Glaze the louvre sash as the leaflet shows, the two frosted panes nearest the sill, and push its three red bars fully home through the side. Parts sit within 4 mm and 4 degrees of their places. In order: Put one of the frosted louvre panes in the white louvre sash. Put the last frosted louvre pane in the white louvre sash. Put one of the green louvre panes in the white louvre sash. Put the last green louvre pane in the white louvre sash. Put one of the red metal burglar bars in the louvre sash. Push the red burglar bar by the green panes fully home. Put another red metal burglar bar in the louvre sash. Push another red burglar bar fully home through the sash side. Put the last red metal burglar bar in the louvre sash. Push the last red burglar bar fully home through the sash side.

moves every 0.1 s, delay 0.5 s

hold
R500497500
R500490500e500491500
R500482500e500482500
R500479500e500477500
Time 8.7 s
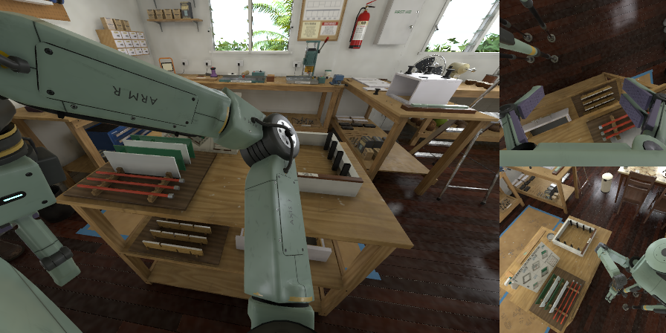C536 R430555277477597492413483546120e511540323

R500483500e501481501
R500489500e500488501
R500496500
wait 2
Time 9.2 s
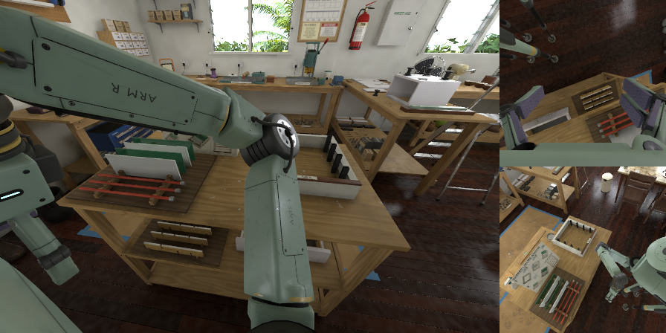C536 R430554277477597493413483546120e511540323

hold
hold
B503497503
B509491508
B517483514
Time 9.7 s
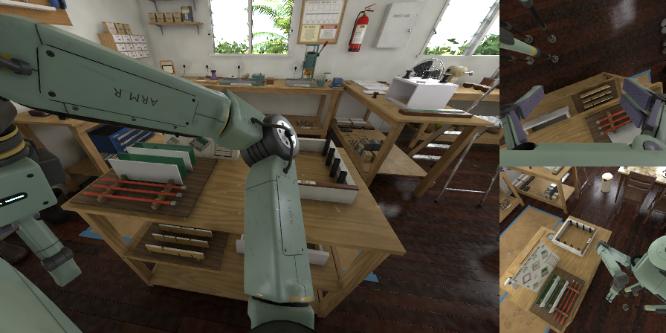C536 R430555277477597492413483546120e511541323

B523476519
B529471524
B533467529
B537464532
B541460534
B542459534
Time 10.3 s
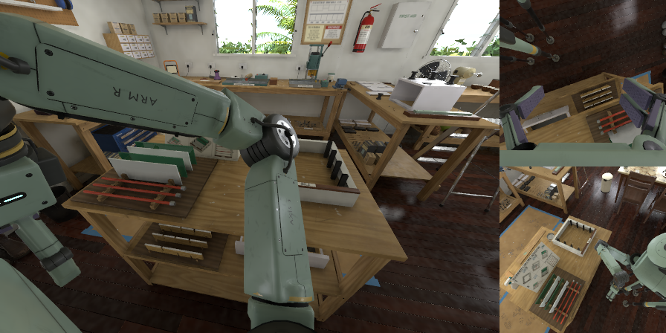C536 R430555277477597492413483546120e511541323

B541459535
B539462534
B537464532
B534467529
B530471525
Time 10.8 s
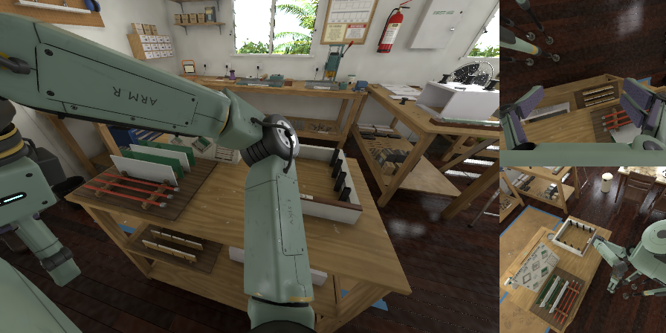C536 R430555277477597493413483546120e511541323

B524476520
B517482515
B510489509
hold
hold
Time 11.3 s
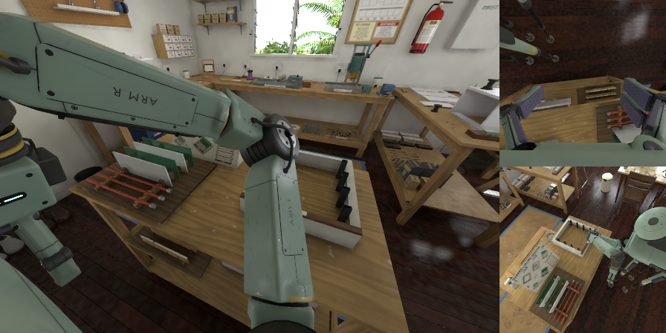C536 R430555277477597492413483546120e510541323

B500500500
R499500501500501500500
R493502506498505502500
R482504514495512505500e507503501
R471507525492519508500e512504501
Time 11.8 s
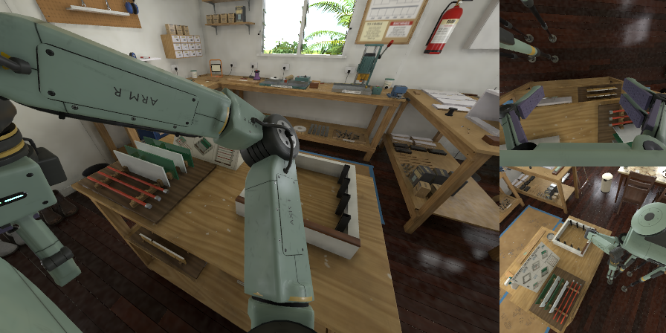C536 R430555277477597492413483546120e511541323

R462510539489526511500e517505501
R456513554488532514500e521507502
R455516572487537517500e524509502
R461518586488540519500e528511501
R471519598489540520500e530511499
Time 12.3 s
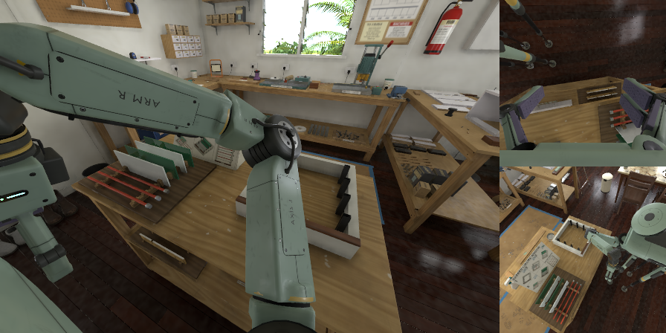C536 R423557283470595491422482560120e513541323

R483520608490540521500e531511498
R497520606493536520500e531511497
R510520601495532519500e530510496
R518518588497527517500e527509495
R522515574499522515500e523507495
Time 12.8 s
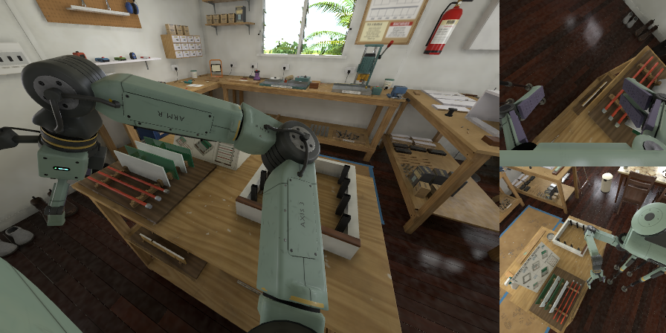C536 R403565321441581501481485597120e525546324

R521512555500517511500e518505495
R515508533500510507500e511502497
R507504516
R502501506501502501500
hold
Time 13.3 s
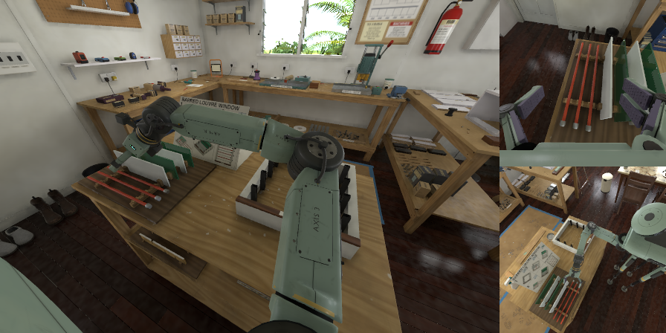C536 R408575369426561530536498593120e538551322

hold
R500500500500500500460
R497502502500500500460
R493503504500500500460
R490505505500500500460
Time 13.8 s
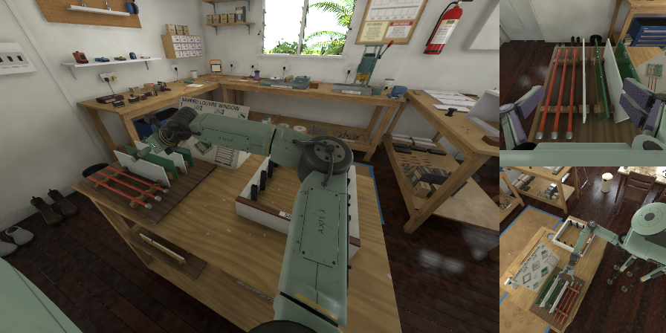C536 R412577378426556537544500590120e540552321

R489505506500500500460
R488506506500500500460
R488505506500500500460
R488506506500500500460
R489506506500500501460
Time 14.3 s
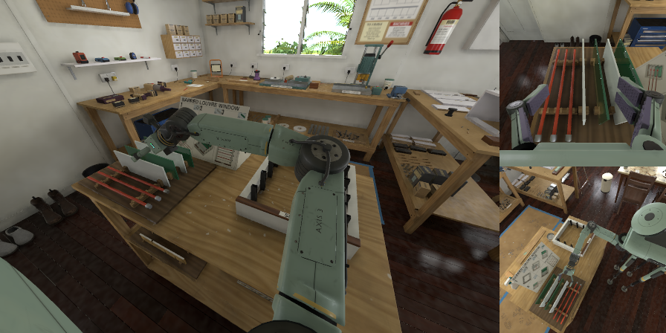C536 R409579380426556537544500590100e538552322

R489506506500500501463
R488505506
R488505506
R489506506
R489506506
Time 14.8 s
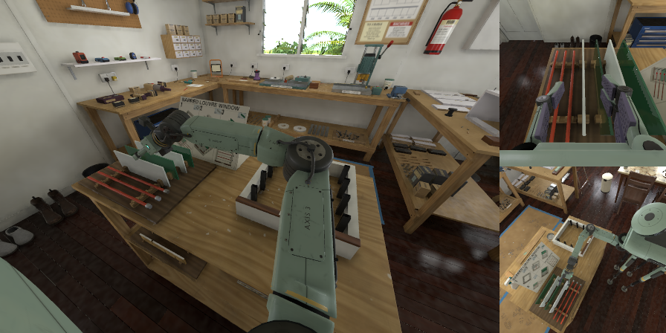C536 R403582383426556536544500590054e532555325

R489506506
R488508506500499500500
R489511506
R487519506
R485524507501500500489
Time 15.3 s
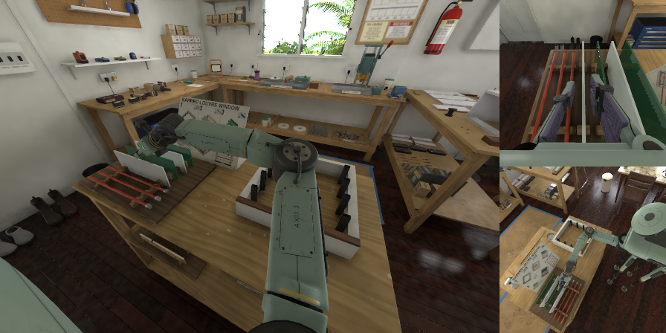C536 R397585386425556536544500590027e525557327

R483524508
R482519508
R485512507
R489507505
R494503504
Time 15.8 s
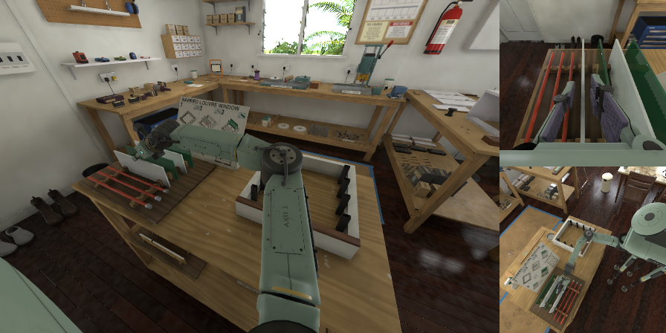C536 R390592390425556535543500590026e518562330

hold
hold
hold
R500500500500500500485
hold
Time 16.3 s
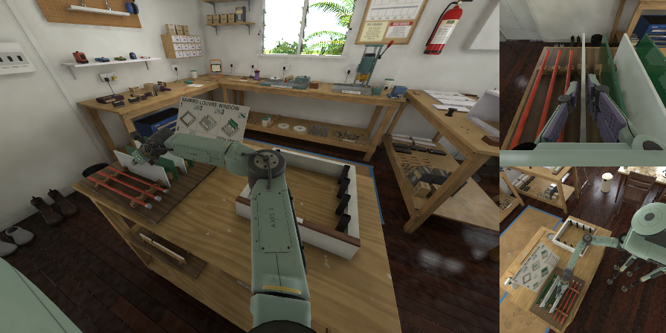C536 R384599393425556535543500590016e511566331

hold
hold
hold
hold
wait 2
R500495500
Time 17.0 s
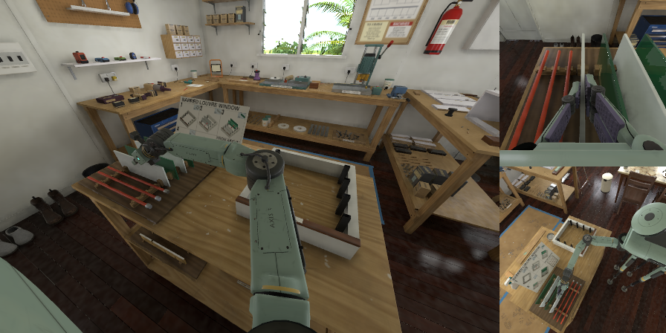C536 R384599393425556536543500590006e511566331

R500488500
R501476499
R504467497
R513465494
R523468490
R534471485
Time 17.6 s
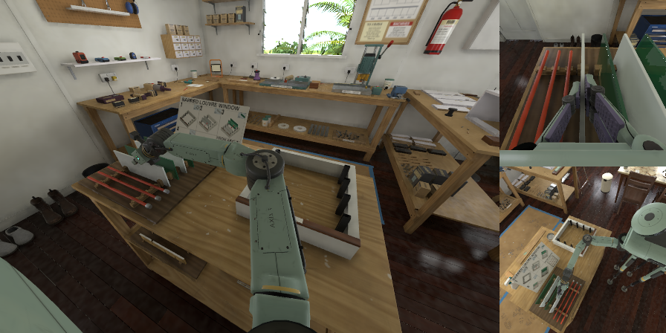C536 R384597393425556535543500590006e511566331

R541472481
R546476479
R548479479
R550484480
R551488481
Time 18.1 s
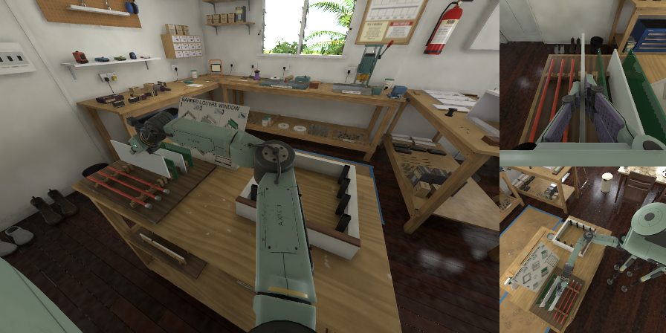C536 R392581389425556536543500590006e520557328

R552494482
R552498482499501500500
R553499482
R554499482500500500500
R554499482
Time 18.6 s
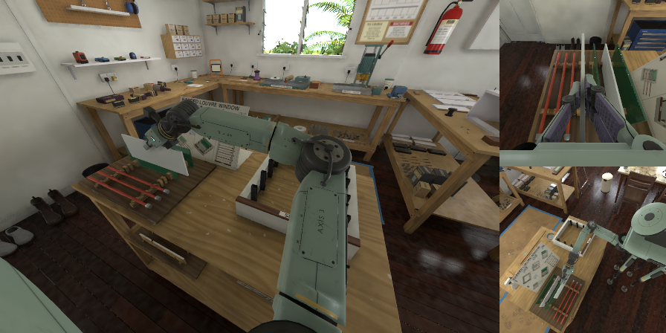C536 R417572378425556536543499590006e545552319

R552500482
R553499482
R553499483
R554499483
R553499482
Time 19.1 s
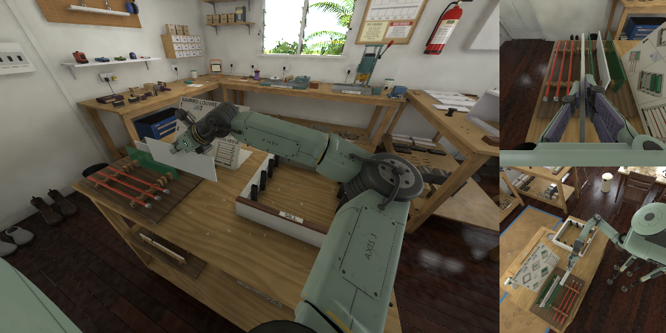C536 R444572369426556537544500590006e568556305

R552499482
R553499482
R554500482500501500500
R554500483
R554499482
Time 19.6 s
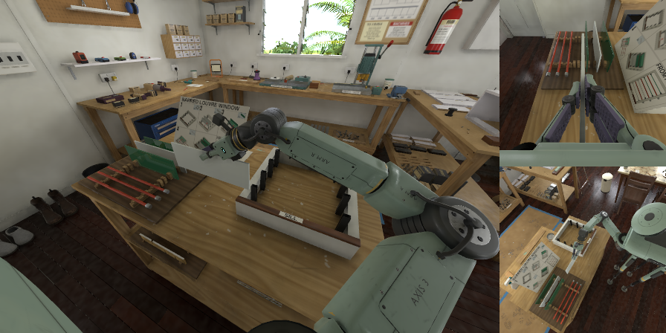C536 R472572359426556536544500590006e586567286

R553499482
R554499482
R553499483
R552499483
R549500484
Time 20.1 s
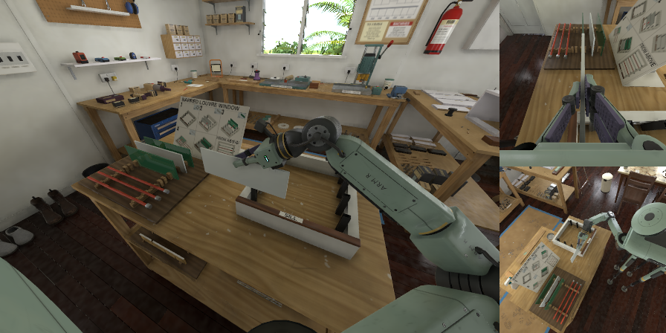C536 R499572349426556537545499589006e596579265

R542500486
R533501489
R519504494
R509507498
R503506499
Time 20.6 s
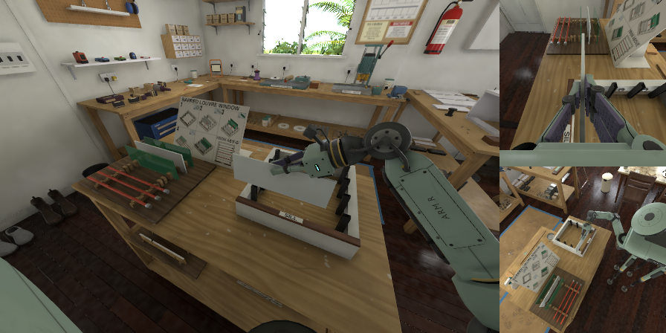C536 R526572340426556537545499589006e598589248

R501502499
hold
hold
hold
hold
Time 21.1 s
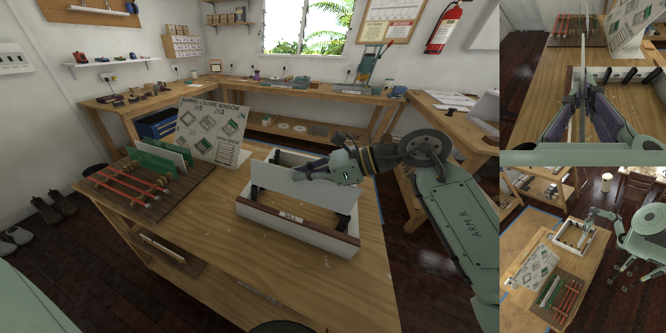C536 R535574337426556537545500590006e598593243

hold
R501499500
R502500501
R503500502
R504501502500499501500
R504501502
R503502503500499500500
R502502502
R501504501
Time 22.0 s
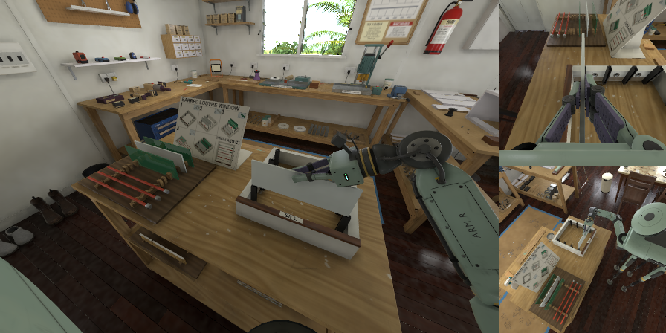C536 R536574337426556537545500590006e598593243

R501504499
R501505499
R500504500
R500504500
R500504500
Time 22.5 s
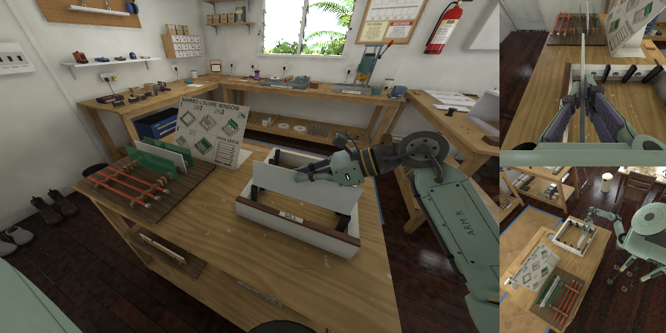C536 R538576339425556536543500590006e597595244

R501503500
R500502500
hold
hold
hold
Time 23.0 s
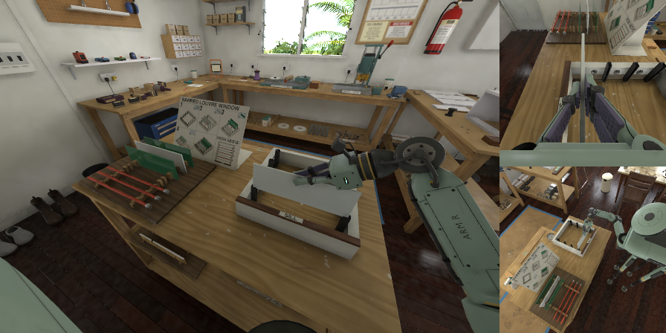C536 R538579338425556536543500590006e597597244

R501504500
R501510500
R500519500
R500525500
R501529500
R501527500
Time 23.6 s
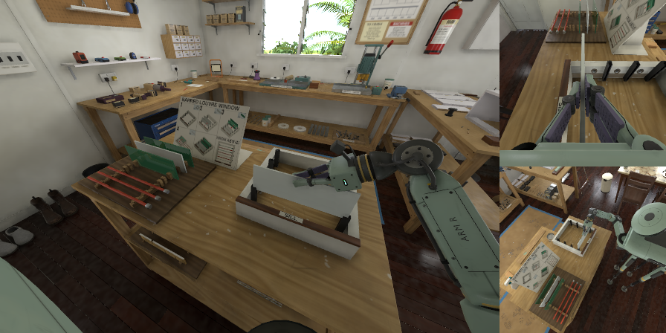C536 R538580338425556536543500590006e597598243

R501521500
R501514500
R501509500
R500505500
hold
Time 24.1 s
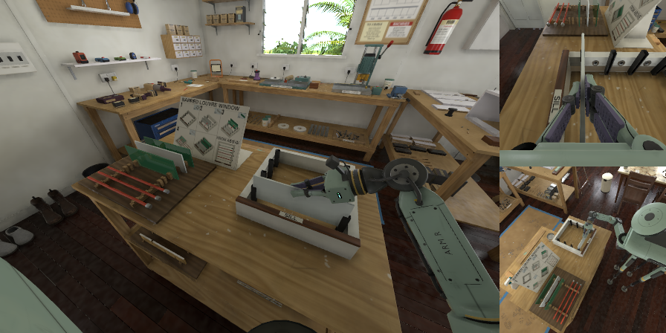C536 R538593339425556536543500590006e595607240

hold
hold
R500500500500500500510
R500500500500500500507
hold
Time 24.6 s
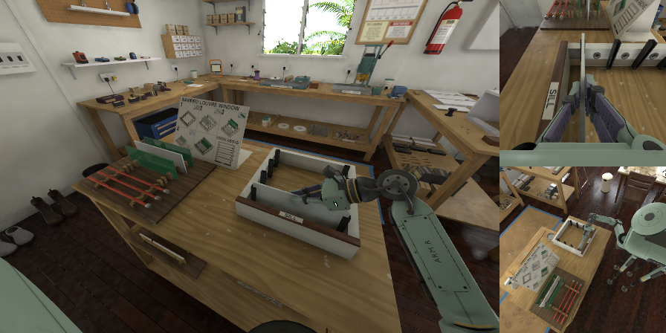C536 R538598338425556536543500590006e594610239

hold
R499497500500500500509
R498492501
R492486504500500500513
R485480507
R474476512e506478519
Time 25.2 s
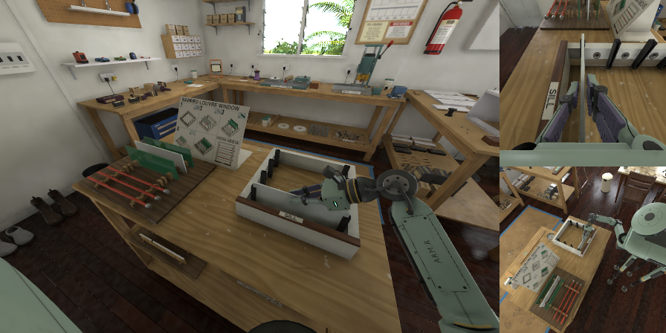C536 R538598338425556536543500590013e594610239

R464475517
R456478521
R453484524
R451491526
R451496526
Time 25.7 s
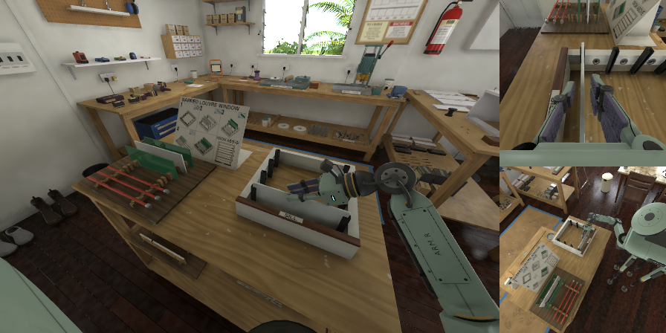C536 R533591341425556536543500590027e596603245

R451499527
R451500527
R451500527
R452499527
R452500528
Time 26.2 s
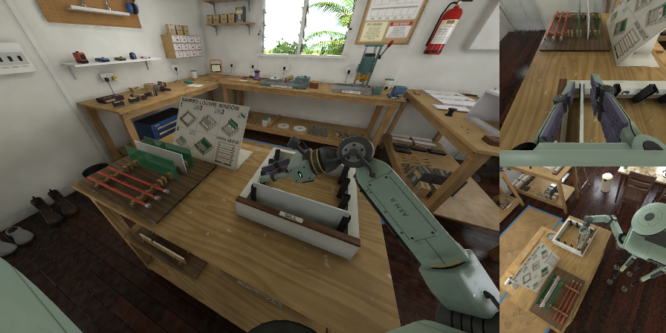C536 R510583353425556535543500590027e595591264

R451500528
R451500527
R451500527
R451500528
R452500528
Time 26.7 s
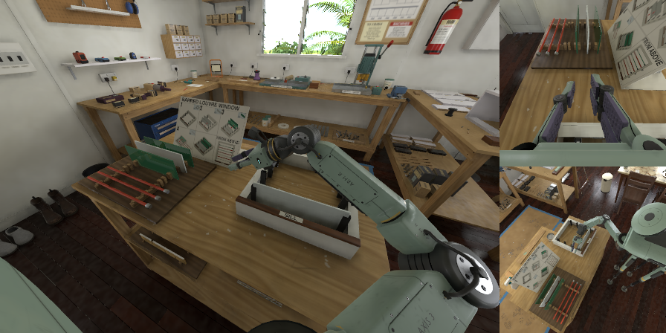C536 R485582367425556535543500590027e587582287

R453500527
R452500528
R452500528
R452500528
R456500526
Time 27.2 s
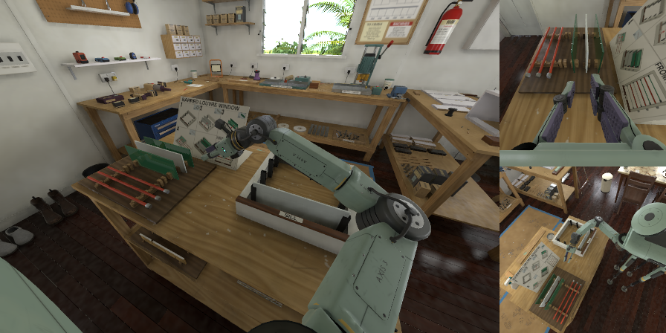C536 R459582381425556535543500590027e570574307

R461501523
R471501518
R481501512
R490501507
hold
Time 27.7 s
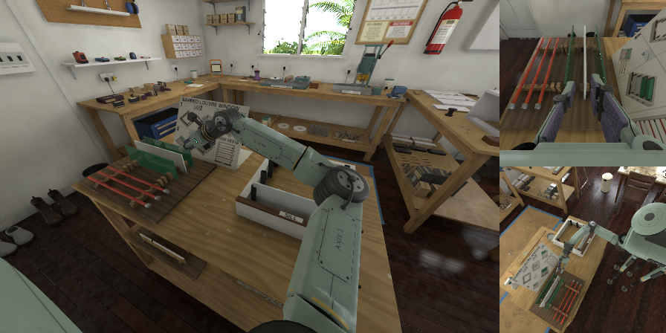C536 R434581395425556535543500590027e547570323

hold
hold
R500500500
hold
hold
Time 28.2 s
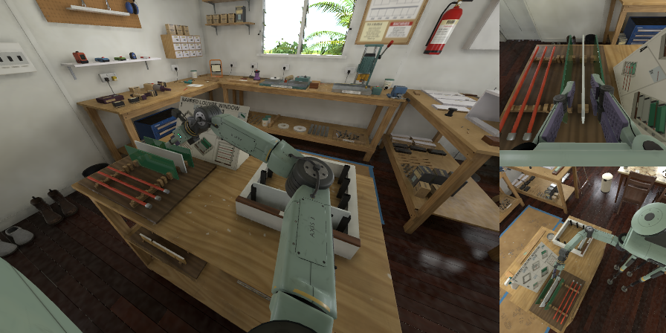C536 R422582402425556536543500590027e537569327

hold
R496502502
R492505504
R484511507
R476515511500499500500
R467520514
R463523517
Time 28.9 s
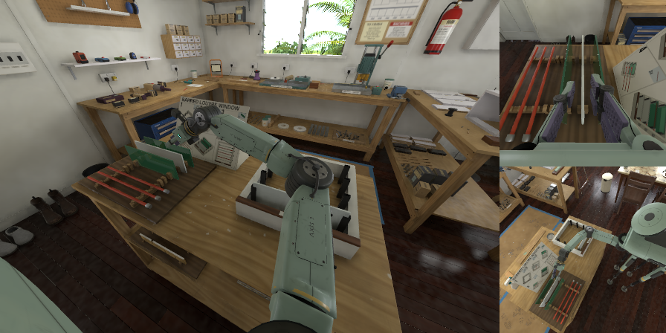C536 R421582403425556536544500590027e537569327

R464523516
R469520514500500500488
R475516511
R480512509501501500500
R485508507
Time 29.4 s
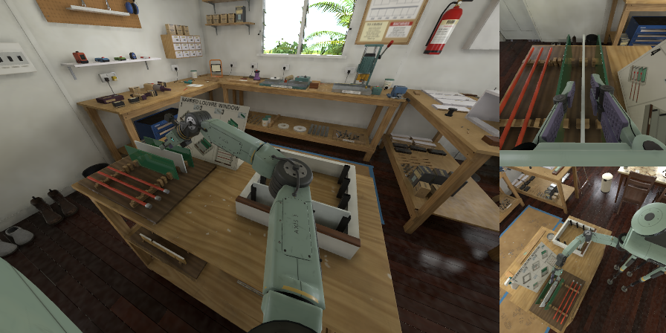C536 R408590409425556535542500591027e523573331

R490506505
R495503503
hold
hold
R500500500500500500485
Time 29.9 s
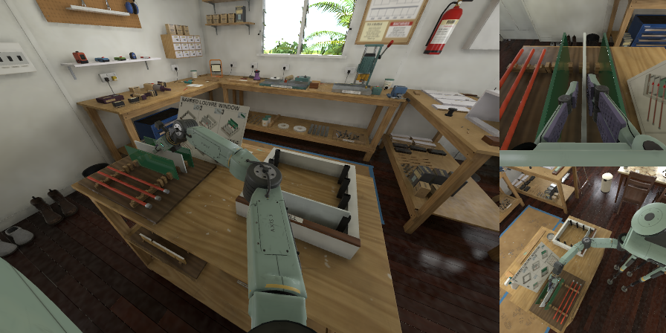C536 R396598414425556535542500591015e508577332

R500500500
hold
hold
hold
hold
hold
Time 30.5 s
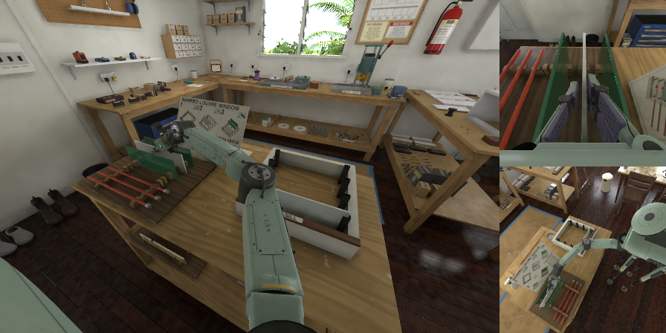C536 R394599415425556535543500590013e506577332

hold
R500494499
R500487499
R501475499
R504467497
R513463493
R524465488
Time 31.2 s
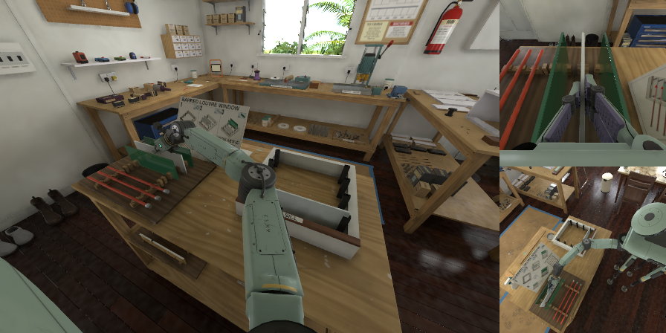C536 R394599415425556535543500590006e506577332

R536467485
R542469482
R546472481
R549475480
R551482480
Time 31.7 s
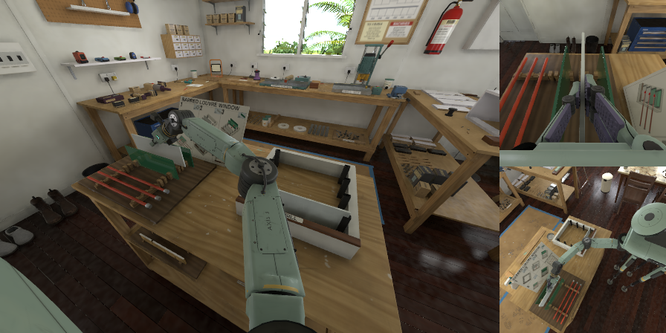C536 R398585413425556535543500590006e511569332

R553487481
R555492481
R555497481
R555499482
R555499482
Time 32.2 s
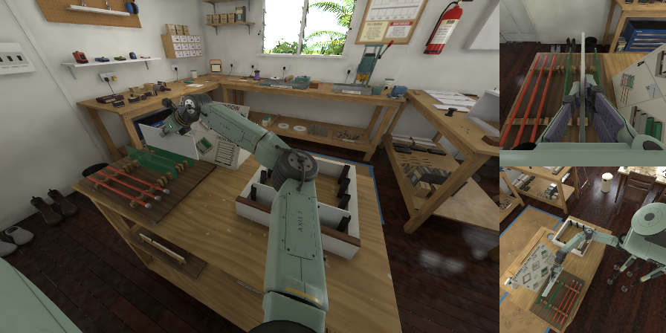C536 R420571403425556536543500590006e536563326

R555499482
R555499481
R556500482
R555499482
R556499482
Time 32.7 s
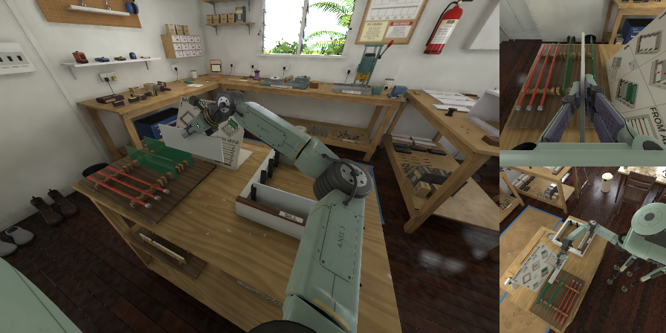C536 R448569393425556536543500590006e560567315

R555499481
R555499482
R556499482
R554499482500500500500
R554500482
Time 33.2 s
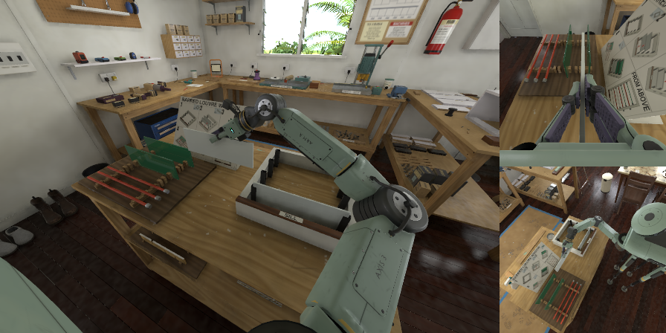C536 R476569383425556535543500590006e578573299

R555499482
R555499482
R556499481
R555499482500500500500
R553499483
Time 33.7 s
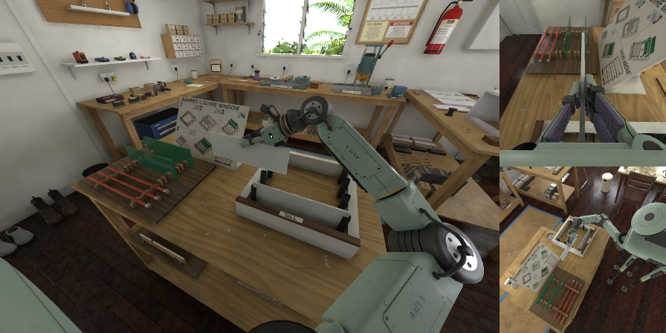C536 R504569373425556536543500590006e589581282

R549500484
R540504487
R528508490
R515511495
R506511498
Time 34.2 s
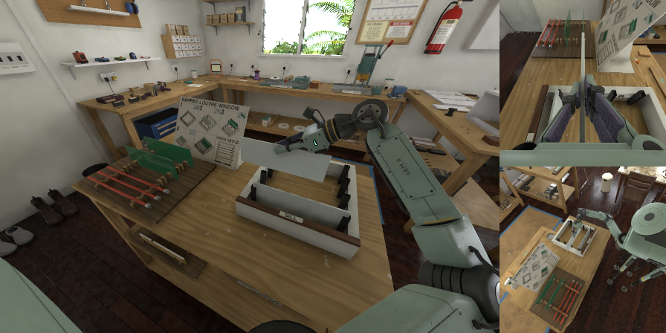C536 R532569364425556536543500590006e594585268

R502507500
hold
hold
hold
hold
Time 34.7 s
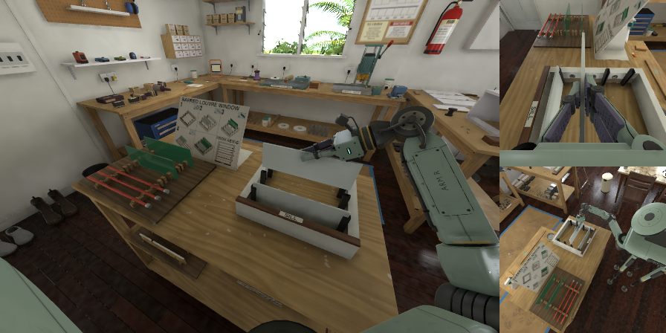C536 R547573358425556536543500590006e596590262

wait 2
Re502492495
Re504480488
Re506467481
Re504460481
Re502461480
Re499458484
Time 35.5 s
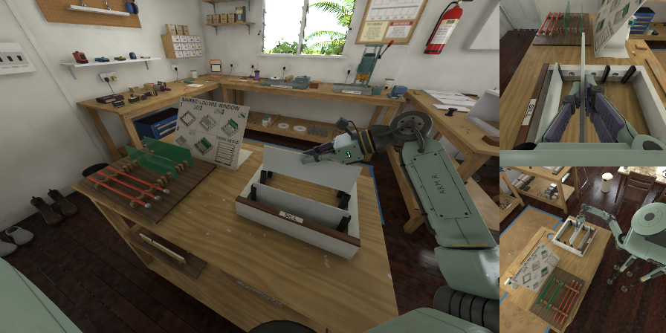C536 R547574359425556535543500590006e596589261

Re497460485
Re494459487
Re492459489
Re490460492
Re491470495
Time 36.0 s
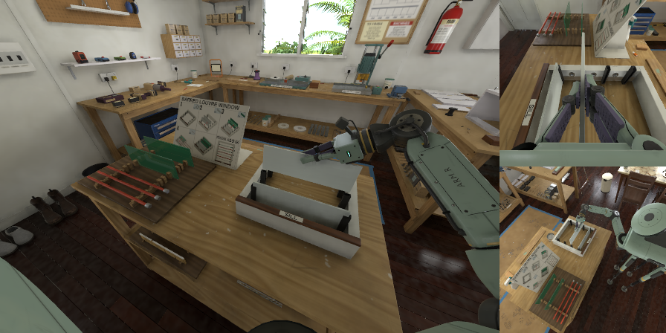C536 R547574359425556535543500590006e597571252

hold
hold
hold
hold
hold
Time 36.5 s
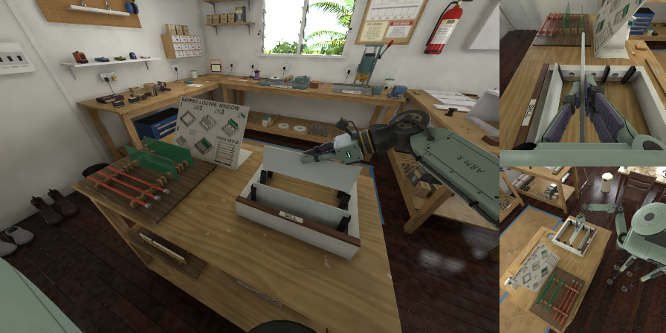C536 R547574359425556535543500590006e594551247

R500500499
R500502499
R501503499
R501504499
R500504499
R500504500
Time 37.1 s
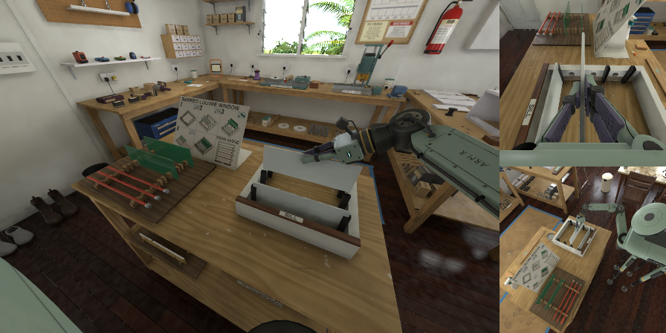C536 R547574358425556535543500590006e593550247

R500504500
R501504500
R500504499
R500504500
R500504500
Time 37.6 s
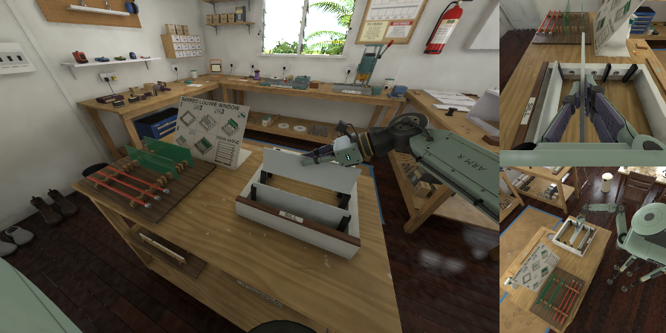C536 R547576358425556535543500590006e594552247

hold
R501500499
hold
R500499500
hold
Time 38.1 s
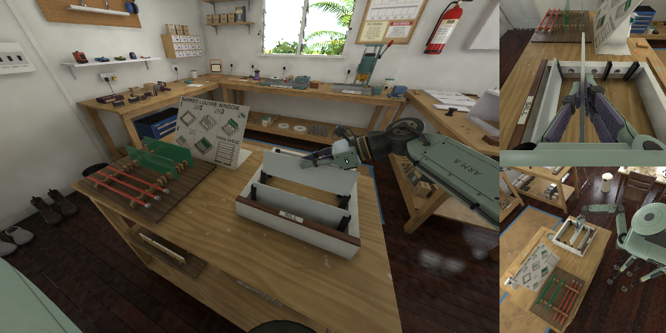C536 R547579358425556535543500590006e594553247

R500499500
hold
R500501500
R500506500
R500513500
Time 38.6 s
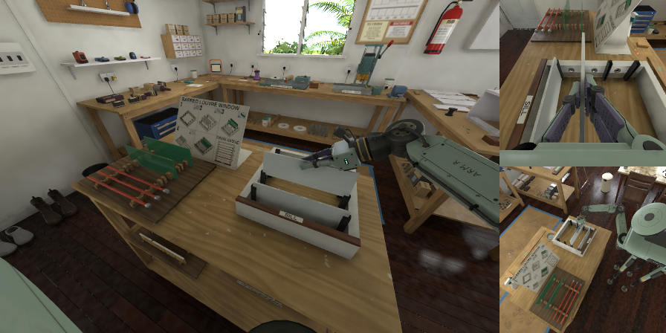C536 R547579358425556535543500590006e594553246

R501521500e502506498
R501527500e503510498
R501528500e504514499
R500526500e503512499
R500518500
R501512499
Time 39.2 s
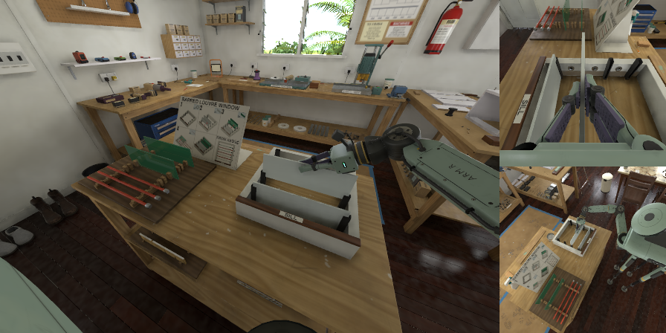C536 R547585358425556535543500590006e595555246

R501507500
R501504500
R500501500
hold
hold
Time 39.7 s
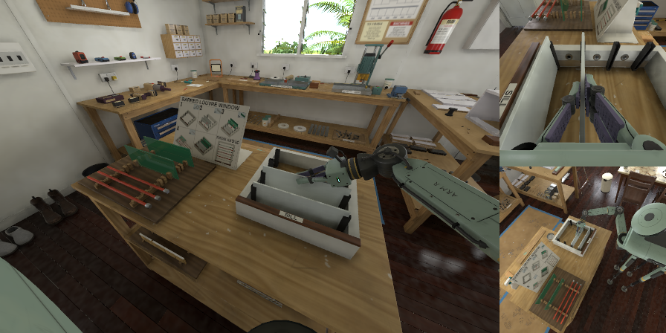C536 R547597358425556536543500590006e596561246

R500500500501500499510
R500500500501500499507
hold
hold
R499499500500500500509
R497494501
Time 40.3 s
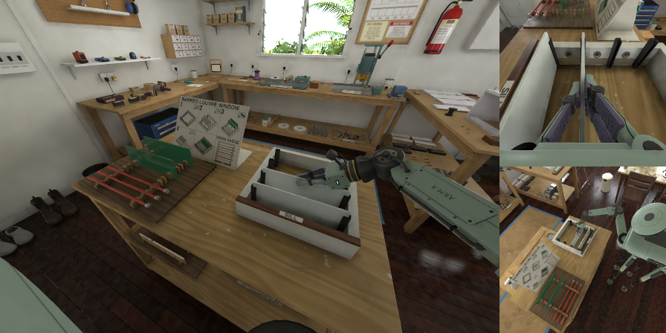C536 R547598358425556536543500590006e596561246

R493487503500500500513
R485480507
R476476511
R464474515
R455477518e491479523
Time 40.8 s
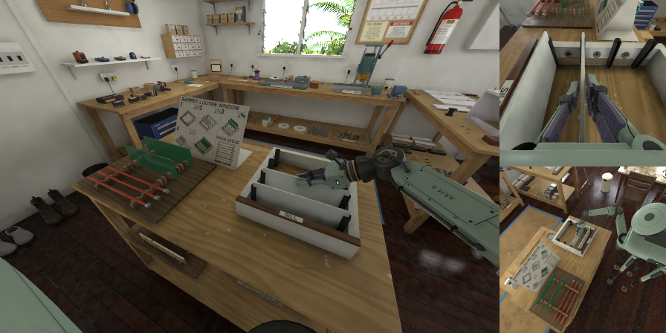C536 R547597358426557536543499590015e596561246

R449484517e490480525
R446490515500500501500e489482525
R446495512e491491525
R445498512e491497528
R445499511e491500530
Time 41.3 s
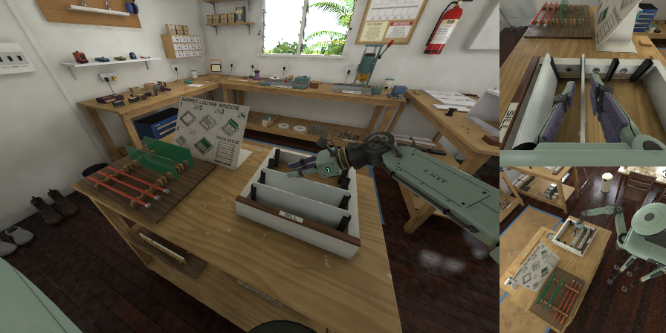C536 R535586364426557536543499590026e593553254

R444499511e488500533
R444499511e486498534
R445500511e483498535
R445499511e480496535
R444499512e477497536
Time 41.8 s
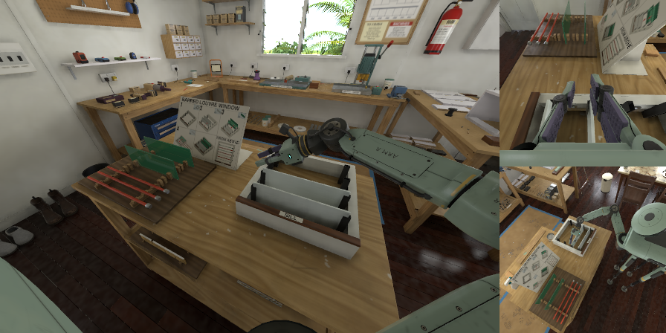C536 R507583372425556535543500590026e588548268

R444499512e474498537
R445500512e473501536
R444499512e469501537
R446499512e468503535
R446499511500500500500e465504534
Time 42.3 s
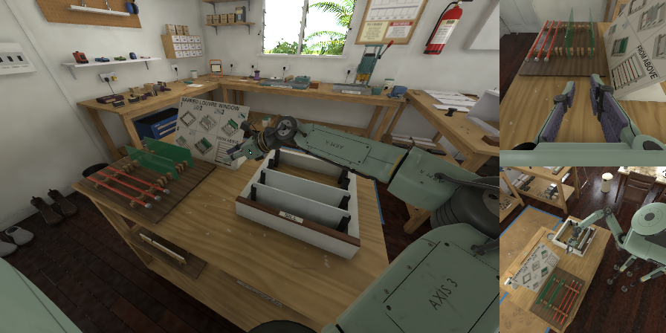C536 R478582378425556535543500590026e579547287

R445500511e462504533
R445500512e459500529
R448500512e460503526
R454500510e463505522
R462500509500501501500e469503516
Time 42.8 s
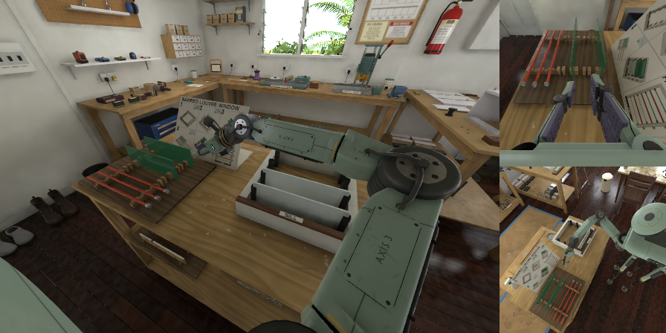C536 R449582384425556535542500591026e562548306

R474501507
R486500504
R495500502
hold
hold
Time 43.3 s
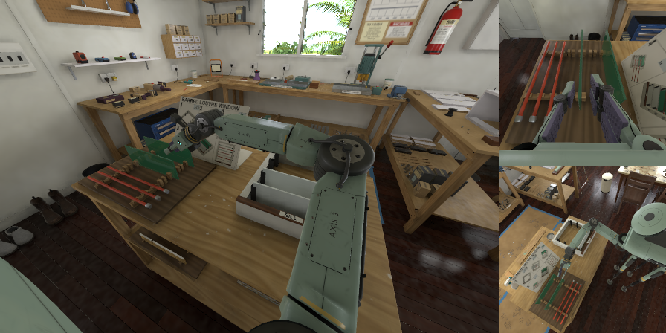C536 R422581389425556535542500591026e542550320

hold
hold
hold
hold
R496502502
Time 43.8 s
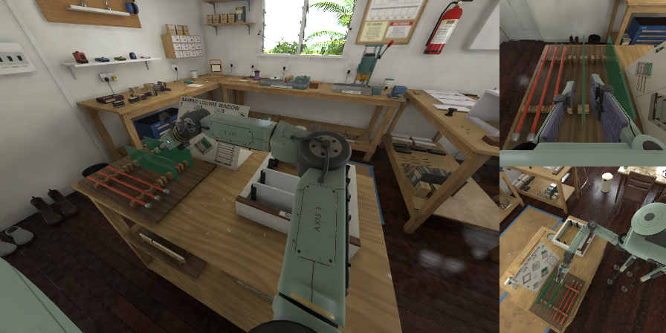C536 R417581391425556535543500590026e539549321

R491506504
R483511507
R477515511
R468519515
R463523517
R464522516
R470519514501500500489
R476515512
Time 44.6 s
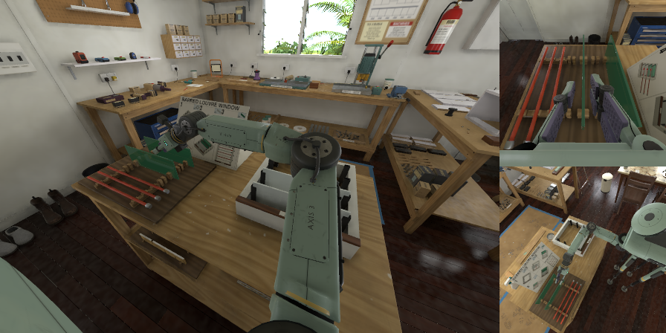C536 R410585394425556535542500591026e533552324

R480513509
R486508507
R490506505
R495503503
hold
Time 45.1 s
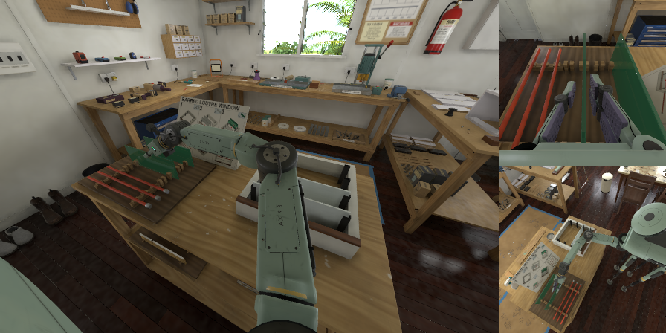C536 R394596402425556534542500591018e515561330

hold
hold
hold
R500500500500500500485
hold
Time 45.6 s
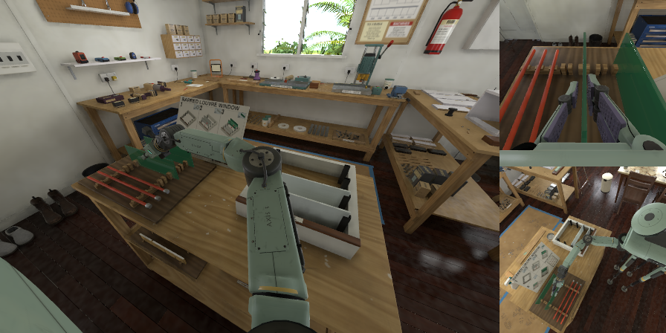C536 R389599404425556535542500591015e509564331

hold
hold
hold
hold
hold
hold
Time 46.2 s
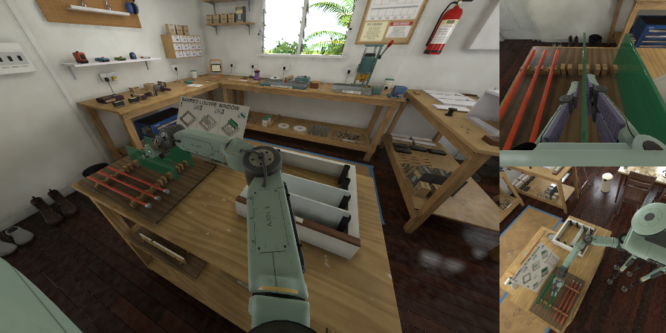C536 R389599404425556535542500591006e509563331

R500495500
R500488500
R501475499
R503466498
R512464494
R523465489
R534467485
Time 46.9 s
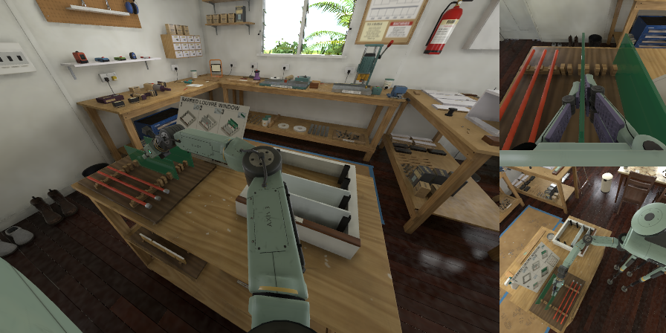C536 R389598404425556535542500591006e509563330

R541468482
R545472482
R548476484
R551481487
R554486489
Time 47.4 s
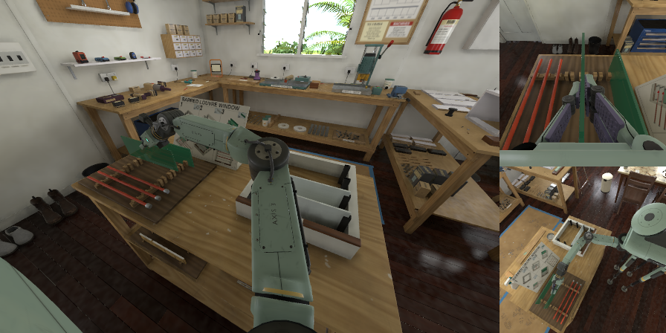C536 R396582400425556535542500591006e518553327

R554492492
R555497494
R556499495
R557499496
R557499496
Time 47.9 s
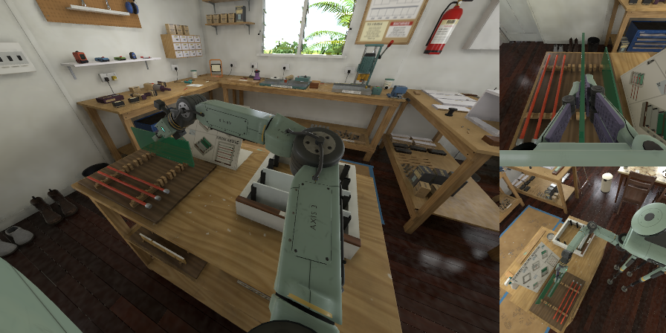C536 R420570392425556535542500591006e542547319

R557499496
R556500495
R556500496
R556500495e527513475
R557499495
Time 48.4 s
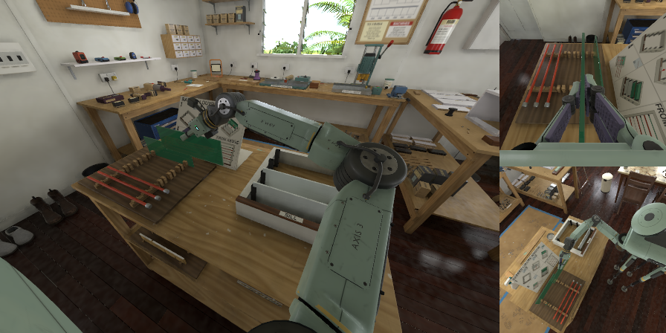C536 R449568389425556535542500591006e564553308

R557499495
R556500496
R557500496
R557499496
R558499496
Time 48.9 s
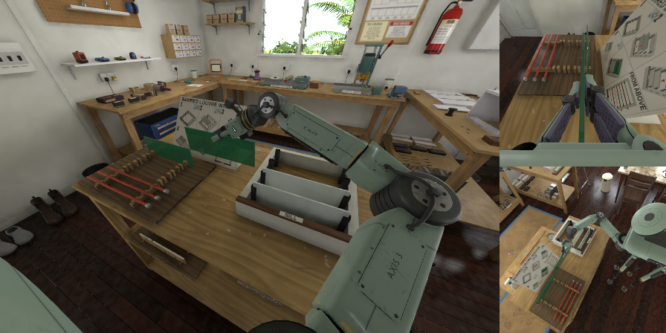C536 R478569386425556535542500591006e579561295

R558500496
R556500495
R556499495
R557500495
R556500496
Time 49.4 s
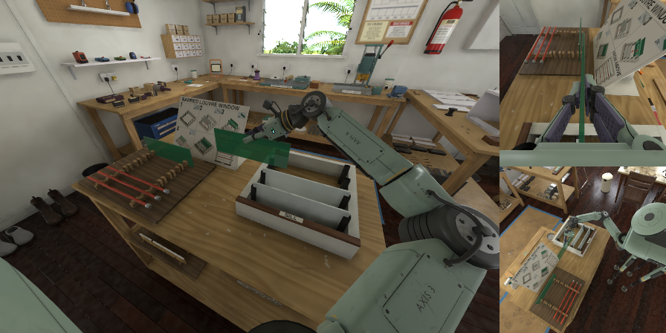C536 R507568383425556535542500591006e587568284

R554500496
R551500496
R540504497
R528509498
R515512499
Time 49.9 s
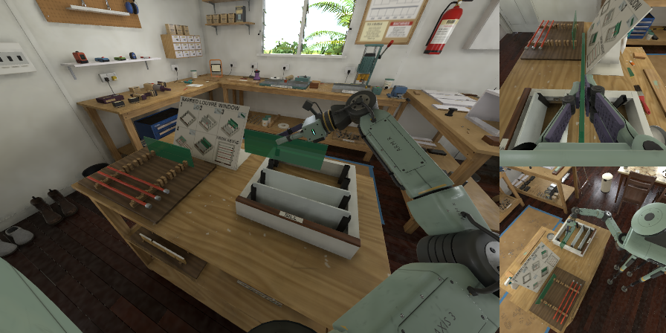C536 R536569380425556535542500591006e591572277

R506511499
R501507500e501502496
hold
hold
hold
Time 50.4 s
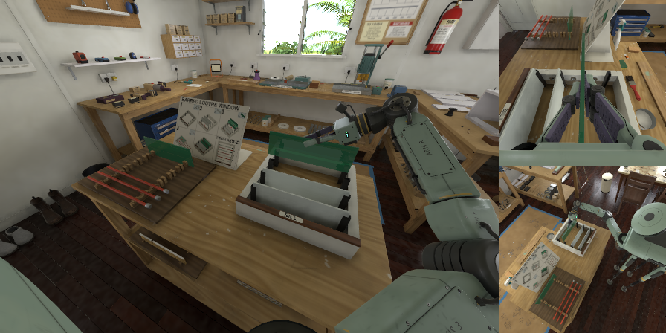C536 R556571379425556535542500591006e592574275

hold
hold
hold
R500500499
R501501499
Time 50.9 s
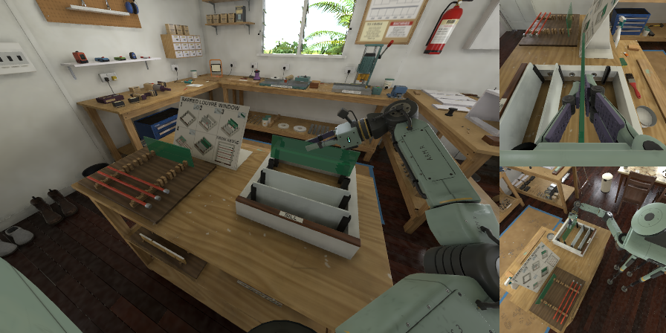C536 R557574379425556535542500591006e592574274

R501503499500500499500
R501503499
R500504499
R500504499
R500504499
R501504500
R501504500
R501504500
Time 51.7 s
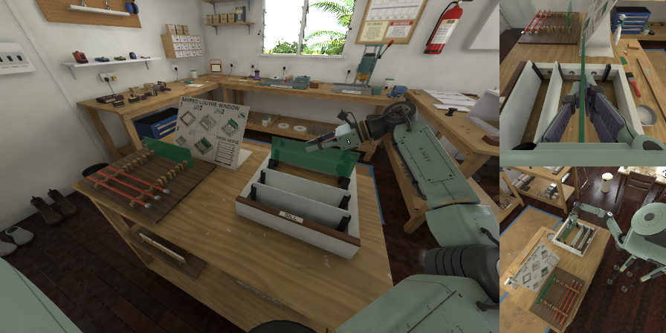C536 R557576378425557535542499591006e593575274

R500504500
R501503500
R500502500
hold
hold
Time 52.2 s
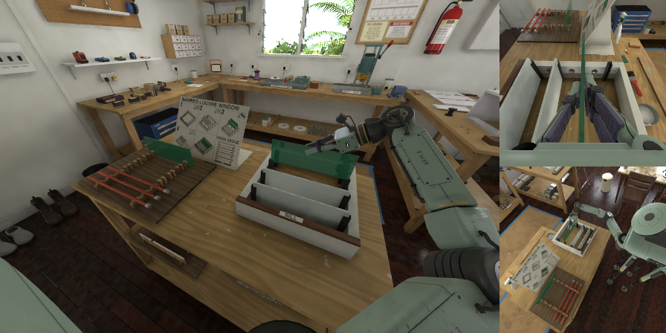C536 R557578378425557535542500591006e593577273

hold
R501504500
R501510500
R501519500
R500525500
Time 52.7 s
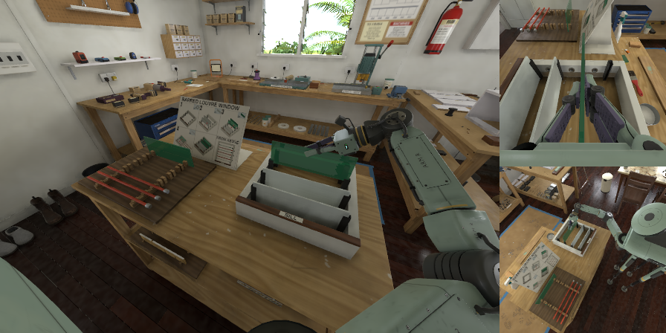C536 R557580378425557535542500591006e593578273

R500529500
R501527500
R501520500
R501513500
R500508500
R500505500501500500500
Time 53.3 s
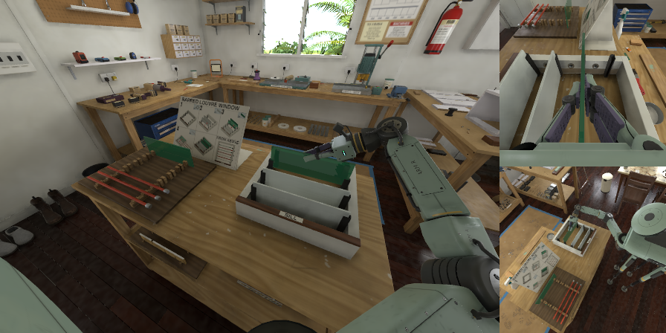C536 R557589378425556535542500591006e594584271

R501502500
R501500500
hold
hold
R500500500501500499510
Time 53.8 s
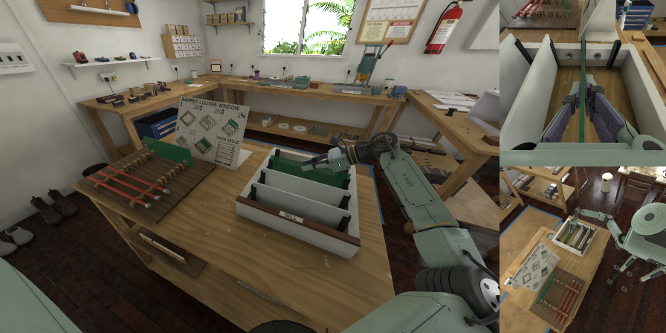C536 R557597378425556535542500591006e594588270

R500500500501500499507
hold
hold
R498498501500500500509
R497493501
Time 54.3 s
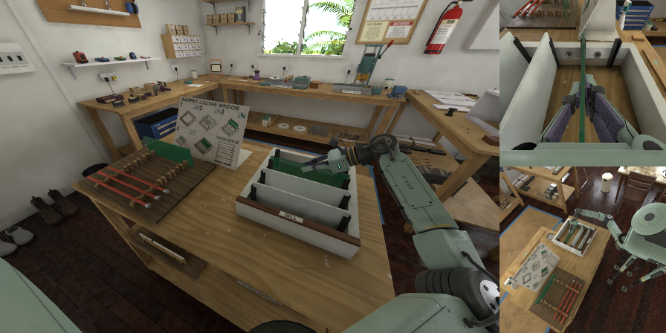C536 R557598378425556536543499590008e594589270

R492485504500500500512
R484479507
R472475512
R462475516
R454478518e492483522
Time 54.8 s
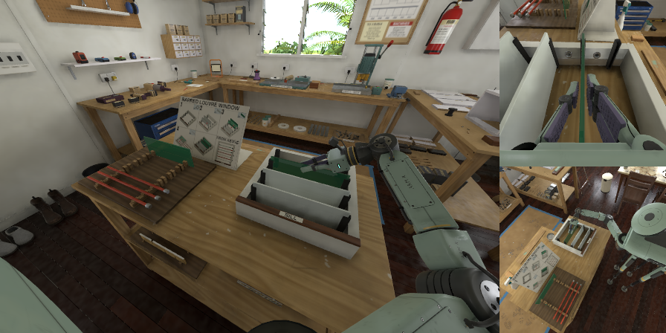C536 R557597379426556536543499590020e594588270

R450485518
R447491515500500501500
R446497514
R444498513
R444499513
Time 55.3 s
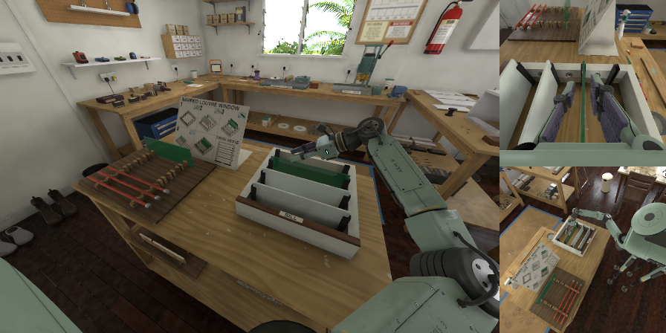C536 R541585385426557536543499590026e591581278

R445500512e485489523
R445500512
R446499513
R445499513
R446499512
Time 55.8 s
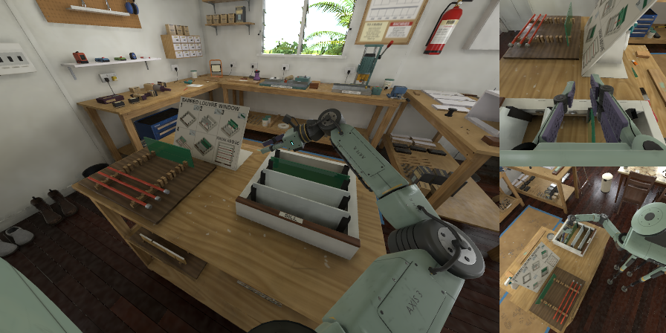C536 R513583393425556535542499591026e585577290

R445499512
R446499513
R446500514
R446500513
R446499513
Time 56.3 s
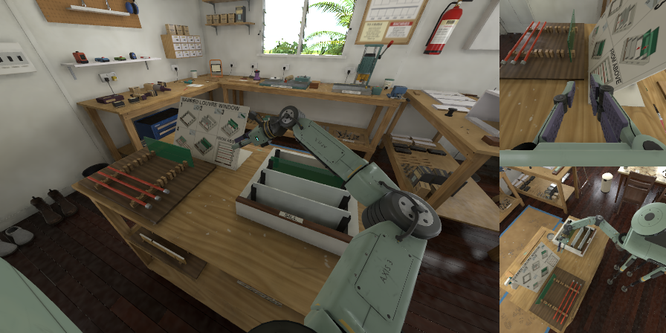C536 R484583400425556535542500591026e574571303

R446499513
R445499513
R449500512
R455500511
R466500509
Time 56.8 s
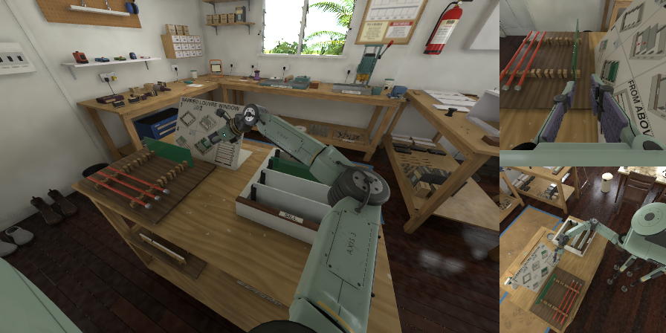C536 R455582407425556535542500591026e557567317

R478499506
R489499504
hold
hold
hold
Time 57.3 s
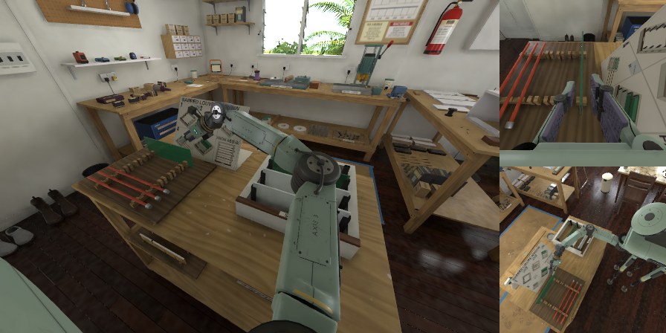C536 R430582413425556535542500591026e537564326

hold
hold
hold
hold
R496503501
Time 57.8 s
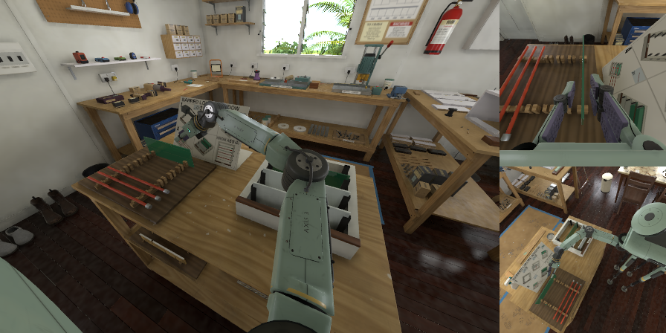C536 R427582414425556536543499590026e534564327

R491506504
R483510508
R476514511
R469520514
R464523516500500500500
R465522516
R469519514500501500489
R475515512
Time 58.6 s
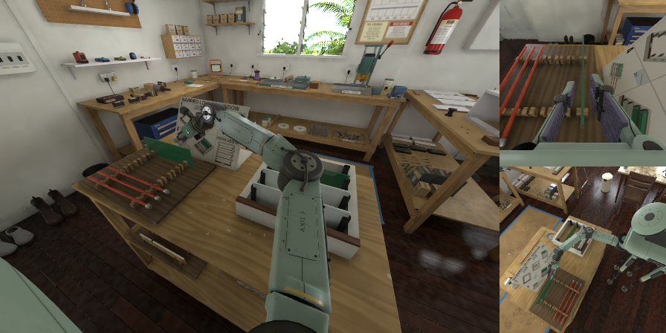C536 R422585416425556535542500591026e527566329

R480513510
R486509507
R490505505
R495503503
R498501501
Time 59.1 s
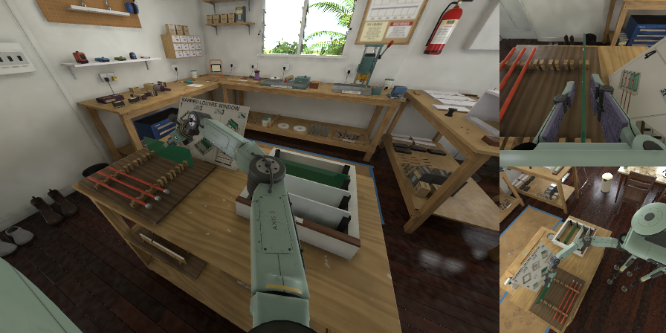C536 R405595424425556535542500591025e505572332

hold
hold
R500500500500500500485
hold
hold
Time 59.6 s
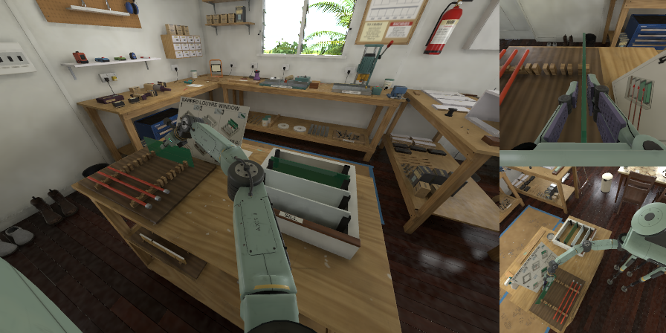C536 R400599426425556535543500590015e498574332

hold
hold
hold
hold
hold
R500495499
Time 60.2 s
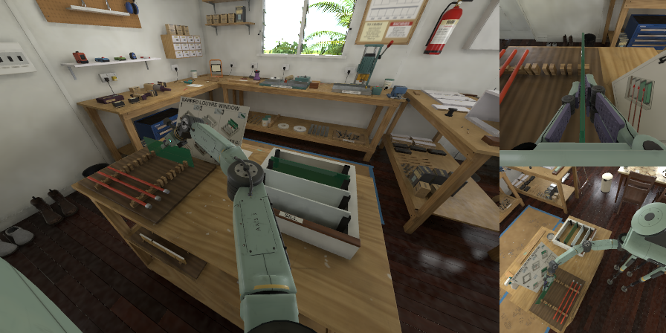C536 R400599427425556535543500590006e498574332

R500488499
R501475499
R504466498
R513462494
R523465489
R535467485
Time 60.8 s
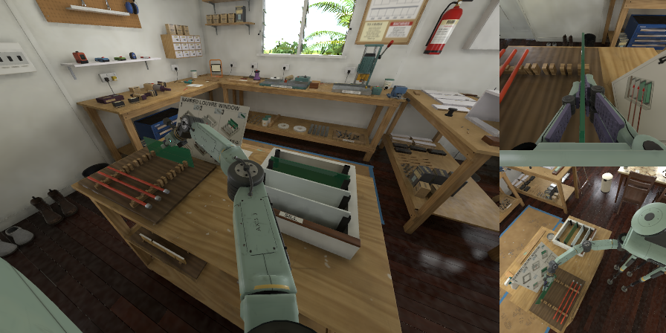C537 R400598426425556535543500590006e498573331

R542469482
R547471480
R549475480
R551481481
R552487482e550494484
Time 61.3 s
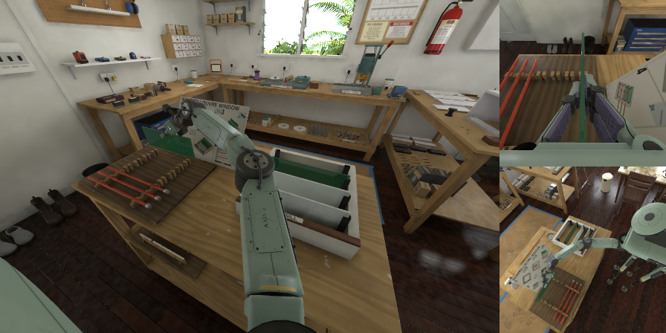C536 R408581422425556536543500590006e509564331

R553492483e549498482
R554495483e547500480
R554498484
R554499484
R554499484
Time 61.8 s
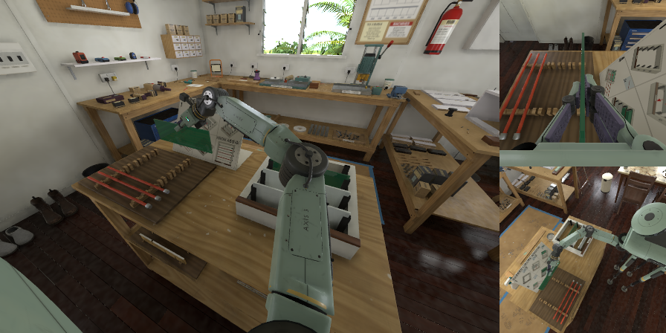C536 R433570412425556536543500590006e537558325

R555499484
R555499484
R556499485
R555499486
R556499488
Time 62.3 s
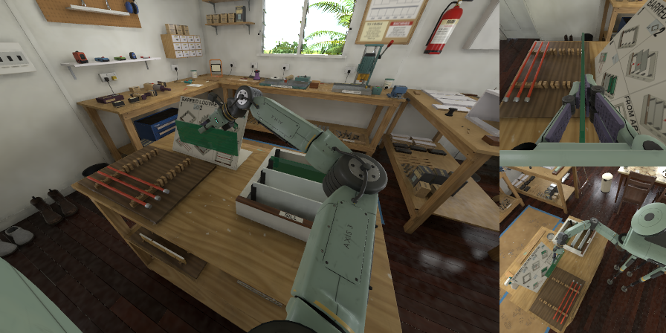C536 R461569403425556536543500590006e560560313

R557499490
R557499493
R558499496
R557499498
R558499501
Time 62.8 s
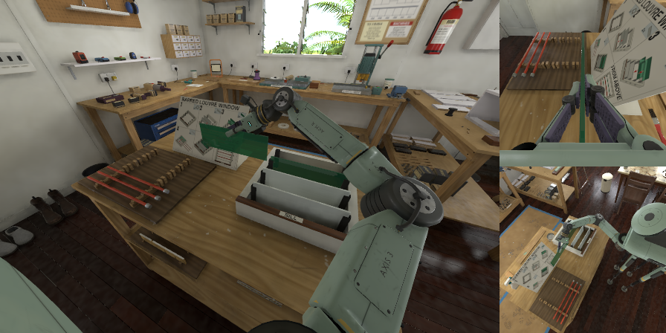C536 R489569395425556535543500590006e576565299

R558499504
R557500506
R557500507
R556499508
R557499508
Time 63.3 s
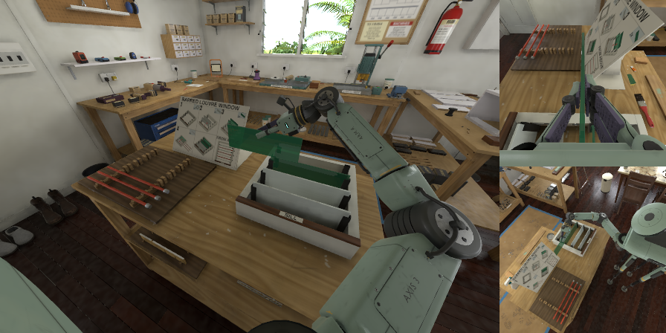C536 R519568393425556535543500590006e584570291

R555499508
R549501507
R540504505
R529508504
R515511503
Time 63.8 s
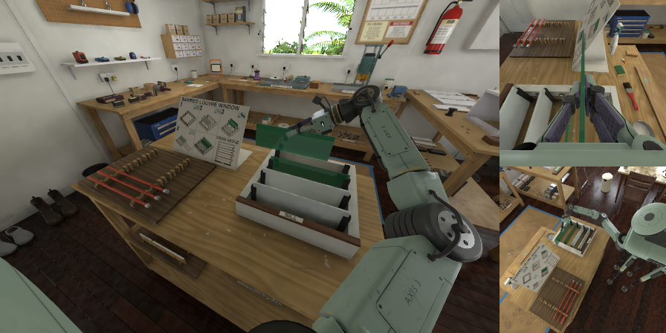C536 R548568396425556535542500591006e582569292

R506512501
R501508500
hold
hold
hold
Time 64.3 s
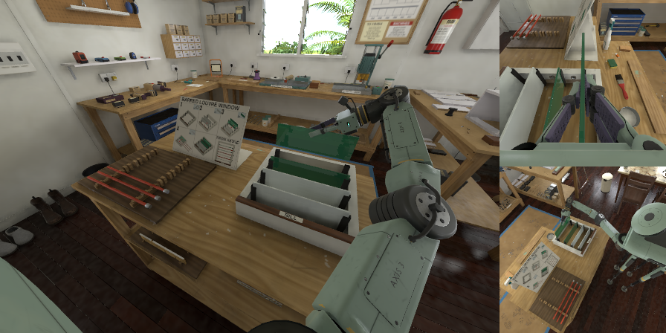C536 R566571398425556535543500590006e577566299

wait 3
R500500500
R501501500
R501503499501500499500
R501504499
R501504499
R501504500
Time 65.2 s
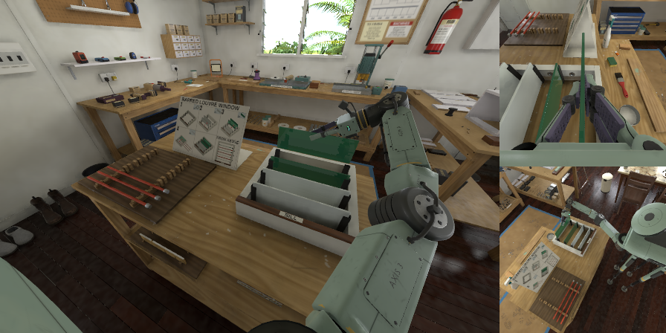C536 R567574399425556535543500590006e578568298

R500504500
R500504499
R500505499
R500507500
R501500500500500500500
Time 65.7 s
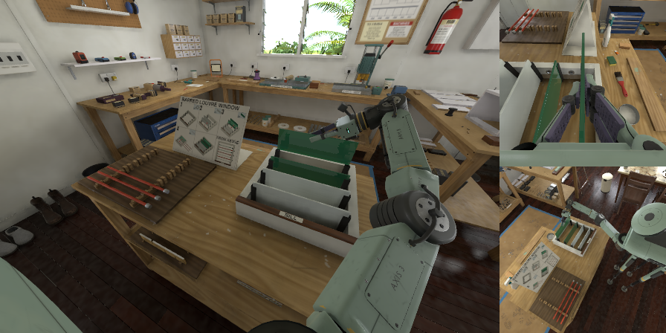C536 R567576399426557536543499590006e579569297

R501500500499500500500
hold
R500500500
hold
hold
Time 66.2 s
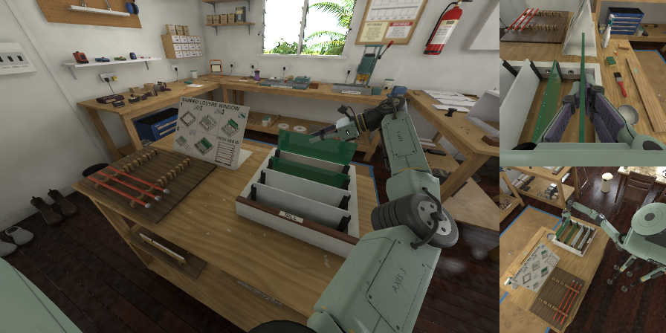C536 R567577399426556537543497590006e579570297

R500499500499500500500
R500496500
R500492499
R500489499
R500489499
hold
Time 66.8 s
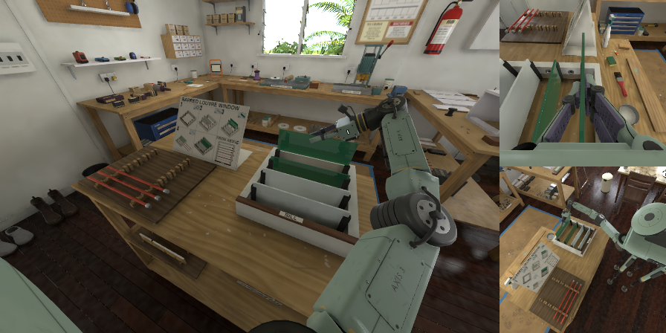C536 R567576399426556536543498590006e579570297

R500497500
hold
hold
hold
hold
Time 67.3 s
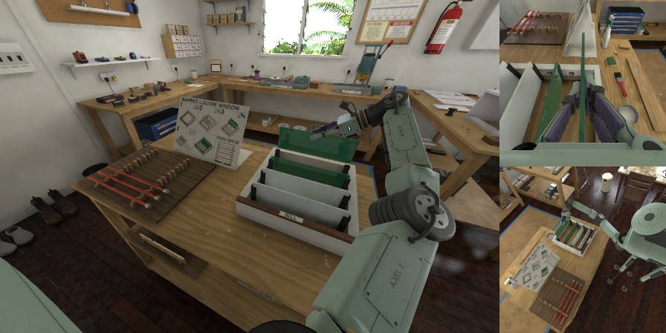C536 R567573398426557536543499590006e578567298

hold
R499499500
R499501500499500500500
R499504500
R499505500
R500505499
R500504499
R500505499
R500505500
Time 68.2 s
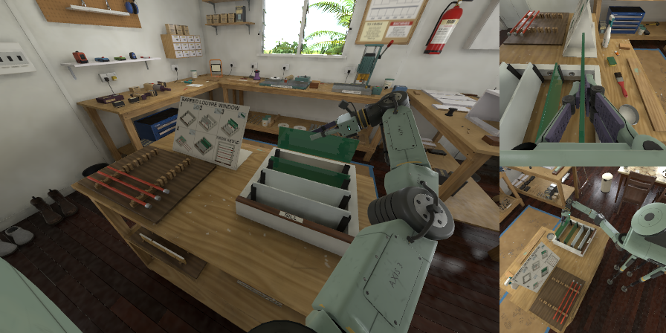C536 R567574399426557535543500590006e577567299

R501504500
R500503500
R500502500
hold
hold
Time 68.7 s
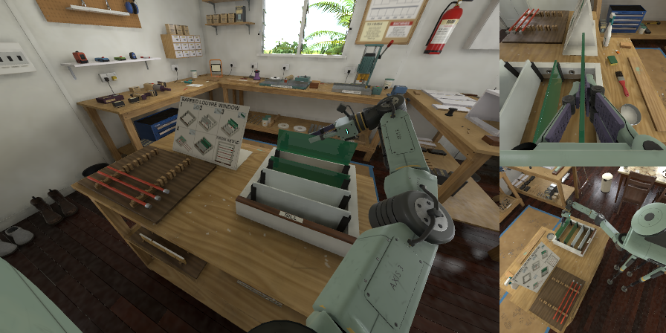C536 R566577399426557535543500590006e579570298

hold
R500504500
R500511500
R500520500
R500526500
R500528500
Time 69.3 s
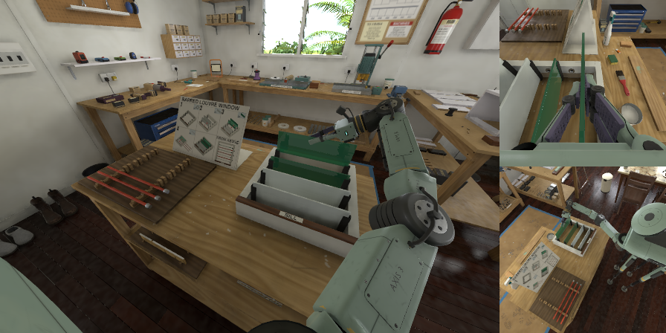C536 R566579399426557535543500590006e579570297

R500527500
R500522500
R500513500
R500508500
R500505500
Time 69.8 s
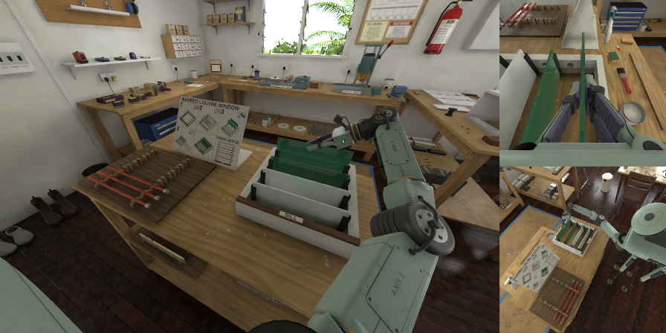C536 R566589399426557535543500590006e581577295

R500502500
hold
hold
R500500500501500500510
R500500500501500500507
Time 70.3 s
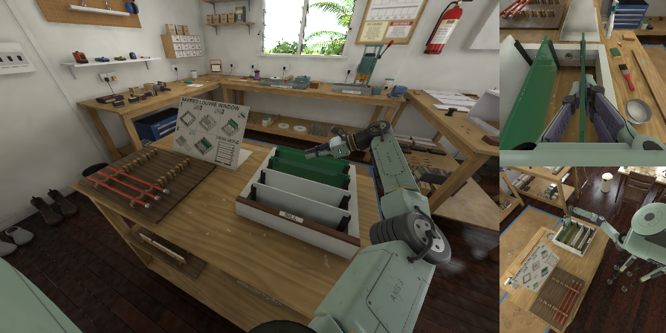C536 R567597399426557535543500590006e582582294

hold
hold
R500500500499500500509
R498495501
R495489502
R487482505
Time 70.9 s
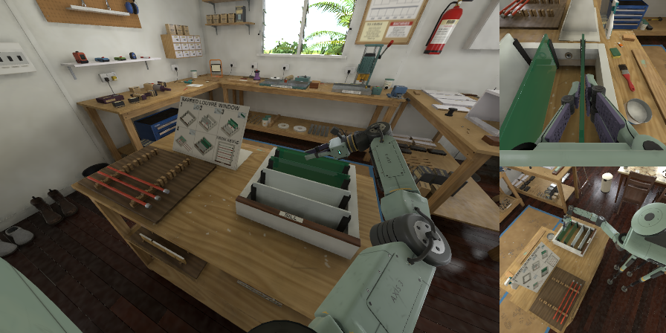C536 R567597399426557536543499590013e582582294

R478476509
R465474514
R456476514
R449483506
R447489497501500500500
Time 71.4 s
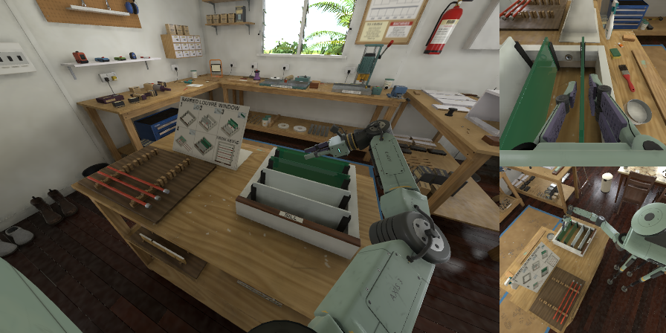C536 R565594399426557535543500590022e581580295

R447496489
R445499485
R445500483500500502500e508503490
R446500483e506501491
R446500482e503500496
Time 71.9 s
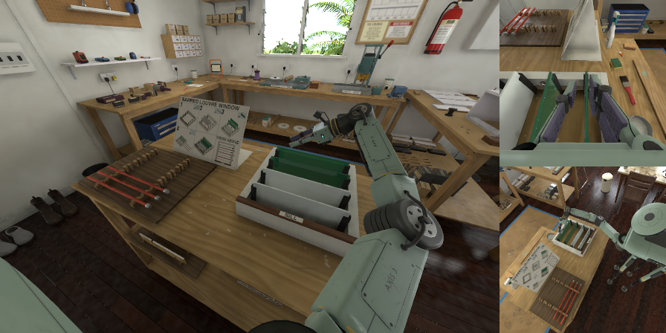C536 R544583404426557535543500590022e580577297

R445501483
R444499483501499501500
R445501483
R445501483500500501500
R445501483500500501500
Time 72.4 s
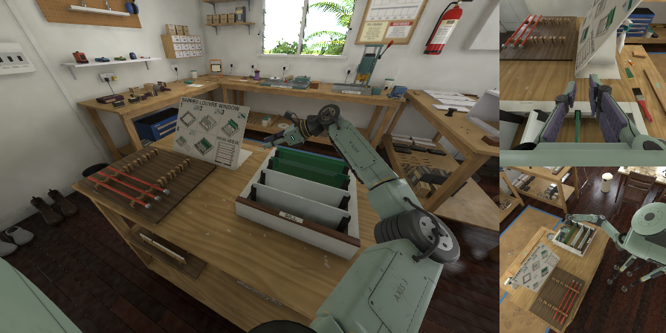C536 R515582397425556536543500590022e583578293

R446503483
R444505483
R446507484500500501500
R446508484
R448510484500500501500
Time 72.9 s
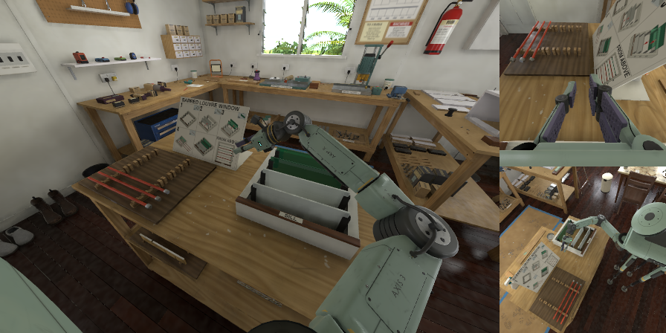C536 R486583388425556536543500590022e581575296

R446511484
R447513484501500501500
R446514484
R447514484
R449514484500500501500
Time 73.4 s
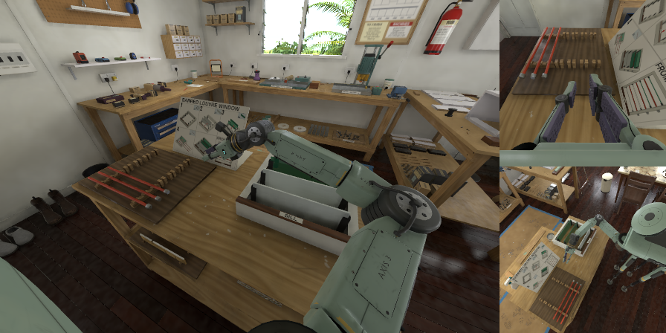C536 R457586380424555536543500590022e573567304

R454513486e465483516
R462511489
R473507493
R484503496
R492502498
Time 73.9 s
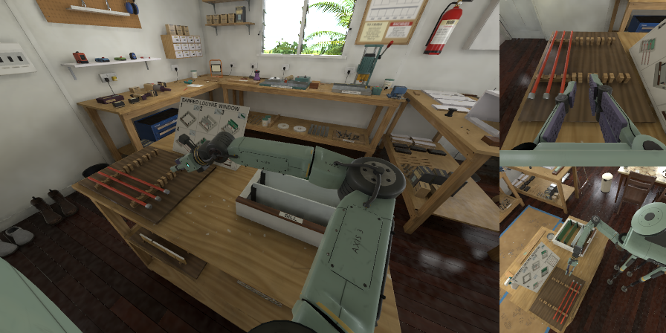C536 R429593372424554536542500591022e557556314

hold
hold
hold
hold
hold
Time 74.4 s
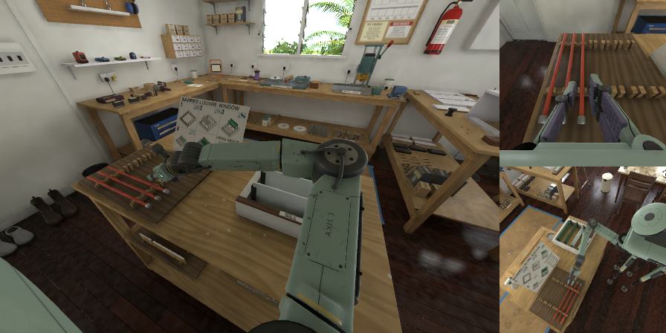C536 R414597367423553536542500591022e546553319

hold
R496502502
R491505504
R483511508
R476515512
R469518514e469513515
R468519514501500500495e468513514
R473517512
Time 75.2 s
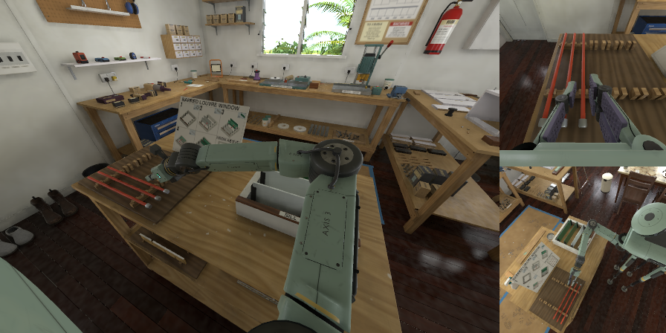C536 R411598368423553536542500591022e544554320

R480514509
R486514507
R488513506
R490512505
R493509504
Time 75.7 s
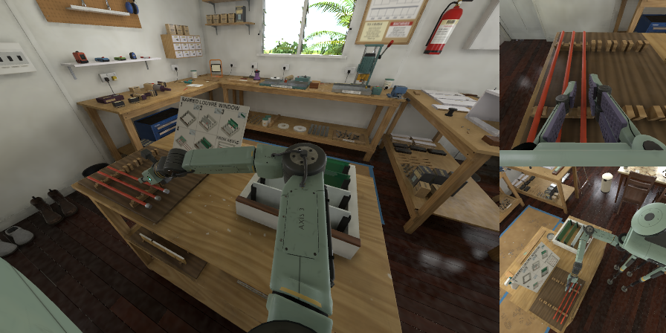C536 R397607375423553536542500591017e530561327

R496505502
hold
hold
R501500500500500500483
hold
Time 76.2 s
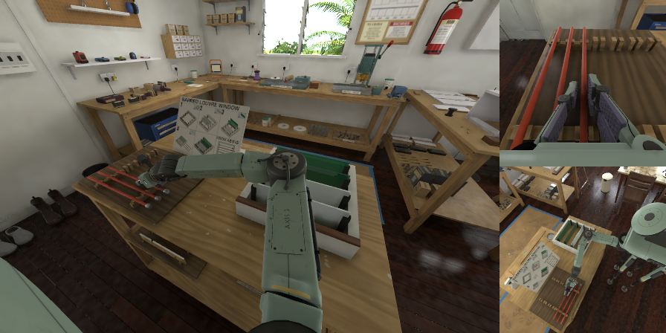C536 R391613378423553536542500591017e524566330

hold
hold
hold
hold
hold
hold
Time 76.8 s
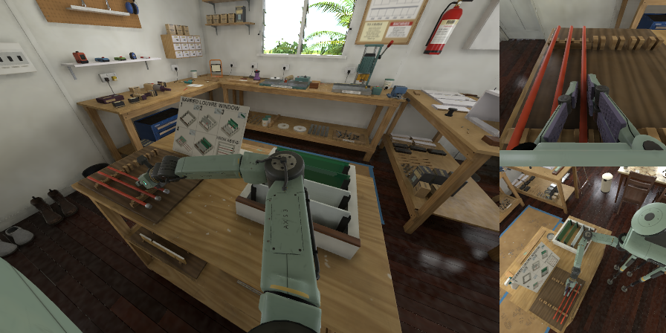C536 R391614378423553536542500591011e524566330

R499495498
R500489498
R502480498
R508475498e510481494
R520475496
R532478494
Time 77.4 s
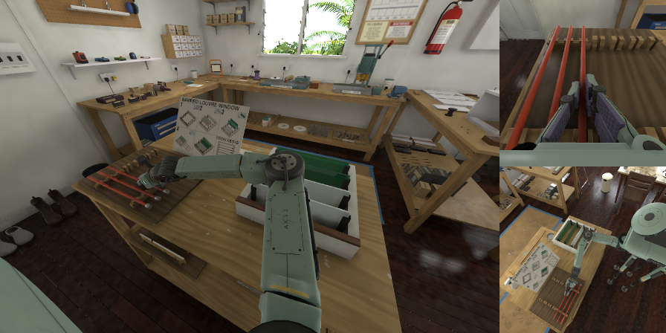C536 R391614378423553536543500590010e524566330

R542479493
R546479492
R546479491
R547479491
R547478491
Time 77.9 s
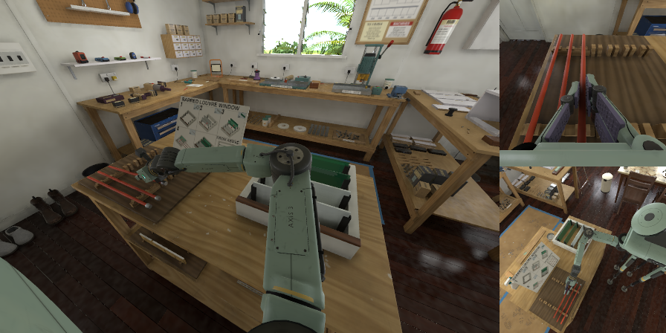C536 R397603376424553536542499591010e531558326

R546479492
R541482493
R534485494
R522489496
R514493498
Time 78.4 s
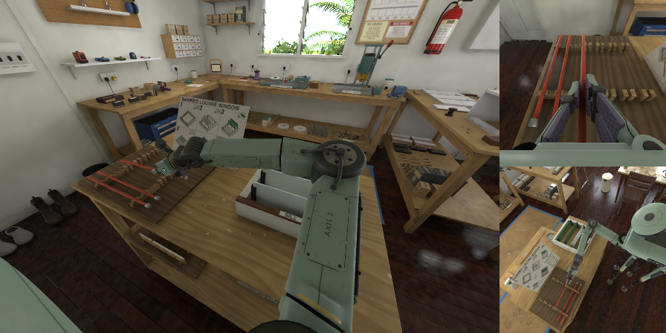C536 R421593372423553536543499591009e554553315

R507497499
hold
hold
R500499500
hold
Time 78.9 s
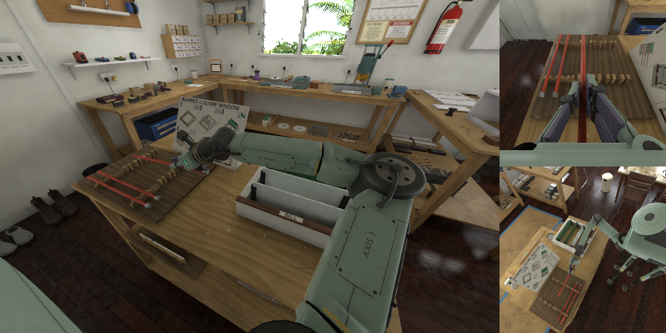C536 R438585368423553536542499591009e566554306

B501497500
B502491501
R501499500500500501500 B504483501
B506476502
B508471502
B509467502
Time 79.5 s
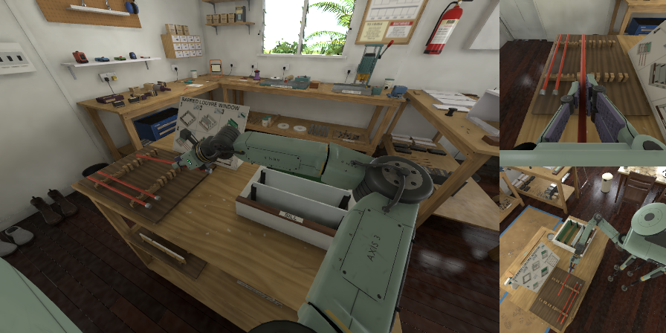C536 R439585368423553536542500591009e567555306

B510463502
B511459503
B511457504
B511457503
B511459503
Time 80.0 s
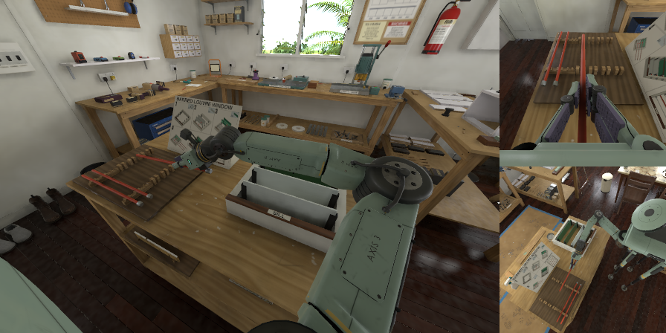C536 R439585368423553536542500591009e567555306

B510462503
B509464503
B508469502
B507475502
B506480501
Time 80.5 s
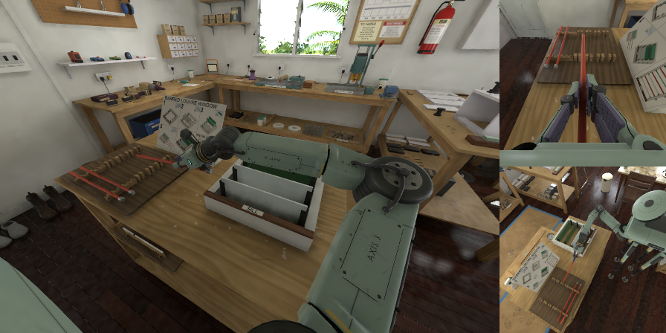C536 R439585368423553536542500591009e567555306

B503487501
hold
hold
hold
hold
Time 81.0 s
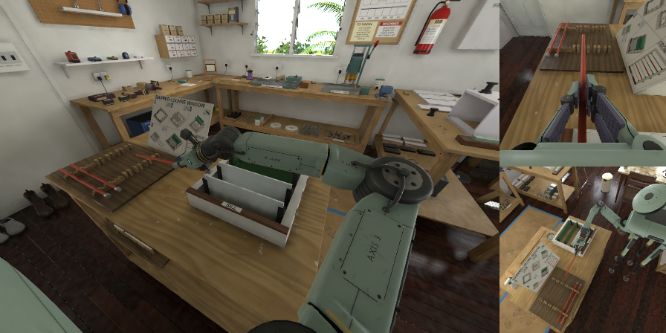C536 R439585368423553536542500591009e567555306

hold
hold
hold
R506499500
R513499500
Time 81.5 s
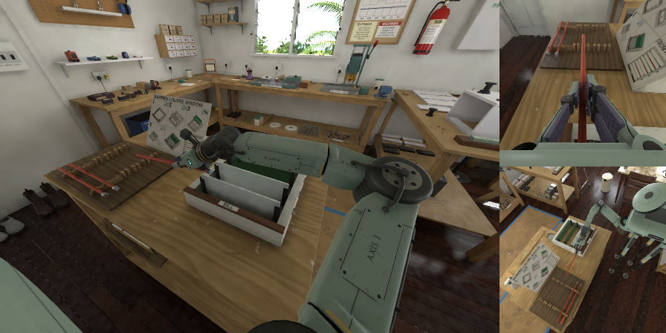C536 R439585368423553536542500591009e567555306

R525500501
R536500502
R547500502
R553499502
R556499503
R558500503
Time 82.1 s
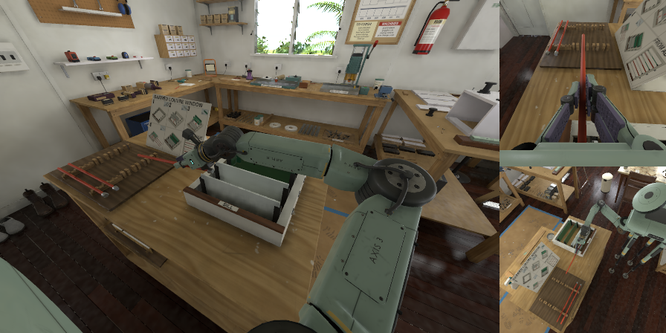C536 R442585368423553536542500591009e571558303

R556500502
R558500503
R557500503
R558500503
R557500503
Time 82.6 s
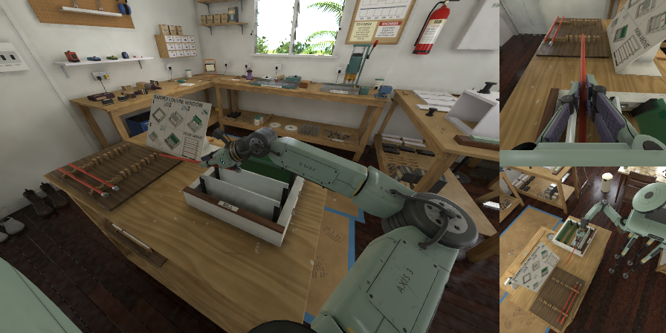C536 R468585369423553536542500591009e585571289

R557499503
R557500503500501500500
R557500503
R556500503
R557500503
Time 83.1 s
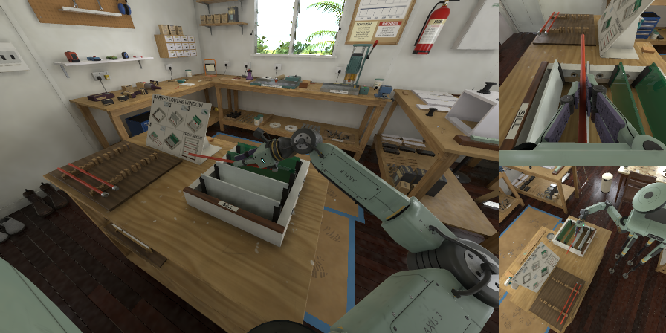C536 R498585370423553536542500591009e592583275

R556500503
R557499502
R557500501
R556502499
R555503496
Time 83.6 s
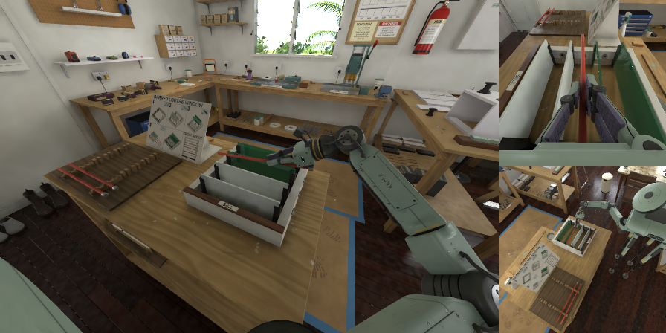C536 R528585371423553536543500591009e595588267

R557505492
R555507488
R555509485
R552510481
R551511478
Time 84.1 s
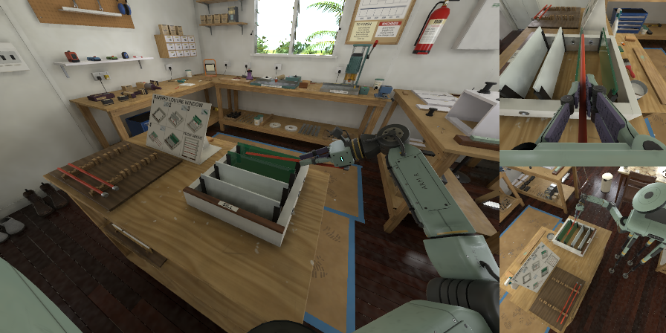C536 R558585371423552536543500591009e595588266

R550512477
R549512477
R548512477
R546512477
R536514482
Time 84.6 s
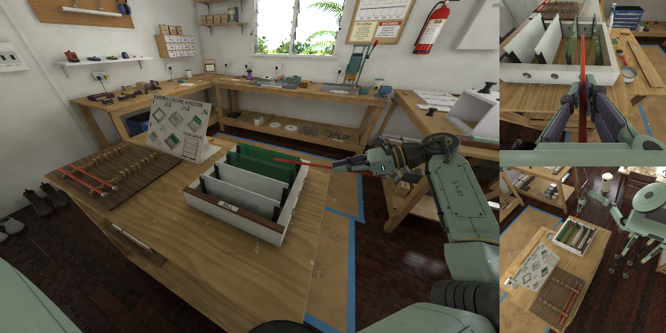C536 R586590363423552536543500590009e596587263

R526515487
R514517494
R506519498
R500521500
R498519501
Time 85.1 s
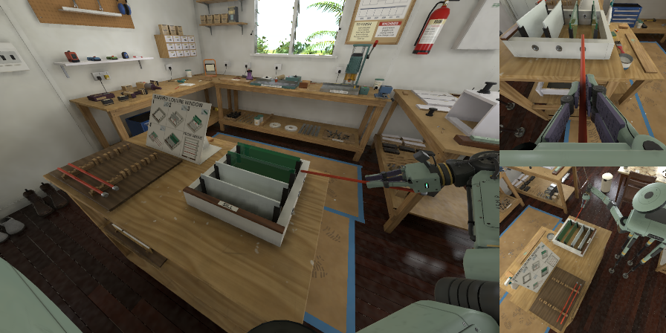C536 R611596351423552537543500590009e595583267

R498516500
R499513500
hold
R500502501
hold
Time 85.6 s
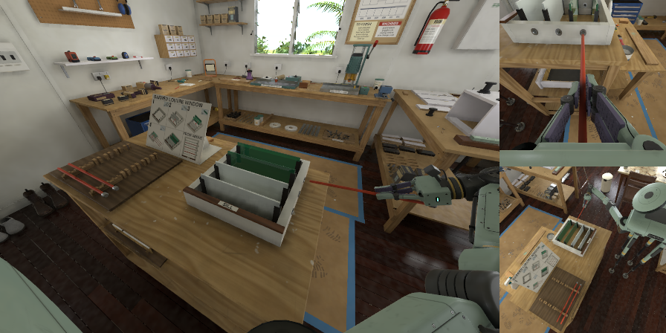C536 R616606348423553536543500590009e595587268

hold
hold
hold
hold
R497500500501500501500
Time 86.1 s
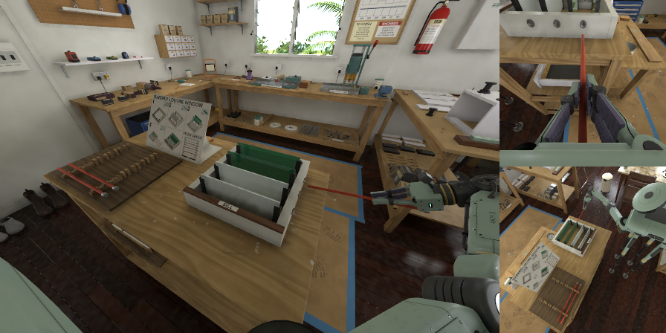C536 R615611349423553536543500590009e594589268

R495500500501501503500
R492500500502502505500
R490500500503502506500
R490501500502502505500e502510485
R493500500501501504500e501505491
R497499500501500502500
hold
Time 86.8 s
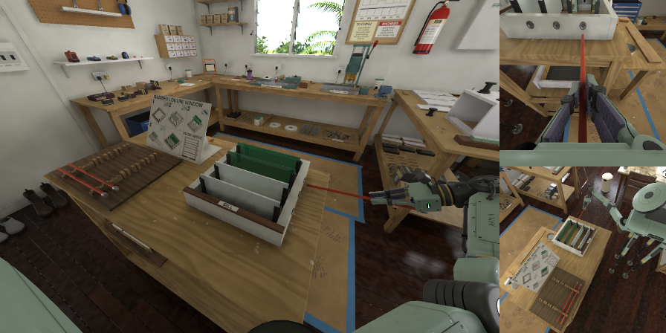C536 R613611349422550538544500590009e595591265

hold
hold
R497499501
hold
hold
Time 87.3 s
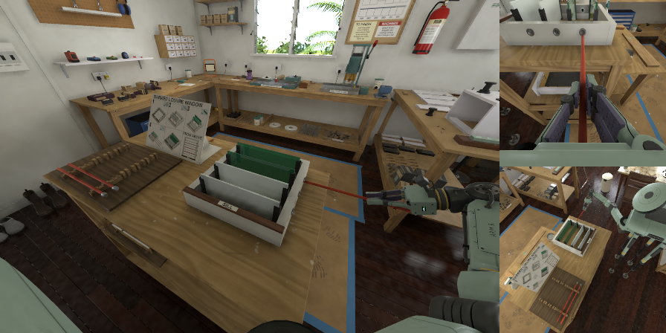C536 R611611349421546541546500589009e595594261

R497499501
R496499502
R494499503
R492499504501499502500
R491499505
R500499500500500500500
R500499500501499501500
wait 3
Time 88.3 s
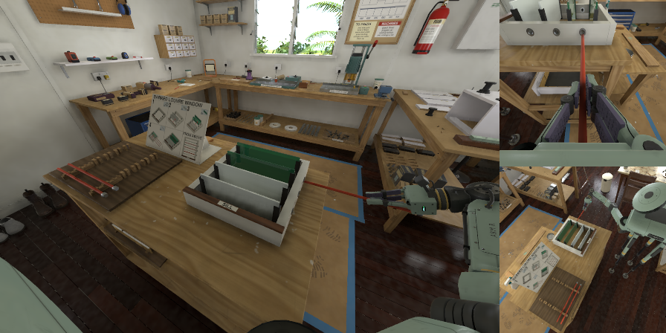C536 R611611349421546541546501589009e595594260

hold
R502499499501499501500
R505499497
R508499496
R508499496
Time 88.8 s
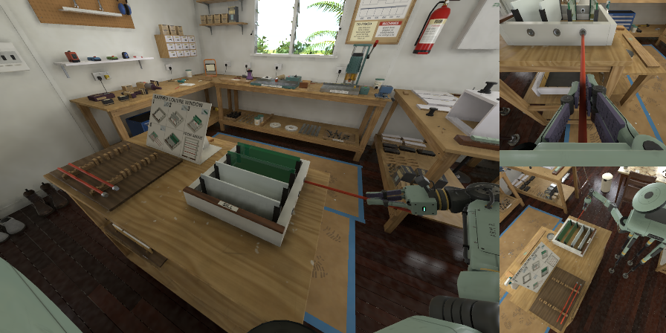C536 R611611349421545541546500589009e595594260

hold
hold
hold
hold
hold
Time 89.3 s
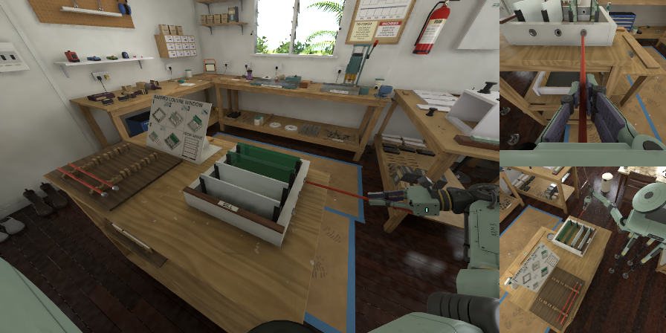C536 R613611347420544541545500589009e595593263

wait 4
R501500500
hold
hold
hold
R499499500
R498499501501500502500
R496499502
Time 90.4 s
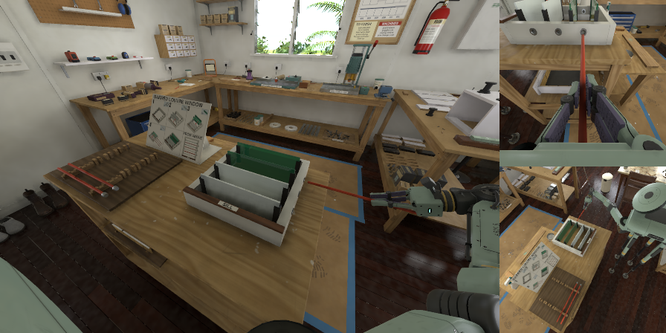C536 R614611347420544541545500589009e595593263

R495500503501500502500
R495499502
R495499502
R495499502
R495500503
R496500502
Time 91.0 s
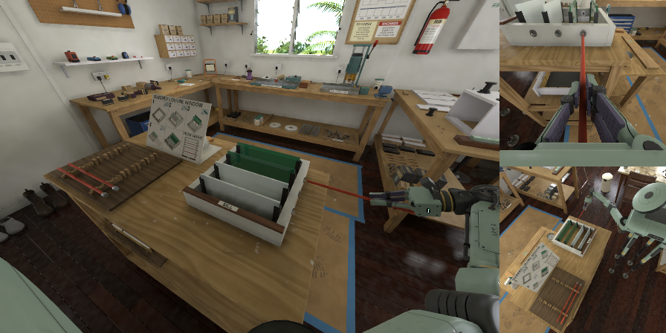C536 R613611348419543541545500589009e595594263

R496500502
R497499501
hold
hold
hold
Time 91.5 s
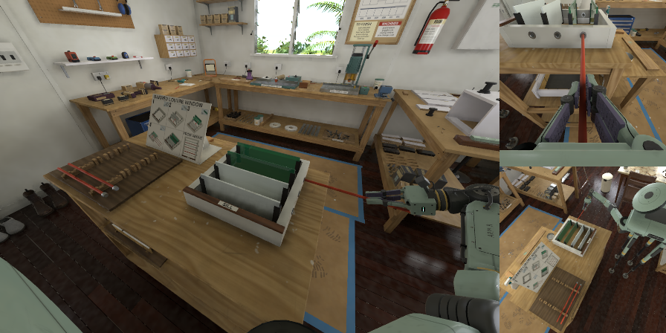C536 R610611349419542541545500589009e595595261

R495499502
R489499505
R479500510
R470500514
R461500519
R454499522
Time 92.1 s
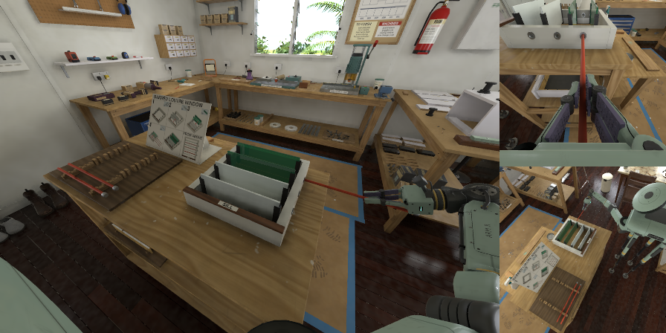C536 R609611350419542541545500589009e595596261

R451499523
R451499523
R453499523
R456500521e497505507
R464500517
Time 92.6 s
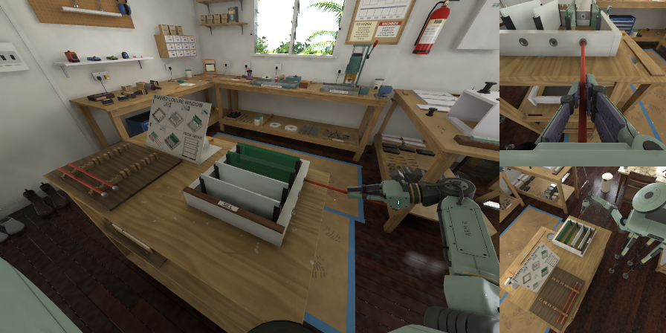C536 R592611358419543541545500589009e594602258

R471499513
R479500509
R486500506
R492500503
R496501500500499500510
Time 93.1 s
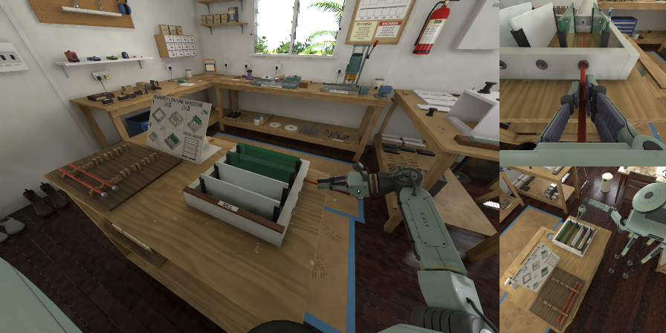C536 R569611370420542542546500589009e593606260

R499501499500499500508
R499501499
hold
R501500500499500500513
R504500498
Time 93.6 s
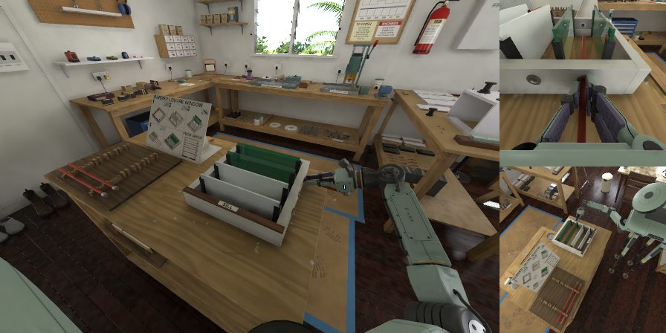C536 R563611373420542542546500589010e592607262

R509500496
R517500492
R525499488
R533500484501500501500
R539501481
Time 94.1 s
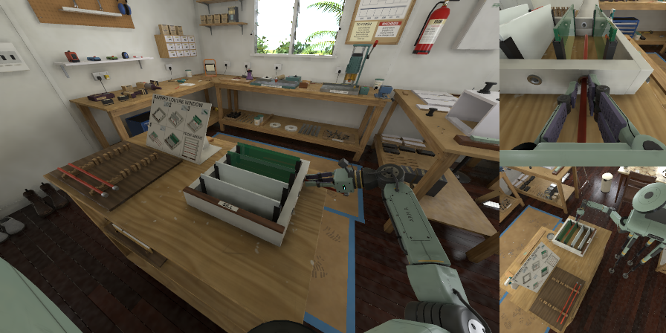C536 R563611373419542541545500589022e592607262

R542502479501500502500
R542502479501499502500
R535503482501499502500
R529503486501499502500
R519502490
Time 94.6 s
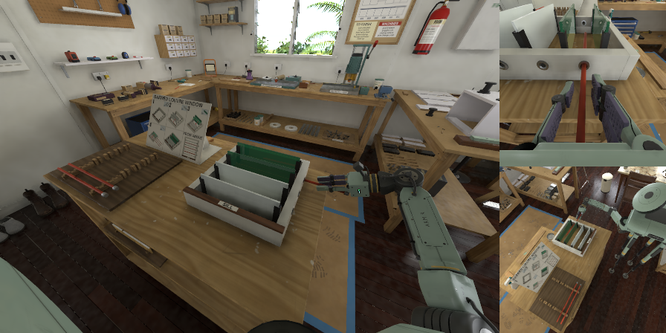C536 R577611366419541541545500589031e593606259

R511501494
R505501498500500500500
hold
hold
hold
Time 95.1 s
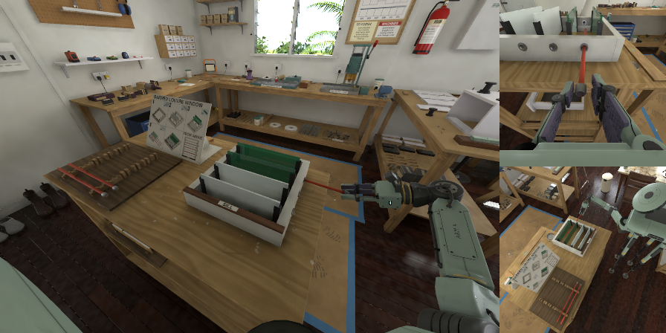C536 R594612357417537542545500589031e594604258

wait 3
R499500498500501500495
R498500497500502500500
R498500497500503500500
R498500498
R499500499500501500500
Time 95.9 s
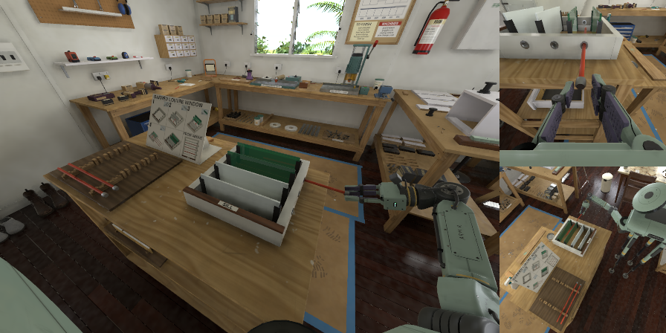C536 R595613356417537542545500589031e594604258

hold
hold
R500500500500500500475
hold
hold
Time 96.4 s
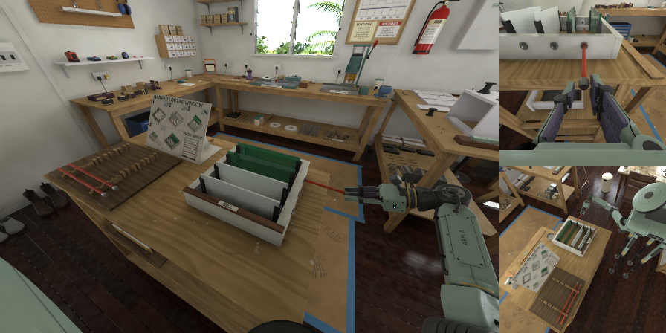C536 R594612355419537544548500588026e594606255

hold
hold
hold
hold
R496500503
R491500506500499500500
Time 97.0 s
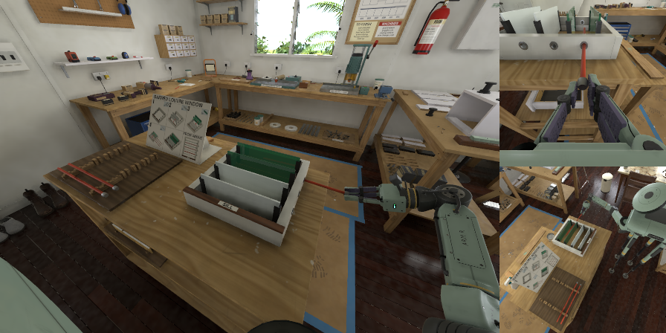C536 R594612355419537544548500588017e594606255

R482500512500498500500
R475500516500497500500
R469500518
R468500517e498504505
R471501514500499501500e498504504
R476501511
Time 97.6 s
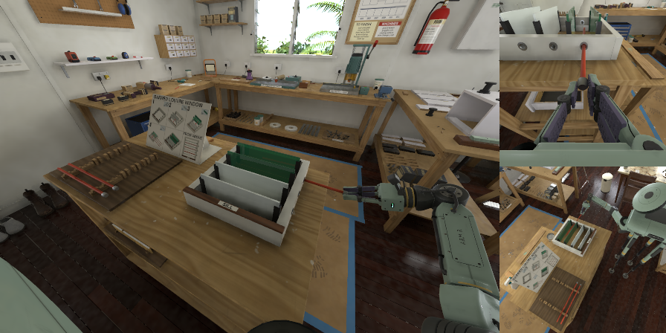C536 R592612357418537544547500588017e594606256

R479501509
R480501509
R483501507500498501500
R487501505
R492501502
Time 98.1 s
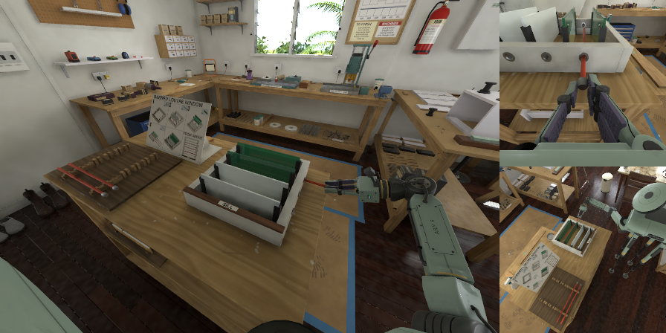C536 R577612366417537542546500589017e593608259

R496501500500499500500
hold
hold
hold
hold
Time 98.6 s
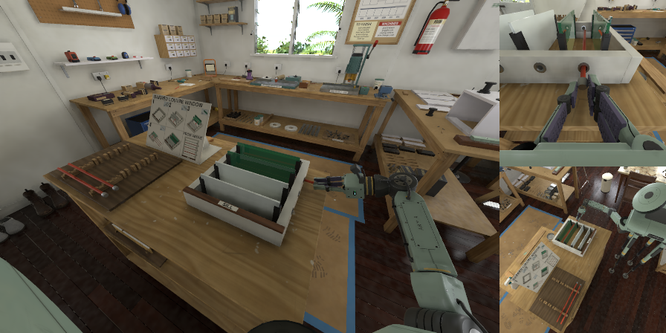C536 R569612370417536542545500589017e592610260

hold
R498502500500498500500
R499502501501497501500
R499503501501497502500
R499503501501497501500
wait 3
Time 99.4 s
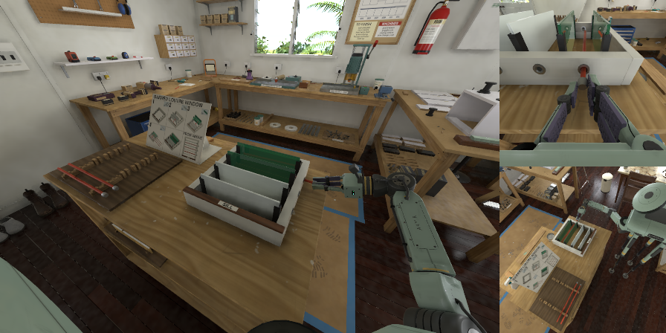C536 R569612370417535542545500589017e591610261

hold
R499502499499499500500
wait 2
R499503500500499500500
R497503500500499501500
R495503501500500501500
R494503502
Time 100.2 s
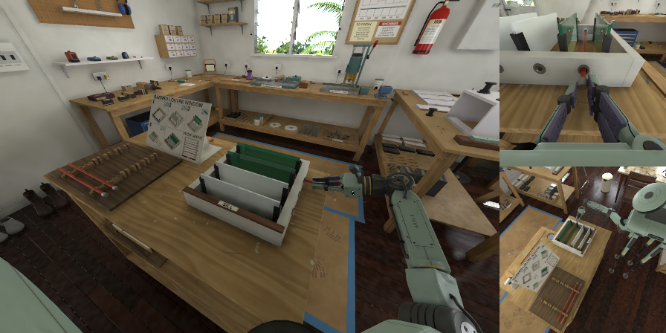C536 R569613370415533540543500590017e591610262

R494503502500499500500
R494503502
R494503502
R493503502
R493503502
R494503502
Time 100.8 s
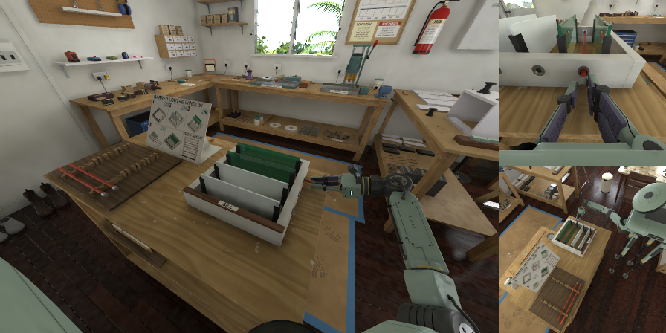C536 R568613371415532541543500590017e591612263

R493503502
R493503502
R494503502
R494503502
R494503501
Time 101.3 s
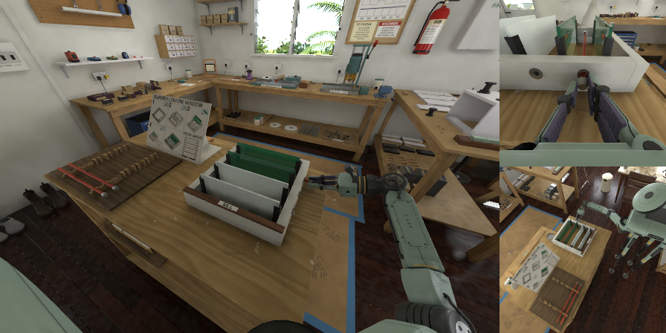C536 R565613372414531541543500590017e590612263

R495503501
R495503501
hold
hold
R500500500500500500500
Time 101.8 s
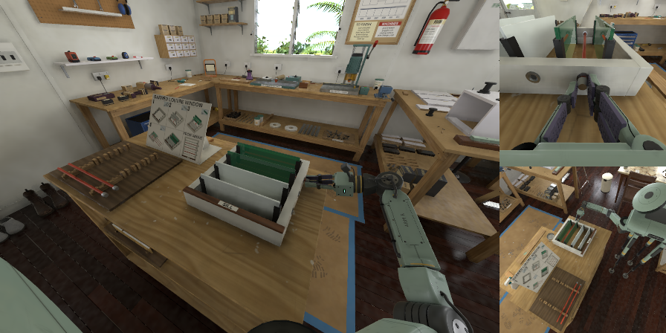C536 R563613374415531541543500590017e590613264

hold
hold
hold
R500500500
hold
hold
hold
R500500500500500500510
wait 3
R501500499500500500503
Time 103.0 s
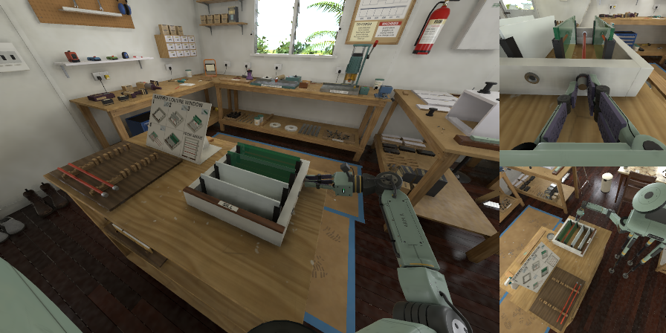C536 R563613374415531542544500590017e590613264

R503499497500499499500
R506496496
R509488495499499498500
R509479495498500496500
R505466497497501494500
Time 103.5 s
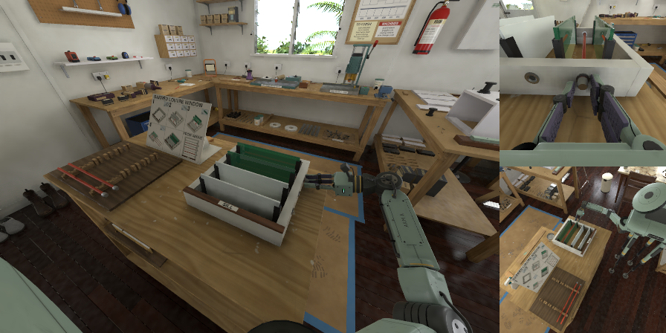C536 R563613374415531542544500590030e590613263

R499456500496501492492
R492452504495501491500
R485454507496501491500
R474465513496501492500
R463477517497501493500
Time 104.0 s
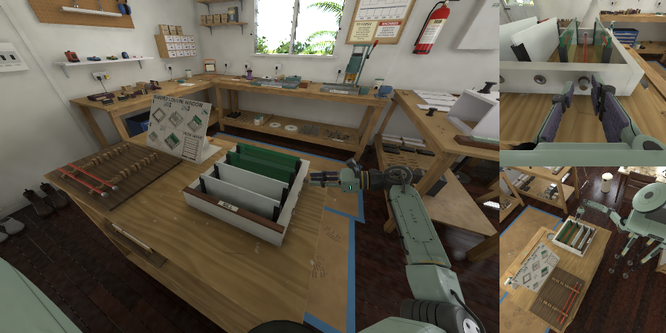C536 R566604371416537540543500590030e592605263

R452486518498500495500
R449493513499500497500
R445497505499500498500
R446498498e499493503
R444499492500500499500
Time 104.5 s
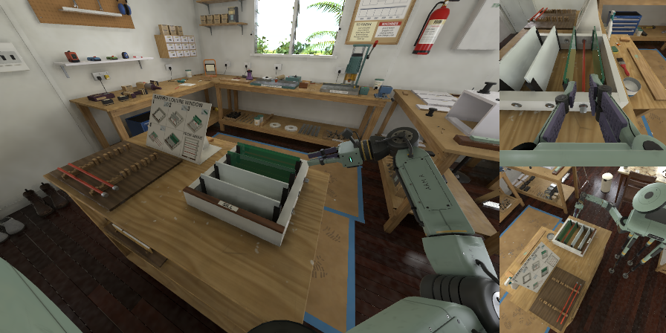C536 R556584377424552538545500589022e594587270

R444500490
R446500489
R445500489
R445500489500500500500
R445500489
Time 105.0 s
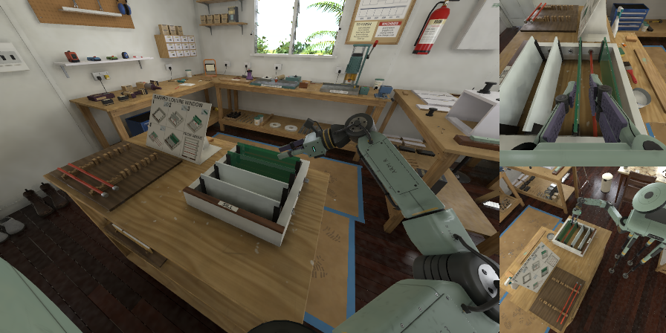C536 R527582379426557537545500590022e592582275

R446499489
R446500489499500500500
R445500489
R445500489
R446500489
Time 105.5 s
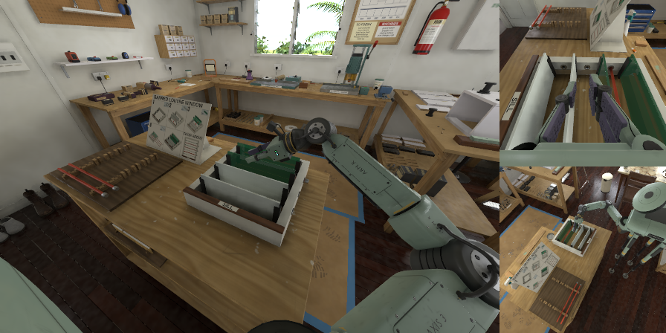C536 R498582373427557537545499589022e590577279

R446499490500500500500
R445499490500500499500
R444500489
R446500489
R445500489500500500500e464478526
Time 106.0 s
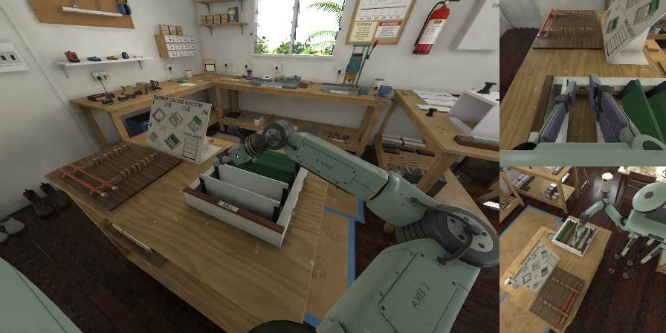C536 R470582368427558536545500589022e583565290

R445499490e462490529
R446499491e461502532
R445499490e457503532
R445500491e455507531
R444502493e451505528
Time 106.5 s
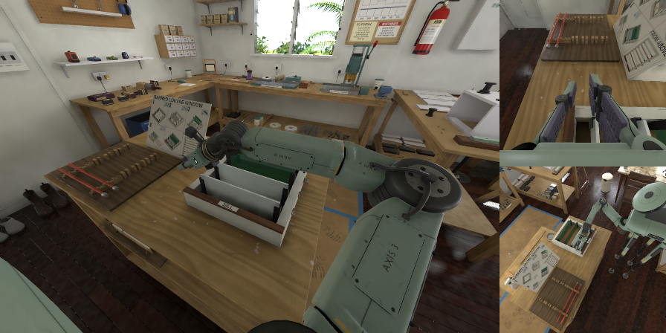C536 R440582363428559536544500590022e567550303

R445505497e449501523
R445507502
R446509506501500501500
R447512510501500502500
R448515515501501502500
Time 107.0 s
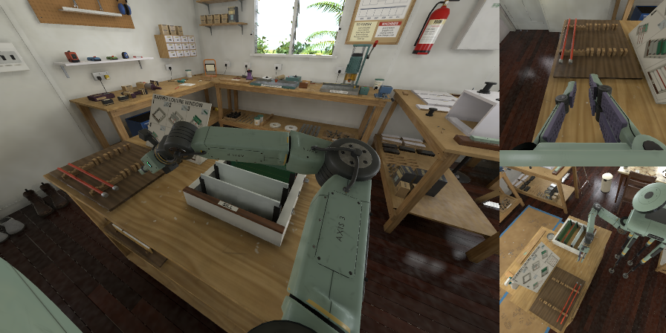C536 R412582358428559536544500590022e545552319

R451517519502501503500
R453518521502501503500
R460518521502501503500
R466515518502500503500
R478511514
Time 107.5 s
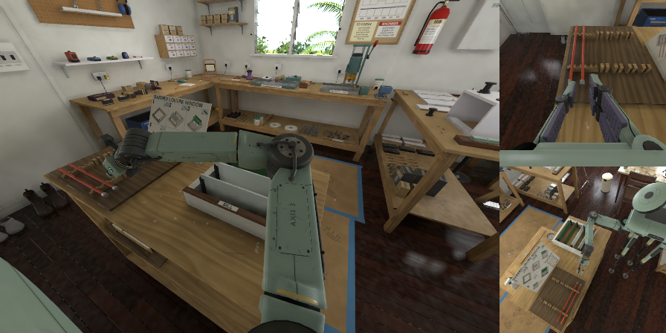C536 R383588361427558536544500590022e518555328

R487506509
R495503505
hold
hold
hold
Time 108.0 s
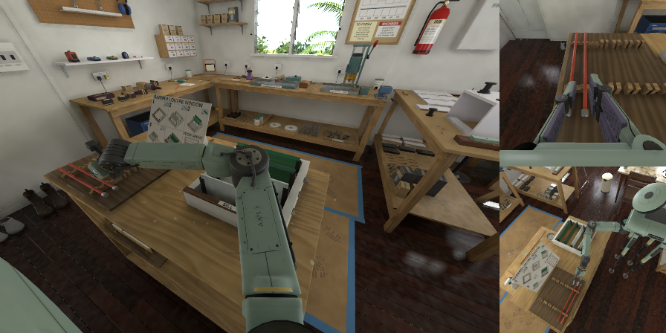C536 R363595370424553537544500590022e499563330

R500500501
hold
hold
hold
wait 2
R499500500
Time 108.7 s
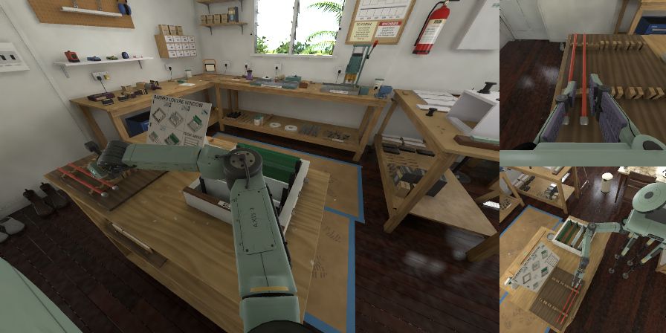C536 R362596371424553538544500590022e497564330

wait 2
R500500501
hold
R499501501
R496503502
R491506505
R482511509
R475516513
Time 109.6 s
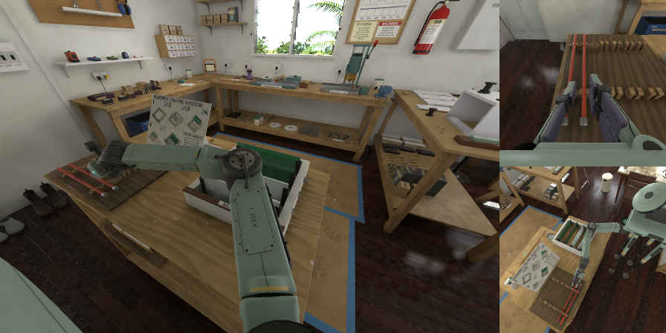C536 R362596372424553538544500590022e497564330

R470520516
R469521517501501500495
R473519514
R480515510
R486514509
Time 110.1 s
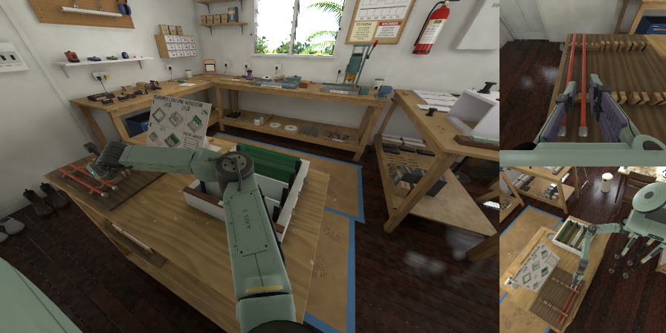C536 R355600375424553537544500590022e489568329

R488513507
R490512505
R493508503
R497505503
hold
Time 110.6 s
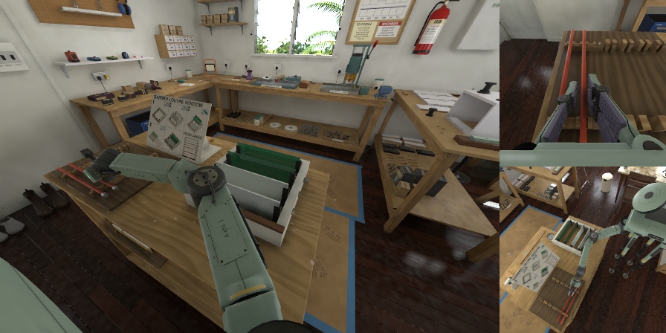C536 R343610382425553538545499589017e473576325

hold
R500500500500500500483
hold
hold
hold
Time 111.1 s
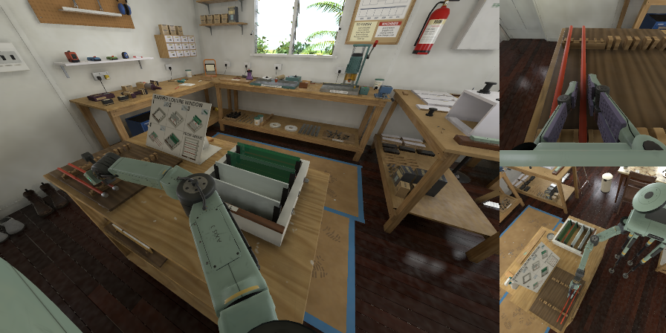C536 R340613384424553539545499589017e469579323

hold
hold
hold
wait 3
R500495499
R500488499
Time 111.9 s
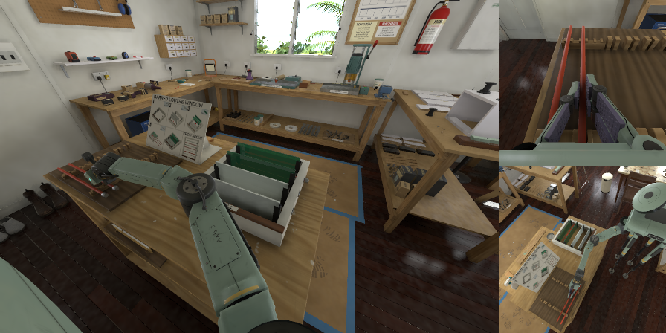C536 R340613384424553539545499589010e469579323

R504479498
R512474497
R526474494
R538477491e547477515
R545478489
R548477487
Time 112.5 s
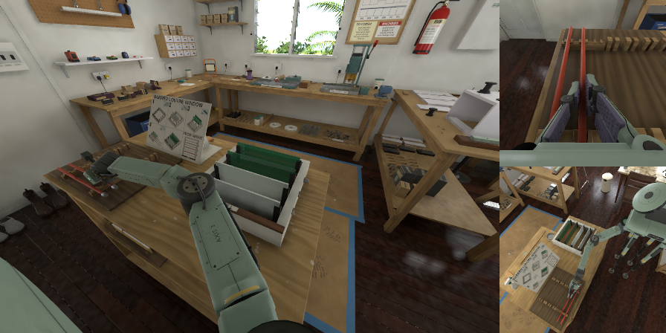C536 R340611383425553539545499589010e469577324

R550477486
R552477487
R552480488
R552482488
R554485489
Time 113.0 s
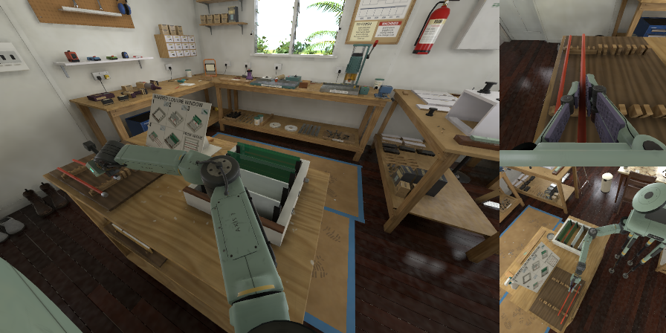C536 R356598379425553539545499589010e492565330

R555487490e555489489
R556491492e555492486
R556494493e554496483
R557497494e553502481
R556499494e551504478
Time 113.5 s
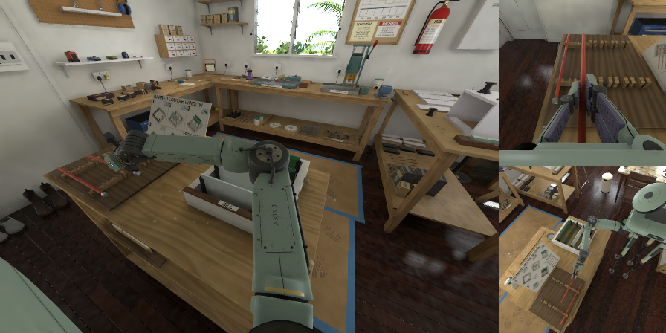C536 R383588372425553539545499589010e521558328

R557499494e551506475
R557499494e550509472
R556499495e548513470
R557500495e547517467
R557499495e542519466
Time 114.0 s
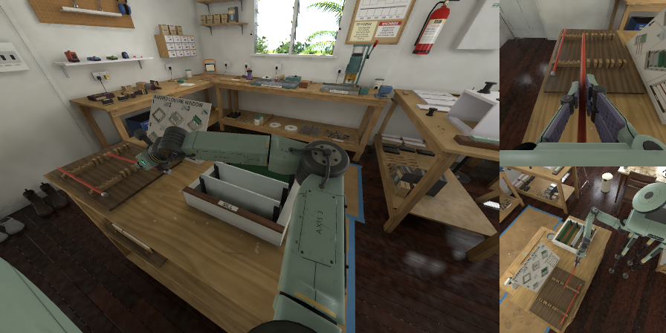C536 R412585368425553539545499589010e548556319

R558499494e539522464
R556499494499499501500e535526464
R556499495
R557499495
R557499495
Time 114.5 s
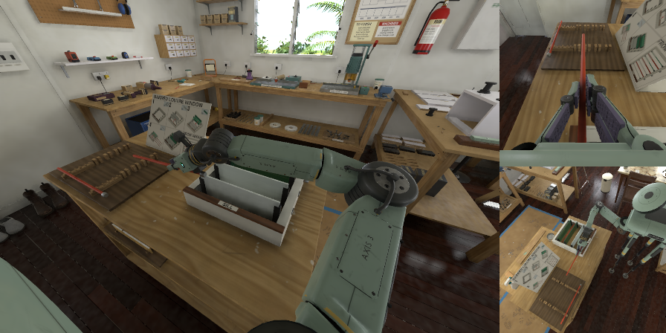C536 R442585364425553539545499589010e573563303

R558499495
R557499495
R556500495
R558499495
R558499494
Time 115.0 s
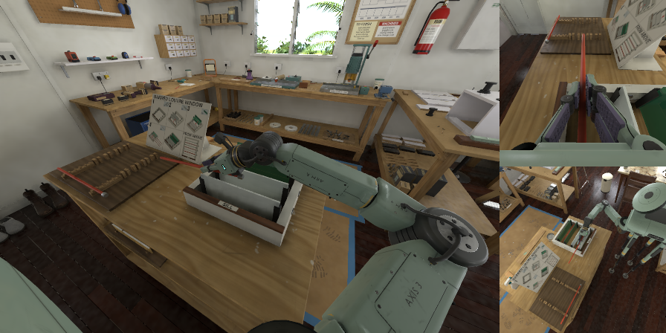C536 R471584361424553538544500590010e589576283

R557499494
R557500495
R558499495
R558499494
R557500494
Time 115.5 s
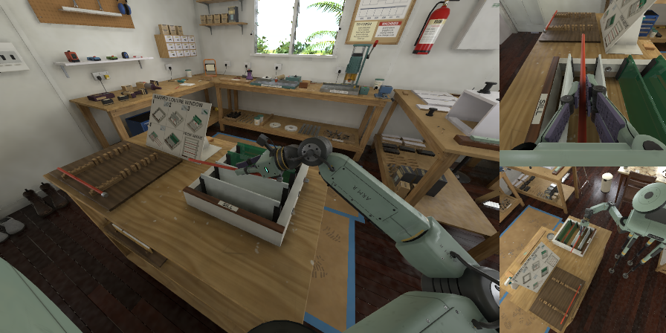C536 R501584357424553538544500590010e595588265

R557500493501499500500
R556501492
R557503489500500500500
R556505486
R554507484
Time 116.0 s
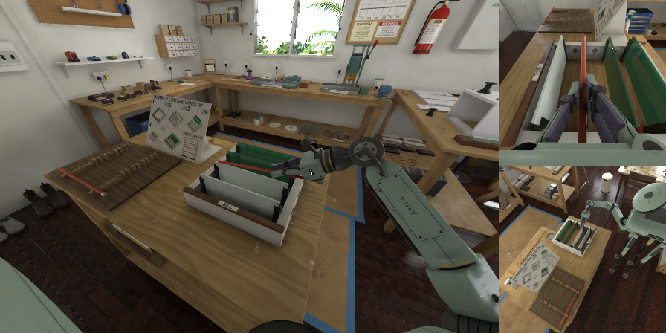C536 R530584354424553537544500590010e597594253

R555509482
R552511479
R551512477
R549512477e500499487
R550512476e501495489
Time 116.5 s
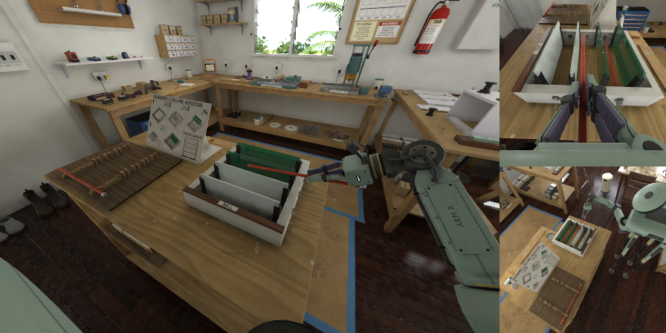C536 R559586348424553537543500590010e597597246

R549512476
R546512477
R536514482e501494496
R526516487e501492494
R515518493e500497495
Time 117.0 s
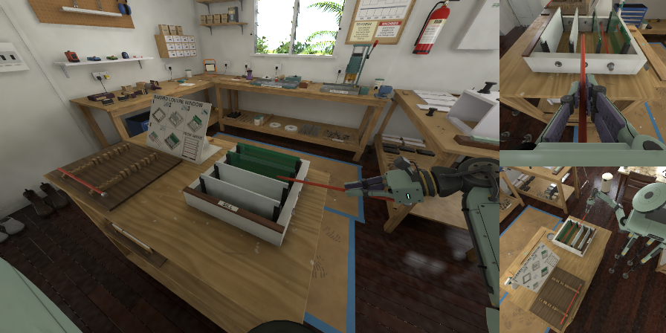C536 R585592337424553537543500590010e597597239

R507519497e499504496
R501520500
R498520501
R498517501
R499513501
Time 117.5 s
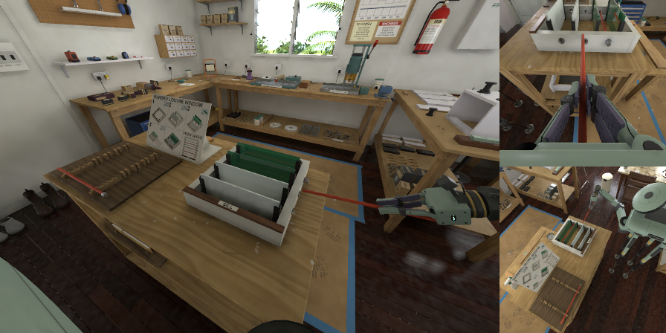C536 R604599327424553537543500590010e597595237

R499506501
R499502500
hold
hold
hold
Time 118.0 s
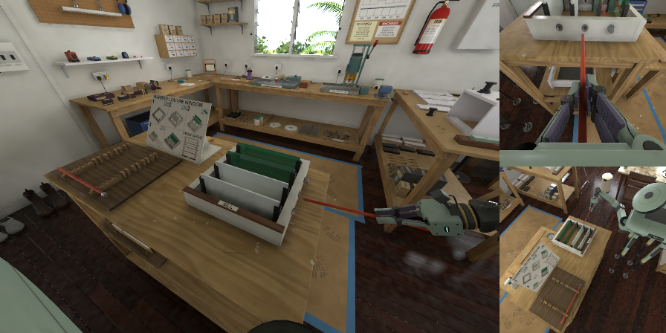C536 R604609327424553537544500590010e596599236

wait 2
R500499500501500501500
R499500501501500502500
R498501502502501504500
R496501503502501505500
R496501502502501505500
R496501502502501505500
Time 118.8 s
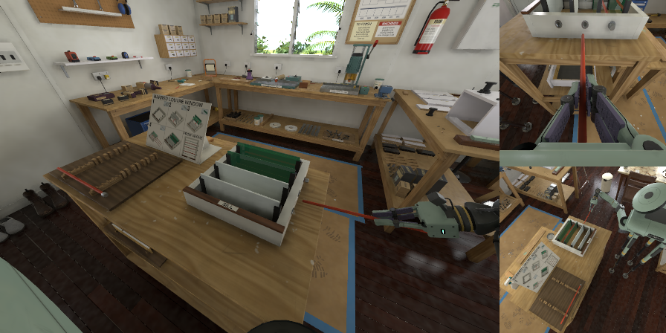C536 R604610327424553537544500590010e596600235

R496501503502501504500
R496500503502500503500
R496499502
R495499502
R495500502
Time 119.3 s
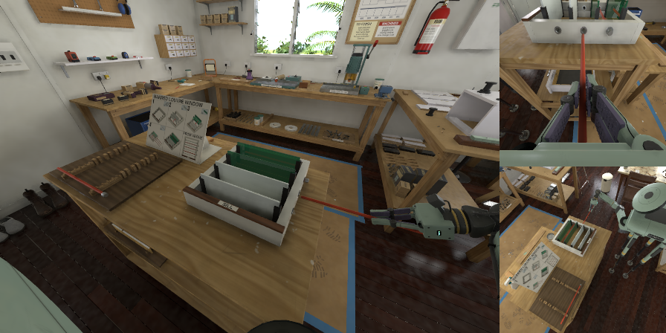C536 R602611328421546540545500589010e595604235

R495500502
R496500502
R497499502
R498499501
hold
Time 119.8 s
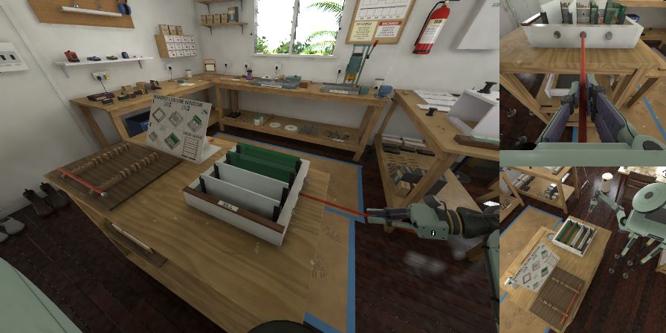C536 R600611330420543541545500589010e595606235

hold
hold
R495500502
R489500505
R480500510
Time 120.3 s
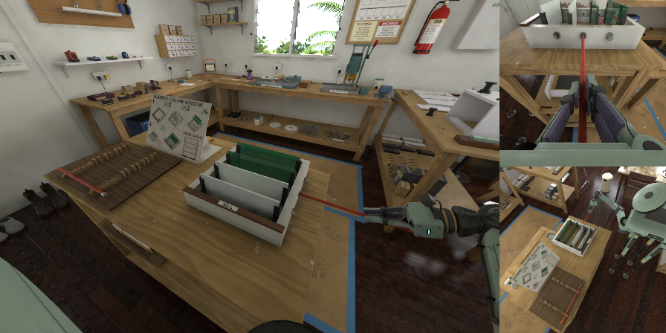C536 R598611330420543541545500589010e595606235

R472499514
R462499518
R455500522
R451500524
R452499523e498506507
R455499522
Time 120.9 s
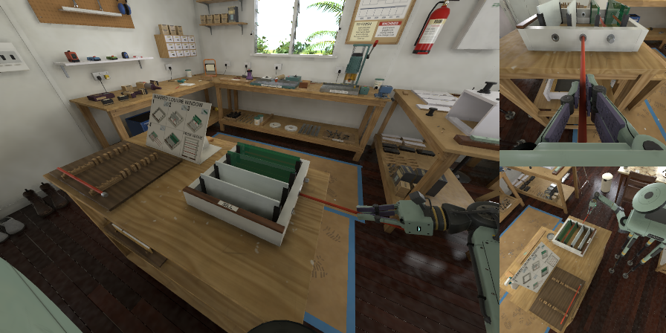C536 R590611334420543541545500589010e594608235

R459499520
R465500517
R472500514
R481500509
R486500506
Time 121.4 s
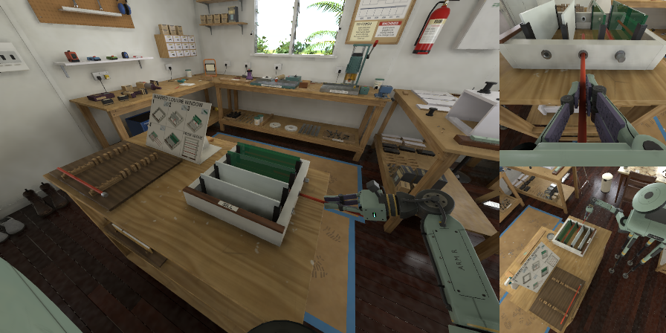C536 R567611346420543541545500589010e593613239

R493500503
R497501501500500500510
R499501500500500500508
hold
R501500500
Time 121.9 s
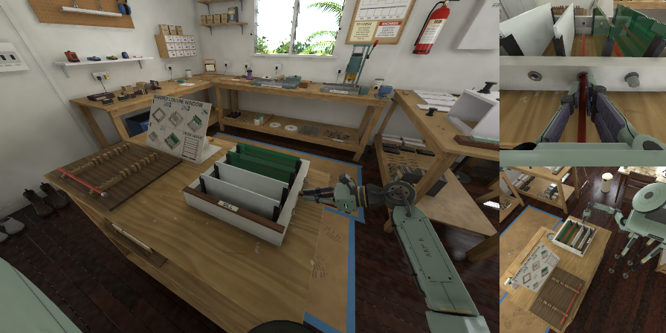C536 R554611353420543541546500589009e592614243

R502500499500500500511
R504500498
R509500496
R517499492
R525499488
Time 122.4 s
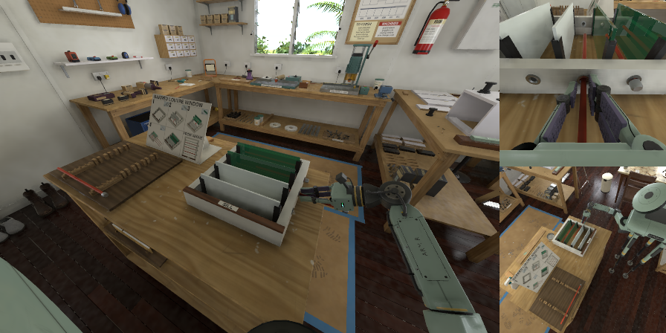C536 R553611353420543541546500589020e592614243

R534500483
R540501480500499501500
R544502478501499502500
R542502479502500503500
R537503481501500503500
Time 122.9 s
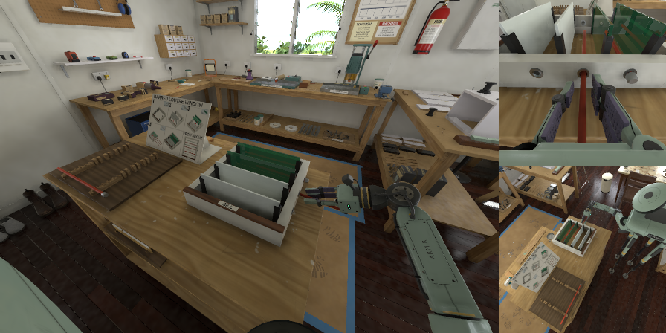C536 R559611350420543541546500589031e592614241

R530503484501499502500
R520502490501499501500
R512501494500500501500
R505500497
hold
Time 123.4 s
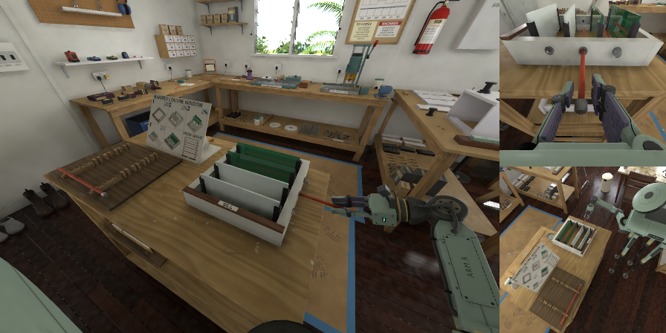C536 R580612339418539542546500589031e592614236

R500500500
hold
hold
hold
hold
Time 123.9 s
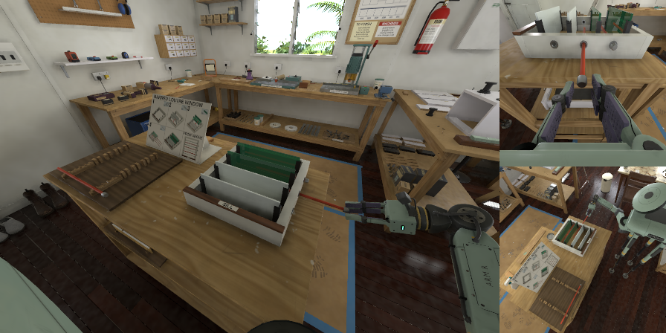C536 R586612336417538542545500589031e592613235

R499500500500500500495
R497500500500501500500
R496500500
R497500500500501500500
R498500500
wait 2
R500500500500500500475
hold
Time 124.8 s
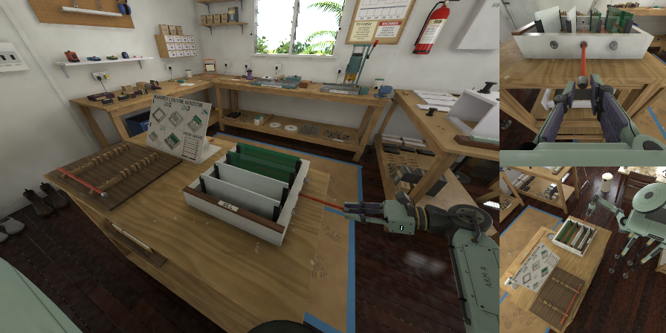C536 R585612336418538543546500589026e592614234

hold
hold
hold
hold
R499500500e501497498
R496500503
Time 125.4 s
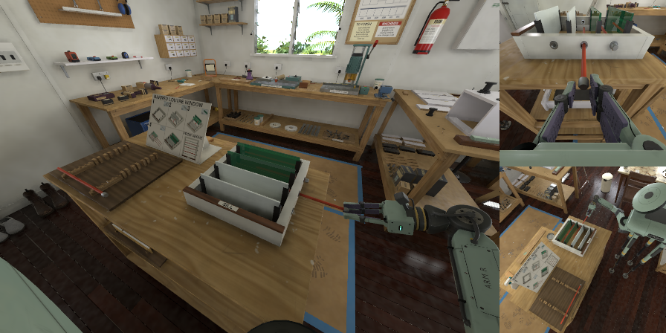C536 R585612336418538543546500589019e592614234

R491500506500499500500
R481501511
R473501515500499500500
R468500517500499500500
R468500516
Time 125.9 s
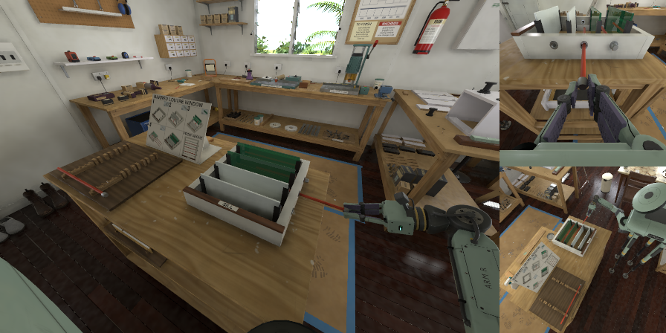C536 R585612336418538543546500589017e592613234

R472500514
R476501512
R479501510501499501500
R481501509
R484501507500499501500
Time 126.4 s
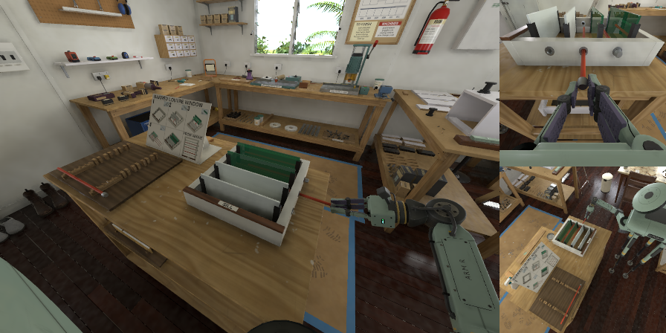C536 R573612343418538542546500589017e591616237

R487501505
R492502503
hold
hold
hold
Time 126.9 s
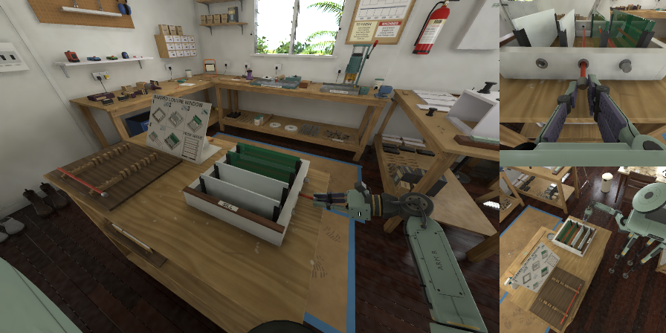C536 R561612349417536543546500589017e590618240

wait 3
R498502500500498500500
R497502501500498501500
R496502502500498501500
R495502503
R494502503500498500500
R494502502
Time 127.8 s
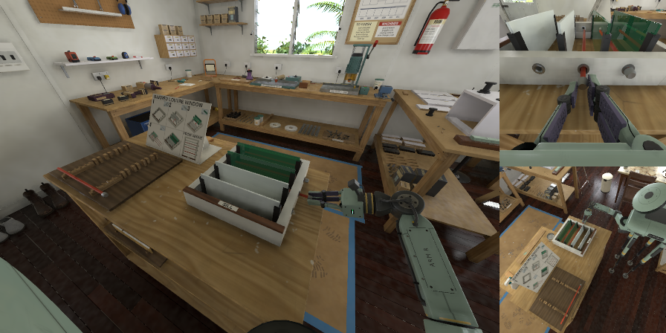C536 R559613350417536543545500589017e590619241

R494502502
R494502502
R493502503
R491502504
R500501500500500500500
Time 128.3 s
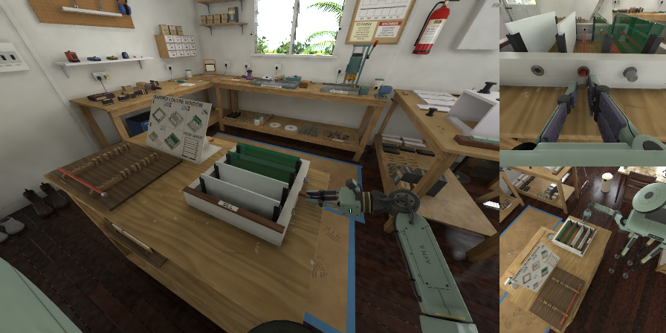C536 R557613352415534541543500590017e590619243

hold
hold
hold
hold
hold
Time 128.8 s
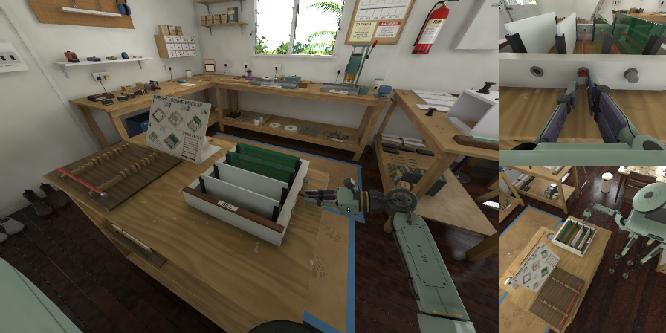C536 R556613352415534541544500590018e589619243

R501502499
R503502497
R506502496
R507502496
R505502497
hold
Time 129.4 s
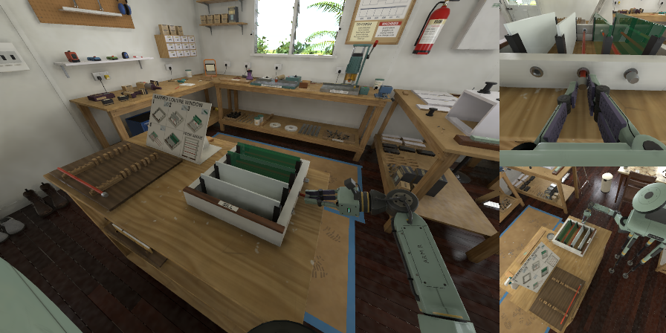C536 R557613352415534541544500590017e590620243

hold
hold
hold
hold
hold
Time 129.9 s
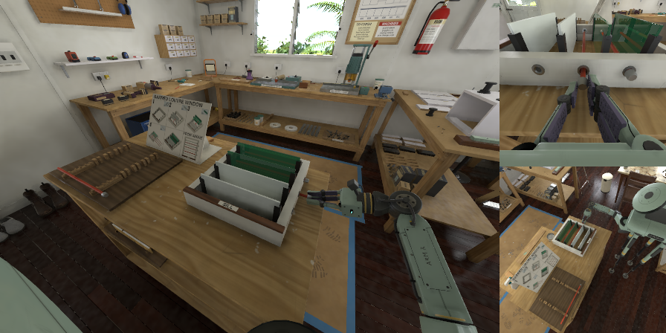C536 R558613351415534541544500590017e590620242

R501502499
R499503499500499500500
R498503500
R496503501500499500500
R494503502
R493503502
R493503502
R493503502
R493503502
R493503502
R493503502
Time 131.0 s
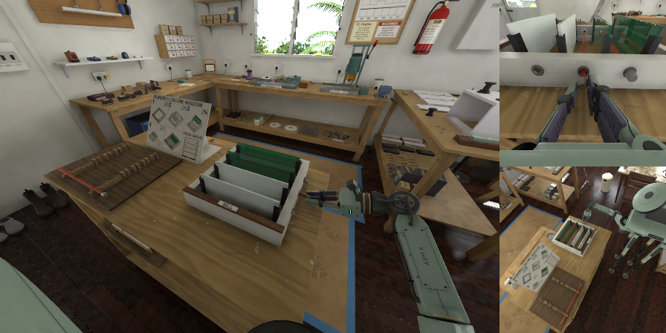C536 R557613352415533542544499590017e589621242

R493503502
R493503502
R494503502
R494503502
R495503501
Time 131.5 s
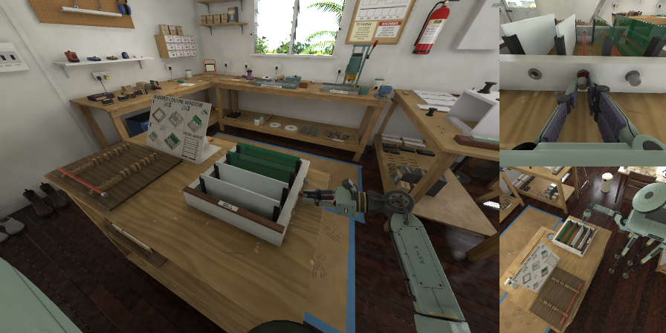C536 R554613353415533542544499590017e589621243

R495503501
R500500500500500500500
hold
hold
hold
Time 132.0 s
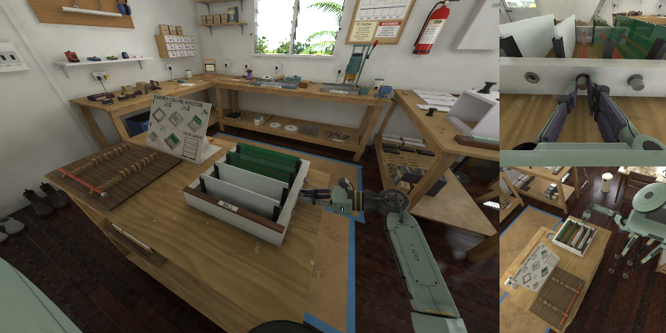C536 R552613354415532542544500590017e589621244

hold
hold
R499500500500500500510
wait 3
R502500500500500500503
R507498498
R511493495500500499500
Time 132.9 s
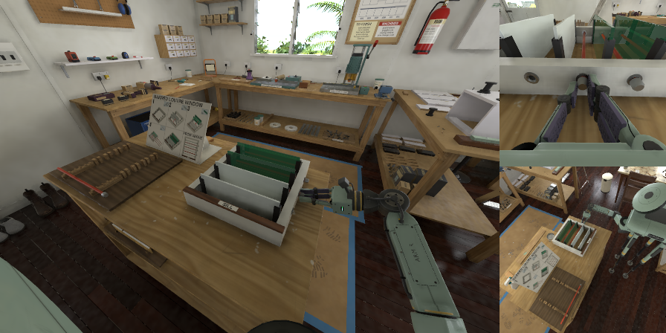C536 R552613354415532542544500590019e589621244

R512484494499500498500
R509473495498500496500
R503462498497501493500
R497454501496501491492
R490451505495501491500
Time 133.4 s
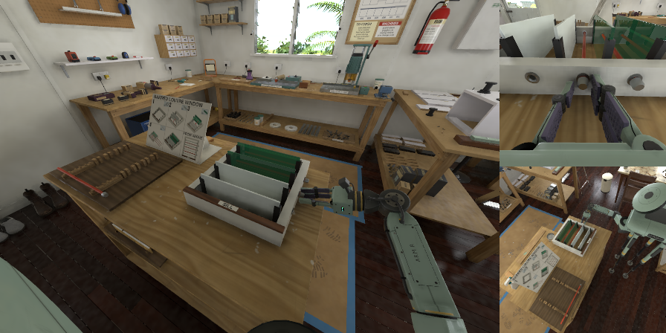C536 R554612353415532542544500590030e589621243

R481458509496500492500
R469470515497500493500
R458480519497500494500
R449489518498501496500e500475522
R446495512499501497500
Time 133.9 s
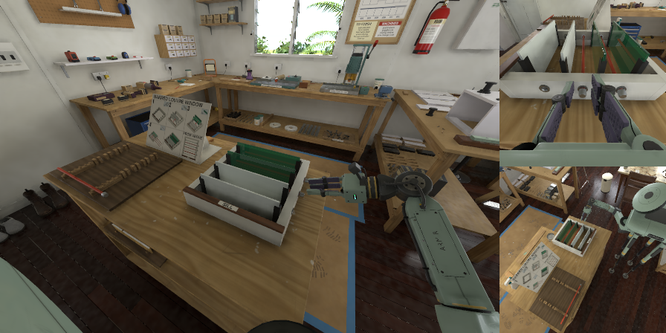C536 R556594352420544541545499589029e596602247

R443497505
R443499499500500499500
R444500495
R442500493500500500500
R443500494
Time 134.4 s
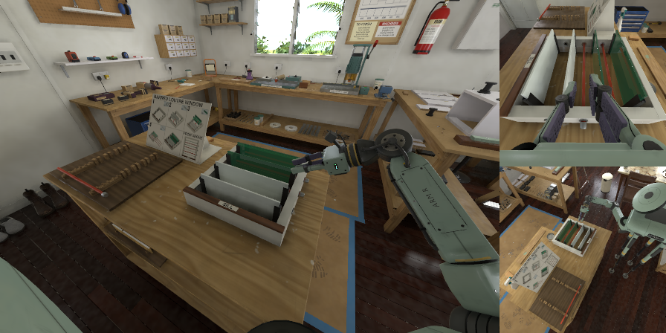C536 R536582360426555538545500589022e597587258

R443500494500500500500
R444500494
R443500493500500500500
R444500493
R442500493500500500500
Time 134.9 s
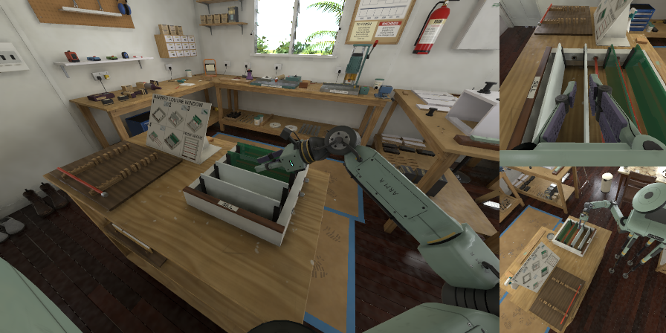C536 R506581359427557538545499589022e595579266

R442500493
R443500494500500500500
R444500494
R443500494500500500500e464468533
R442500493e462481537
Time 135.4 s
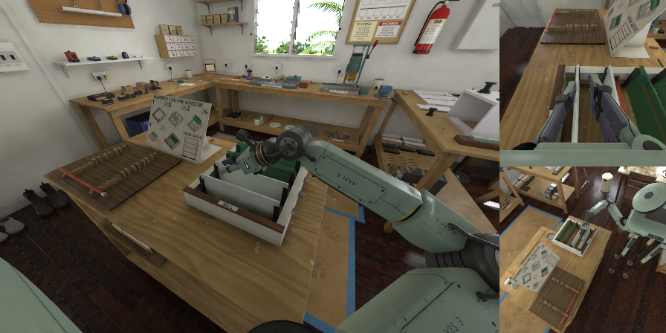C536 R476581356427558537545499589022e589565280

R444500494e460497541
R444500494500500500500e457506543
R443500495e452509542
R443500495500501499500e450501535
R444501496e448495528
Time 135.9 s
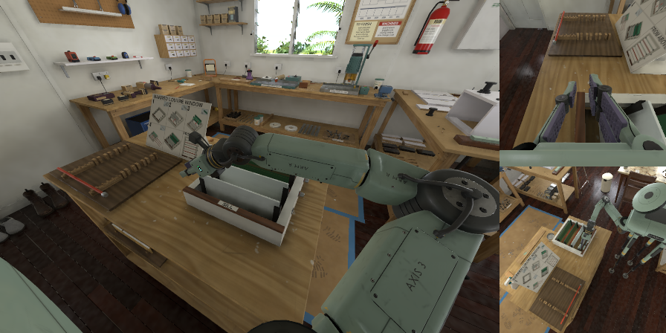C536 R446581353428558537545499589022e572549298

R443501498e446507529
R444504502e446514527
R444508506500500501500
R444510509501500502500
R445513513501501502500
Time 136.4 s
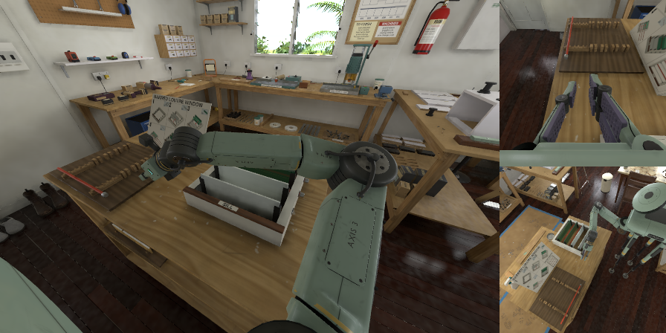C536 R416581350428559536545499589022e547550318

R448516517502501503500
R449518521502501503500
R453519522502500503500
R459518522502500503500
R468516519502501503500
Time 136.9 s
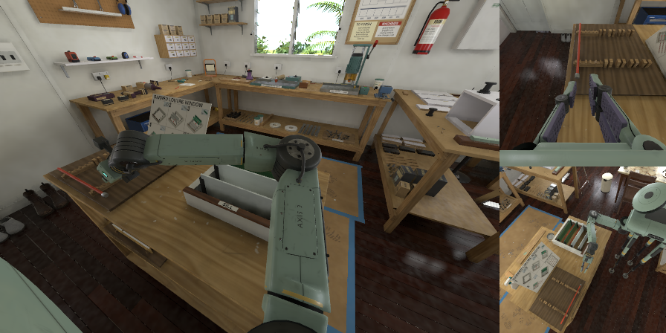C536 R387585352427558536545500589022e519556328

R478511514
R488507508
R496503505
hold
hold
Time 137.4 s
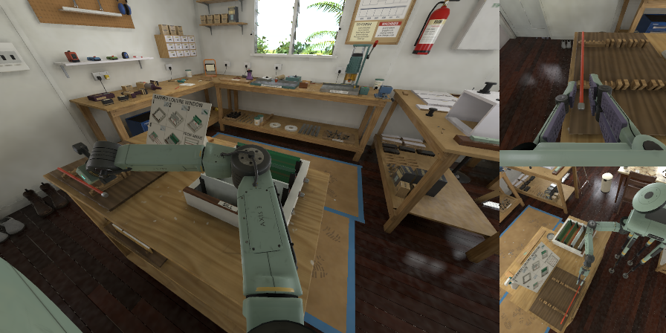C536 R362593362425554538545500589022e497565330

hold
hold
hold
hold
hold
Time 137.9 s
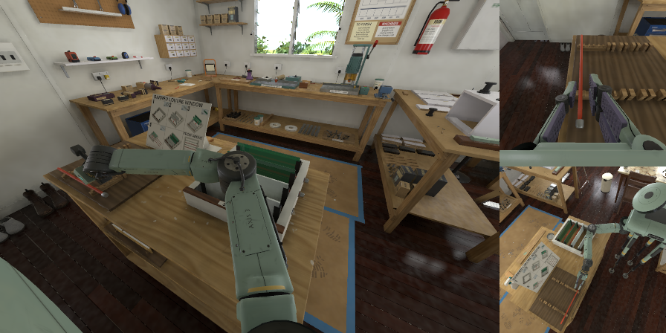C536 R357596365425553539546499589022e493566330

R496503501
R491507502
R482513504500499500500
R475517508e474508495
R470520512
R468520514500500500495
R473519513
R480515510
R486514508
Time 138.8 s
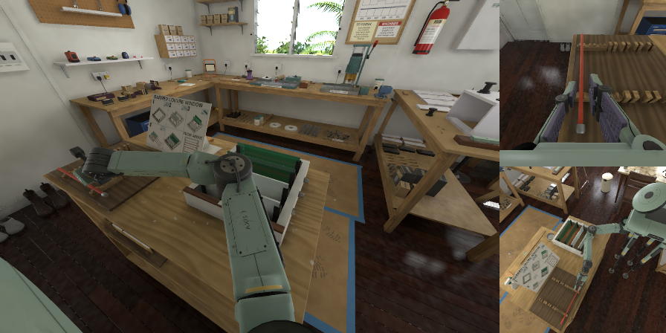C536 R352599366424553538545499589022e486569329

R488514507
R490512505
R493509504
R496505502
hold
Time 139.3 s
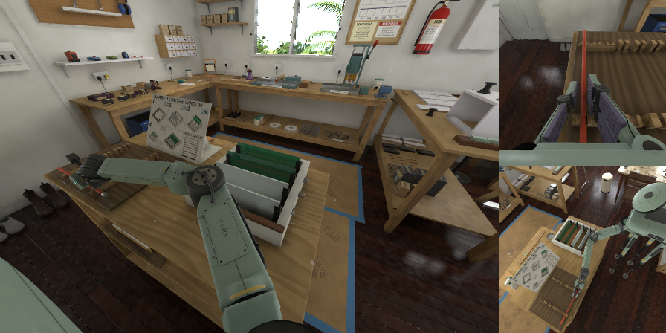C536 R339609372424553538545500590017e472576325

hold
hold
R500500500500500500483
hold
hold
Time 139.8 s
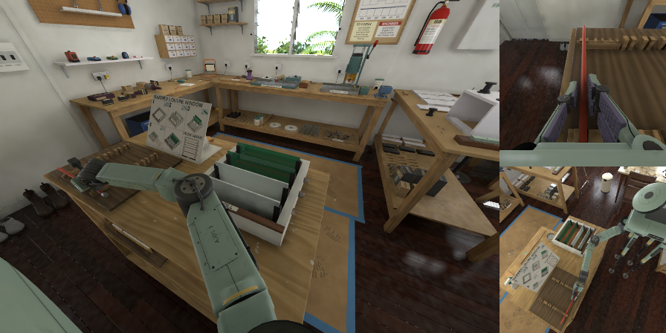C536 R335613375424553538545499589017e467579323

hold
R499500499
hold
hold
hold
R499494499
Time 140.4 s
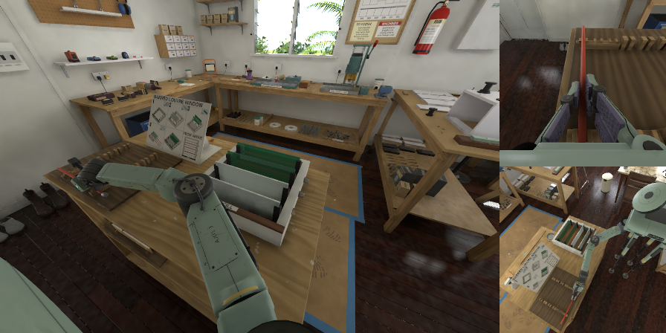C536 R335613375424553538545499589010e467579323

R500488499
R505478497
R513473496
R527473493
R539476489
R548476487
R550476485
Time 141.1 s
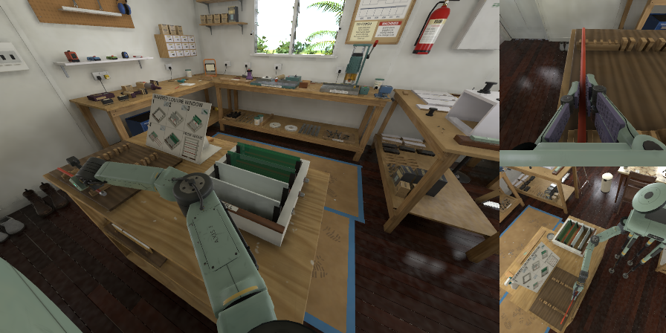C536 R335611374425553538545499589010e468576323

R552477485e555478507
R553478486
R554479487
R554482488
R556486489
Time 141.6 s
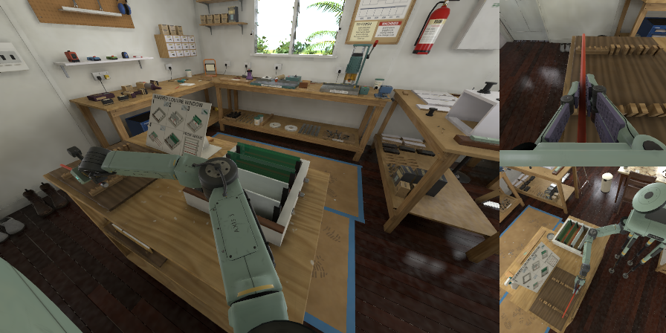C536 R353598369424553539545499589010e491567330

R556489490
R558492492
R559494494e557496483
R559498495e556498479
R557499495e554500476
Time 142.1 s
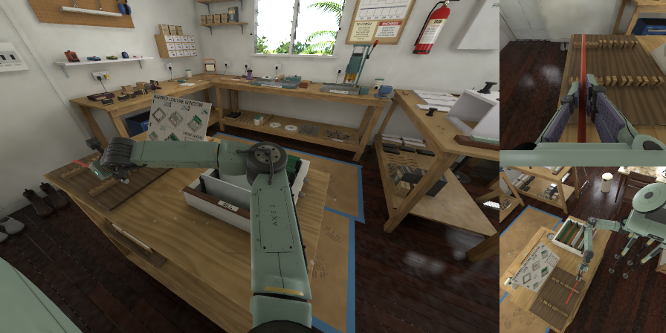C536 R380587361424553539545499589010e519559329

R559500495
R558499495
R558499495
R558499495
R558499496
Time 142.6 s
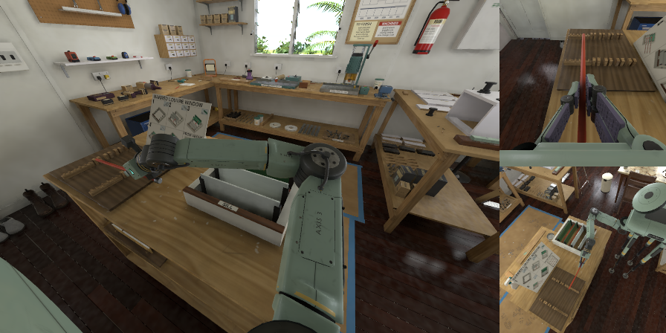C536 R410584357424553538545499589010e549558319

R560499495
R558499494
R559499494
R559499493
R557499492
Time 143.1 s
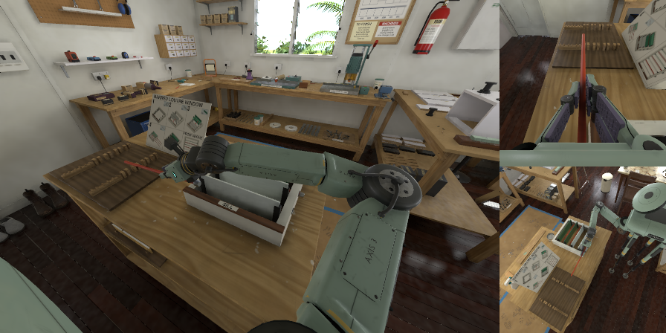C536 R440584353424553538545499589010e575564301

R557500491
R557499491
R558499490
R558499489500499500500
R557499488
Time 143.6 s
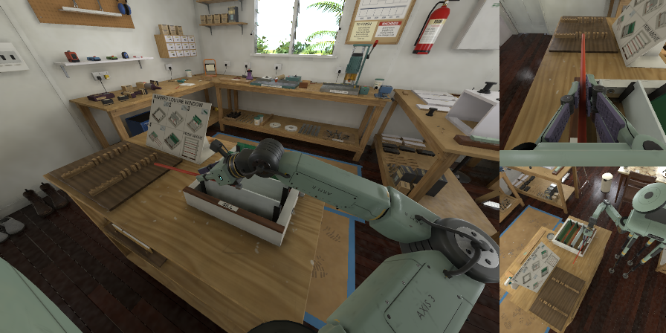C536 R470584349424553538545499589010e591578277

R557499488
R558499488
R558500487
R558500486
R556501486500499500500
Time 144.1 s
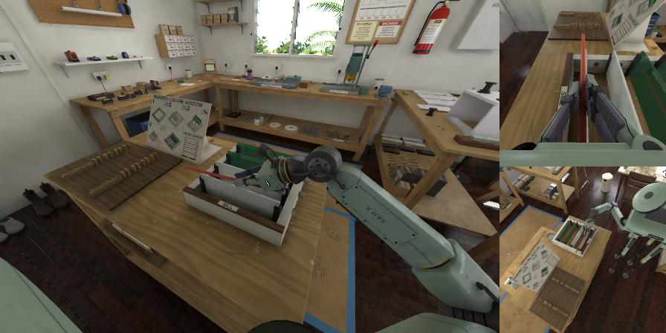C536 R500584343424553538544499590010e597592254

R557502484
R557504482
R557506480
R555508479
R553510478
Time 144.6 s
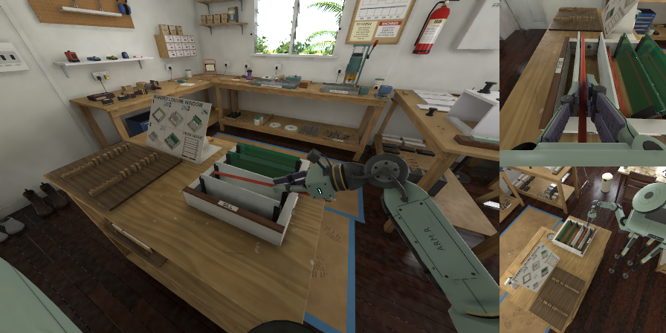C536 R529584336424553537544499590010e596601239

R552512477
R552513476e496503483
R551513476e497500486
R551513476e499491484
R549513477e501479480
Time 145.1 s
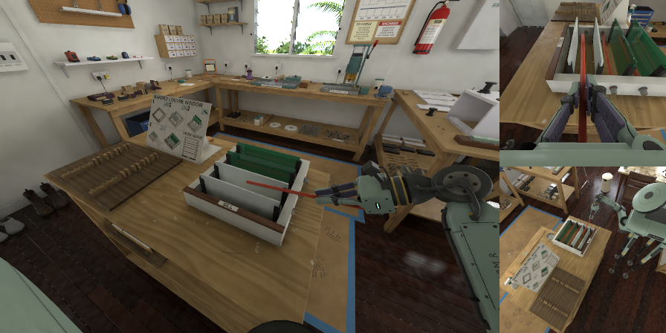C536 R558587326424553537543499590009e594606228

R541513480e501477481
R531514485e500487488
R517517492e499495492
R508520497e499496493
R501520499e498501494
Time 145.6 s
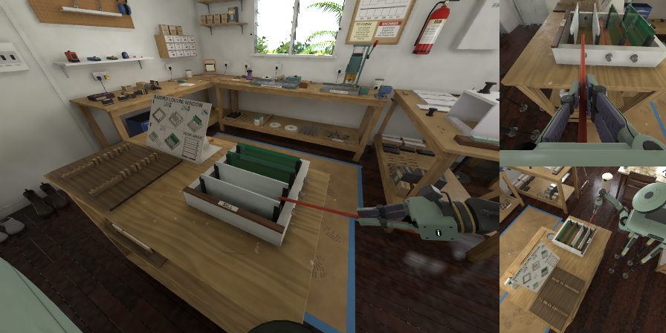C536 R584594313424553537543499590009e593603220

R499520500e497507496
R498517501e497510498
R499514501e498507499
R500508500
R500502500
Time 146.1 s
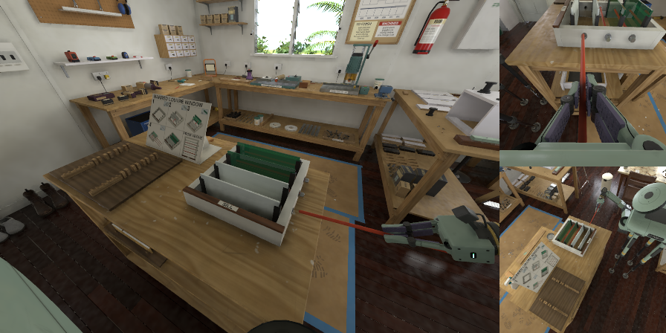C536 R595603308424553537543499590009e592599215

hold
hold
hold
hold
hold
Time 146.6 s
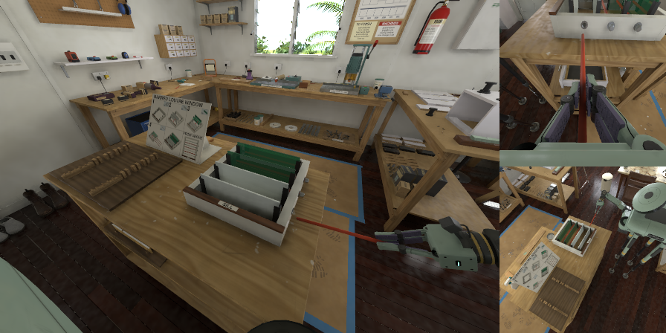C536 R594610308424553537543499590009e591602214

R500499500501500501500
R499500500501500503500
R498501500501501504500
R497501500502501505500
R497501500502502505500
R498501500502502506500
R497501500502501505500
R496500501
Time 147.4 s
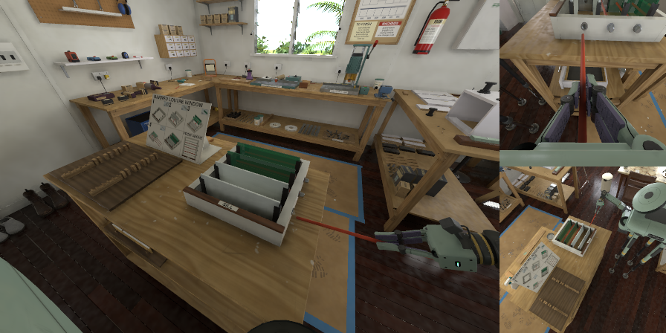C536 R594610308422551538543499590009e591603214

R496500502
R495500502500500501500
R495500502
R495499502
R496499502
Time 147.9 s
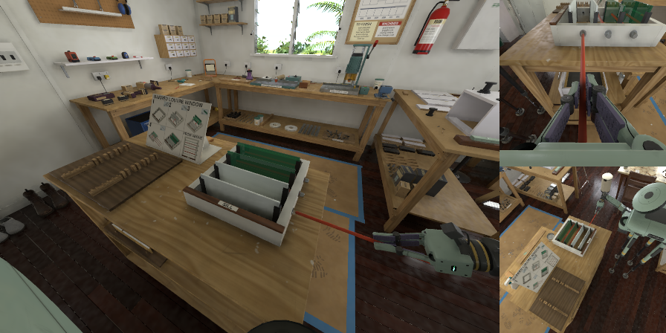C536 R592611309420543541545500589009e589608213

R497500502
R498500501
hold
hold
R500499500
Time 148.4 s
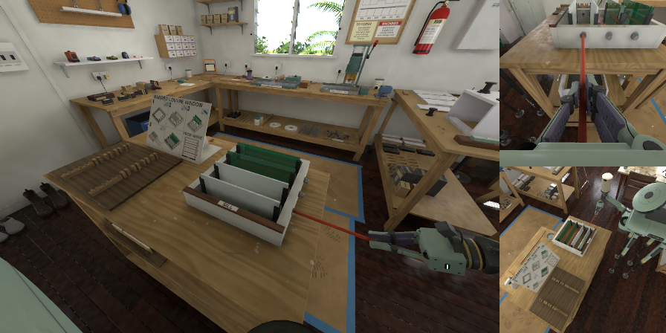C536 R590611310420543541545500589009e589609213

hold
R497499501
R493499503
R485499507
R475500512
R464500518
R456499521e498508503
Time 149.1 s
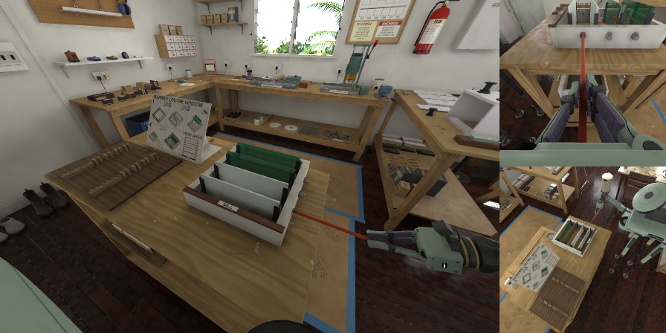C536 R589611310420543541545500589009e589609213

R453499523e500505505
R451499524
R453499523
R454499522
R459500520
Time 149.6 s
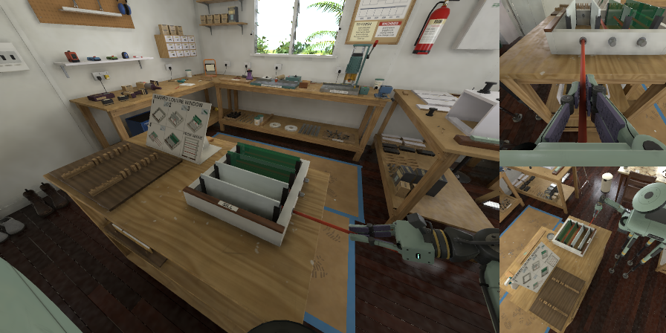C536 R574611317420543541545500589009e588612214

R467500516
R476499511
R484499507
R490500504
R495500502
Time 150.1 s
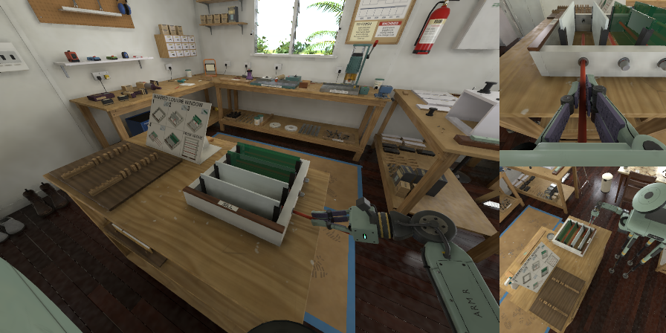C536 R551611329420543541546500589009e589614219

R498500500500499500510
R500500499500499500508
R500500499
R501500500500500500500
R503500499500500500511
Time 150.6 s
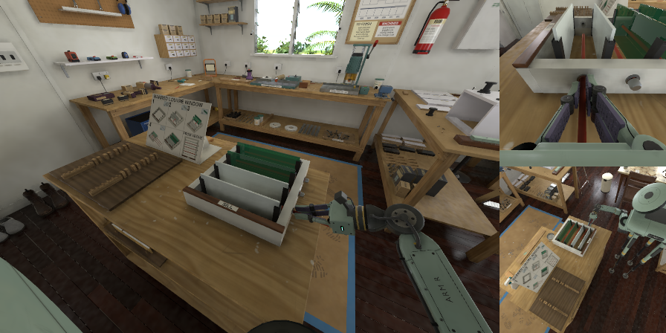C536 R543611334420543541546500589009e590615223

R506500497
R512500494
R520500491
R529500486
R537500482501500501500
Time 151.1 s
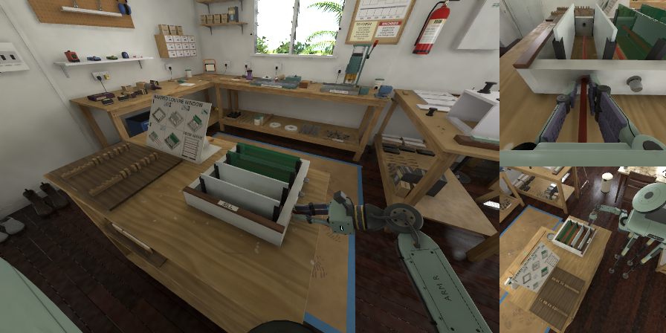C536 R543611333419543541545500589020e590615223

R540501480501500502500e496499486
R542503479501500502500e496499487
R538504481501499502500e497500491
R532503484502499502500e498501495
R525502488
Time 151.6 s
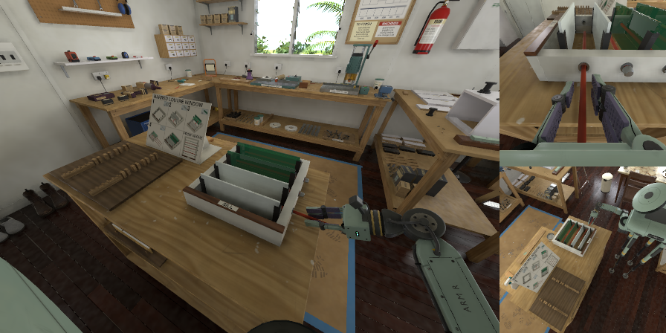C536 R555611327419542541545500589030e588615218

R516501492500500501500
R508501496
hold
hold
R500500500
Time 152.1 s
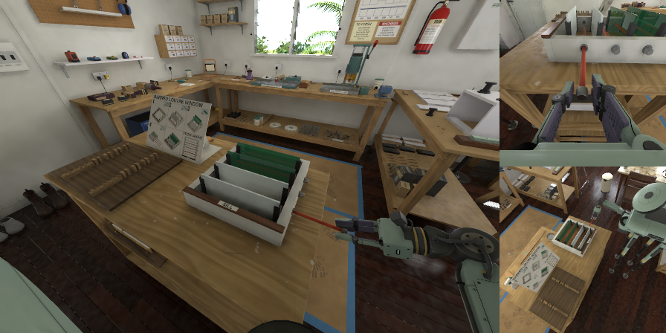C536 R573612318418538542545499589030e587615214

hold
hold
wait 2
R499500500500500500495
R499500499500501500500
R498501499
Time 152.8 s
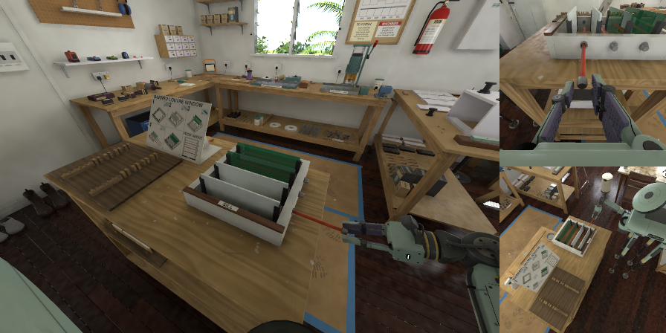C536 R575612317417538542545500589030e587615214

R498501499500501500500
hold
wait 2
R500499500500500500475
hold
R500500500
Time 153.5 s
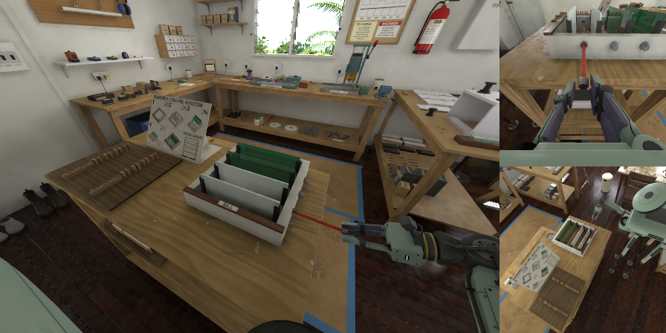C536 R574613316418538543546500589025e586616213

hold
hold
hold
R498500501
R494500504
R486500509500499500500
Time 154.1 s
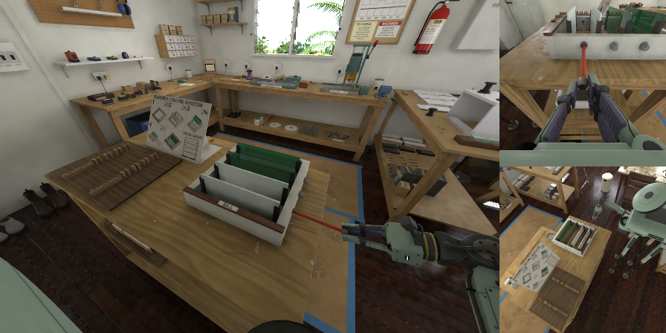C536 R574613316418538543546499589017e586616213

R477500513
R471500516500499500500
R468500516
R469500515500499501500
R474501512
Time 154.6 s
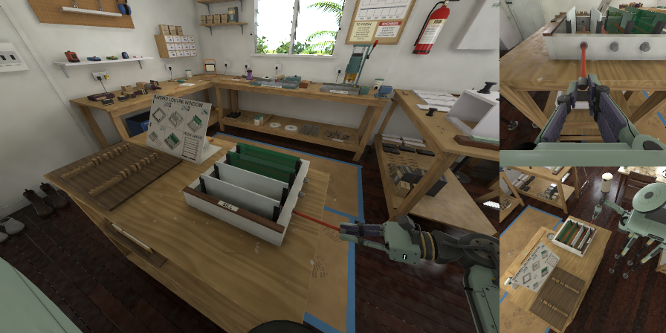C536 R572613318418538543546499589017e586616213

R478501510e502501507
R480501510500499501500e502500507
R482501509
R485501507
R490501504501499500500
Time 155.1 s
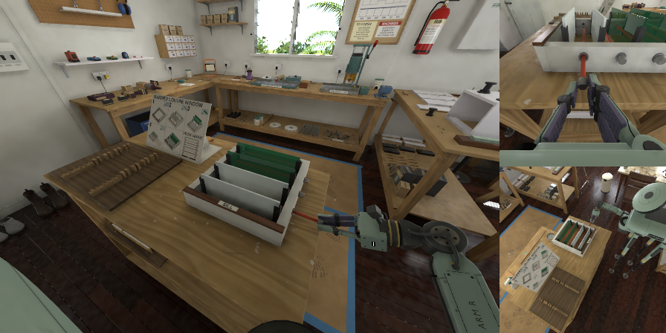C536 R557613326417537543546500589017e586619217

hold
hold
hold
hold
hold
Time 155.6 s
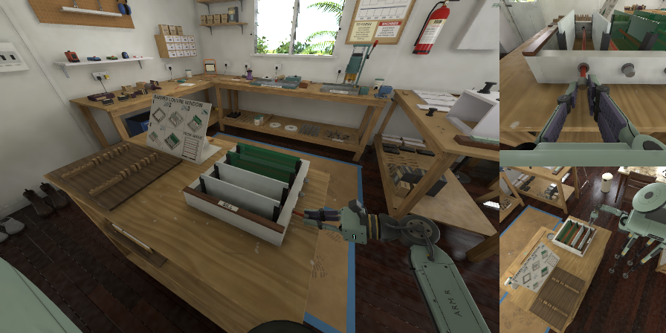C536 R549613330417536542545500589017e587619220

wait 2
R498502500
R497502501500498501500
R496503502
R495503502500498501500
R494503502
R494502502
R494502502
R494502502
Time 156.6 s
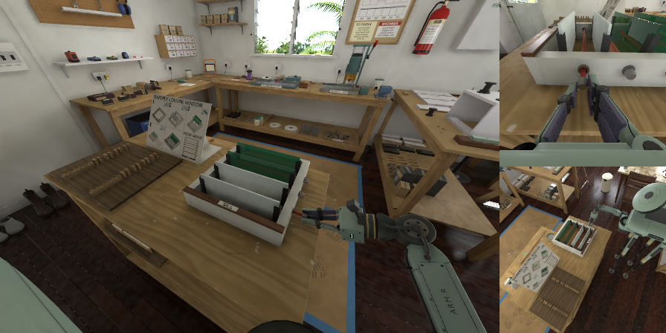C536 R548613331416535542544499590017e587620221

R493502502
R493502502
R494502502
R494502502
R494502502
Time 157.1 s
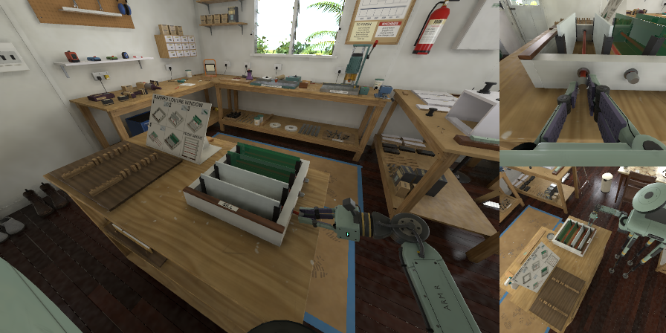C536 R546613332416534542544499590017e586621222

R494502502
R495502502
R495502501
hold
R496502500
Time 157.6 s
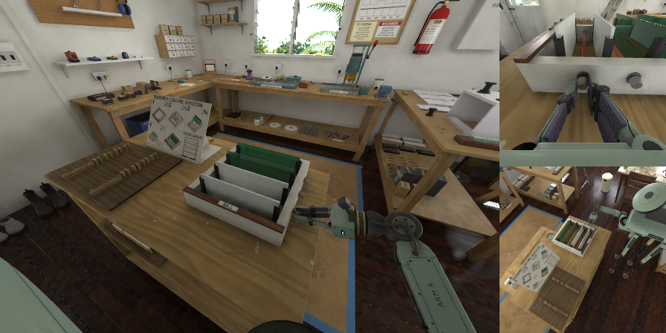C536 R543613334416534542544499590017e587621223

hold
hold
R500500500500500500500
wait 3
R500500500
hold
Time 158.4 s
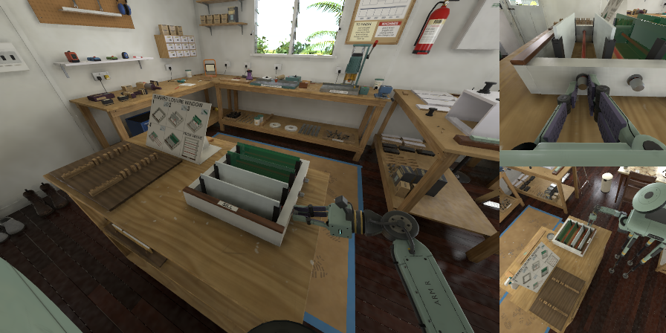C536 R542613334416534542544499590017e587621223

hold
hold
R500500500500500500510
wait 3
R501500499500500500503
R503499498
R507496495499499499540
R514487492499499498540
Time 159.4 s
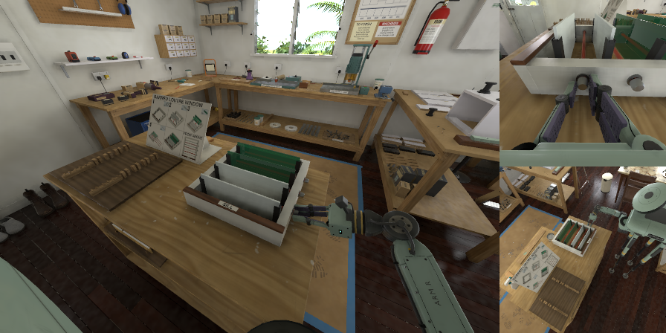C536 R542613334416534542544499590027e587621223

R520477490499500497540
R522465489498500495540
R523456488497500493540
R523452488496501492540
R523452489496501493540
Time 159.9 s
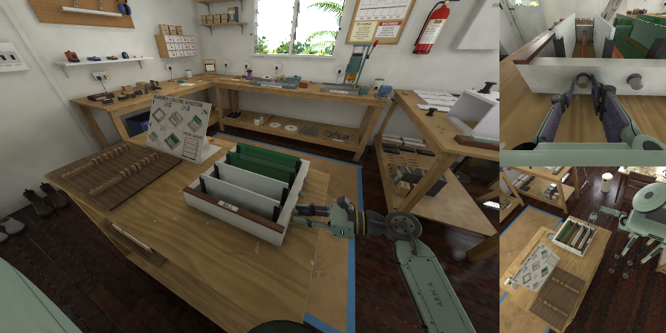C536 R544612333416535541544500590037e588619222

R520458490497501494540
R516465492498500495536e506466500
R511476494499500496500
R507486497499500498500
R503494499
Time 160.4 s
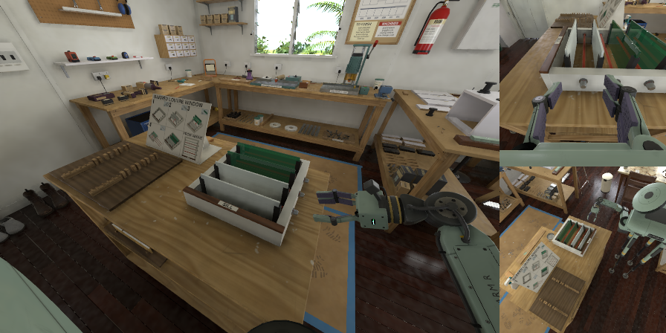C536 R556591327421546540545499589080e594600222

hold
hold
hold
hold
R500501500
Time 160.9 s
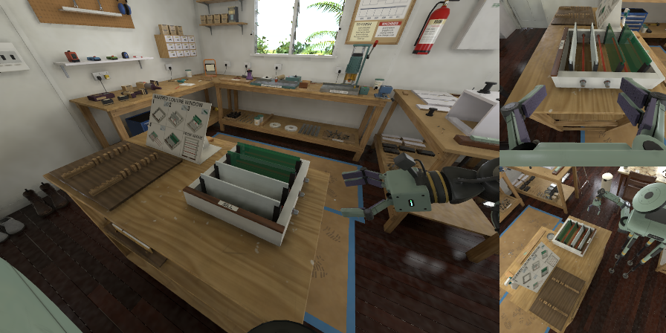C536 R563577323424553539545499589120e596589222

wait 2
R500501500500500500460
R499505501500500500460
R497510502501500501460
R495519502501500502460
R493525503501500503460
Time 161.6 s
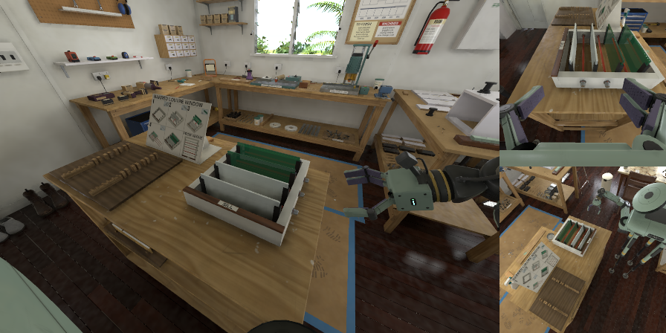C536 R563577323424553539545499589120e596589222

R492530503502500504460
R492530504502500504460
R491532504502500504460
R491531504502500504460e492524496
R491530504502500503460
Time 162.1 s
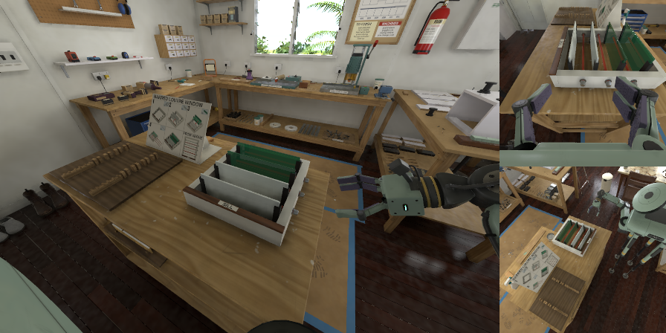C536 R561584324423550539545499589093e595595221

R490526504501500502460
R490522504501500502460
R491517504500500501462
R492513504500500501500
R491511505
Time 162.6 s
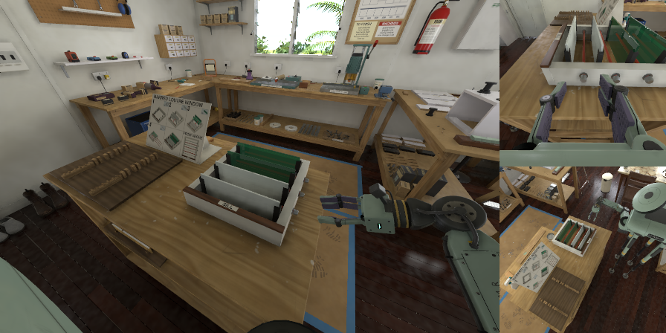C536 R556600326419543541545499589047e591609219

R490510505
R490510505
R491509504
R492507504
hold
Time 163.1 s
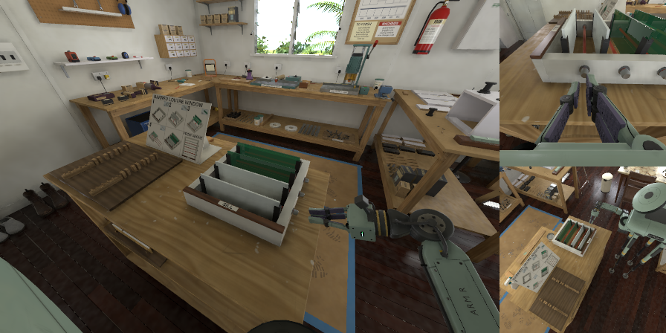C536 R551609329418540541545499589002e588616220

hold
hold
hold
R500500500
hold
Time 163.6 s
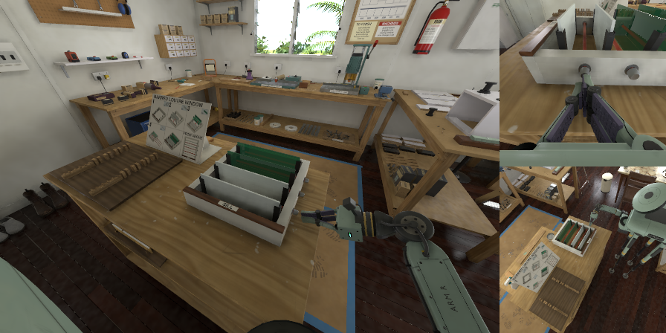C536 R547613331418540541545499589000e587618221

R498500501
hold
R497500501
R498500501
R497500501
R498500501
R497500501
R498500502
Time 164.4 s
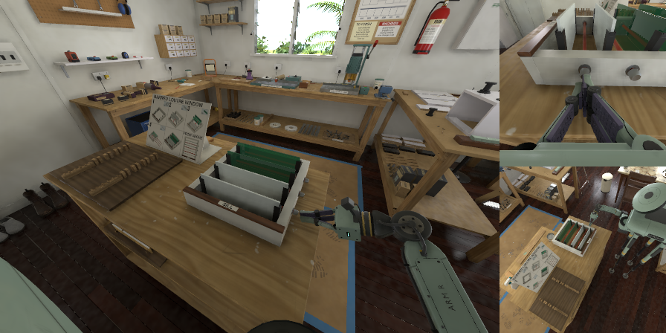C536 R546613331418541541545499589000e588618221

R497500502
R497501501
R496500501
R500500500
hold
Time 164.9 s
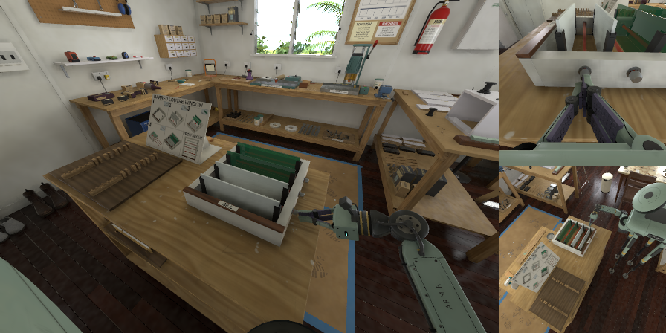C536 R545613332418540541545499589000e588618221

hold
hold
hold
hold
R500500500
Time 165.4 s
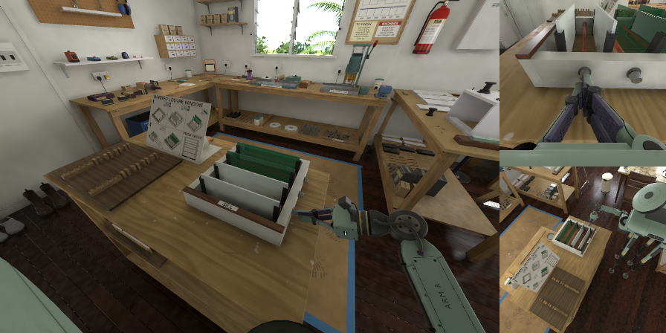C536 R545613332418540541545499589000e588618221

R506500501
R513500503
R518500514
R520500526
R520501534
R519500537
R512500531
R505500521
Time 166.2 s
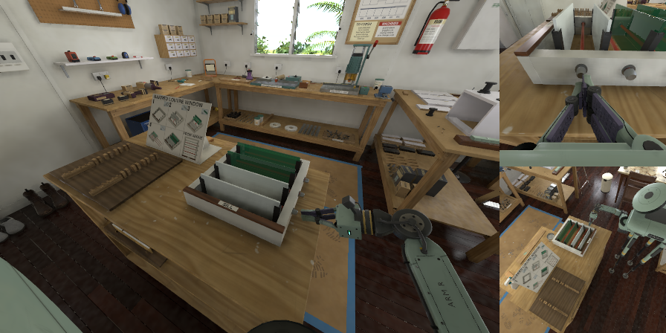C536 R550613334418540541545499589000e589617224

R501500511
hold
hold
hold
hold
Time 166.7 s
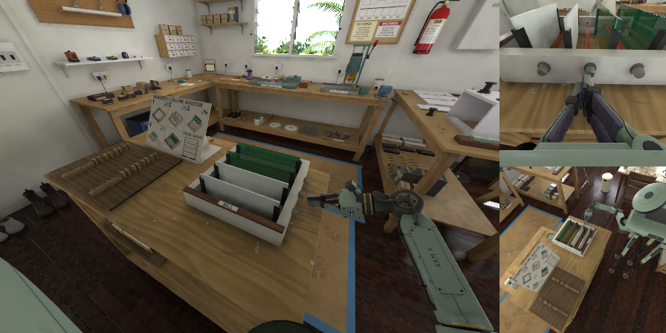C536 R557613349418540541544500590000e592613239

hold
R500500499
hold
hold
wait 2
R499500501
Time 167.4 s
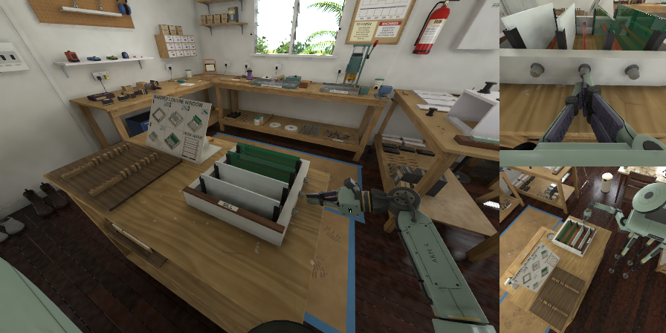C536 R557613351418540541545499589000e592613239

hold
R498500501
hold
R498500501
hold
R498500501
hold
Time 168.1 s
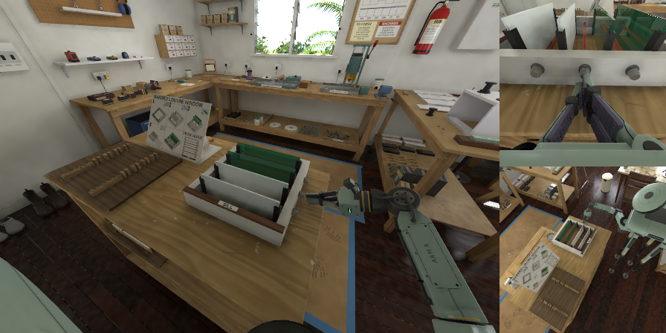C536 R557613351418540541545499589000e592613240

R498500501
hold
R498500501
hold
R498500501
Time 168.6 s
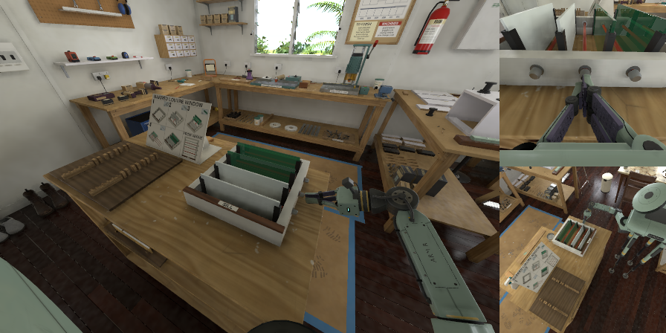C536 R556613351418540541545499589000e592613240

R500500501
R502500501
R505500500
R506500500
R506500500
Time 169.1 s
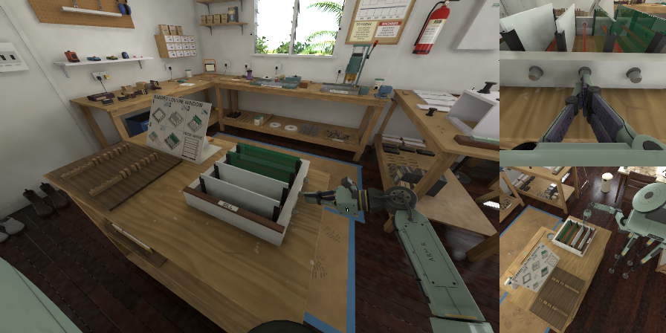C536 R555613351418540541545499589000e592613240

R506500501
R505500503
R504500504
R503500505
R503500505
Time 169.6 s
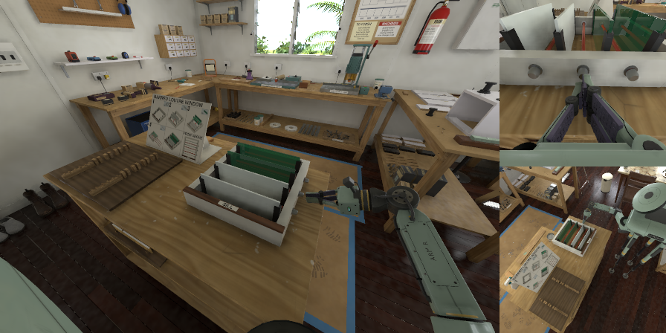C536 R557613352418540541545499589000e593613241

R503500505
R503500505
R503500505
R504500505
R504499505
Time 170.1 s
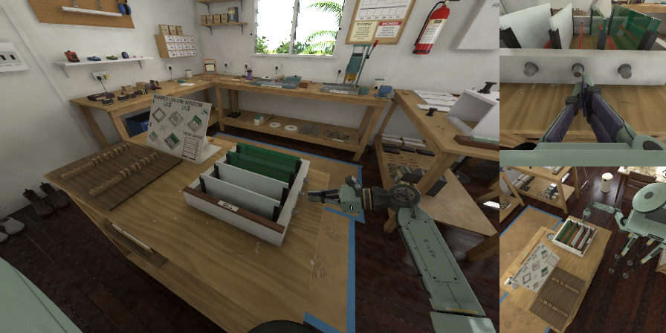C536 R560613354418540541545499589000e593612243

R503499505
R503500505
R503500505
R503500505
R503500505
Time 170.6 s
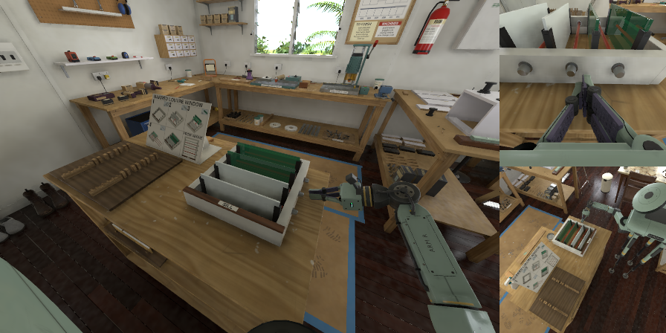C536 R562613356418540541545499589000e593611246

R503500506
R502500506
R503500505
R503500505
R502500505
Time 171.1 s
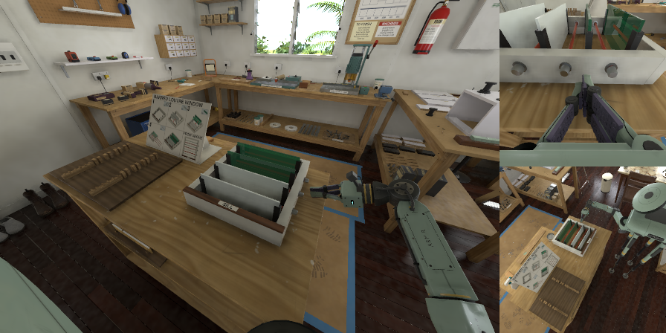C536 R563613359418540541545499589000e593610248

R502500505
R503500505
R503500505
R503500506
R502500506
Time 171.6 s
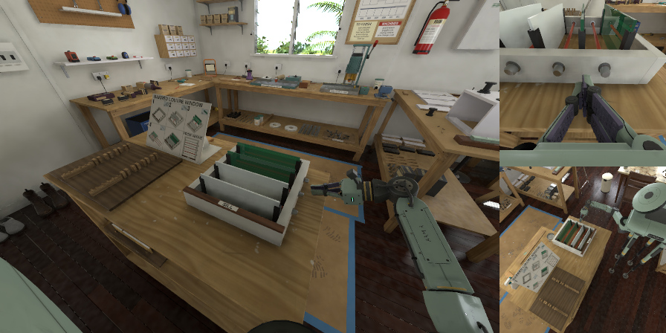C536 R564613362418540541545499589000e593609251

R502500505
R503500505
R503500506
R502500506
R501500506
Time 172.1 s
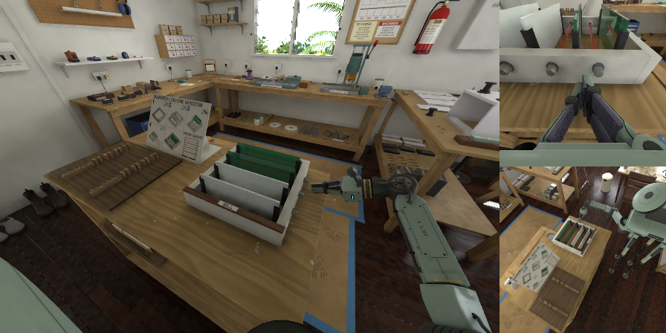C536 R566613365418540541545499589000e593608254

R501500506
R501500506
R501500506
R500500506
hold
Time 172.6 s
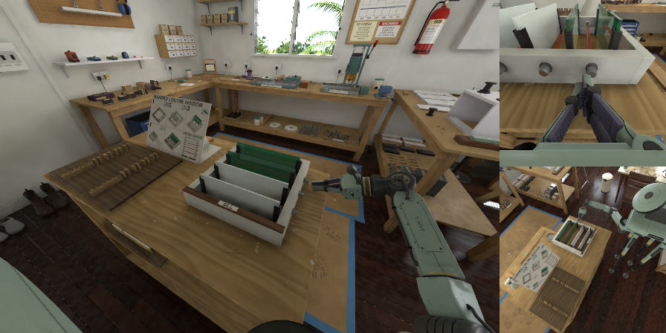C536 R567613367418540541545499589000e593607257

hold
hold
R500500500
R499500501
hold
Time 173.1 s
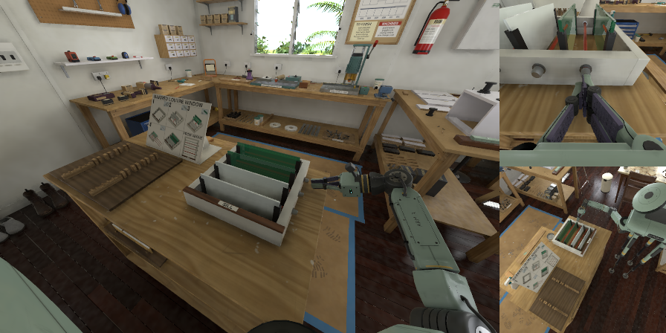C536 R567613370418540541545499589000e593607260

R498500501
hold
R498500501
R498500501
R498500501
hold
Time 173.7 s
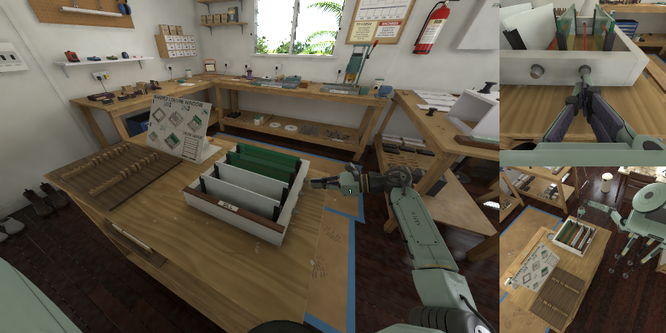C536 R567613370418540541545499589000e593607260

R498500501
hold
R498500501
hold
R498500501
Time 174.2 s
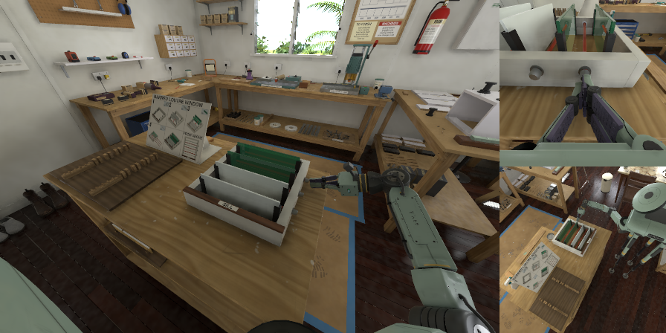C536 R566613371418540541545499589000e593607260

hold
R498501500
R499501500
hold
hold
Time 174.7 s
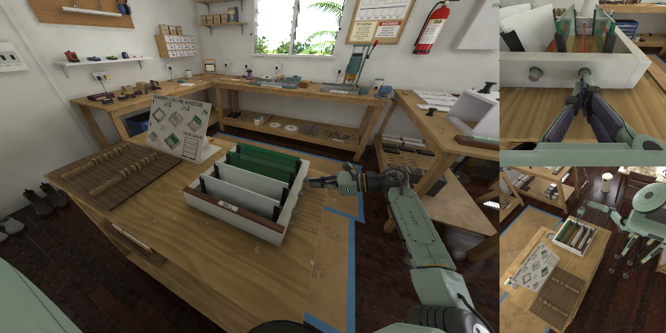C536 R565613371418540541545499589000e593607261

R503499498
R509495496500500499540
R516486492500500499540
R521477490499500498540
R523466488498500497540e508470497
R523457489498500495540
R524451488498500495540
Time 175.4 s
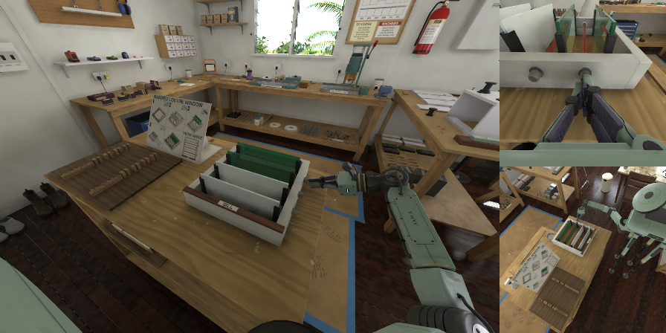C536 R566612371418540541545499589000e593606260

R522452488497500495540
R520458490497500496540
R517464492498500496540
R511476494499500497540
R507484496499500498540
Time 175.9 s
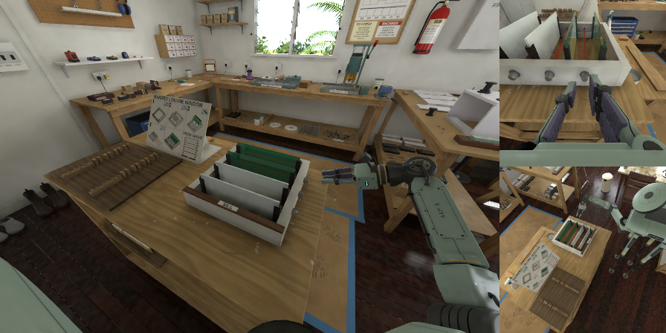C536 R577596365421546540545499589031e596592259

R503493498500500500540
R501498500500500500540
hold
hold
hold
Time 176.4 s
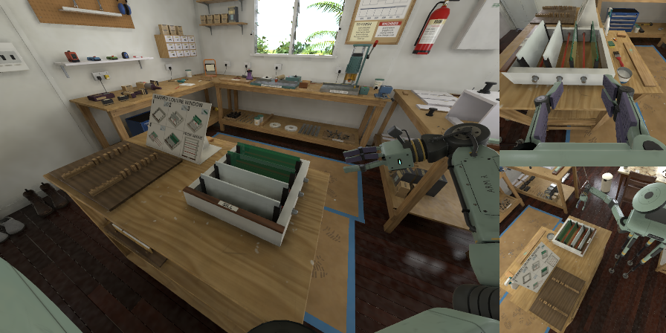C536 R586578361424553539545499589076e597578261

hold
hold
hold
hold
hold
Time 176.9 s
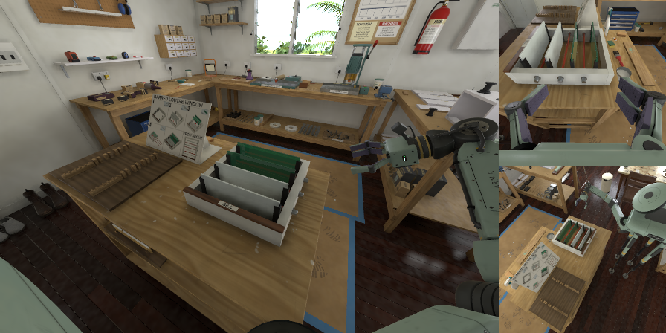C536 R586577360424553538545499589119e596578261

hold
hold
hold
hold
hold
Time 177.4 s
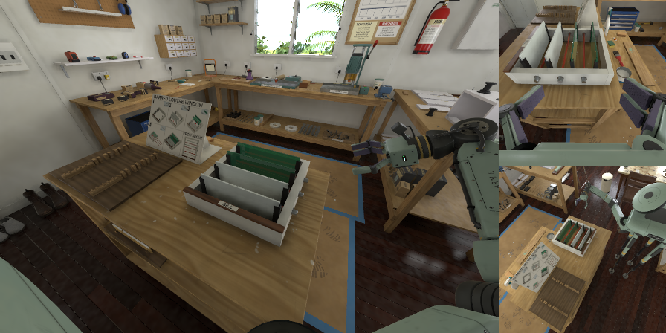C536 R586577360424553538545499589120e596578261

hold
hold
hold
hold
hold
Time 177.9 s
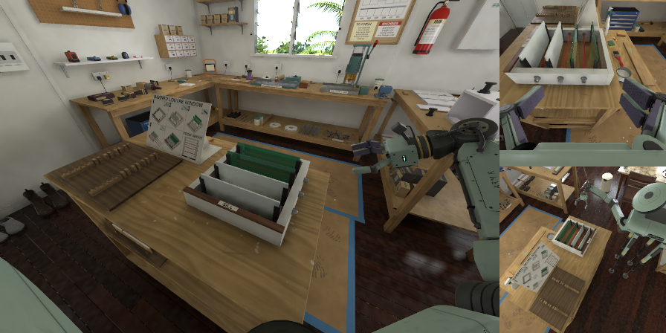C536 R586577360424553538545499589120e596578261

done
